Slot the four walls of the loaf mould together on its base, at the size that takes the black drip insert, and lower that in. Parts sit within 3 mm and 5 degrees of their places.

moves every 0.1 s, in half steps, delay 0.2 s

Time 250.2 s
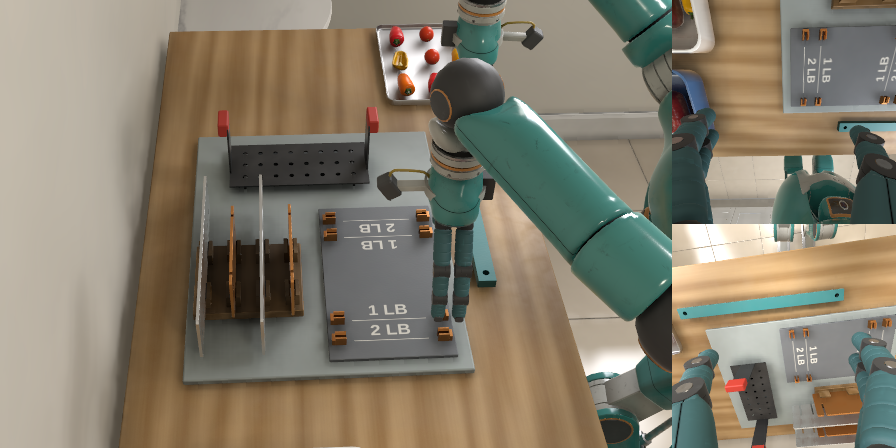C544 R549696511500600500499500400126t500425646i512574647m488574647e580653578 L535697439500600500502500600126t500575645i512426647m488426647e579655380

hold
B501498504
B504493514
B509486528
B513480541
B516475551
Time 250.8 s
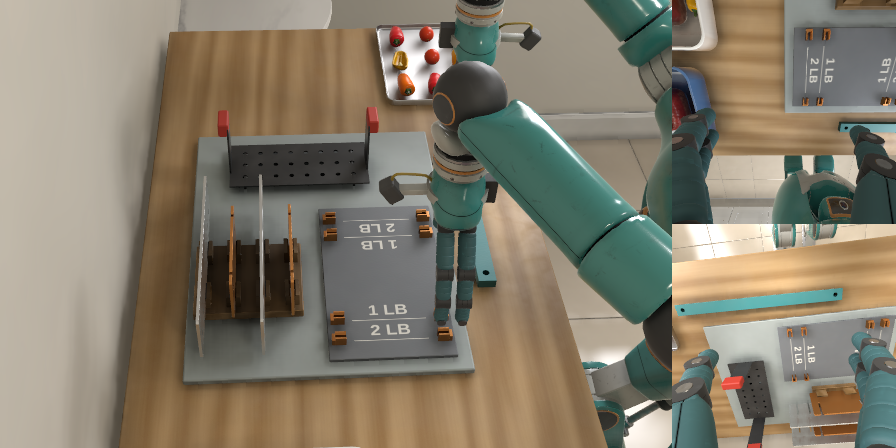C544 R547696510500600500502500400126t500425646i512574647m488574647e577653578 L535696437500600500499500600126t500575645i512426647m488426647e581655380

B519471559
B521469564
B521468566
B521469565
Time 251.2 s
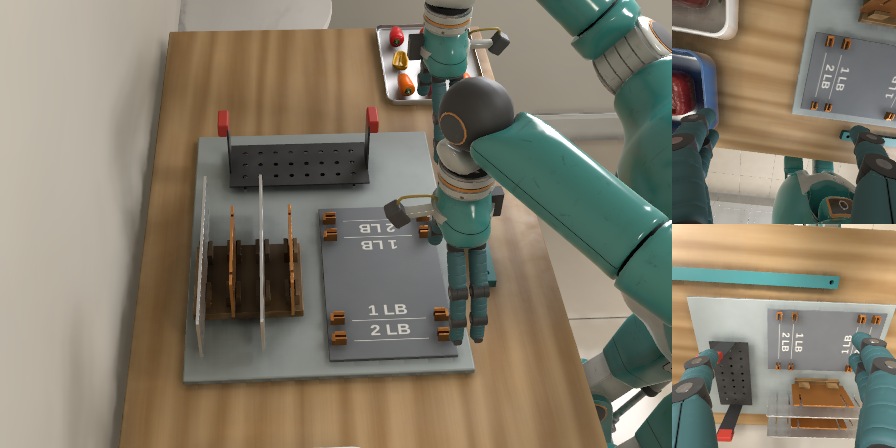C544 R536696503500600500518500402126t500425646i512574647m488574647e556653575 L536696430499600500482500598126t500575645i512426647m488426647e589655381

B520471561
B517474553
B513479543
B510485532
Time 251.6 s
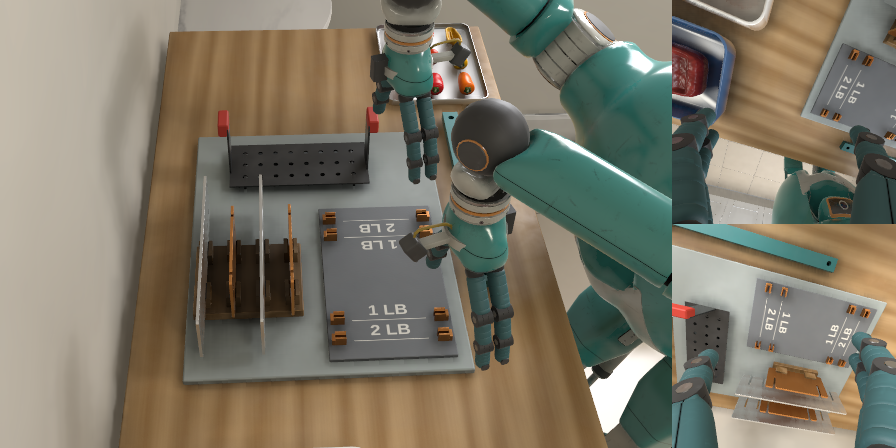C544 R524696493500600500537500407126t500425646i512574647m488574647e530653568 L538697421500600500464500593126t500575645i512426647m488426647e601655383

B506492518
hold
hold
hold
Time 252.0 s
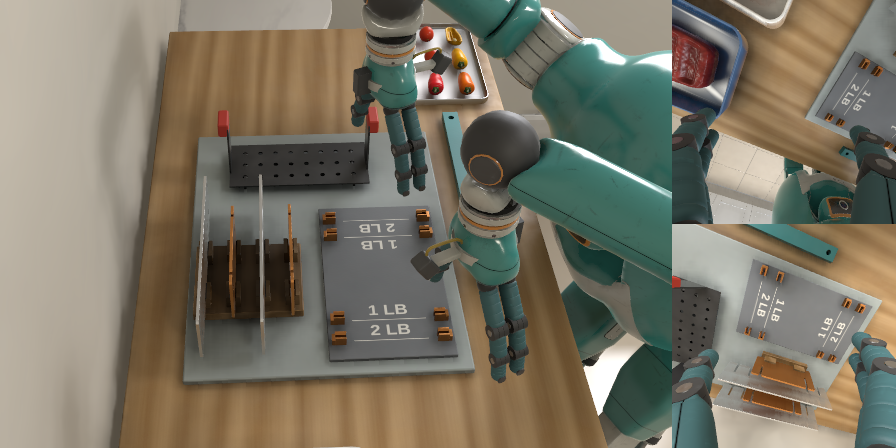C544 R520696488500600500544500410126t500425646i512574647m488574647e517653562 L540697417500600500456500590126t500575645i512426647m488426647e606655385

hold
hold
hold
hold
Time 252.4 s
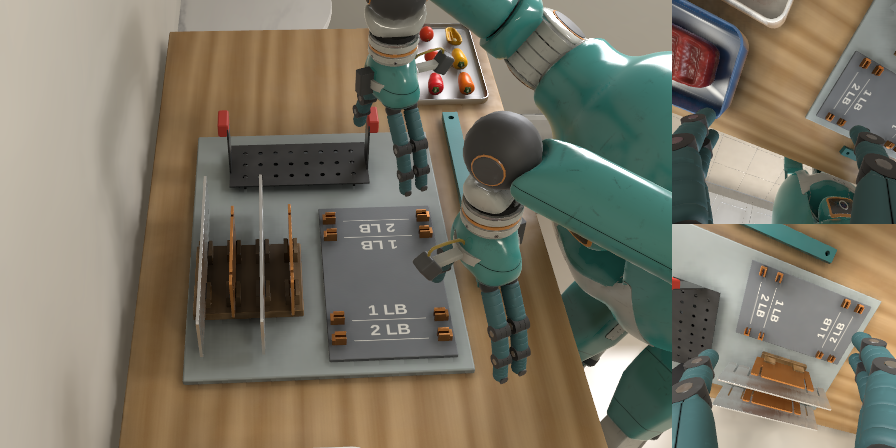C544 R520696488500600500544500410126t500425646i512574647m488574647e517653562 L540697417500600500456500590126t500575645i512426647m488426647e606655385

R497502499500506500500t500502500i500498500m500498500 L507500489
R493504498500512500500t500511500i500489500m500489500 L514500472
R490508495498518501500t500512500i500488500m500488500 L525500449
R487510494498524501500t500511500i500489500m500489500 L535500429
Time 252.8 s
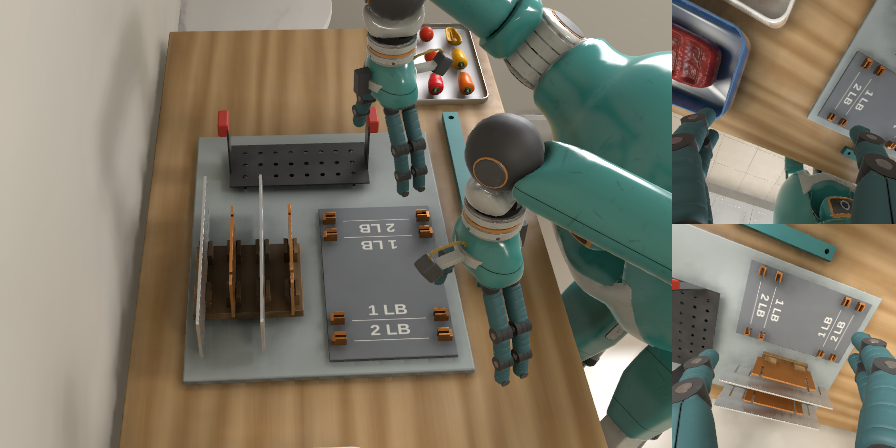C544 R520696488500600500541500409126t500426646i512572647m488572647e517653562 L541697416500600500456500590126t500575645i512426647m488426647e607655385

R485510493498530501500t500508499i500490499m500490499 L540500420
R482512491497534503500t500506500i500489500m500489500 L540502425
R480514492497536503500t500505500i500489500m500489500 L529502443e538508487
R481514494498536501500t500506500i500488500m500488500 L518500466e523502494
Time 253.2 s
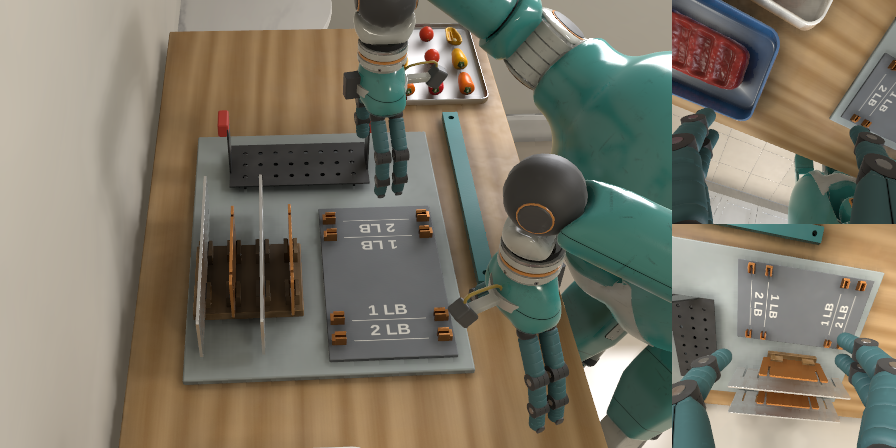C544 R516698487499600498522498403101t500440646i512558647m488558647e517654561 L548696400499600500456500590126t500575645i512426647m488426647e616659379

R483512493498536501500t500507500i500489500m500489500 L507498485
R480512492498536501500t500508500i500489500m500489500e503496497
R480512492496536501500t500508500i500488500m500488500
R483512493497536503500t500509500i500488500m500488500
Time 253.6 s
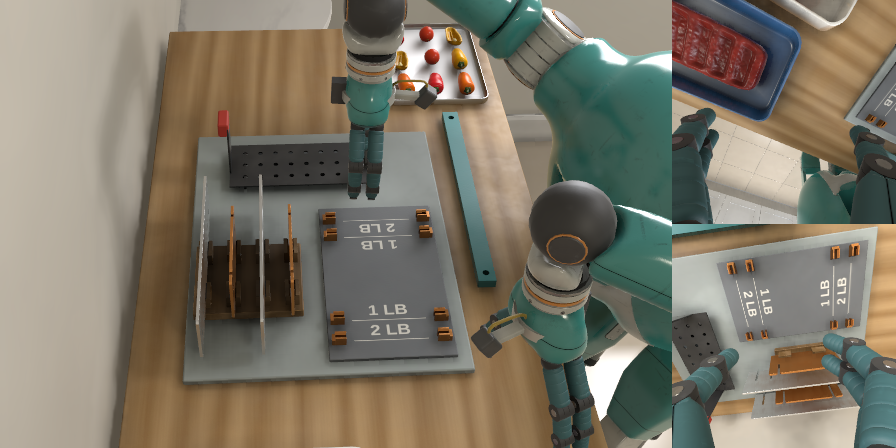C544 R512701485498600497494497400080t500447646i512544647m488544647e516654561 L552697394500600500456500590126t500575645i512426647m488426647e622661377

R482514491497534503500t500509500i500488500m500488500
R480514492498534501500t500509500i500488500m500488500
R480512492498536501500t500510500i500488500m500488500
R482512491497536503500t500512500i500487500m500487500e502494493
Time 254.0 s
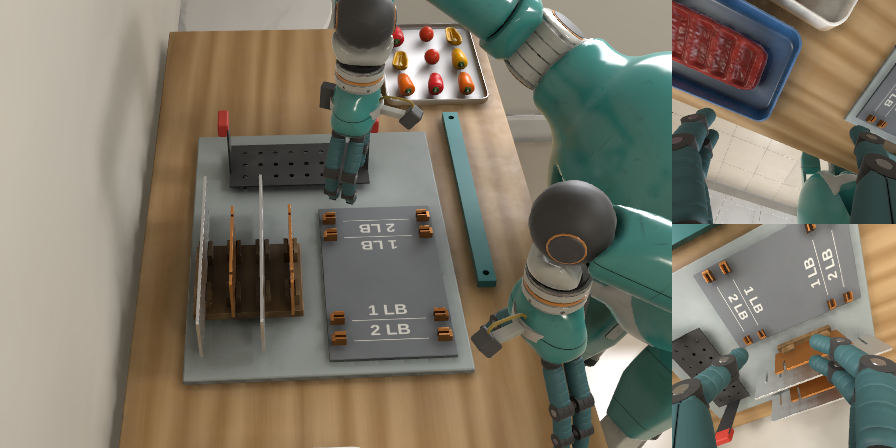C544 R508704483495600496468495405057t500457646i512531647m488531647e516654560 L552696394500600500456500590126t500575645i512426647m488426647e622661377

R482514491497534503500t500512500i500493500m500493500e502494493
R483512493498534501500t500513500i500494500m500494500e501498491
R481514494498536501500t500513500i500496500m500496500e499502492
R480512492496536501500t500504499i500498499m500498499e499500492
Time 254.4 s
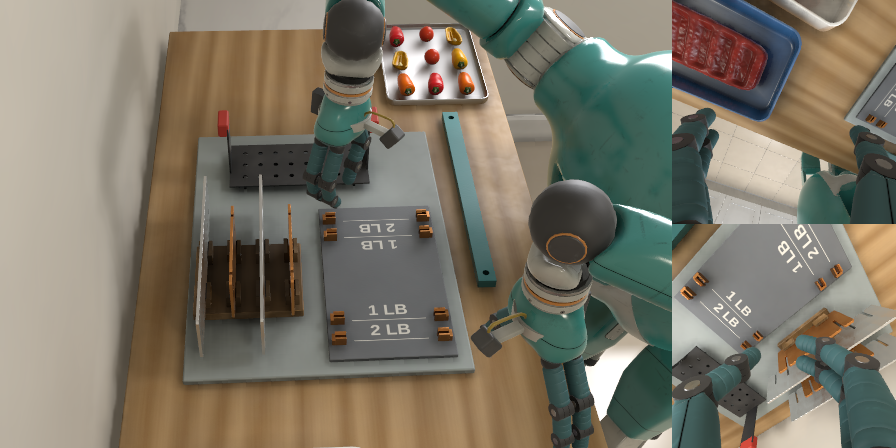C544 R504707481493600496443493418032t500470646i512519647m488519647e516653558 L552696394500600500456500590126t500575645i512426647m488426647e622661377

R482512491496536501500t500508497i500492497m500492497
R482514491499536503500t500504500i500499500m500499500
R480514492499534503500t500509497i500494498m500494498
R480512492496534501500t500518493i500488495m500488495
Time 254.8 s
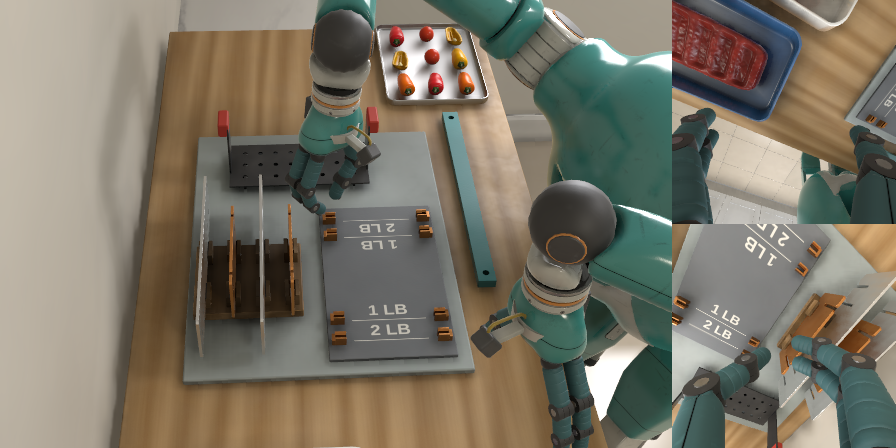C544 R500710480491600496423491437017t500480644i512514645m488514645e516653556 L552696394500600500456500590126t500575645i512426647m488426647e622661377

R482512491496536501500t500501501i500502501m500502501
R482512491499536503500t500502500i500499500m500499500e503496484
R482514491499534503500t500491505i500509504m500509504e502496482
R482512491496534501500i500505502m500505502e502498487
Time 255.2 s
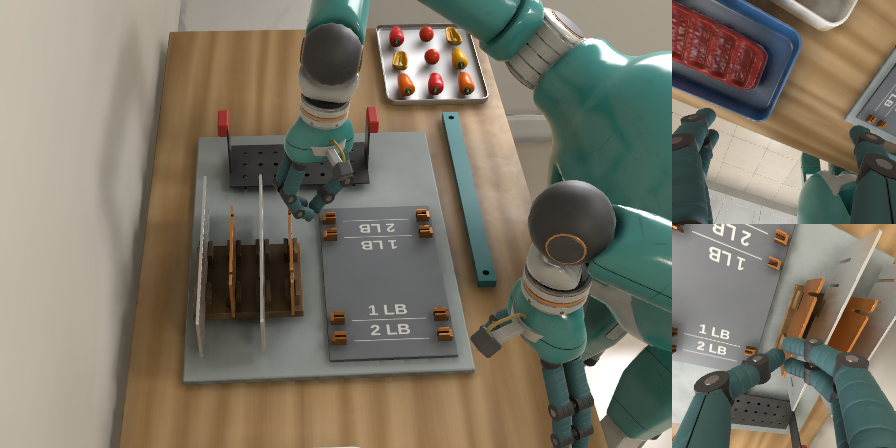C544 R495713478489599497409489461001t500490642i512509644m488509644e516654553 L552697394500600500456500590126t500575645i512426647m488426647e622661377

R483512493498532501500
R485510494498528501500
R488508496498520501500
R493506498499514503500
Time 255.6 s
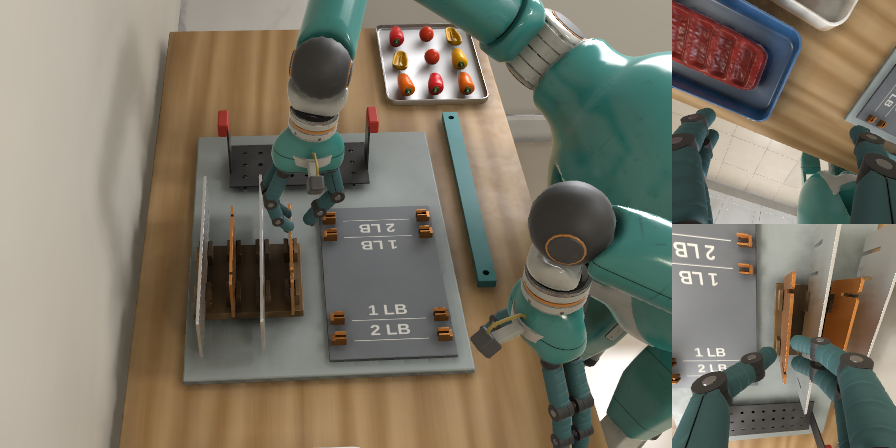C544 R491715476488599499402488485014t500484646i512515647m488515647e516653550 L552697394500600500456500590126t500575645i512426647m488426647e622661377

R497502499501508502500
R499500498500502500500
hold
hold
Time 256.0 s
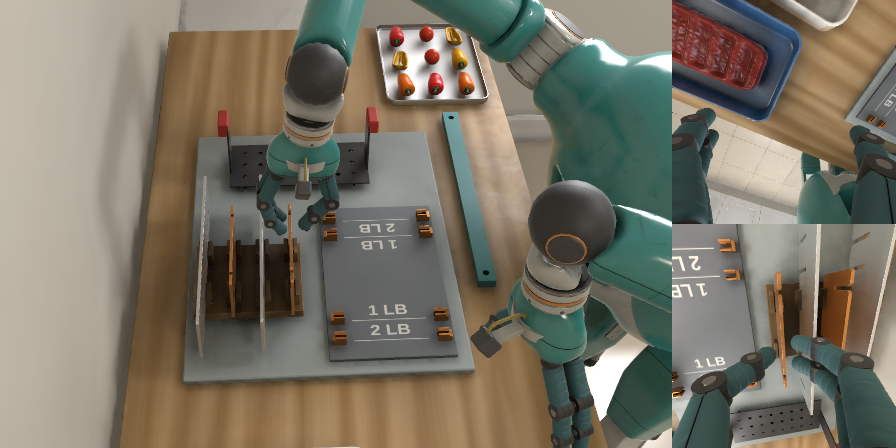C544 R490716475487599500401487494015t500484646i512515647m488515647e516654548 L552696394500600500456500590126t500575645i512426647m488426647e622661377

R498508501
R497518499
R497534497
R497544499t500505500i500495500m500495500
R500538500t500506500
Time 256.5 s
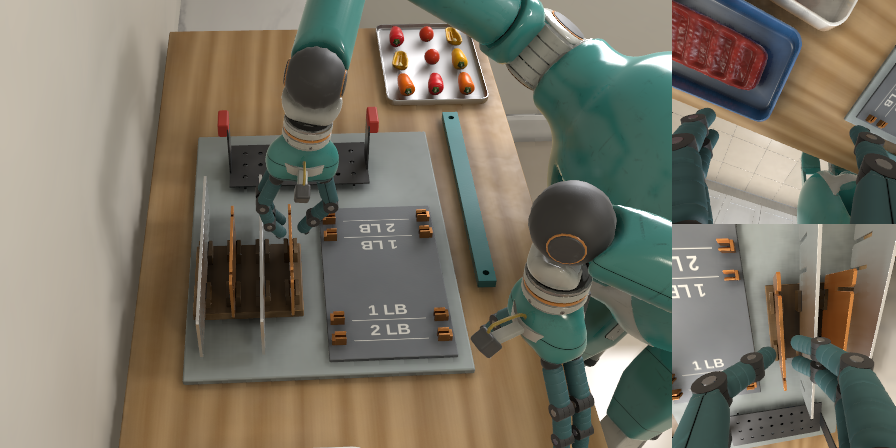C544 R490718475487599499401487494015t500484646i512515647m488515647e515655548 L552697394500600500456500590126t500575645i512426647m488426647e622661377

R500524500i500494500m500494500
R500512500t500506500i500494500m500494500
Rt500506500i500494500m500494500
Rt500502499i500499499m500499499
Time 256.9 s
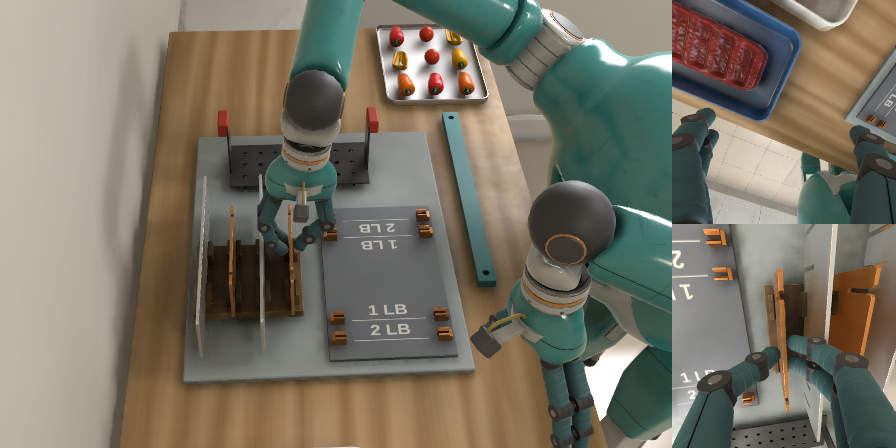C544 R489726475487599499401487494005t500489646i512511647m488511647e513658548 L552697394500600500456500590126t500575645i512426647m488426647e622661377

Rt500511494i500491495m500491495
R500498500t500522486i500482490m500482490
R500486500t500529481i500476487m500477487
R501470497i500477488e508486499
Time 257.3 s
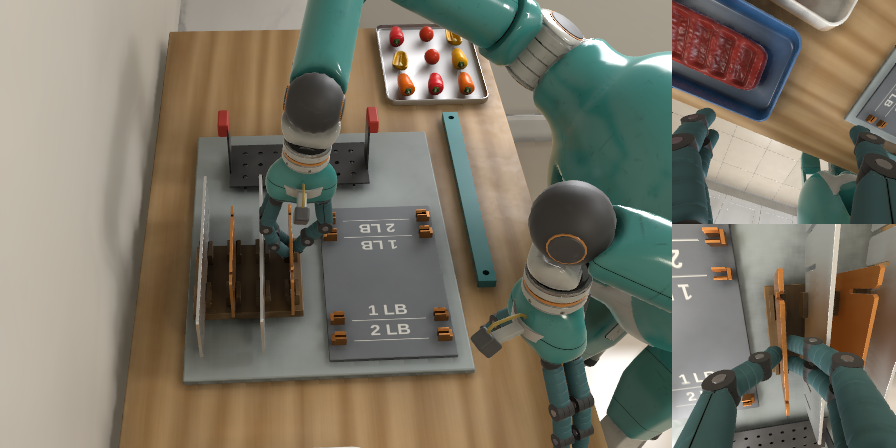C544 R489727475487599499401487494001t500491646i512508647m488508647e513658548 L552697394500600500456500590126t500575645i512426647m488426647e622661377

R506458494498492501500m500477488e512480498
R513454489500484500500
R521470486500474500500
R525492481500464500500
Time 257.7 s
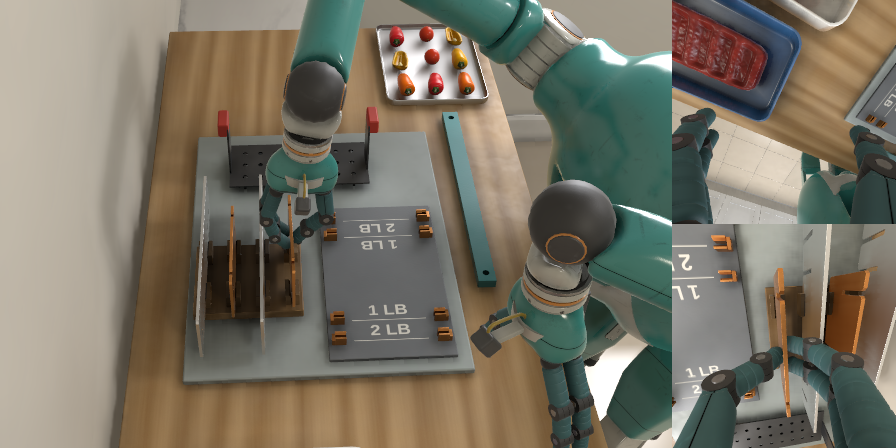C544 R490721474487599498401487491000t500493644i512507646m488507646e515655548 L552696394500600500456500590126t500575645i512426647m488426647e622661377

R529502479500462500500
R531502479500462500500
R529502479500462500500
R528504478500462500500e501500491
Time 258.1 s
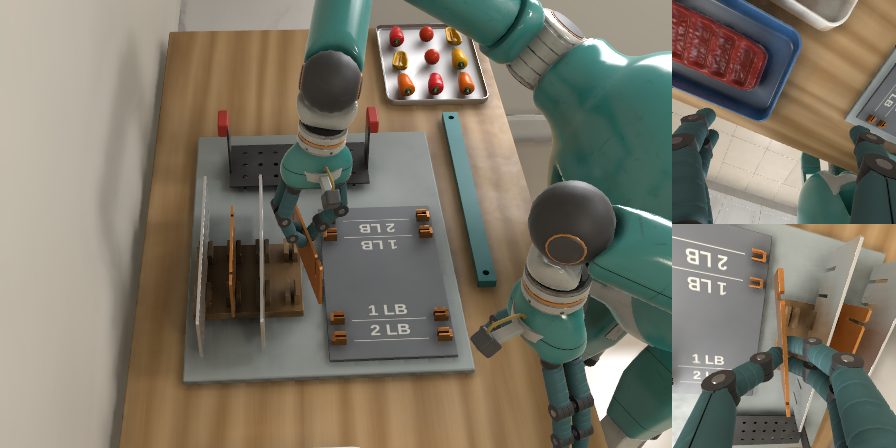C544 R495718470488599496406487468000t500493644i512507646m488507646e515655547 L552697394500600500456500590126t500575645i512426647m488426647e622661377

R528504478500462500500e502498489
R529502479500462500500
R529502479500462500500
R529504479500462500500
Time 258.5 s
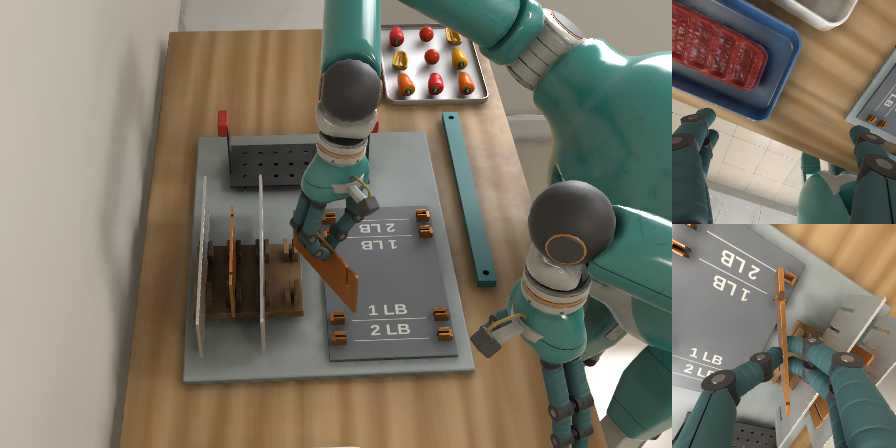C544 R502718466489599492420487442000t500493644i512507646m488507646e515655545 L552697394500600500456500590126t500575645i512426647m488426647e622661377

R529504479499462498500
R529502479499462498500
R529502479500462500500
R528504478500462500500e501502485
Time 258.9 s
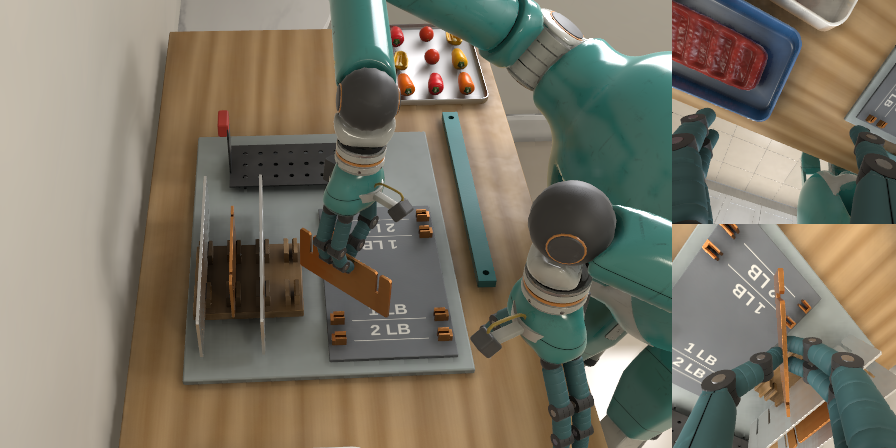C544 R508719461492599489440487421000t500493644i512507646m488507646e514657542 L552697394500600500456500590126t500575645i512426647m488426647e622661377

R530504477500462500500
R529504479498462501500
R529508479500462500500
R529510479500464500500
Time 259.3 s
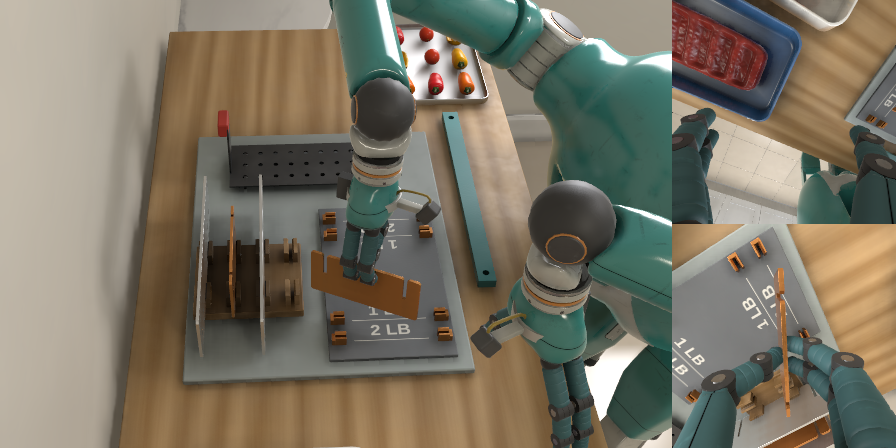C544 R515720456495599488466487407000t500493644i512507646m488507646e514658538 L552696394500600500456500590126t500575645i512426647m488426647e622661377

R527514480500466500500
R525516481499468498500
R516512486499476498500e501506485
R510508492500484500500
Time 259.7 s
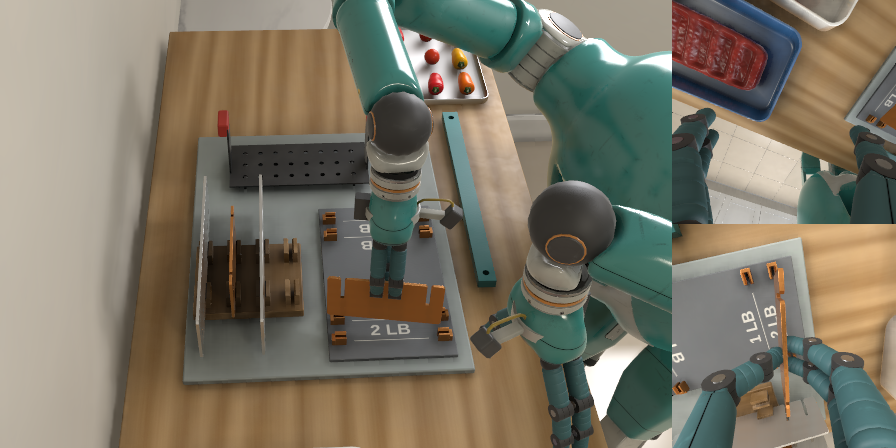C544 R521722451499599487493486401000t500493644i512507646m488507646e513661534 L552697394500600500456500590126t500575645i512426647m488426647e622661377

R505502496
hold
hold
hold
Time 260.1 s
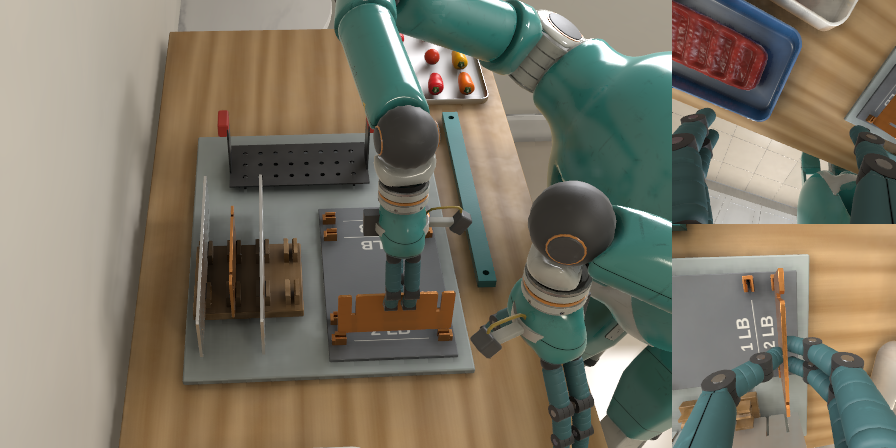C544 R524724449501599487506487401000t500493644i512507646m488507646e514662531 L552697394500600500456500590126t500575645i512426647m488426647e622661377

hold
R497498499501498502500
hold
R499504498
R500508500
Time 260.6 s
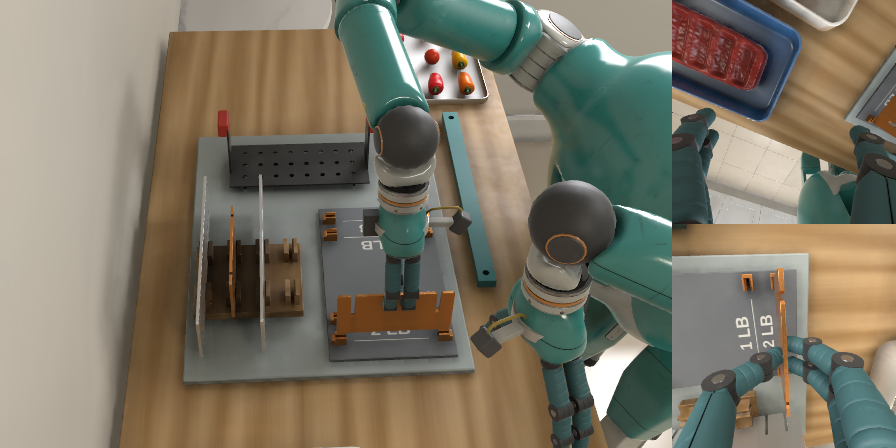C544 R524724449500599487507487401000t500493644i512507646m488507646e514662531 L552697394500600500456500590126t500575645i512426647m488426647e622661377

R500510500
R500510500
R500510500
R500508500
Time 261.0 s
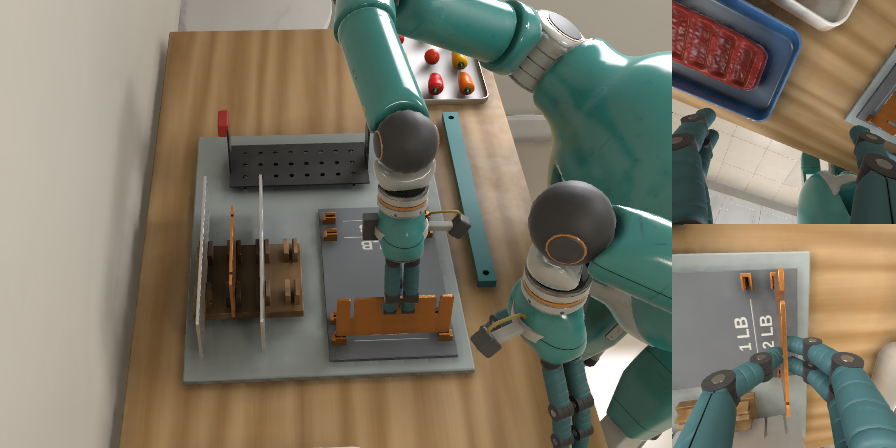C544 R523726449500599487507487401000t500493644i512507646m488507646e513663531 L552697394500600500456500590126t500575645i512426647m488426647e622661377

R500508500
R500510500
R500510500
R500506500
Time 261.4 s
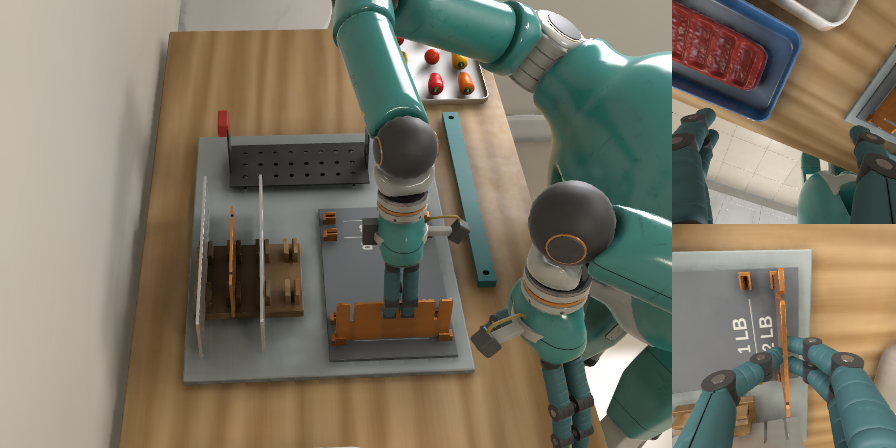C544 R523728449500599487507487401000t500493644i512507646m488507646e513664531 L552697394500600500456500590126t500575645i512426647m488426647e622661377

Rt500526483i500477487
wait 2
Rt500514493i500488495m500488495
R500498500t500500501i500499500m500499500
R500486500t500498500i500501500m500501500
R498470501500502500500t500498500i500503500m500503500
R489454506500510500500t500497499i500504500m500504500
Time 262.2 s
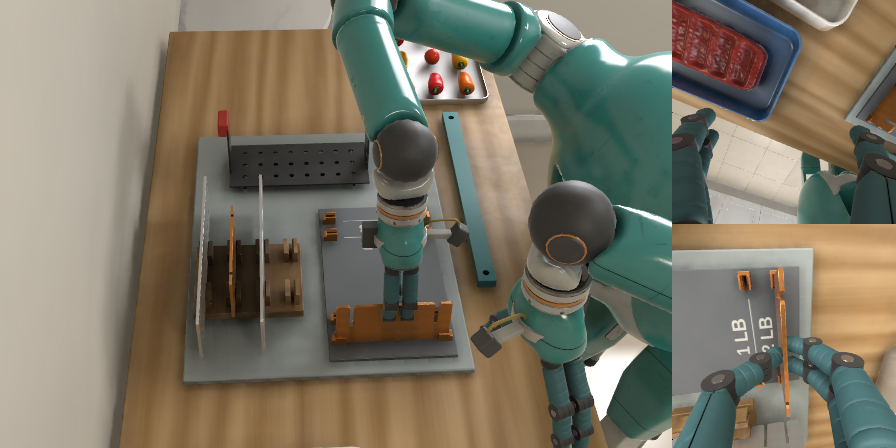C544 R523729449500599487507487401000t500492645i512508646m488507646e513664530 L552697394500600500456500590126t500575645i512426647m488426647e622661377

R478448510500520500500t500495500i500506500m500506500
R465462516500528500500t500495500e507478519
R459486521500534500500e503486520
R454496520500538500500t500498500e500492519
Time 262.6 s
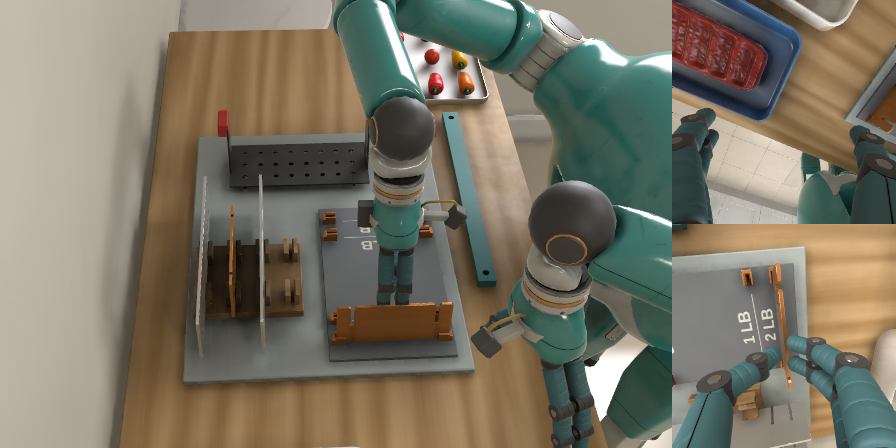C544 R521720450499599487499487401007t500488645i512512646m488512647e514661532 L552697394500600500456500590126t500575645i512426647m488426647e622661377

R454500520500538500500m500501500
R456498520500538500500
R457498521500538500500
R455498522500538500500t500499500
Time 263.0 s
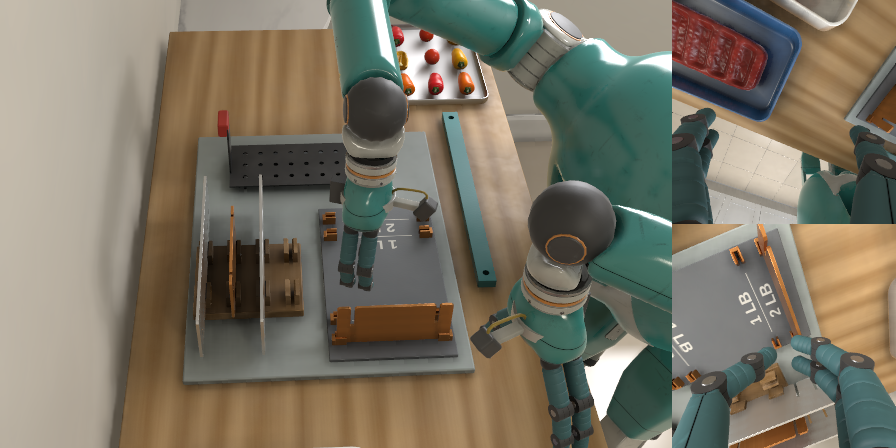C544 R511718454496599487472487405014t500484645i512515647m488515647e514659537 L552697394500600500456500590126t500575645i512426647m488426647e622661377

R454498520500538500500
R456498520500538500500
R457500521501538502500e503494508
R456500520501538502500e504492505
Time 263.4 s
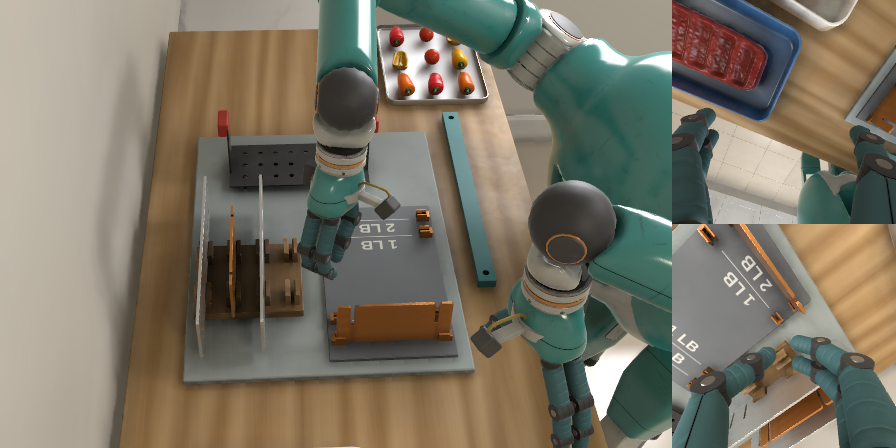C544 R502718459493599489448487415015t500484645i512515647m488515647e513659540 L552697394500600500456500590126t500575645i512426647m488426647e622661377

R456498520500538500500
R454496520500538500500
R455498522500536500500
R457498521500536500500
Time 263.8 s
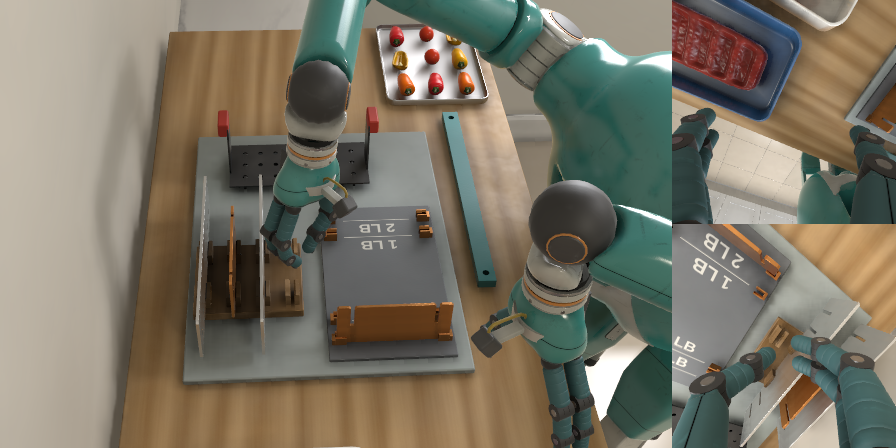C544 R491717464490599492424487437015t500483645i512515647m488515647e514658542 L552696394499600500456500590126t500575645i512426647m488426647e622661377

R456498520500538500500
R456498520500538500500
R456500520500538500500e502498493
R458500519501536502500
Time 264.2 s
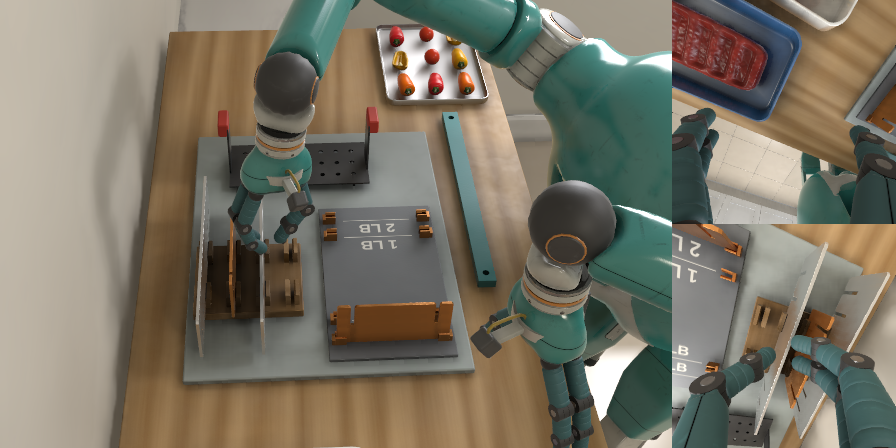C544 R481717468488599495409487461015t500483645i512515647m488515647e513659542 L552697394500600500456500590126t500575645i512426647m488426647e622661377

R461496516501532502500
R472498512500522500500
R484500508500514500500
R491500505
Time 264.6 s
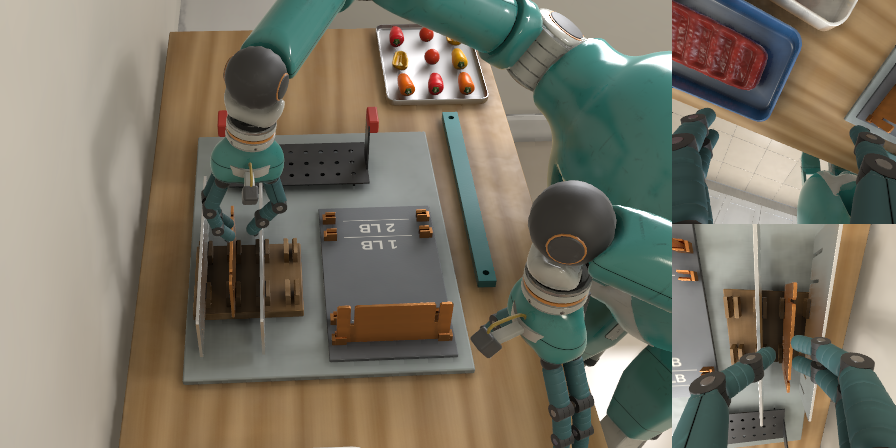C544 R472716473487599498402487487015t500483645i512515647m488515647e513660541 L552697394500600500456500590126t500575645i512426647m488426647e622661377

hold
hold
hold
hold
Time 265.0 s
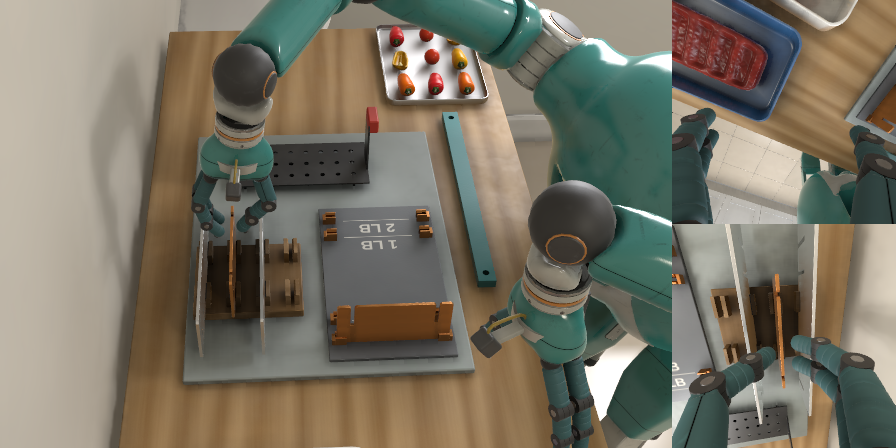C544 R469716474487599499401487494015t500483645i512515647m488515647e513660540 L552697394500600500456500590126t500575645i512426647m488426647e622661377

hold
R499510498502502499500
R499520498
R499536498
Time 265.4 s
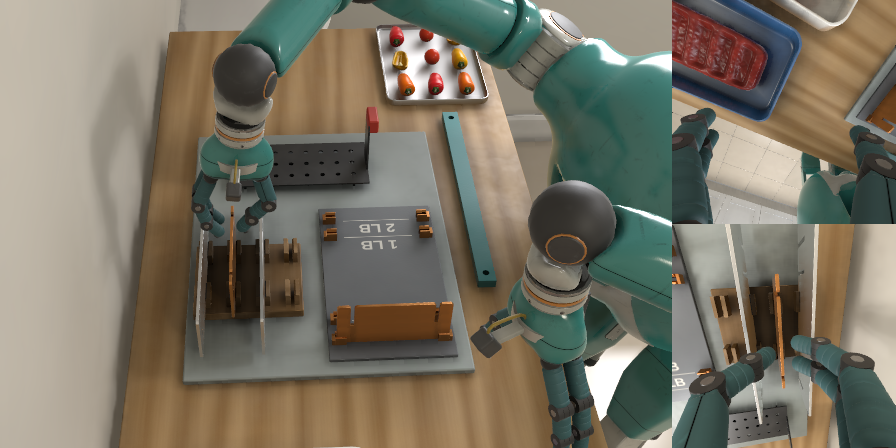C544 R469716474487599499401487493015t500483645i512515647m488515647e513660540 L552697394500600500456500590126t500575645i512426647m488426647e622661377

R500542500t500503500i500496500m500496500
R502538499t500504500i500495500m500495500
R500526500t500504500m500495500
R500512500t500504500i500495500m500495500
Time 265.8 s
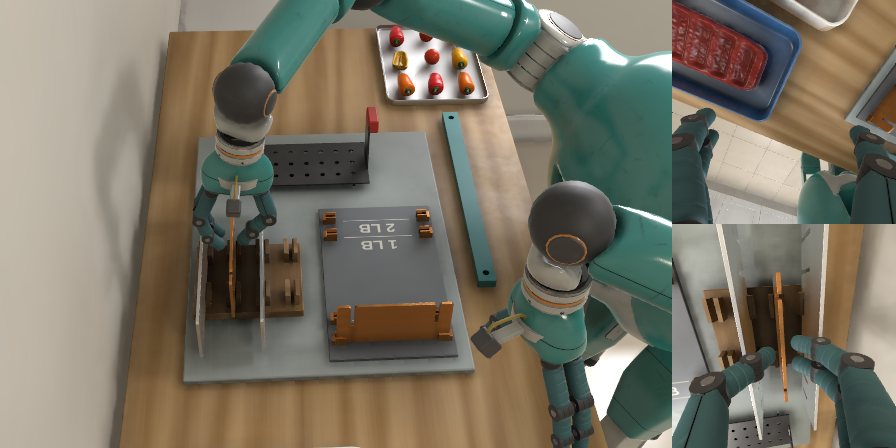C544 R469723473488599500401488494014t500484645i512515647m488515647e511663540 L552697394500600500456500590126t500575645i512426647m488426647e622661377

Rt500504500i500495500m500495500
Rt500504500i500495500m500495500
Rt500504500i500495500m500495500
Rt500506497i500495497m500495497
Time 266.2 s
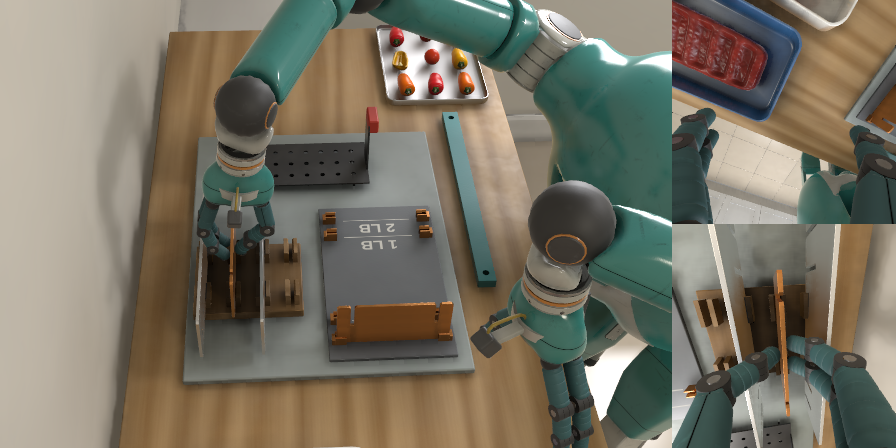C544 R469727473487599500401487494004t500488645i512509647m488509647e510664540 L552697394500600500456500590126t500575645i512426647m488426647e622661377

Rt500517491i500487493m500487493
R500498500t500527483i500479488m500479488
R500486500499500503500t500528482i500478488m500478488
R500470500i500478488m500478488
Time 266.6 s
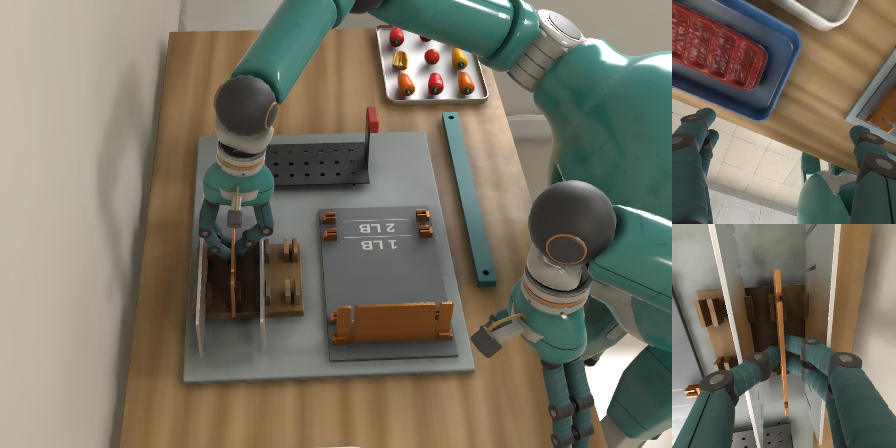C544 R469727473488599500401488494000t500490645i512507646m488507646e510664540 L552697394500600500456500590126t500575645i512426647m488426647e622661377

R500446500e513476495
R502422499e518470490
R508410504500494500500e519468493
R513414508500488500500e518470502
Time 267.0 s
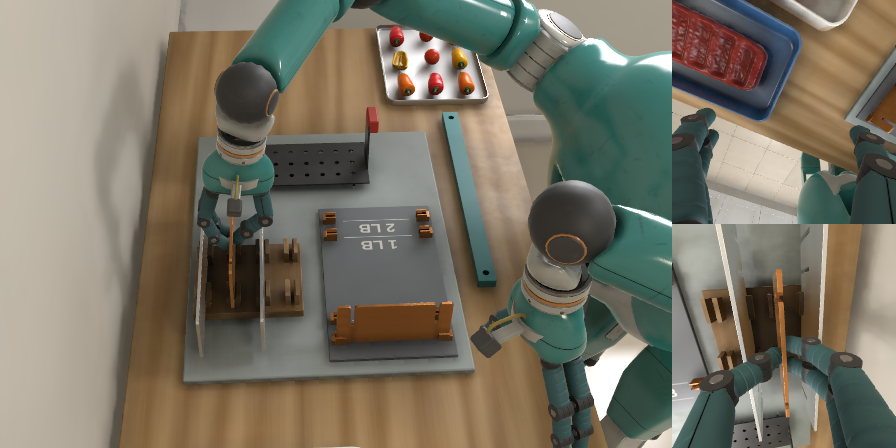C544 R469720474486599499401486494000t500492644i512506646m488506646e512662540 L552696394500600500456500590126t500575645i512426647m488426647e622661377

R525444517500478500500e510476524
R536478524500468500500e504482543
R539496527502464499500
R539500527501464497500
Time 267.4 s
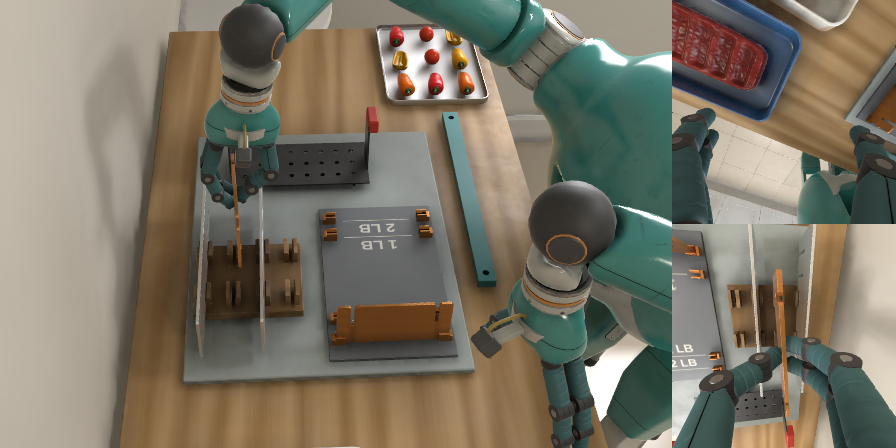C544 R473703475487599498402486485000t500492644i512506646m488506646e515655542 L552696394500600500456500590126t500575645i512426647m488426647e622661377

R541500526499466498500
R540500524500466500500
R539500527500464500500
R539500527500464500500
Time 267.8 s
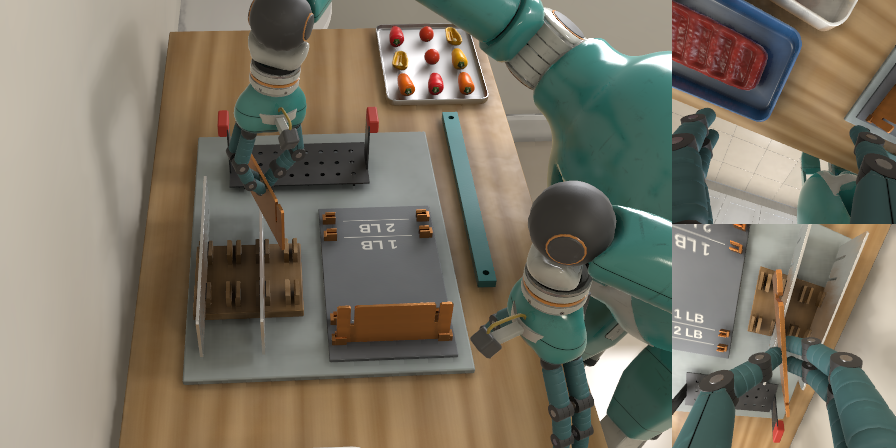C544 R481703481488599495410487459000t500492644i512506646m488506646e516654554 L552697394500600500456500590126t500575645i512426647m488426647e622661377

R540500524501466497500
R540500524501466497500e498514537
R539504527500464500500
R539508527500464500500
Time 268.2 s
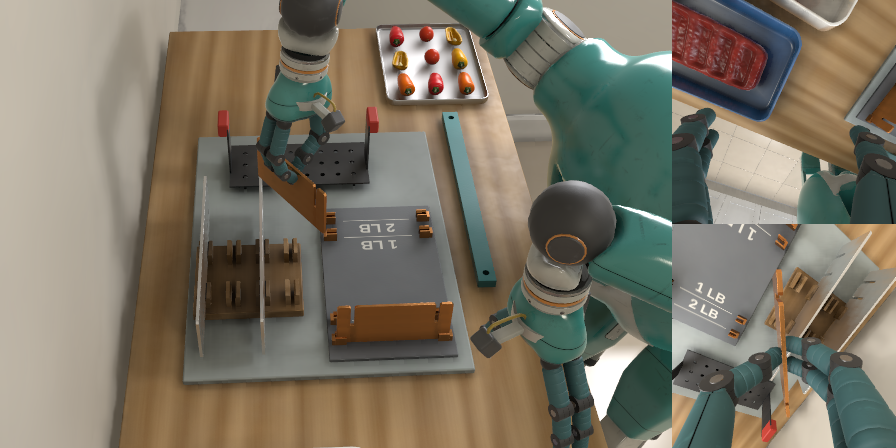C544 R490703487490599492424487436000t500492644i512506646m488506646e516655563 L552697394500600500456500590126t500575645i512426647m488426647e622661377

R539510527502464499500
R538512525502464499500
R538514525499466498500
R540514524499466498500
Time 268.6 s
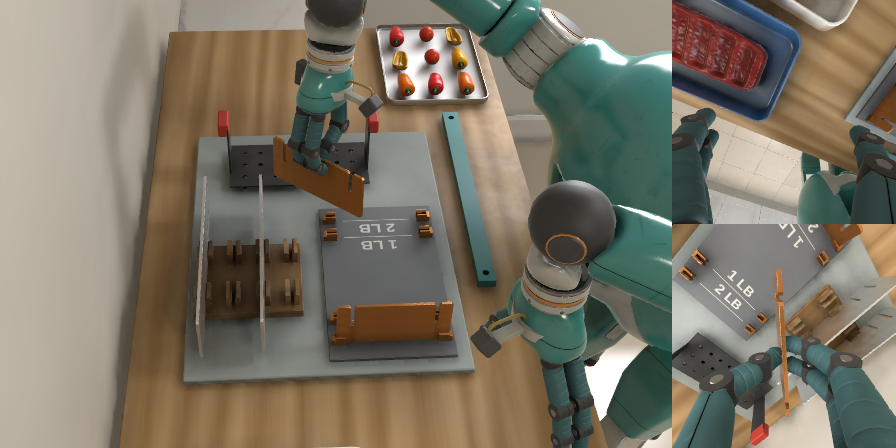C544 R499705493492599489445487418000t500492644i512506646m488506646e516658572 L552697394500600500456500590126t500575645i512426647m488426647e622661377

R541514526502464499500
R539516527502464499500
R538524525499466498500
R538532525499466498500e509512531
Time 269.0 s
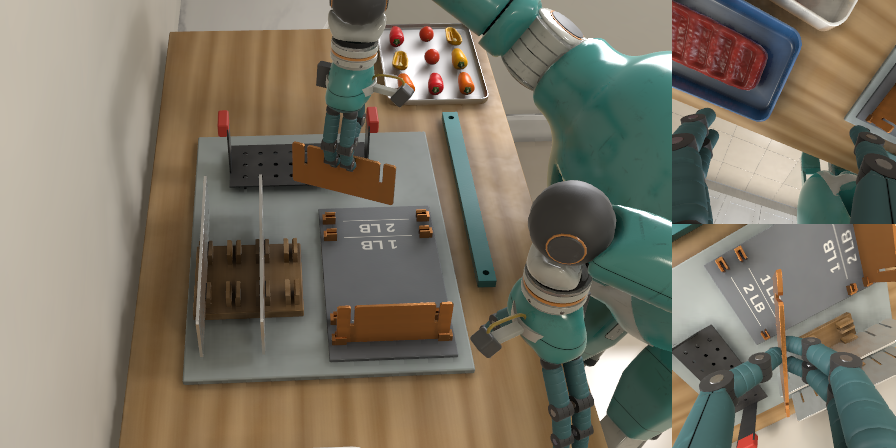C544 R508708498495599488469487406000t500492644i512506646m488506646e517661579 L552697394500600500456500590126t500575645i512426647m488426647e622661377

R536546524502466499500e505514528
R533554520500470500500e503518520
R524546515500480500500
R514532510500488500500
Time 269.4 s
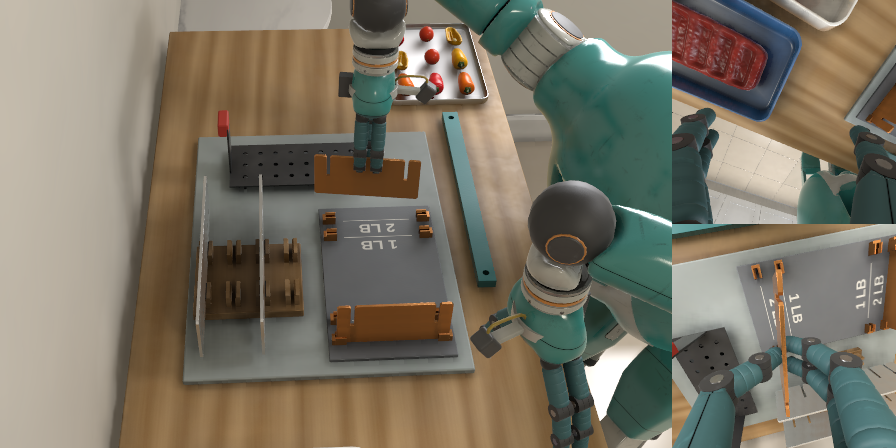C544 R517715504499599487495487401000t500492644i512506646m488506646e519664586 L552696394500600500456500590126t500575645i512426647m488426647e622661377

R506516504
hold
hold
hold
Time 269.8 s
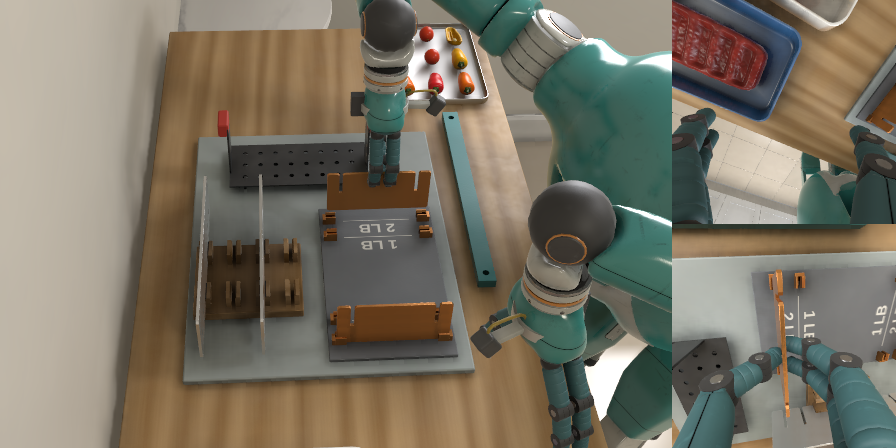C544 R520723506500599487506487401000t500492644i512506646m488506646e519667589 L552697394500600500456500590126t500575645i512426647m488426647e622661377

R499502498
R497506499
R497510499
R500510500
R500508500t500526484i500477487m500477487
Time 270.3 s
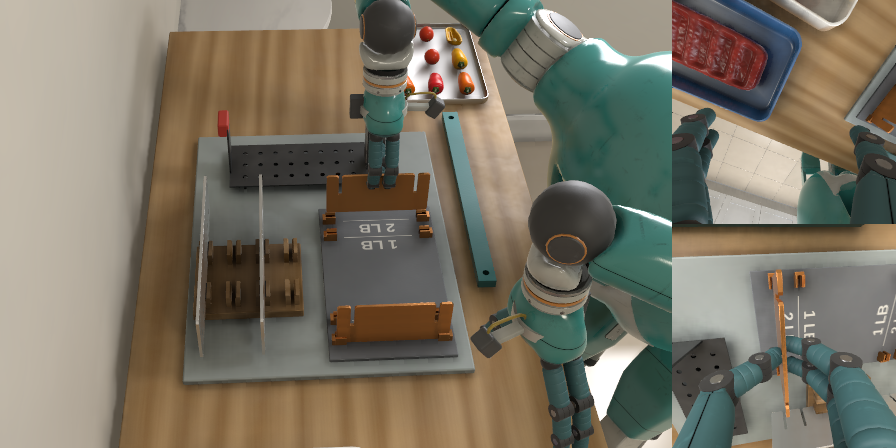C544 R520724506500599487506487401000t500492644i512506646m488506646e519667588 L552697394500600500456500590126t500575645i512426647m488426647e622661377

R500508500
R500508500
R500510500
R502510499
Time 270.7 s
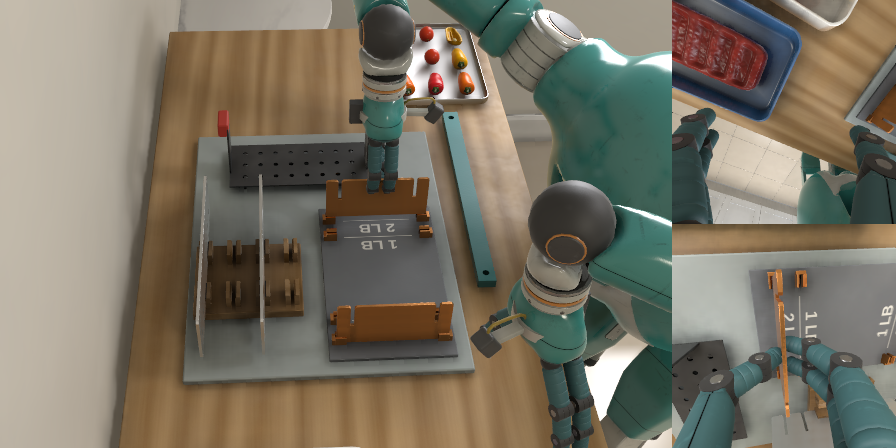C544 R520726506500599487506487401000t500492644i512506646m488506646e518668588 L552697394500600500456500590126t500575645i512426647m488426647e622661377

R502508499
R500508500
R500508500
R500504500
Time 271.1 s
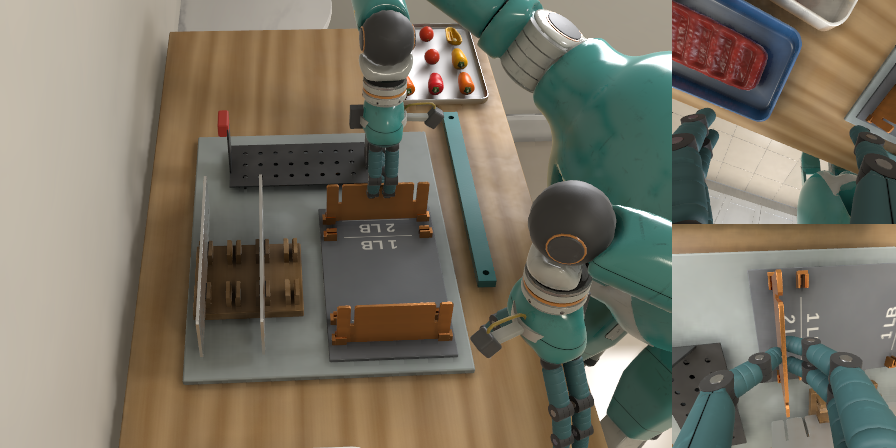C544 R520728506500599487506487401000t500492644i512506646m488506646e518668588 L552697394500600500456500590126t500575645i512426647m488426647e622661377

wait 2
Rt500514493i500488494m500488494
R500496500t500499500i500499500m500499500
R500484500t500498500i500501500m500501500
R497470499t500498500i500503500m500503500
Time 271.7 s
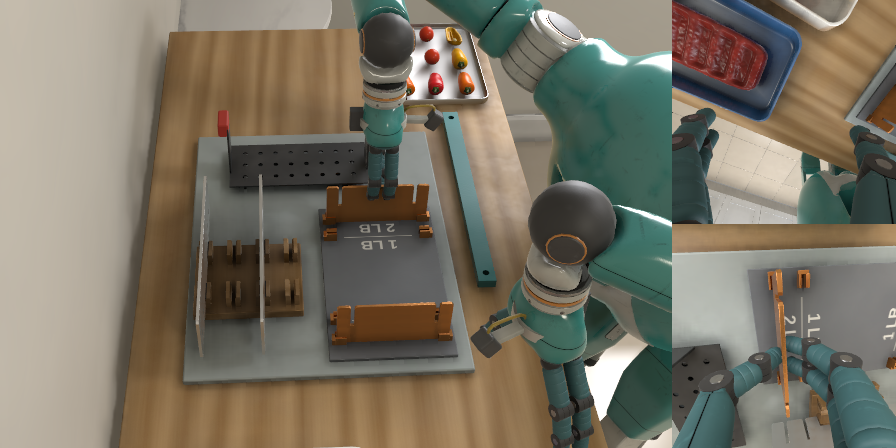C544 R520729506500599487506487401000t500491644i512506646m488507646e518668588 L552697394500600500456500590126t500575645i512426647m488426647e622661377

R490454491500508500500t500498500i500504500m500504500
R483448481499520498500t500496500i500507500m500507500
R476464468500528500500e496476470
R470488462500534500500i500505500
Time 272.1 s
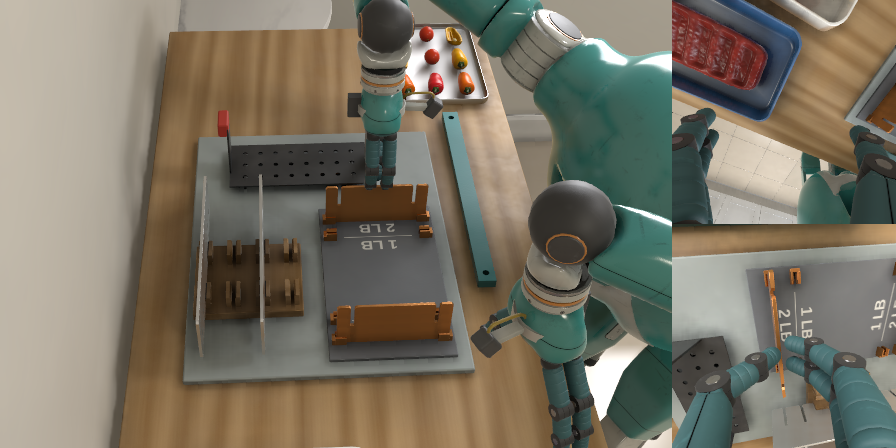C544 R518721504499599487501487401005t500488645i512510646m488510646e518667587 L552696394500600500456500590126t500575645i512426647m488426647e622661377

R467498459500538500500
R467500461500538500500t500499500
R467498461498538501500t500499501m500501500
R467498461499538503500
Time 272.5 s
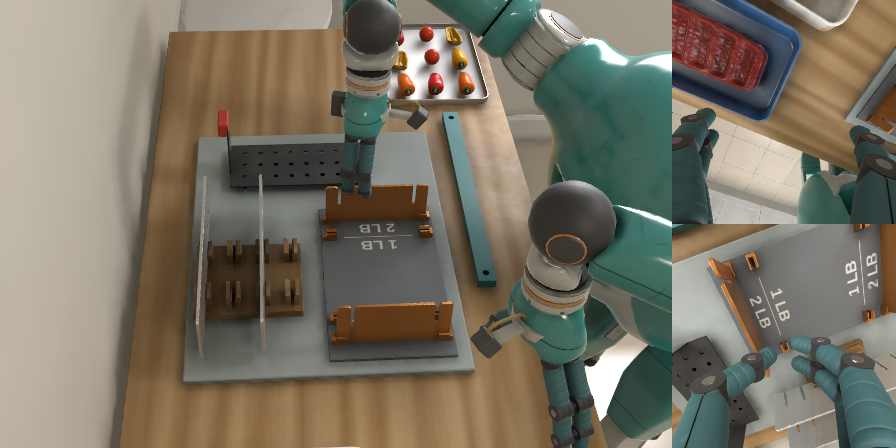C544 R512718496497599488475487404013t500485645i512515646m488515646e516663579 L552697394500600500456500590126t500575645i512426647m488426647e622661377

R467500461501538502500
R469500460500538500500e495486455
R467498461498538501500e499484454
R467498461499536503500
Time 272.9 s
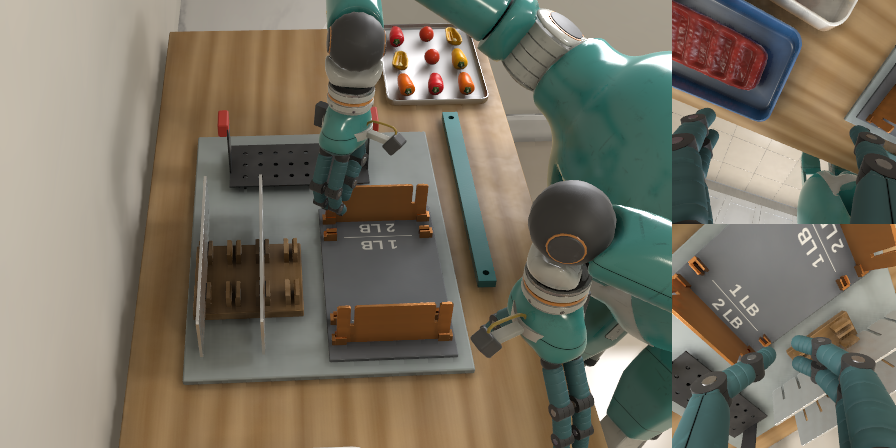C544 R504718487493599489448487416015t500484646i512515646m488515646e514661570 L552697394500600500456500590126t500575645i512426647m488426647e622661377

R469498458498536501500
R469498458498538501500
R467500461501538502500
R467498461501538502500
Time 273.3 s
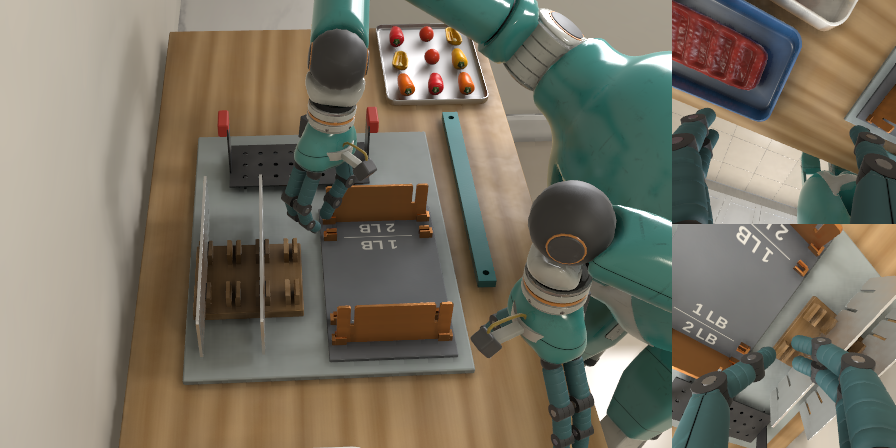C544 R497717478490599491426487434015t500484646i512515646m488516646e513659559 L552697394500600500456500590126t500575645i512426647m488426647e622661377

R467498461498538501500
R467498461498536501500
R467500461498536501500e506498445
R467500459501536502500
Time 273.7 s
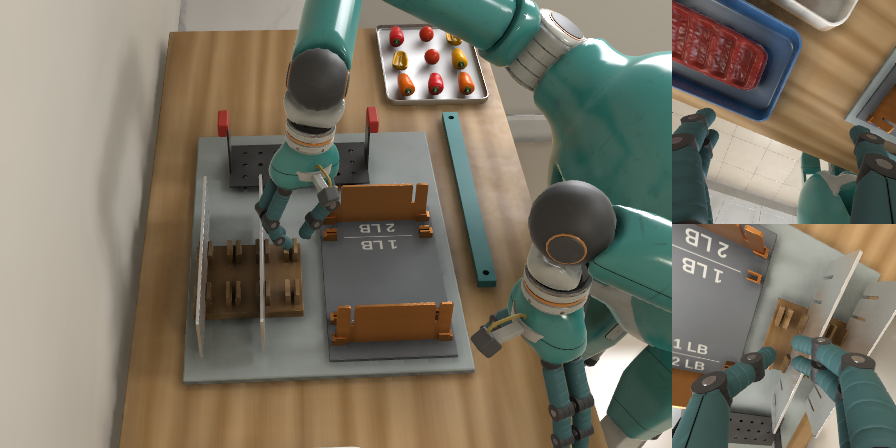C544 R490717469488599494410486458015t500484646i512515646m488516646e513659547 L552697394500600500456500590126t500575645i512426647m488426647e622661377

R470498462501536502500
R474498467498532501500
R479500476498524501500
R486500484501514502500
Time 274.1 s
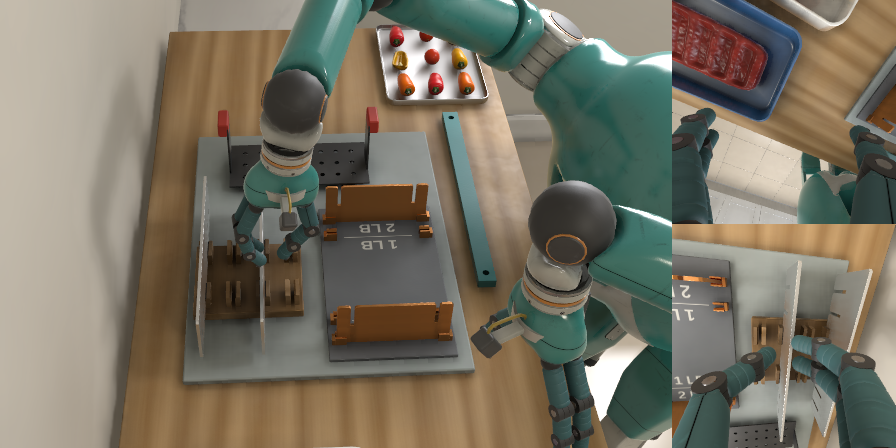C544 R483717461486599498402486484015t500484646i512515646m488516646e514660535 L552697394500600500456500590126t500575645i512426647m488426647e622661377

R495500491501506502500
hold
hold
hold
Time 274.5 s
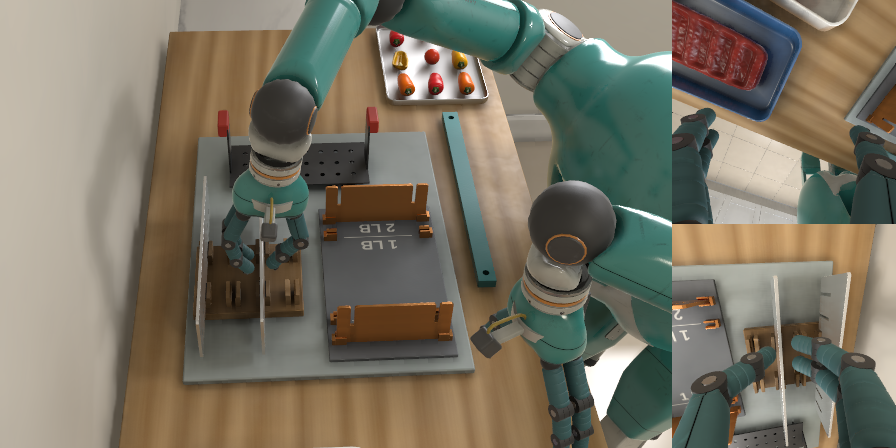C544 R480717458486599499401486494015t500484646i512515646m488516646e515661528 L552697394500600500456500590126t500575645i512426647m488426647e622661377

hold
hold
R499502511
R498506526
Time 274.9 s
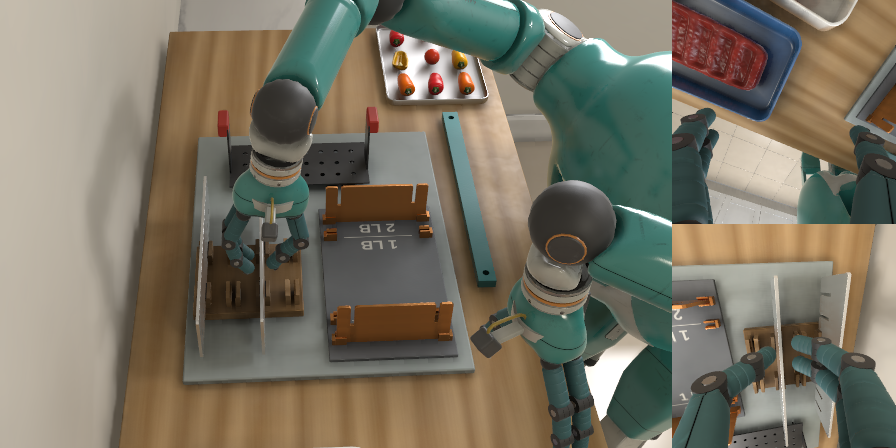C544 R480717458485599499401485494015t500484646i512515646m488516646e515661528 L552697394500600500456500590126t500575645i512426647m488426647e622661377

R497510547
R497518565e489492567
R497530565e490498569
R498538549t500505500i500496500m500496500e491506552
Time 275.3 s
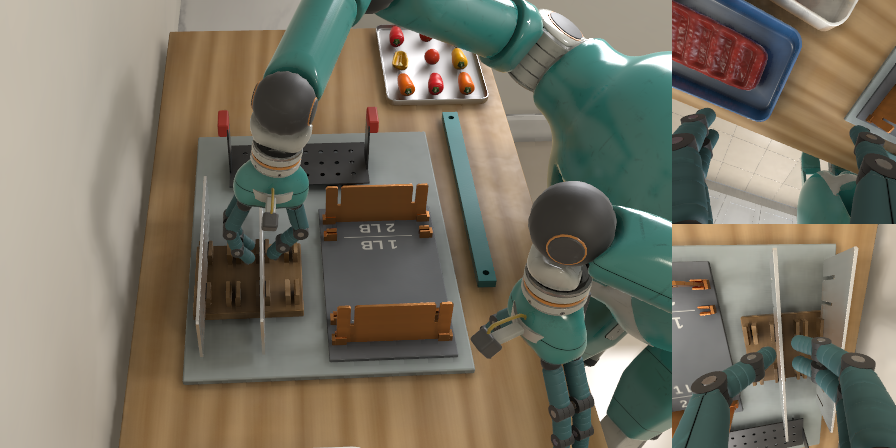C544 R480719465485599499401485494015t500484646i512515646m488516646e513661535 L552697394500600500456500590126t500575645i512426647m488426647e622661377

R499538528t500506500m500495500
R499526509i500496500
R500516500500500500500t500506500i500495500m500495500
Rt500506500m500495500
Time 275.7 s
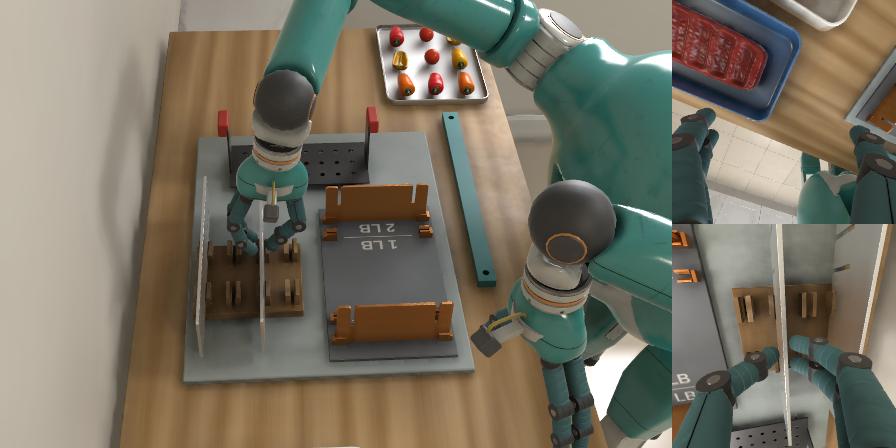C544 R480726474485599499401485494008t500488646i512513646m488512647e511661546 L552696394500600500456500590126t500575645i512426647m488426647e622661377

Ri500495500m500495500
Rt500502499i500499500m500499500
R500498500t500512493i500491495m500491495
R500488500500502500500t500523486i500483491m500482491
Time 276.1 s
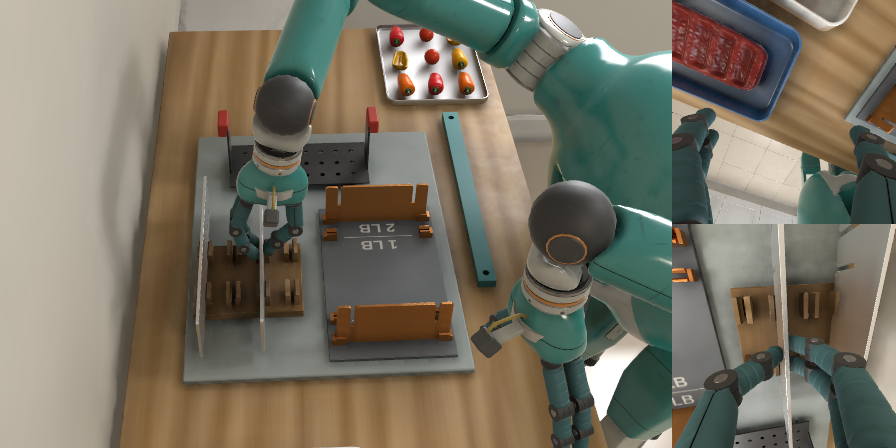C544 R480727474485599499401485494001t500492647i512510647m488510647e511662546 L552697394500600500456500590126t500575645i512426647m488426647e622661377

R500474500t500530480i500477487m500476487
R506454498499500498500
R517440500
R547442503e520466510
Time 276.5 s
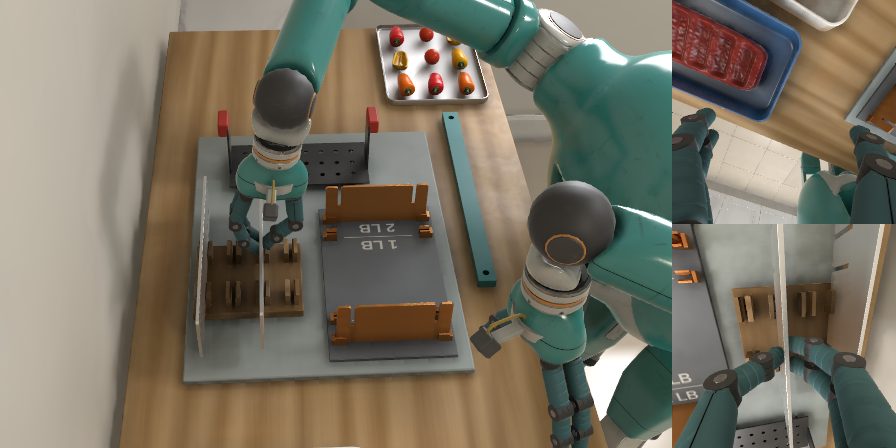C544 R480724474486599499401486495000t500494645i512508646m488508646e511661546 L552697394500600500456500590126t500575645i512426647m488426647e622661377

R576456505t500527482e523462517
R589464507e522466520
R593468506e515478518
R597478505e505492513
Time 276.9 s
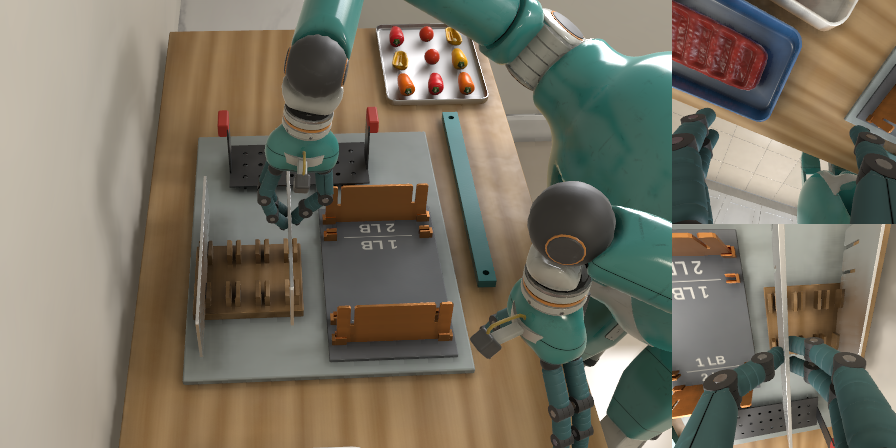C544 R492712475486599499401486494000t500494645i512508646m488508646e515655548 L552696394500600500456500590126t500575645i512426647m488426647e622661377

R597486506e499502509
R597496506e501500502
R597502506e498504494
R591500506
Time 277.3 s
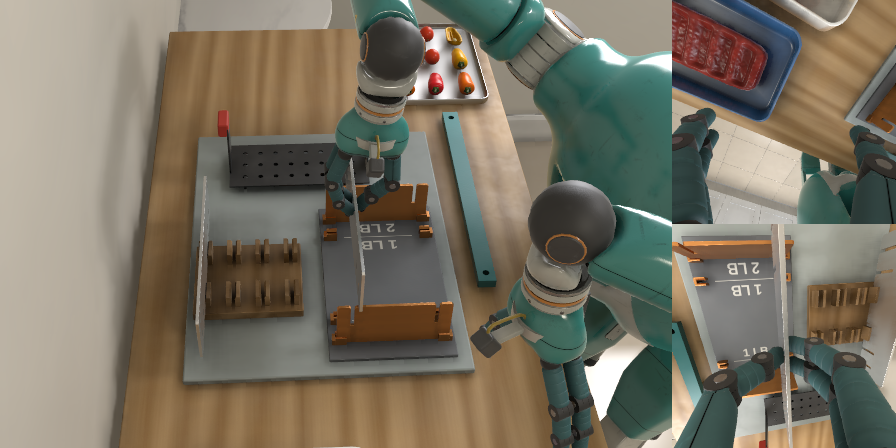C544 R513708476486599499401486494000t500494645i512508646m488508646e517652552 L552697394500600500456500590126t500575645i512426647m488426647e622661377

R580504506
R558502503
R535500503e499502490
R515498501
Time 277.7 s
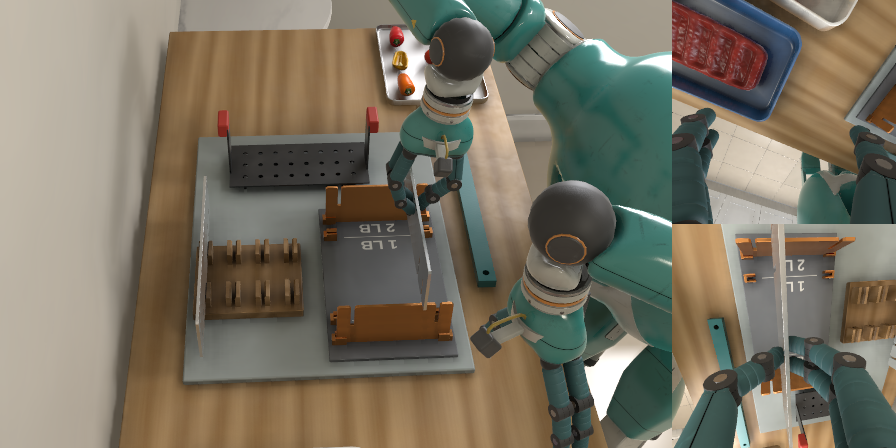C544 R532709478486599499401486494000t500494645i512508646m488508646e518651550 L552697394500600500456500590126t500575645i512426647m488426647e622661377

hold
R500500500
hold
hold
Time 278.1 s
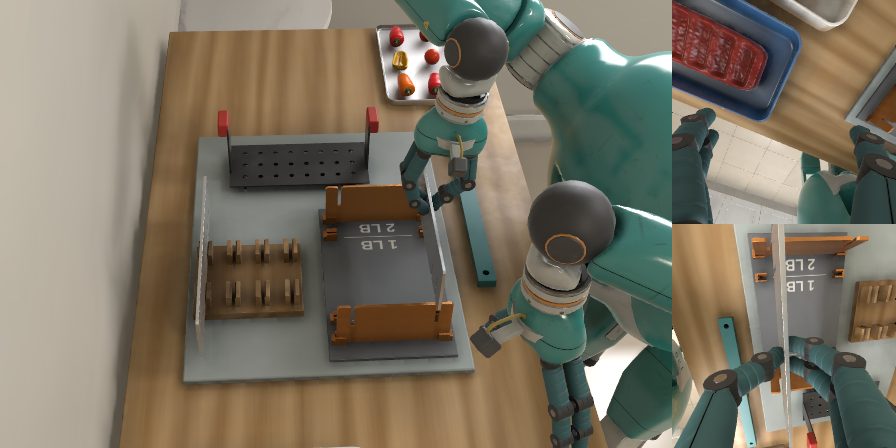C544 R535709478486599499401486494000t500494645i512508646m488508646e518651549 L552697394500600500456500590126t500575645i512426647m488426647e622661377

R502502499
R504508499501498497500
R504516499
R502524499
R500532500
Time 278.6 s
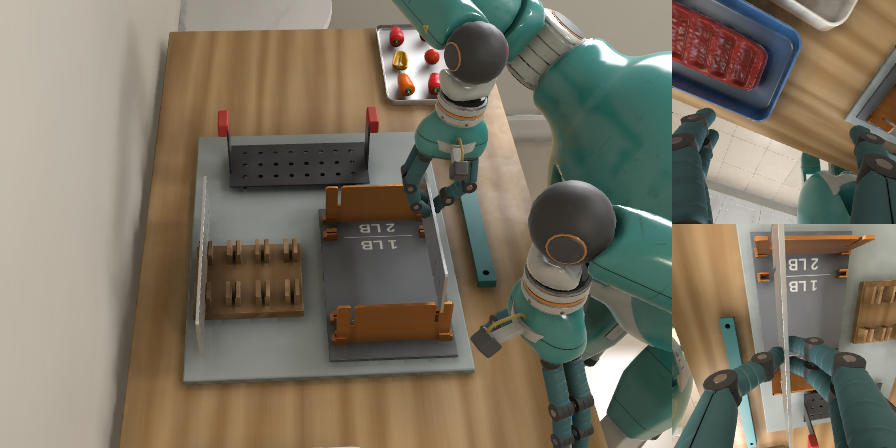C544 R536711478487599500401487493000t500494645i512508646m488508646e517652549 L552697394500600500456500590126t500575645i512426647m488426647e622661377

R500536500t500527483m500476487
R500534500
R500528500
R501518502
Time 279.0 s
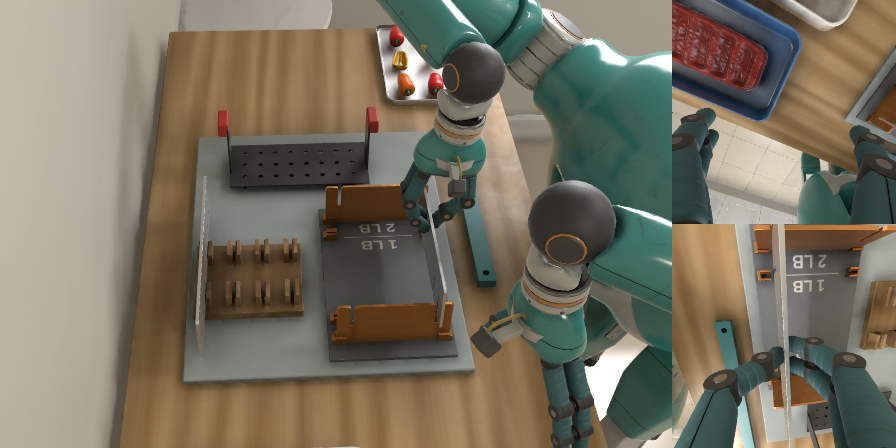C544 R536718478487599499401487493000t500494645i512508646m488508646e516654548 L552697394500600500456500590126t500575645i512426647m488426647e622661377

R500510500
hold
hold
hold
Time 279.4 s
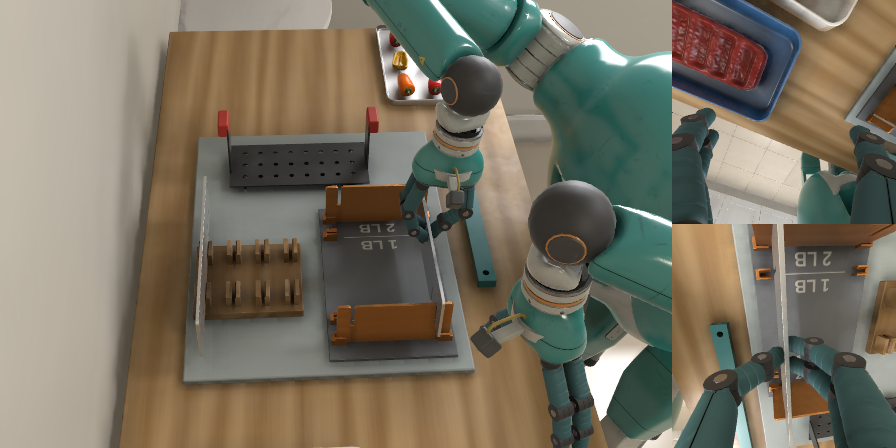C544 R536722478487599499401487493000t500494645i512508646m488508646e514656547 L552697394500600500456500590126t500575645i512426647m488426647e622661377

R500504500
R500508500t500522487i500482491m500480489
R503514501t500517491i500486494m500485492
R503520501t500511495i500491496m500489495
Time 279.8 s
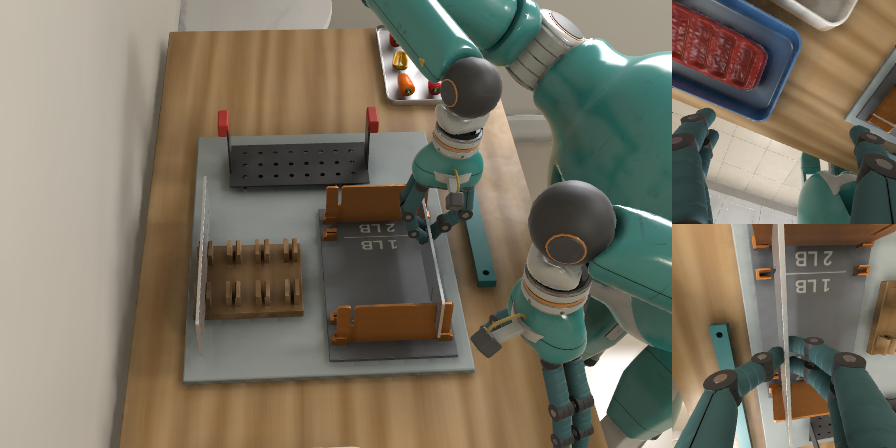C544 R536723478487599500401487493000t500494645i512508646m488508646e514656547 L552697394500600500456500590126t500575645i512426647m488426647e622661377

R500524500t500508496i500493497m500491496
R500522500t500507497i500494498m500492497e499502496
R500516500t500506498i500495498m500494497
R502510499t500505498i500496498
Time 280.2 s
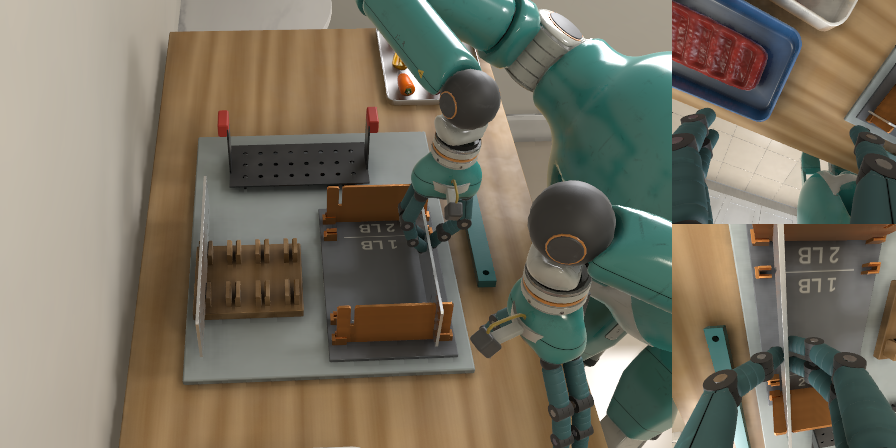C544 R536727478487599500401487493000t500493645i512509646m488509646e513658546 L552697394500600500456500590126t500575645i512426647m488426647e622661377

Rt500504499i500496499m500495498
Ri500497499
Rt500503499m500495498
hold
Rt500502499i500497499m500496499
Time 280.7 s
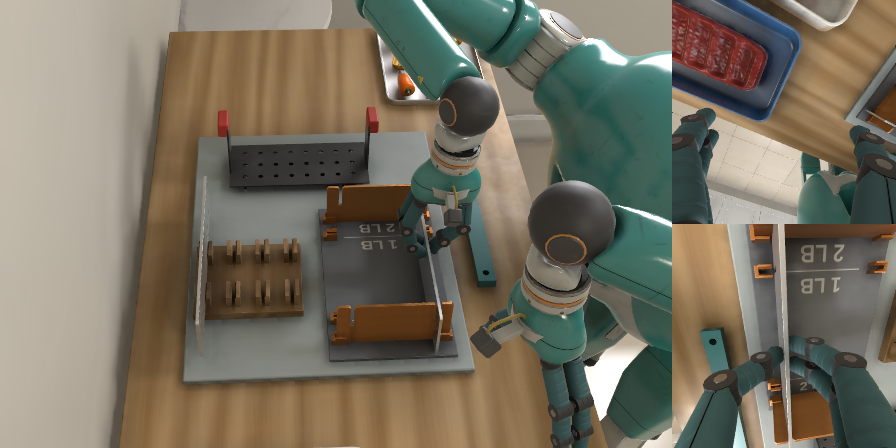C544 R536729478487599499401487493001t500492646i512510647m488510647e513658546 L552697394500600500456500590126t500575645i512426647m488426647e622661377

Rt500501500i500499500m500499500
Rt500499500i500501500m500501500
Rt500498500i500502500m500502500
Rt500496500i500504500m500503500
Rt500495500i500505500m500504500
Rt500493500i500505500m500505500
Ri500502500m500503500
hold
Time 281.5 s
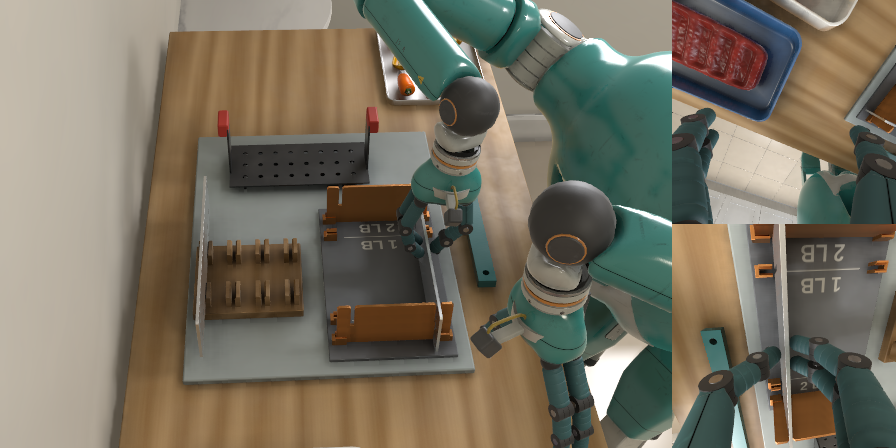C544 R536729478487599499401487493009t500488646i512514647m488513647e513658546 L552697394500600500456500590126t500575645i512426647m488426647e622661377

hold
R500498500
R500486500
R496470499
R481454494
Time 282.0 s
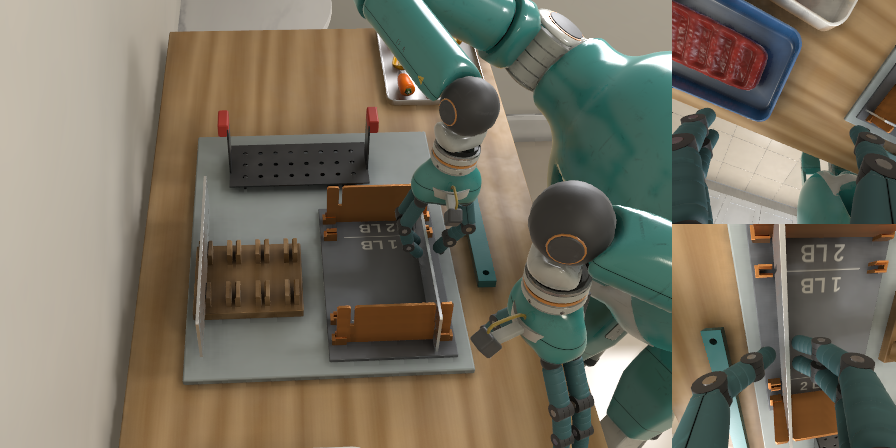C544 R536729478487599500401487493015t500483646i512516647m488516647e513658546 L552697394500600500456500590126t500575645i512426647m488426647e622661377

R460446488501500502500
R431464479
R408486473501500502500
R397498472499500504500e491516493
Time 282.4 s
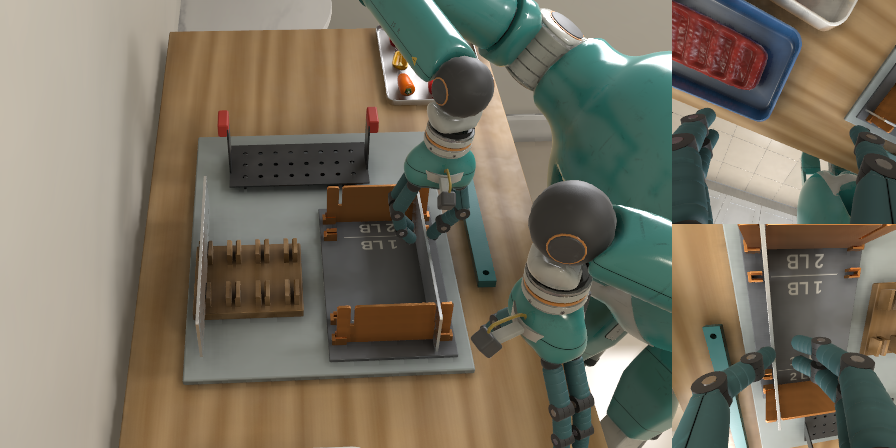C544 R532720477487599500401487493015t500483646i512516647m488516647e514656547 L552696394500600500456500590126t500575645i512426647m488426647e622661377

R397498472e494514487
R398496470499500504500e493516479
R397498470499500504500e493518473
R397498472499500504500e493518468
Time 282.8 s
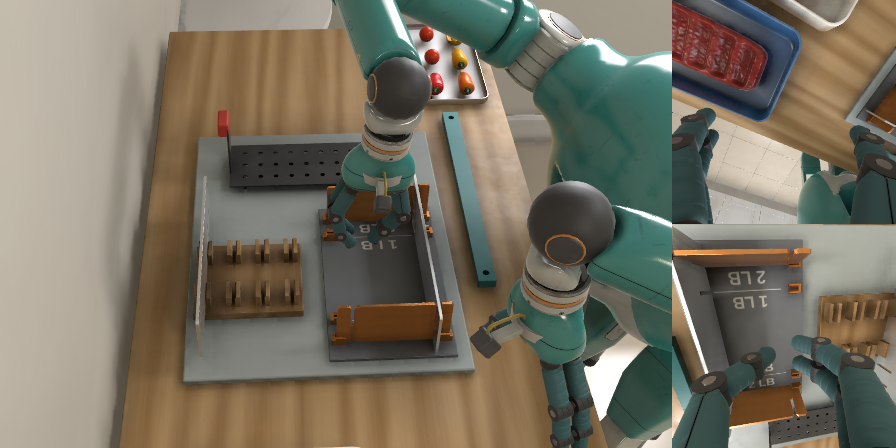C544 R510718471485599500401485493015t500483646i512516647m488516647e512660546 L552697394500600500456500590126t500575645i512426647m488426647e622661377

R397498472499500504500e494522460
R398498470499500504500e498522452
R398498470499500504500e502524444
R404496472499500504500e507526440
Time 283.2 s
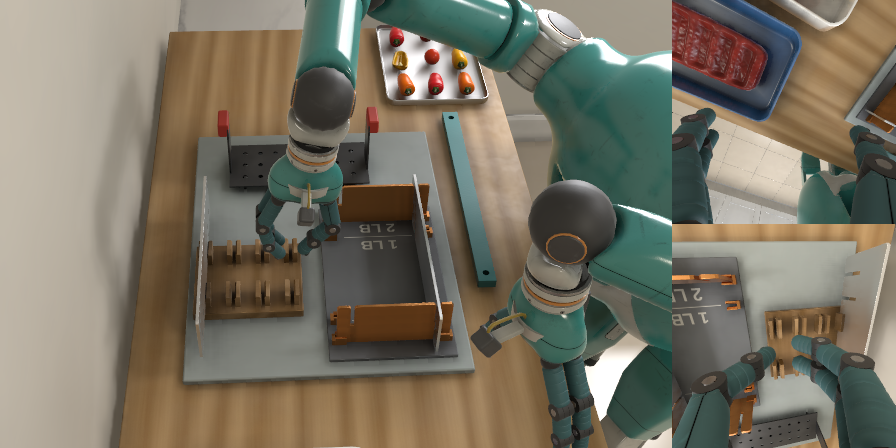C544 R487717464483599500402483494015t500483646i512516647m488516647e511664538 L552696394500600500456500590126t500575645i512426647m488426647e622661377

R413498475499500504500e512524432
R436498480e514522442
R461496486499500504500
R483498493
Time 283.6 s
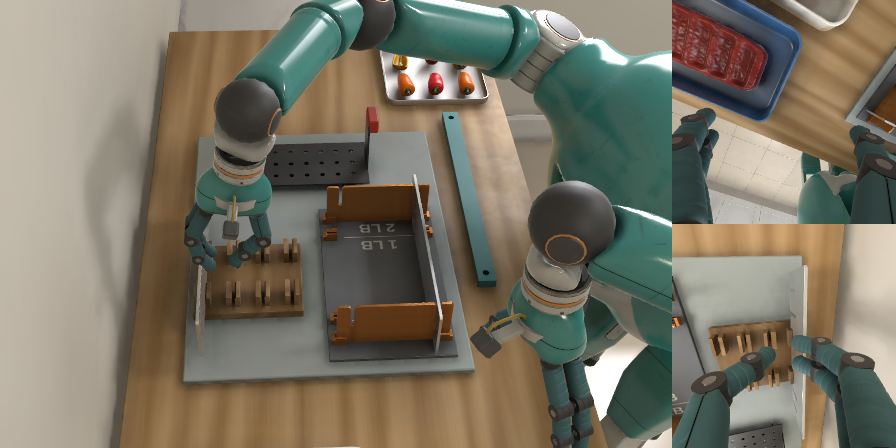C544 R466717458482598500402482494015t500483646i512516647m488516647e512670524 L552697394500600500456500590126t500575645i512426647m488426647e622661377

R495500498
hold
hold
R499502511
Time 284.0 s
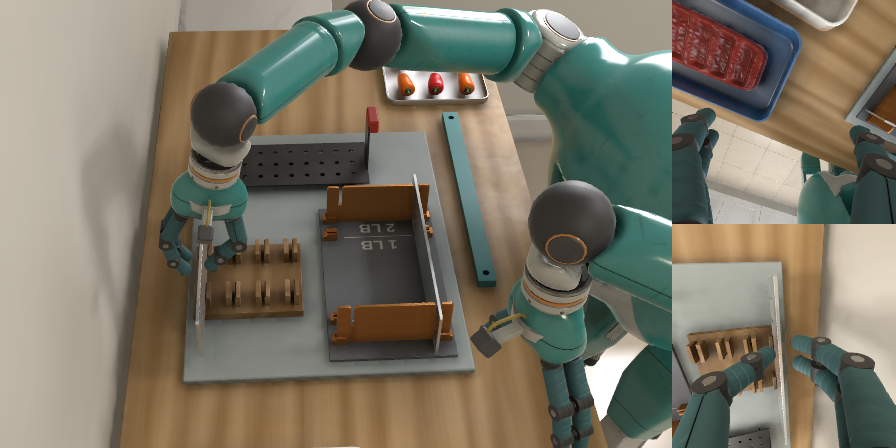C544 R461717457480598499402480494015t500483646i512516647m488516647e514672518 L552697394500600500456500590126t500575645i512426647m488426647e622660377

R498504524
R497510547498502501500
R497518565
R496530563
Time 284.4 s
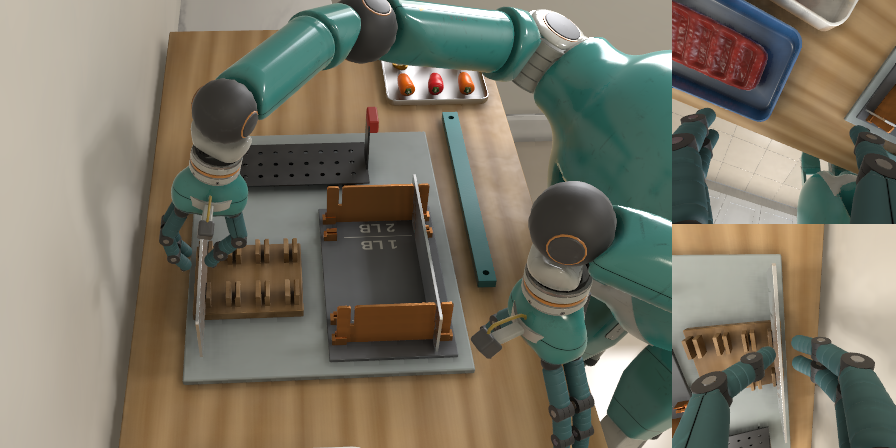C544 R460717460480598499402480494015t500483646i512516647m488516647e512672522 L552697394500600500456500590126t500575645i512426647m488426647e622660377

R498538549499500498500t500506500i500495500m500495500
R498536526m500494500e492508532
R501528508t500506500i500494500e498504511
R500514500t500506500i500494500m500494500
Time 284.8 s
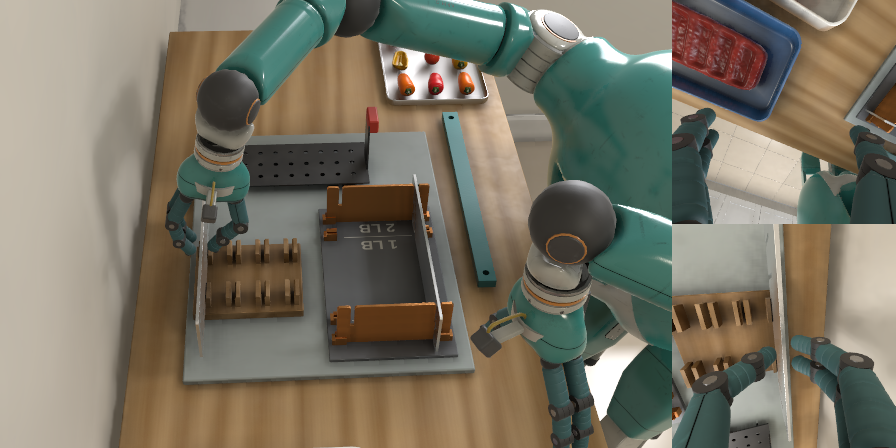C544 R460724473480598499402480495012t500485646i512514647m488514647e507673538 L552697394500600500456500590126t500575645i512426647m488426647e622660377

Rt500506500i500494500m500494500
Rt500503499i500494499m500494499
Rt500512494i500491496m500491496
R500500500t500523486i500483490m500483490
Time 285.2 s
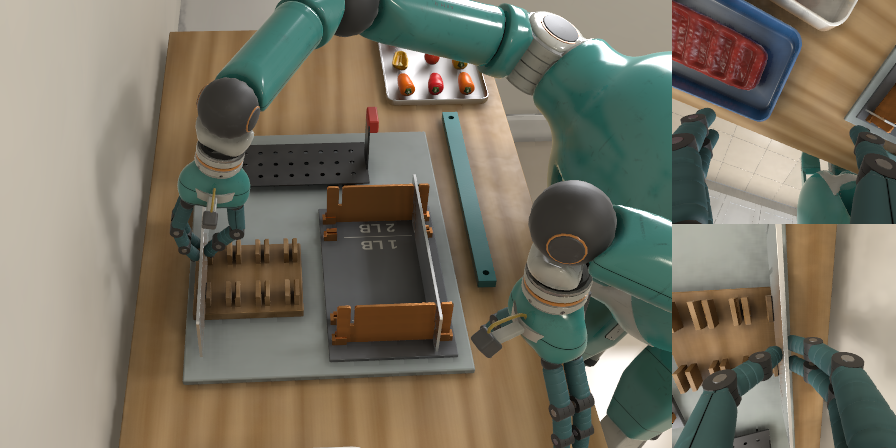C544 R460727473480598499402480495002t500491647i512509647m488509648e507673540 L552696394500600500456500590126t500575645i512426647m488426647e622661377

R500490500499500498500t500531479i500477486m500477486
R502474499501498496500i500478487
R508452499501498496500t500529481i500477488m500477487
R522436501501500496500
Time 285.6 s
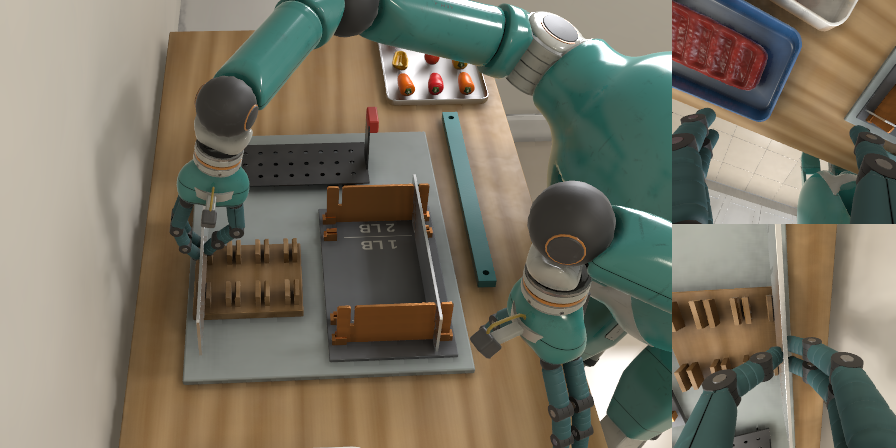C544 R460726473481598499402481495000t500492645i512507646m488507646e507673540 L552697394500600500456500590126t500575645i512426647m488426647e622661377

R552442503i500477487
R580454506e512460534
R596464507e514460540
R600470508e512468536
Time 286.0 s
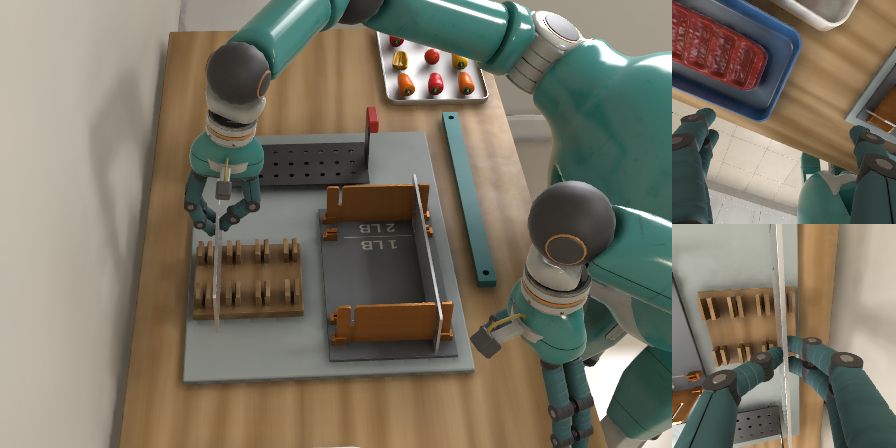C544 R468714473484599499402484494000t500493645i512507646m488507646e509668540 L552697394500600500456500590126t500575645i512426647m488426647e622661377

R602484507e510476530
R602496507e510480524
R597500506e510482518
R587502506e508486512
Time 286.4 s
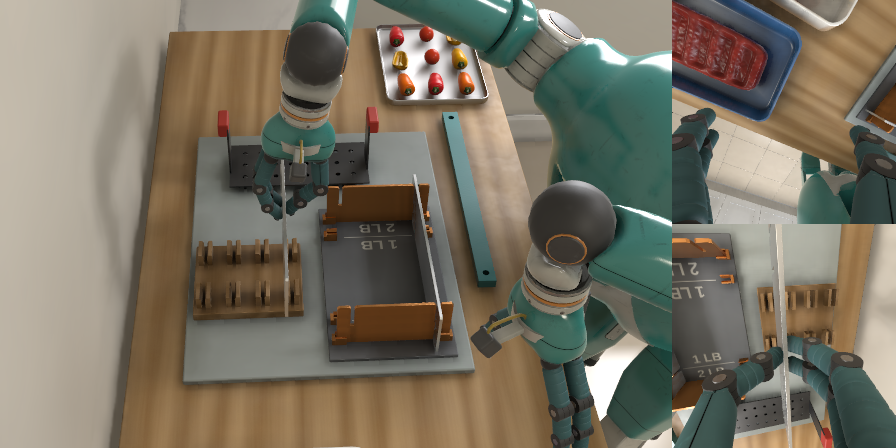C544 R490709475483599499402483494000t500493645i512507646m488507646e511661548 L552697394500600500456500590126t500575645i512426647m488426647e622661377

R563502504e506488506
R537502502
R517500500
hold
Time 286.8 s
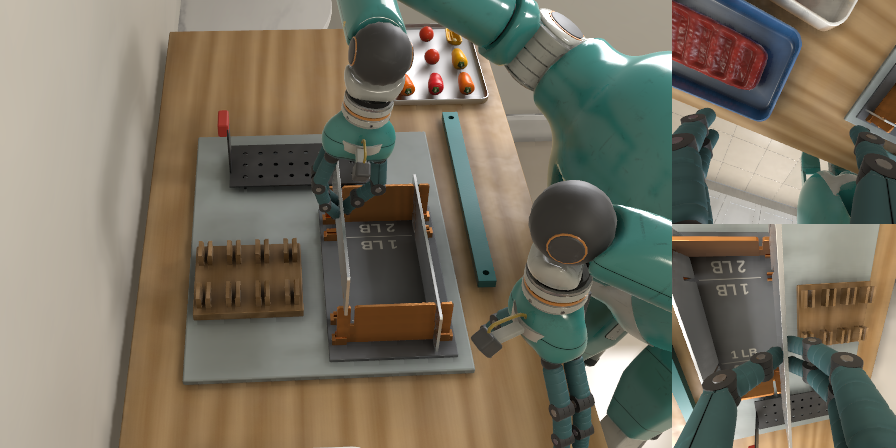C544 R507710476483599499402483494000t500493645i512507646m488507646e513658551 L552696394500600500456500590126t500575645i512426647m488426647e622661377

R500498500499500498500
hold
hold
R500502500499500498500
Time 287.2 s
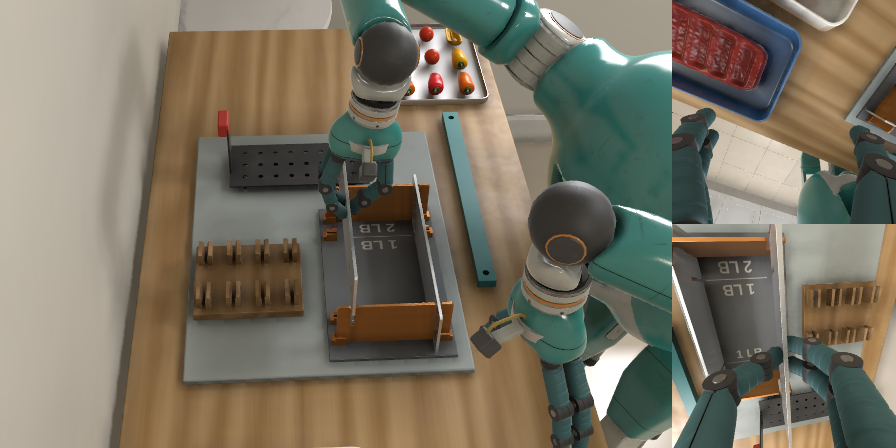C544 R508710476484599499401484494000t500493645i512507646m488507646e514657552 L552697394500600500456500590126t500575645i512426647m488426647e622661377

R501508497
R502516499499500498500
R502524499
R500530500
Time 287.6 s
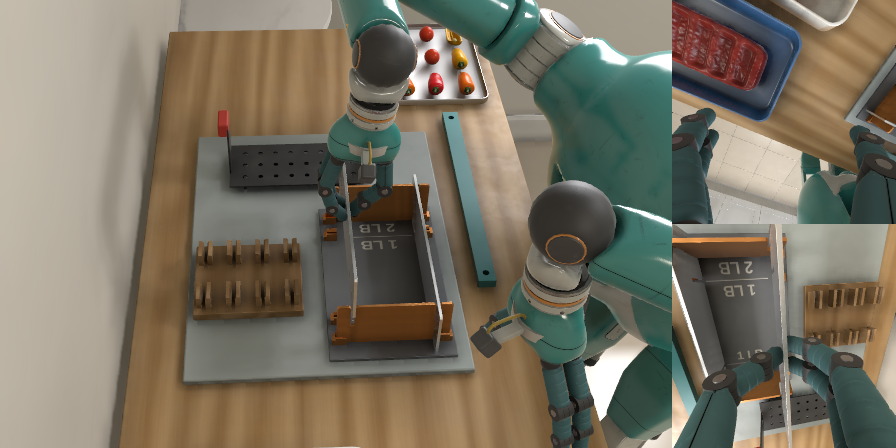C544 R508711476485599498401485494000t500493645i512507646m488507646e513658552 L552697394500600500456500590126t500575645i512426647m488426647e622661377

R500534500
R500532500
R502528499
R503518501
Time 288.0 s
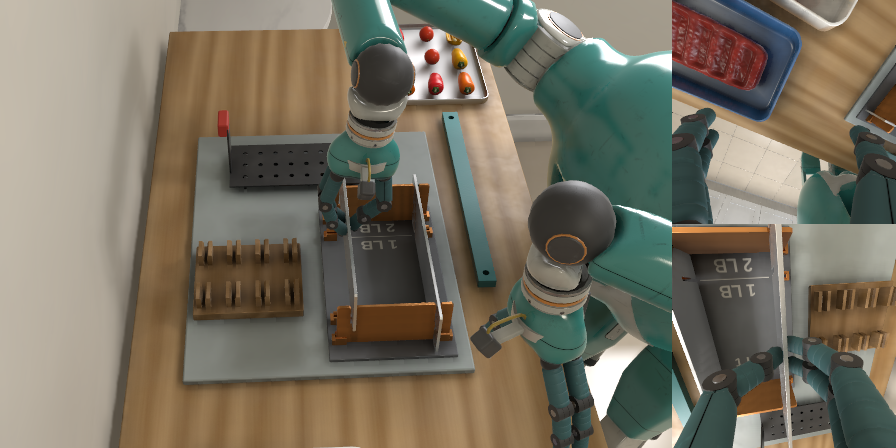C544 R508718476486599498401486494000t500493645i512507646m488507646e512660552 L552697394500600500456500590126t500575645i512426647m488426647e622661377

R501510502
R500504500
hold
hold
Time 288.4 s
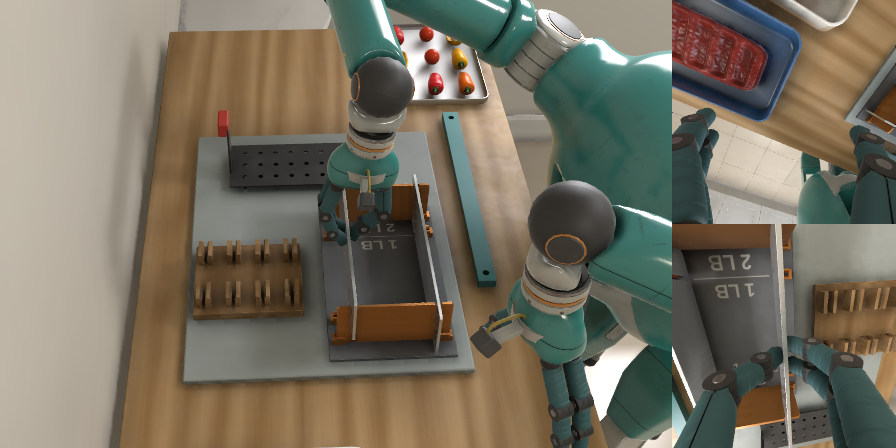C544 R508722476486599498401485494000t500493645i512507646m488507646e511662552 L552697394500600500456500590126t500575645i512426647m488426647e622661377

hold
R500504500t500524486i500481490m500480490
R500508500t500518491i500485493m500485493
R502514499t500513494i500489495m500489495
R502520499t500510495i500491496m500491496e499502498
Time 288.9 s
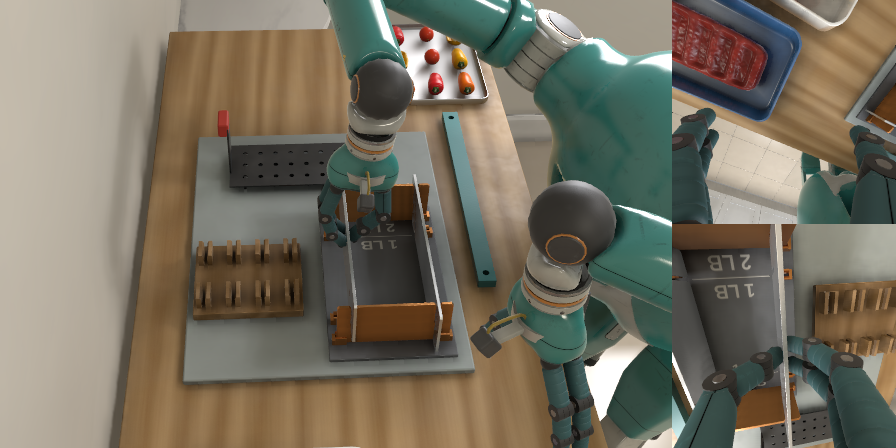C544 R508723476486599498401486494000t500492645i512507646m488507646e510663552 L552697394500600500456500590126t500575645i512426647m488426647e622661377

R501524502t500509496i500493497m500493497e497506499
R503522501t500507497i500494498m500494498e497506499
R503516501t500506498i500495498m500495498
R502508499
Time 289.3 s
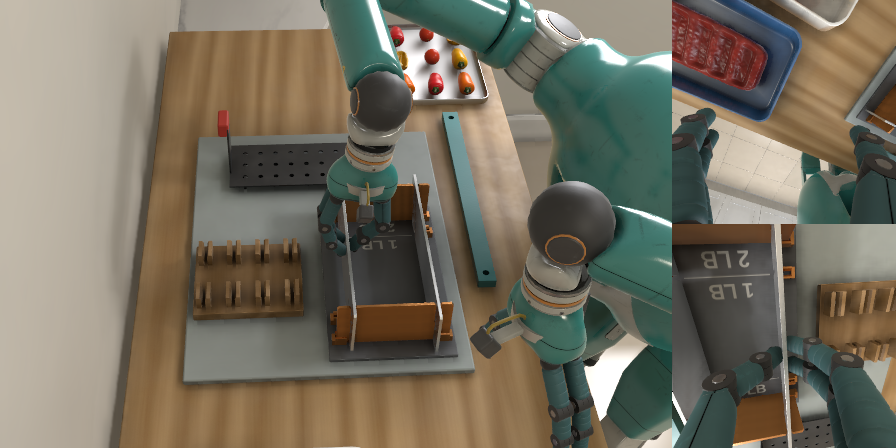C544 R508727476486599498401485494000t500492646i512508647m488508647e510664551 L552697394500600500456500590126t500575645i512426647m488426647e622661377

R502504499t500505498i500495498m500495498
hold
Rt500504498i500495498
Rm500495498
R500502500t500503499i500497499m500496499
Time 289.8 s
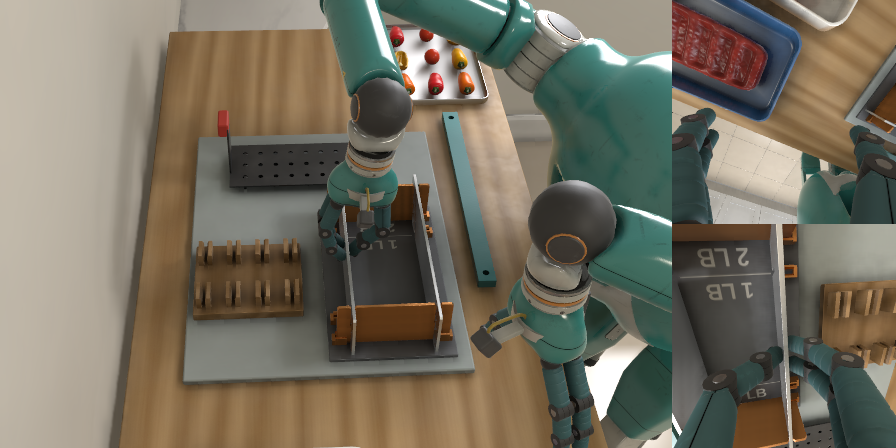C544 R508729476485599498401485494000t500492646i512509647m488509647e510664551 L552697394500600500456500590126t500575645i512426647m488426647e622661377

R500500500t500501500i500499500m500499500
R500498500t500499500i500501500m500501500
R500486500t500498500i500502500m500502500
R500470500t500497500i500503500m500503500
R496442506t500496500i500504500m500504500
R485426518501498497500
R464442544501498496500t500490499i500510499m500510499
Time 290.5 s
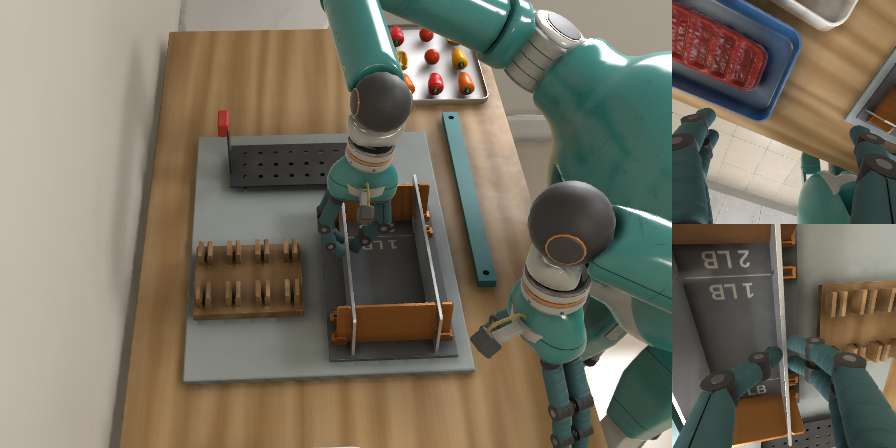C544 R509726476486599498401486494004t500489646i512511647m488511647e510663551 L552697394500600500456500590126t500575645i512426647m488426647e622661377

R443470568501500496500t500488499i500511499m500511499e505502564
R433486582502500493500e506508572
R432492585502500493500t500494500
R434496584502500495500
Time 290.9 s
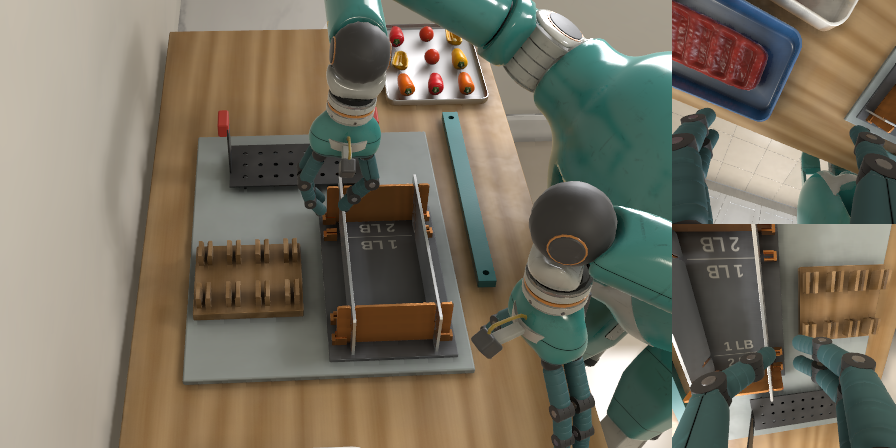C544 R501714485488599498401488493021t500481645i512518647m488518647e512662561 L552697394500600500456500590126t500575645i512426647m488426647e622661377

R433498582501500496500
R433496582501500496500
R432496585502500495500
R434496584502500495500e509510533
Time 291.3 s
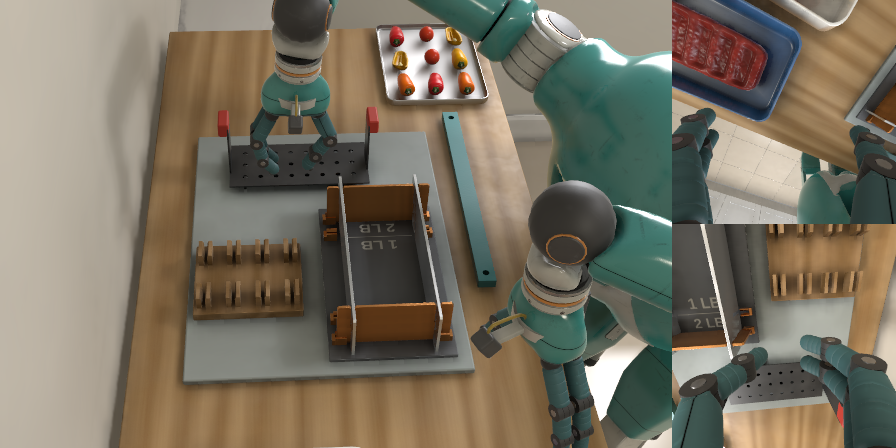C544 R486713504493600499400493493032t500475645i512524646m488524647e513666575 L552697394500600500456500590126t500575645i512426647m488426647e622661377

R433496582502500495500e509506526
R438496577502500495500e503508516
R442496571501500496500e501508510
R457498553501500497500
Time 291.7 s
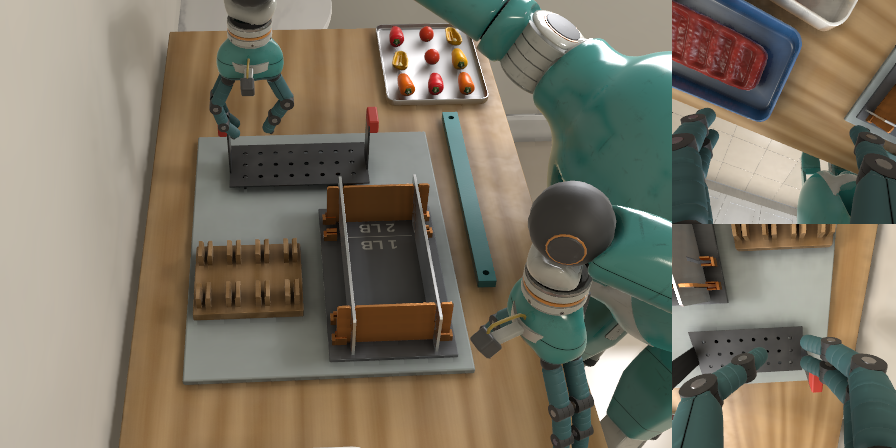C544 R472712523498600500400498493032t500475645i512524646m488524647e515669583 L552697394500600500456500590126t500575645i512426647m488426647e622661377

R475498532501500497500
R490500514
R497500503
hold
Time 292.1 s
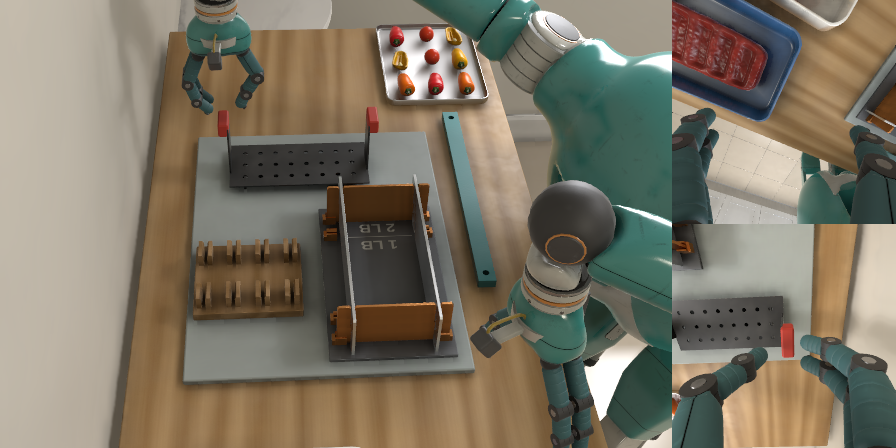C544 R462711535501600500400501493032t500475645i512524646m488524647e515670584 L552697394500600500456500590126t500575645i512426647m488426647e622661377

hold
R501508496501500502500
R500518494
R499532496501502502500
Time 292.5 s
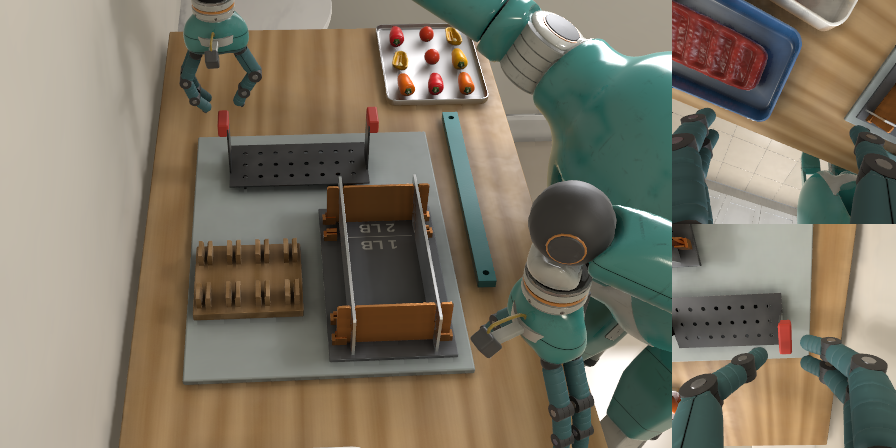C544 R462711535501600500400501493032t500475645i512524646m488524647e515670584 L552697394500600500456500590126t500575645i512426647m488426647e622661377

R499540496t500504500i500496500m500496500
R499536498t500505500i500495500m500495500
R500524500
R500512500t500505500i500495500m500495500
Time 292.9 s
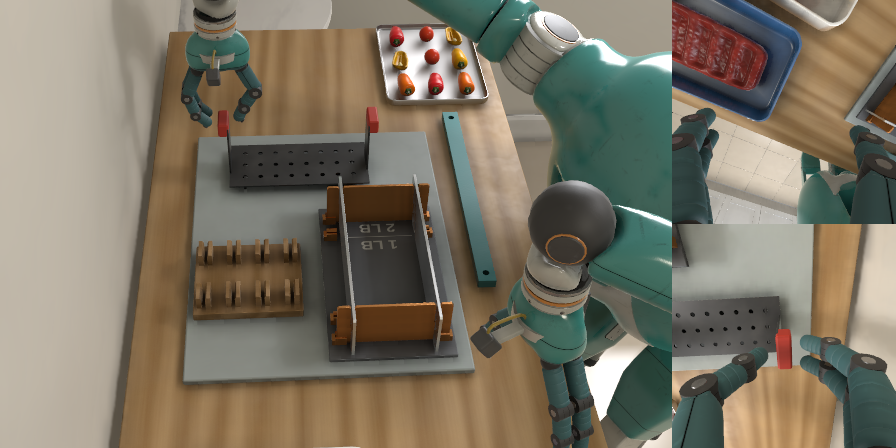C544 R461718534500600501400500494029t500477645i512523646m488523647e514672585 L552697394500600500456500590126t500575645i512426647m488426647e622661377

Rt500505500i500495500m500495500
R500500500t500505500m500495500
Rt500505500i500495500m500495500
Rt500505500i500495500m500495500
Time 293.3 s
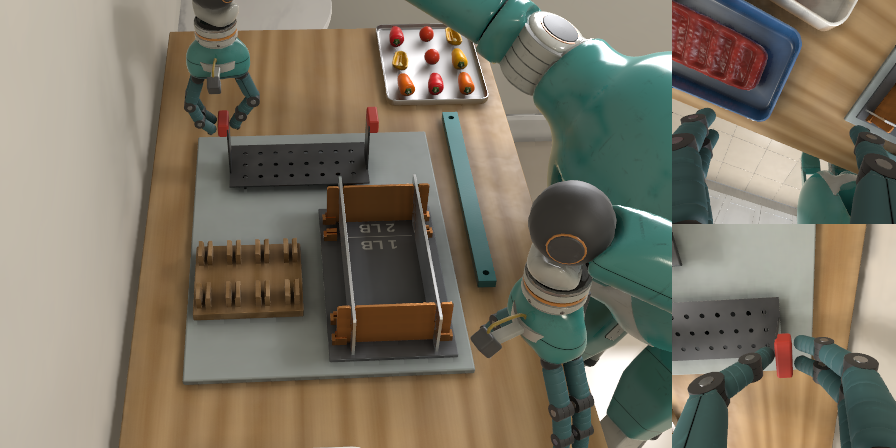C544 R461721534500600501400500494017t500483645i512517646m488517647e514673586 L552697394500600500456500590126t500575645i512426647m488426647e622661377

Rt500499500i500498500m500499500
R500498500499500498500t500511495i500492497m500491497
R498492501499500490500t500522488i500484492m500483492
R496484501499500484500t500531482i500477489m500476488
R496468499502500480500m500478489
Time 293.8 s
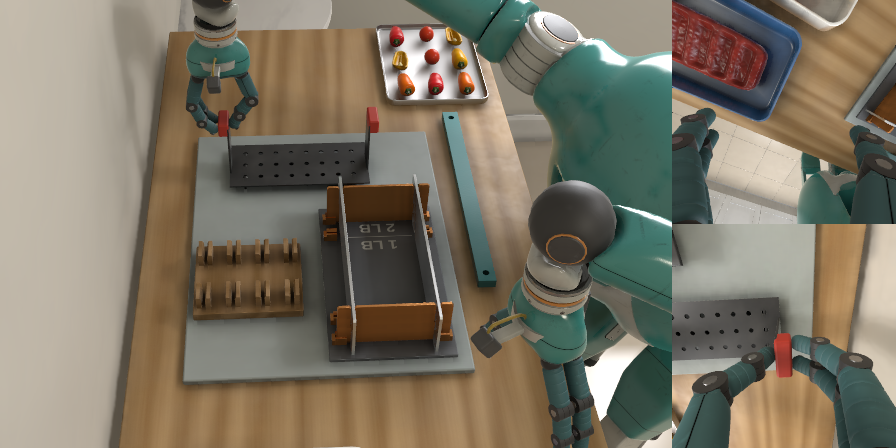C544 R461720534500600500400500494013t500484646i512514647m488514647e514673586 L552697394500600500456500590126t500575645i512426647m488426647e622661377

R496450499502500480500i500479490
R499436498500500487500
R502432495501498496500t500531482i500480491e502472468
R508432480502492499500m500480491e502468463
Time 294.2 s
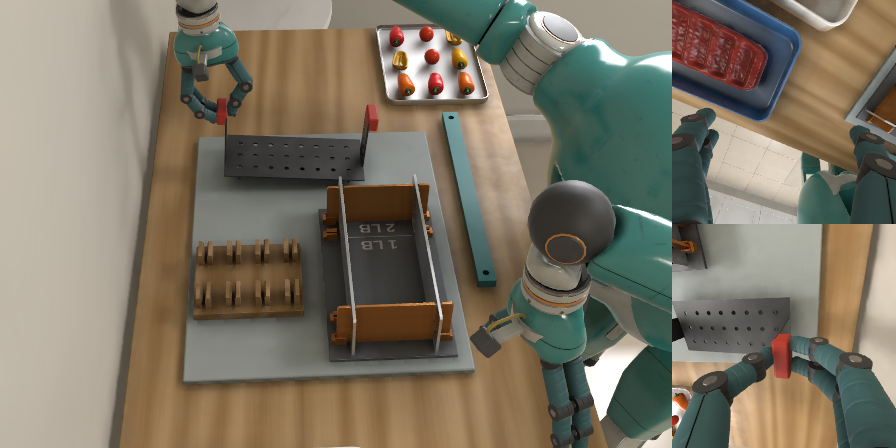C544 R461714534514599500401514494010t500485645i512512645m488512645e511672578 L552697394500600500456500590126t500575645i512426647m488426647e622661377

R515436463502484499500e502470457
R522450442499474498500e502470451
R529464426499468498500e503470446
R534478421502466499500e503478448
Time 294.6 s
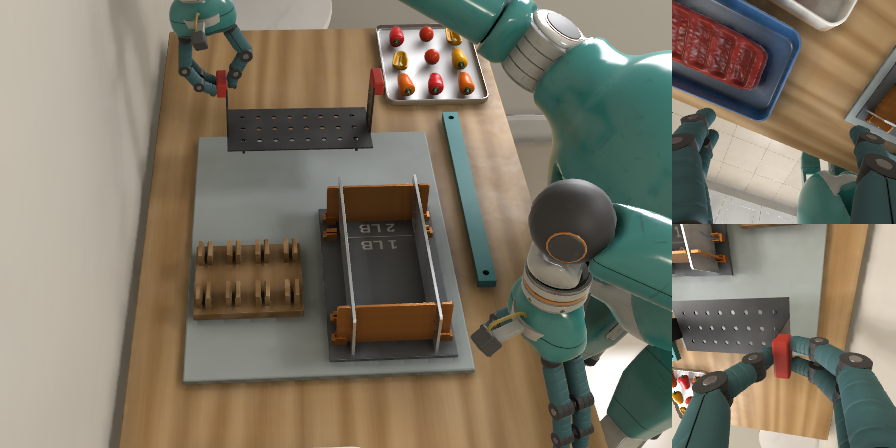C544 R462699530515599502402515488010t500485645i512512645m488512645e511666570 L552696394500600500456500590126t500575645i512426647m488426647e622661377

R536490422502464499500e501488453
R538498421499464498500e499492456
R541500422499466498500
R543500424499466498500
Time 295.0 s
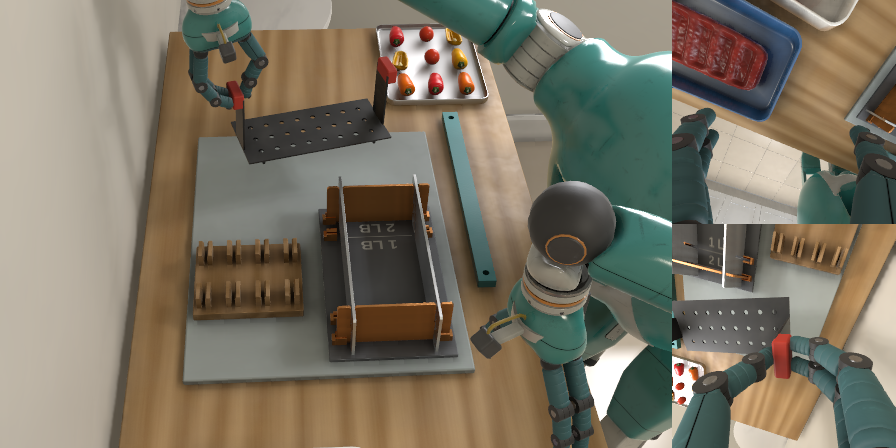C544 R470694513514599506408515463010t500485645i512512645m488512645e512661559 L552697394500600500456500590126t500575645i512426647m488426647e622661377

R546500425499464498500
R548500426501464497500
R549500428501466497500e510492450
R550500430499466498500e511492452
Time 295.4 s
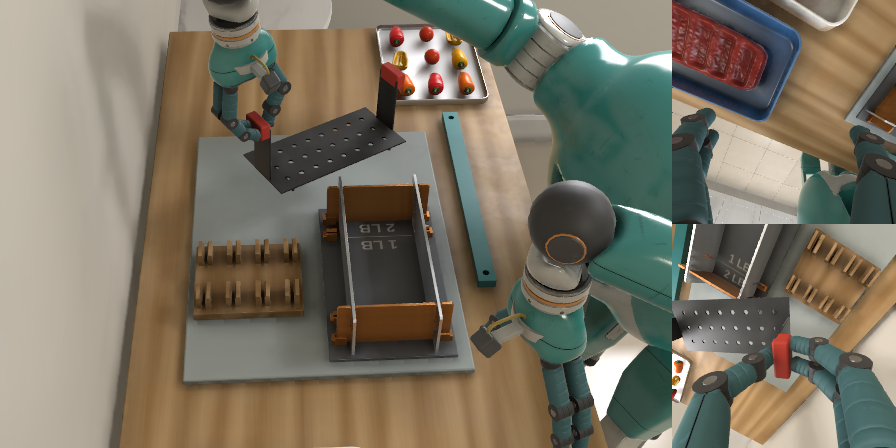C544 R479694496512599509422515439010t500485645i512512645m488512645e512660550 L552697394500600500456500590126t500575645i512426647m488426647e622661377

R552500431500464500500e513492451
R555500432502464499500
R555500434501466497500
R555500439499466498500
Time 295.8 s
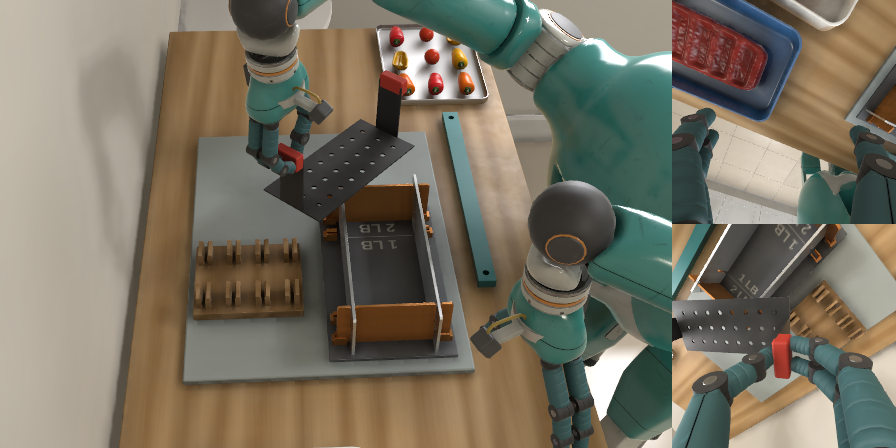C544 R490694480509599512441515420010t500485645i512512645m488512645e514658539 L552697394500600500456500590126t500575645i512426647m488426647e622661377

R558502442500466500500
R561500443500464500500e522492452
R559500444502464499500e525494451
R559500446502466499500e525498451
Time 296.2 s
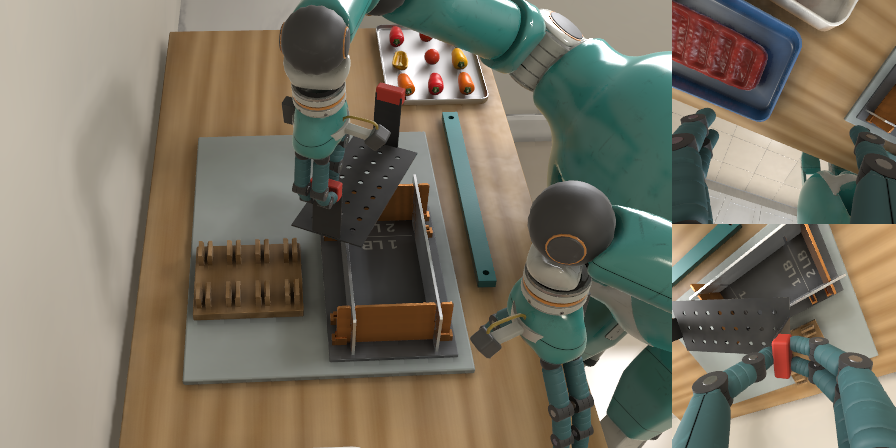C544 R503695466506599514464515408010t500485645i512512645m488512645e517658528 L552697394500600500456500590126t500575645i512426647m488426647e622661377

R559500450502466499500e527498455
R553500456500470500500e525496462
R545500465500474500500
R532500476502482499500
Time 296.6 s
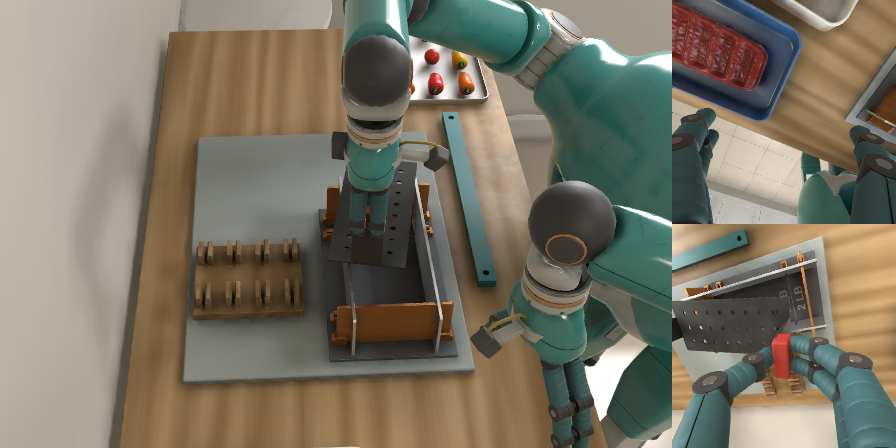C544 R516695454501599515491515402010t500485645i512512645m488512645e523657517 L552697394500600500456500590126t500575645i512426647m488426647e622661377

R520500485502488499500
R508498493
R502498499
Rt500531481i500481492
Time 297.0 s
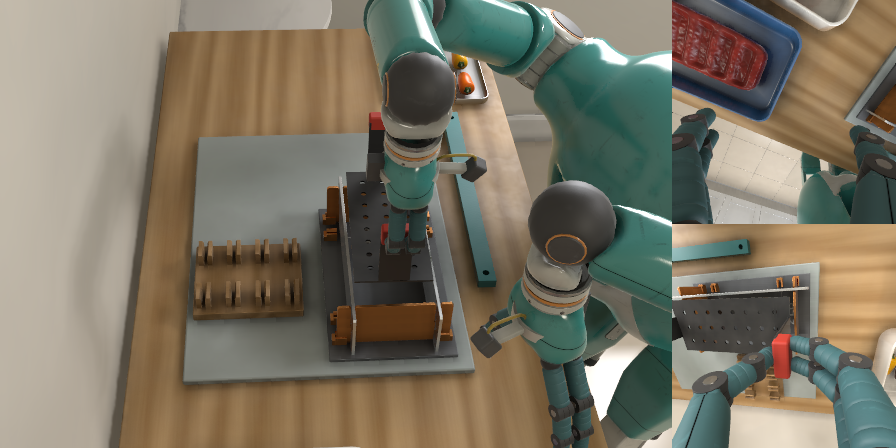C544 R524695448499599515506515401010t500485645i512512645m488512645e526657512 L552697394500600500456500590126t500575645i512426647m488426647e622661377

hold
hold
R500504500
R502508499503500501500
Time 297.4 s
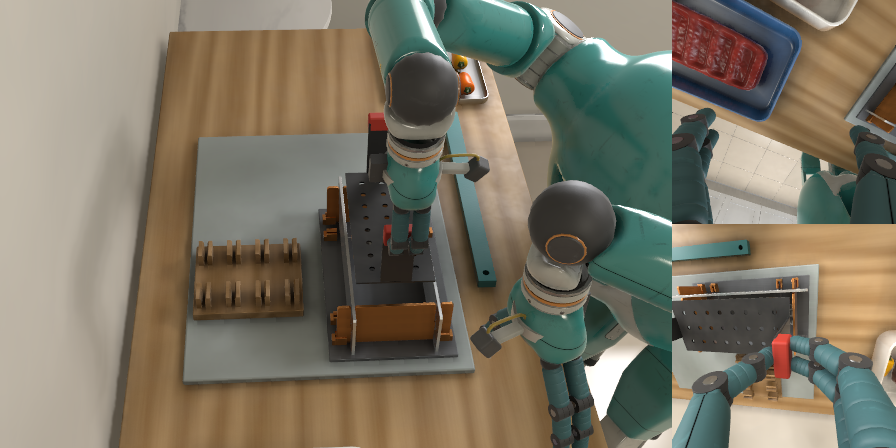C544 R524695448499599515506515401010t500485645i512512645m488512645e526657512 L552697394500600500456500590126t500575645i512426647m488426647e622661377

R503508501504498501500
R503508501504498501500
R500510500
R500510500503500501500
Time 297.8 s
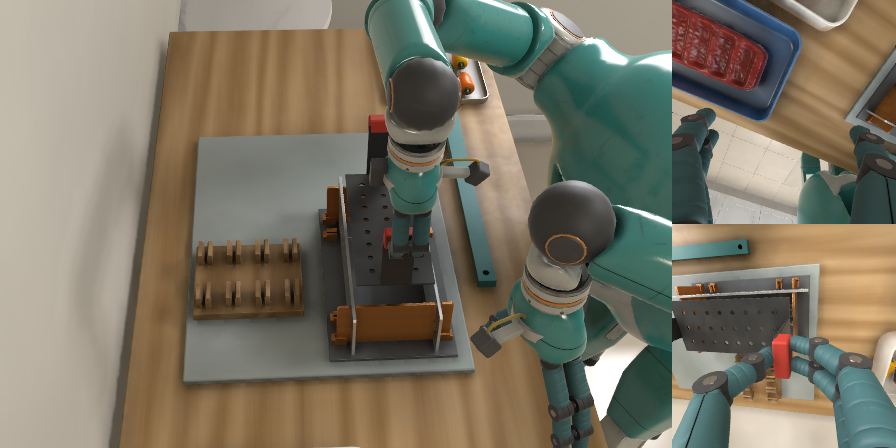C544 R524696448499599516507516402010t500485645i512512645m488512645e526657512 L552697394500600500456500590126t500575645i512426647m488426647e622661377

R503510501
R503510501504500501500
R502510499
R502510499503500501500t500532480m500481492
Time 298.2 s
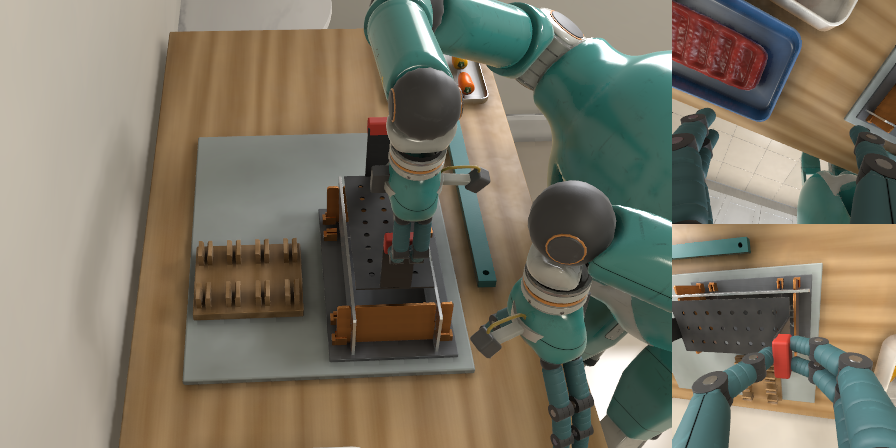C544 R524699448498598517507517402010t500485645i512512645m488512645e525658511 L552697394500600500456500590126t500575645i512426647m488426647e622661377

R500508500503500501500
R500508500
R500510500
R500510500
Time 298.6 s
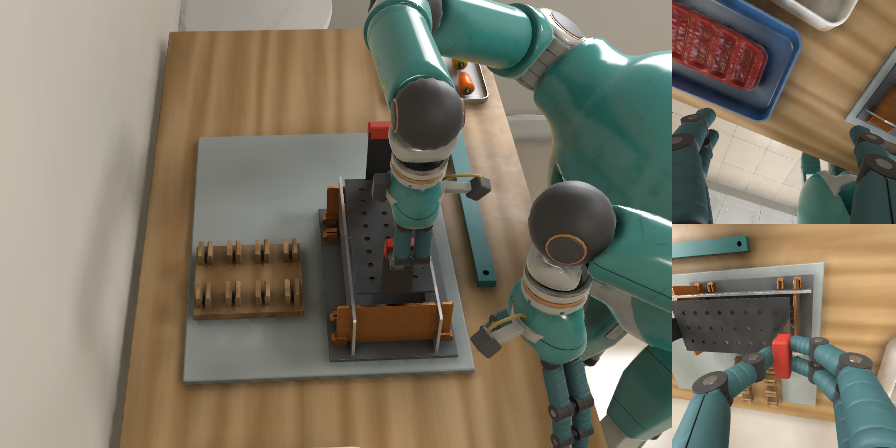C544 R524701448498598519507519402010t500485645i512512645m488512645e525659511 L552697394500600500456500590126t500575645i512426647m488426647e622661377

R500510500
R501510502
R501510502
R500510500
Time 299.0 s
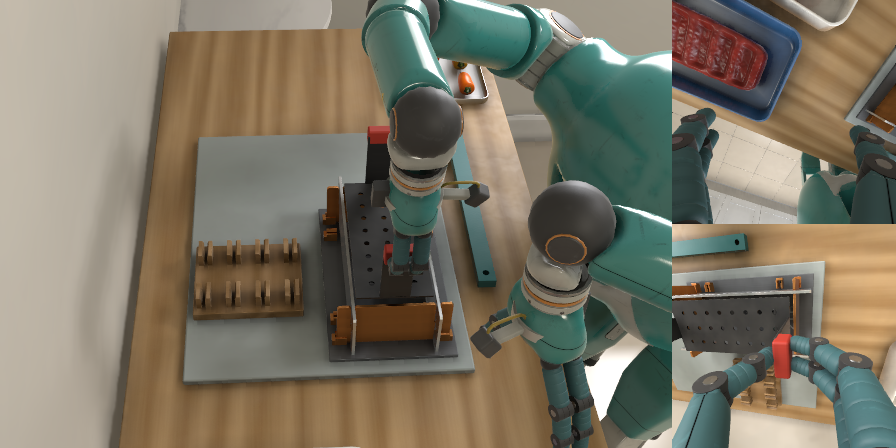C544 R524704448498598519507519402010t500485645i512512645m488512645e524660511 L552697394500600500456500590126t500575645i512426647m488426647e622661377

R500510500
R500510500
R500510500
R502510499e503498501
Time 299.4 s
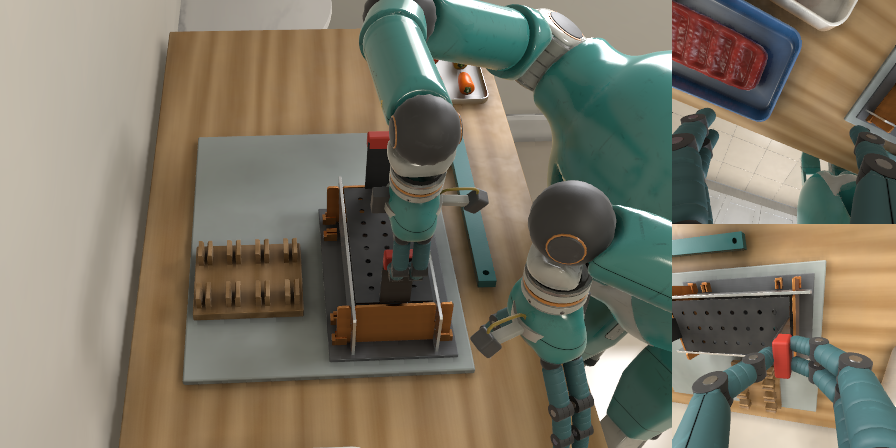C544 R524706448498598519507519402010t500485645i512512645m488512645e523661511 L552697394500600500456500590126t500575645i512426647m488426647e622661377

R502508499
R500508500
R500510500
R500510500
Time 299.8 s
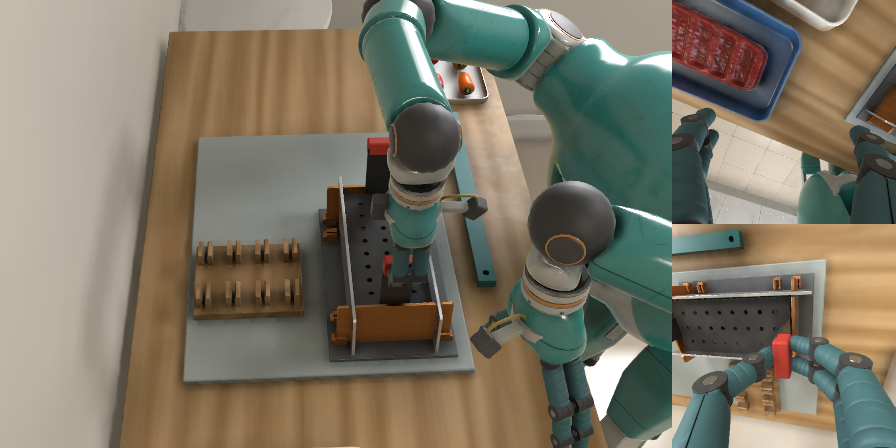C544 R524708448497598519507519402010t500485645i512512645m488512645e523661512 L552697394500600500456500590126t500575645i512426647m488426647e622661377

R500510500
R501510502
R501510502
R500510500
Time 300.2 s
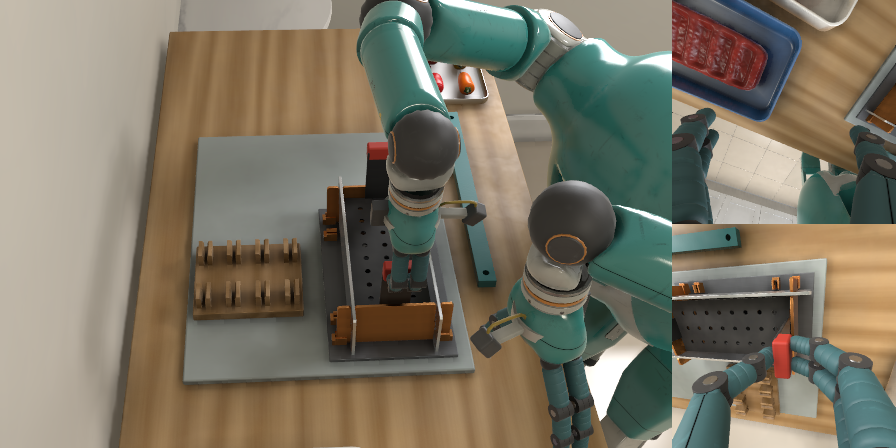C544 R524711448498598519507519402010t500485645i512512645m488512645e522663512 L552697394500600500456500590126t500575645i512426647m488426647e622661377

R500510500
R500510500
R500510500
R500510500
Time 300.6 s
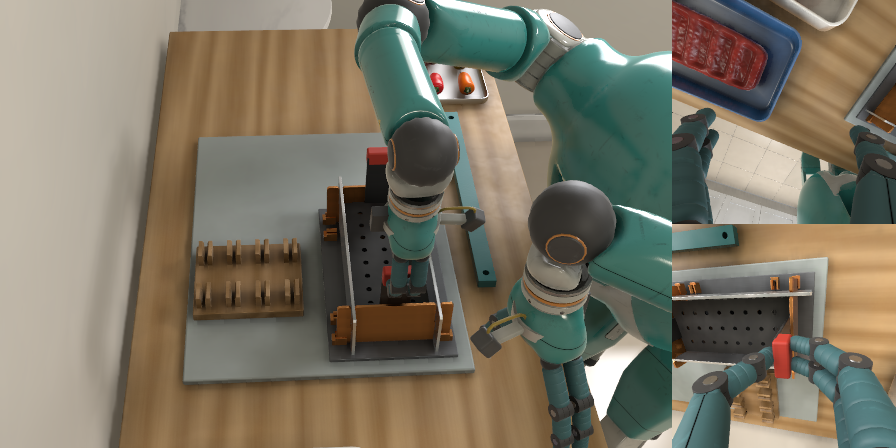C544 R524713448498598519507519402010t500485645i512512645m488512645e521664512 L552697394500600500456500590126t500575645i512426647m488426647e622661377

R500510500
R500510500
R502510499500500500500
R503510501498500501500
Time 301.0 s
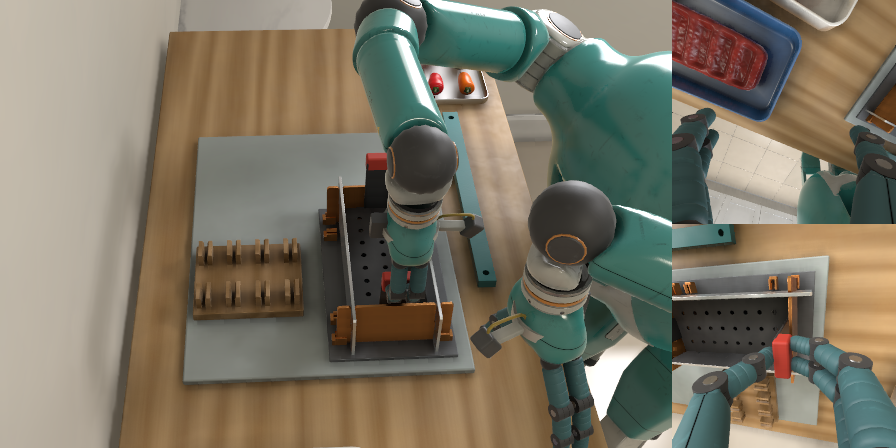C544 R524716448498598519507519402010t500485645i512512645m488512645e521665512 L552697394500600500456500590126t500575645i512426647m488426647e622661377

R501508502497500499500
R499508503497500499500
R500510500498500501500
R500510500498500501500
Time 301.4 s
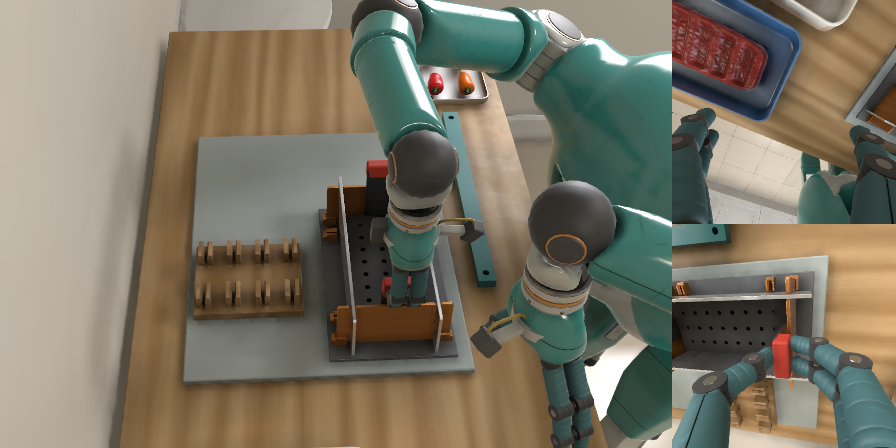C544 R525718448498599517507517402010t500485645i512512645m488512645e519666513 L552697394500600500456500590126t500575645i512426647m488426647e622661377

hold
R500504500500500500500
hold
hold
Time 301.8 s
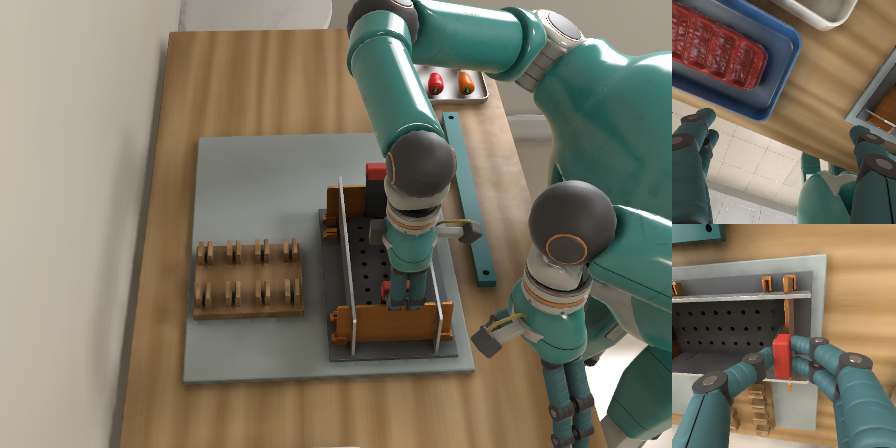C544 R524720448498599515507515401010t500486645i512513645m488513646e518667514 L552696394500600500456500590126t500575645i512426647m488426647e622661377

R501502502500500500500t500525486i500485494m500485494
R501500502t500509496i500495498m500495498
R498490501t500499500i500501500m500501500
R500476500t500498500i500502500m500502500
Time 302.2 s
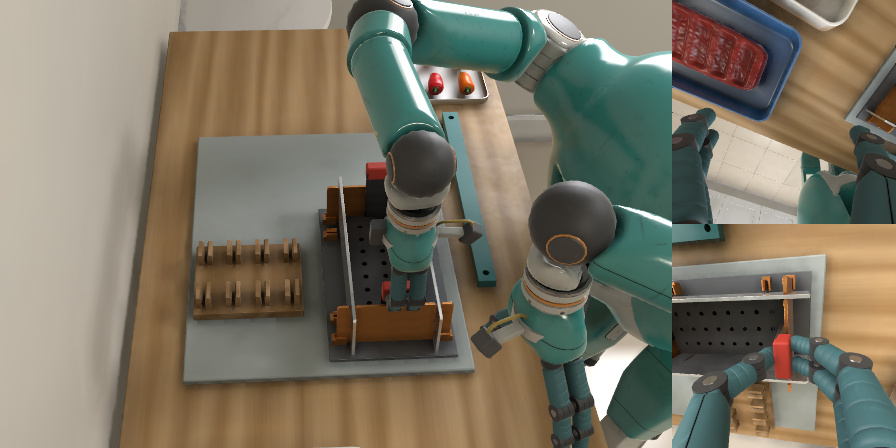C544 R525720448498599514507514401010t500486645i512513645m488513646e518667515 L552697394500600500456500590126t500575645i512426647m488426647e622661377

R500452500t500497500i500503500m500503500e516474497
R500430500t500497500i500504500m500504500e523464498
R500424500t500491500i500510500m500510500
R500430500i500509501
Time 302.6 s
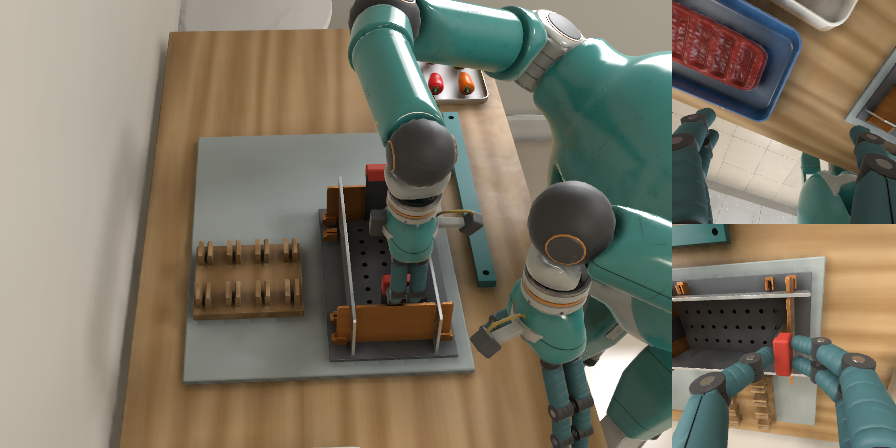C544 R524714449498599514507514401016t500483645i512515646m488515646e520664515 L552697394500600500456500590126t500575645i512426647m488426647e622661377

R502446499
R500466500
R498486501
R500496500i500501500
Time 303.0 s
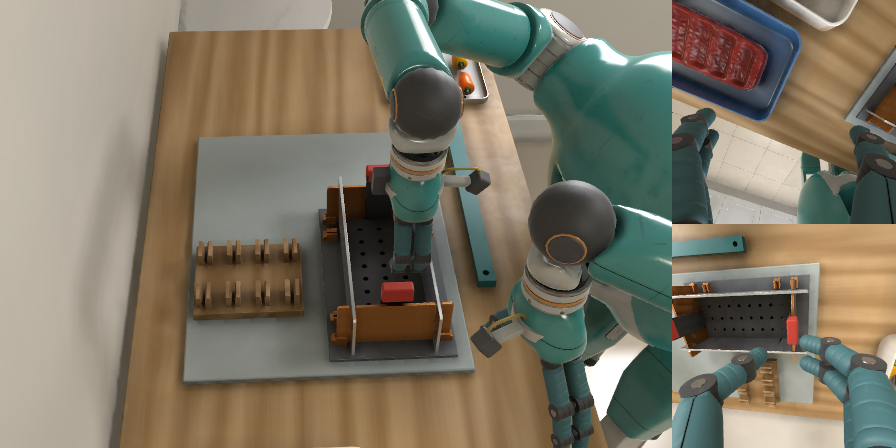C544 R525699449498599514507514401033t500475645i512524646m488524646e524658513 L552697394500600500456500590126t500575645i512426647m488426647e622661377

hold
hold
R500512500497500499500m500501500
R497526499493500498500t500504499i500496499m500497500
R497550499487502498500t500501500i500499500m500499500e473514531
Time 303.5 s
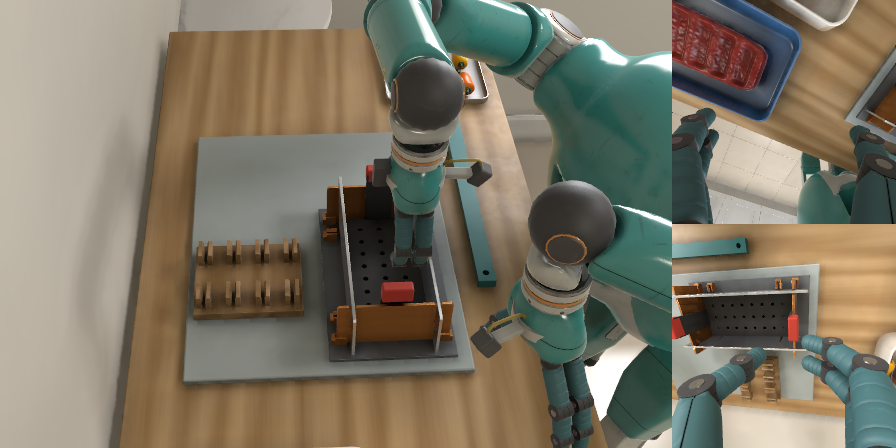C544 R525697449498599514507514401035t500474645i512525647m488525646e525657513 L552697394500600500456500590126t500575645i512426647m488426647e622661377

R500568500482502498500t500506498i500495499m500496499
R500572500484500497500t500499501i500500501m500500501
R500566500489500498500t500503501i500497501m500497501
R500550500t500502501i500496501m500497501
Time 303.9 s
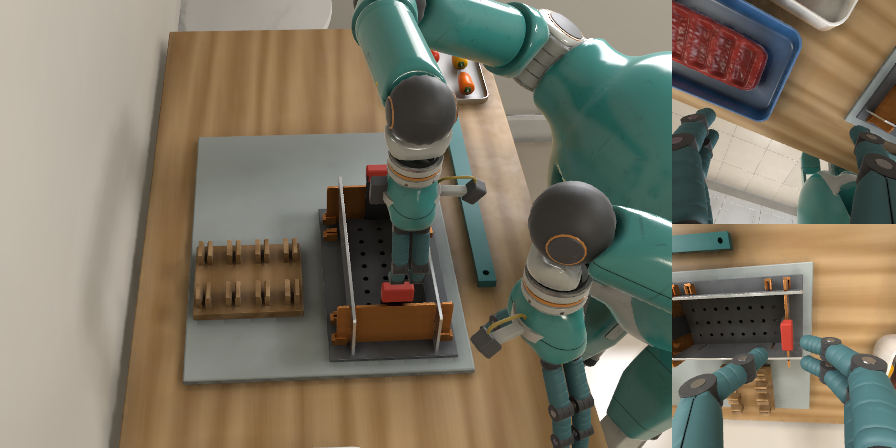C544 R524707448499600505506505400031t500476645i512523646m488524646e519661519 L552697394500600500456500590126t500575645i512426647m488426647e622661377

R500532500t500504500i500495500m500495500
R500514500t500505500i500494500m500494500
Rt500505500i500494500m500495500
Rt500505500i500494500m500495500
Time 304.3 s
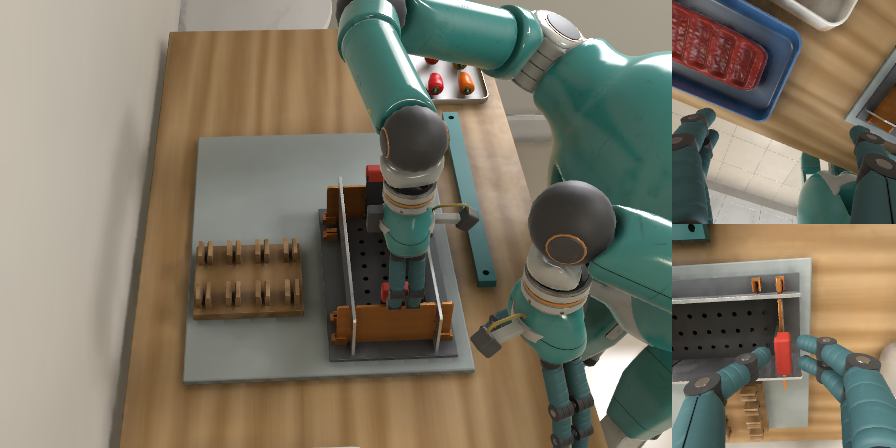C544 R524719448500600500506500400024t500479645i512520647m488521647e515666522 L552697394500600500456500590126t500575645i512426647m488426647e622661377

Rt500505500i500494500m500494500
R498500501t500501500i500494500m500495500
R499500503i500499499m500494500
R499500504t500512495i500490495m500492496
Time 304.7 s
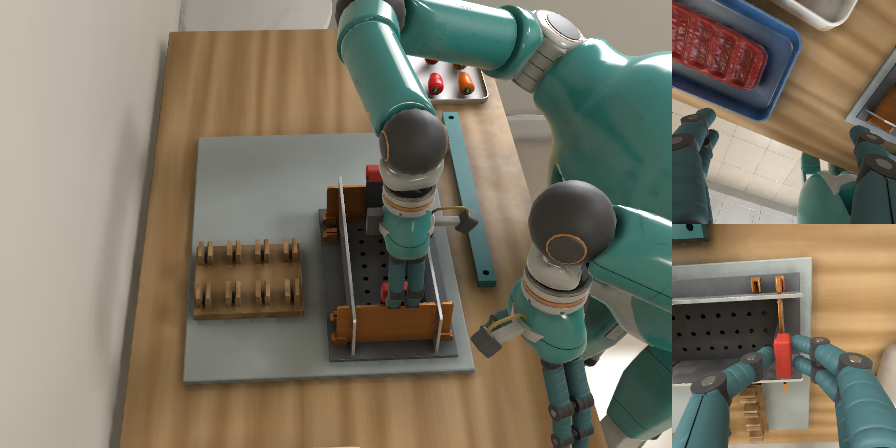C544 R524719448500600500506500400014t500484646i512514647m488515647e515667522 L552697394500600500456500590126t500575645i512426647m488426647e622661377

R499500504t500524488i500482491m500484492
R499500503t500533481i500476488m500478488
Rt500531482
Rt500530483
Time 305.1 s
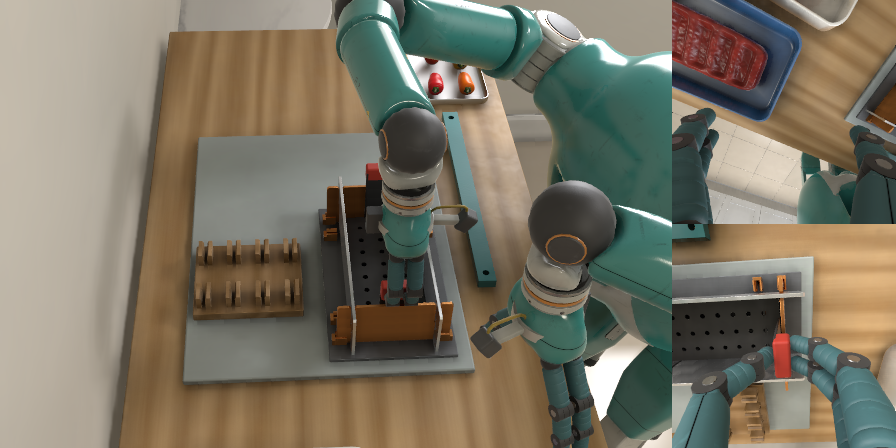C544 R524719449500600500506500400011t500484645i512512646m488512646e514667523 L552697394500600500456500590126t500575645i512426647m488426647e622661377

Ri500476488m500478489
Rt500523488i500481492m500483492
Rt500508497i500493498m500494498
Rt500499500i500501500m500501500
Rt500498500i500502500m500502500
Rt500497500i500503500m500503500
Rt500497500i500504500m500504500
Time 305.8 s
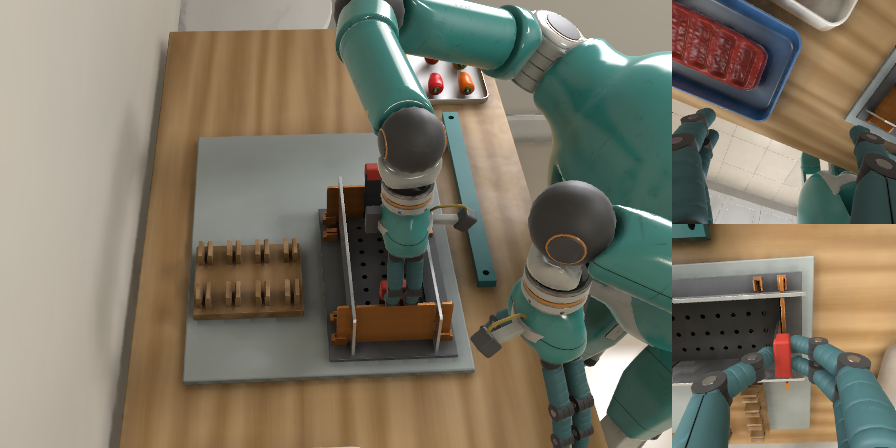C544 R524719449500600500506500400013t500484645i512514647m488514647e514667523 L552697394500600500456500590126t500575645i512426647m488426647e622661377

Rt500489500i500511500m500511500
Rt500492500
hold
Rm500503500
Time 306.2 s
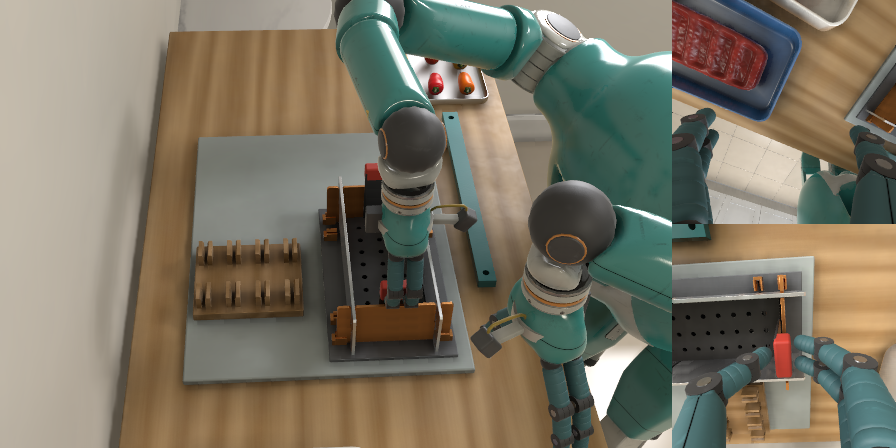C544 R524719449500600500506500400026t500477646i512520647m488520647e514667523 L552697394500600500456500590126t500575645i512426647m488426647e622661377

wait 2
R500498500
R500490500
R500476500e509482501
R500452500
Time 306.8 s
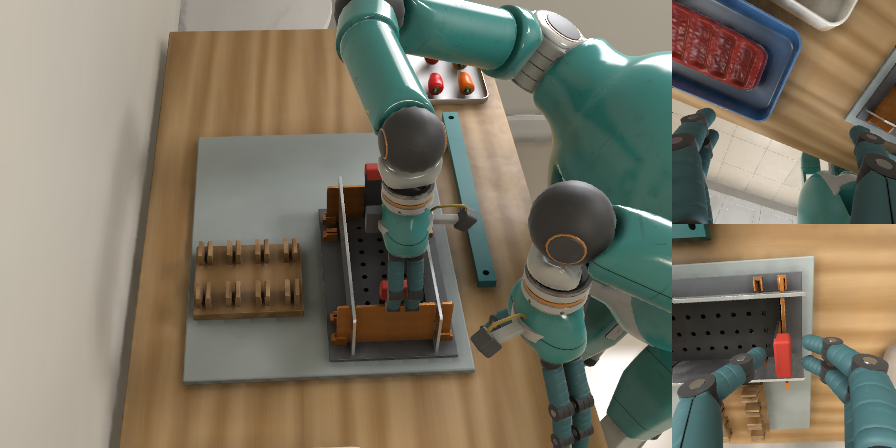C544 R524719449500600500506500400035t500474645i512526647m488525647e514667523 L552697394500600500456500590126t500575645i512426647m488426647e622661377

R500434500
R500426500
R500428500
R500446500
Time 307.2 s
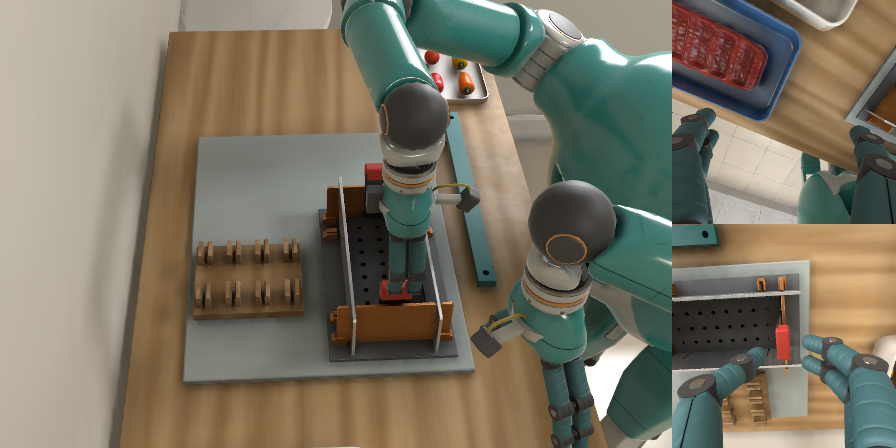C544 R524709449500600500506500400035t500474645i512526647m488525647e517662522 L552696394500600500456500590126t500575645i512426647m488426647e622661377

R500468500
R500486500
hold
hold
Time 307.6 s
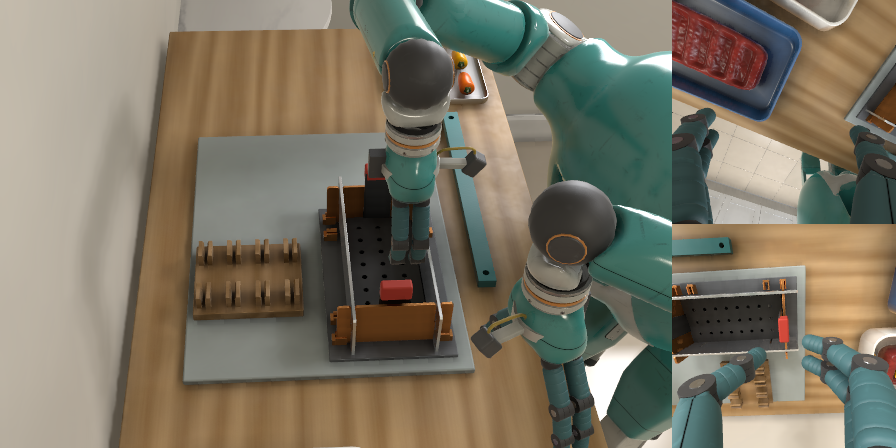C544 R524697449500600500506500400035t500474645i512526647m488525647e520658521 L552697394500600500456500590126t500575645i512426647m488426647e622661377

R500500500
hold
hold
hold
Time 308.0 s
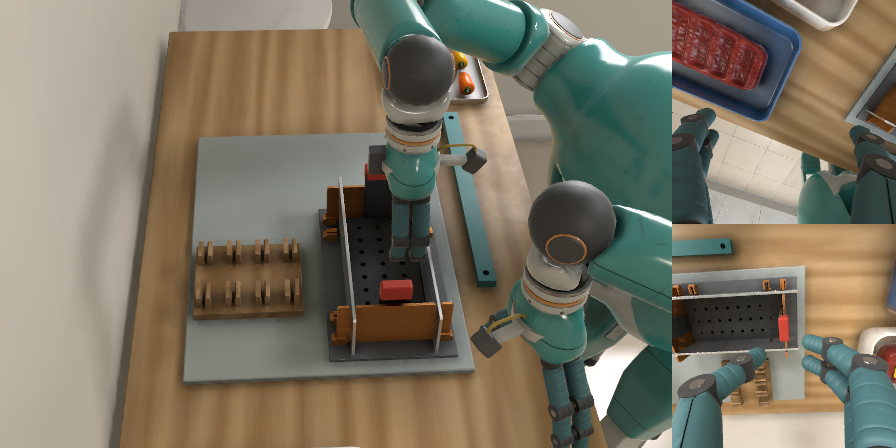C544 R524697449500600500506500400035t500474645i512526647m488525647e520657521 L552697394500600500456500590126t500575645i512426647m488426647e622661377

hold
hold
hold
hold
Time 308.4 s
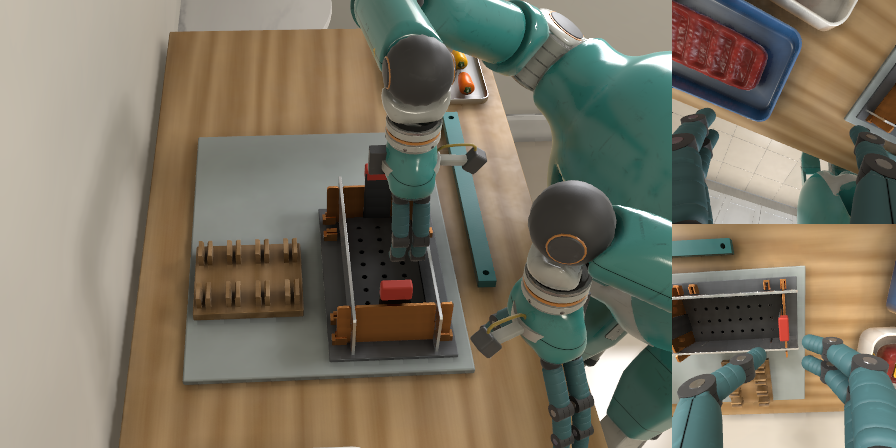C544 R524697449500600500506500400035t500474645i512526647m488525647e520657521 L552697394500600500456500590126t500575645i512426647m488426647e622661377

done
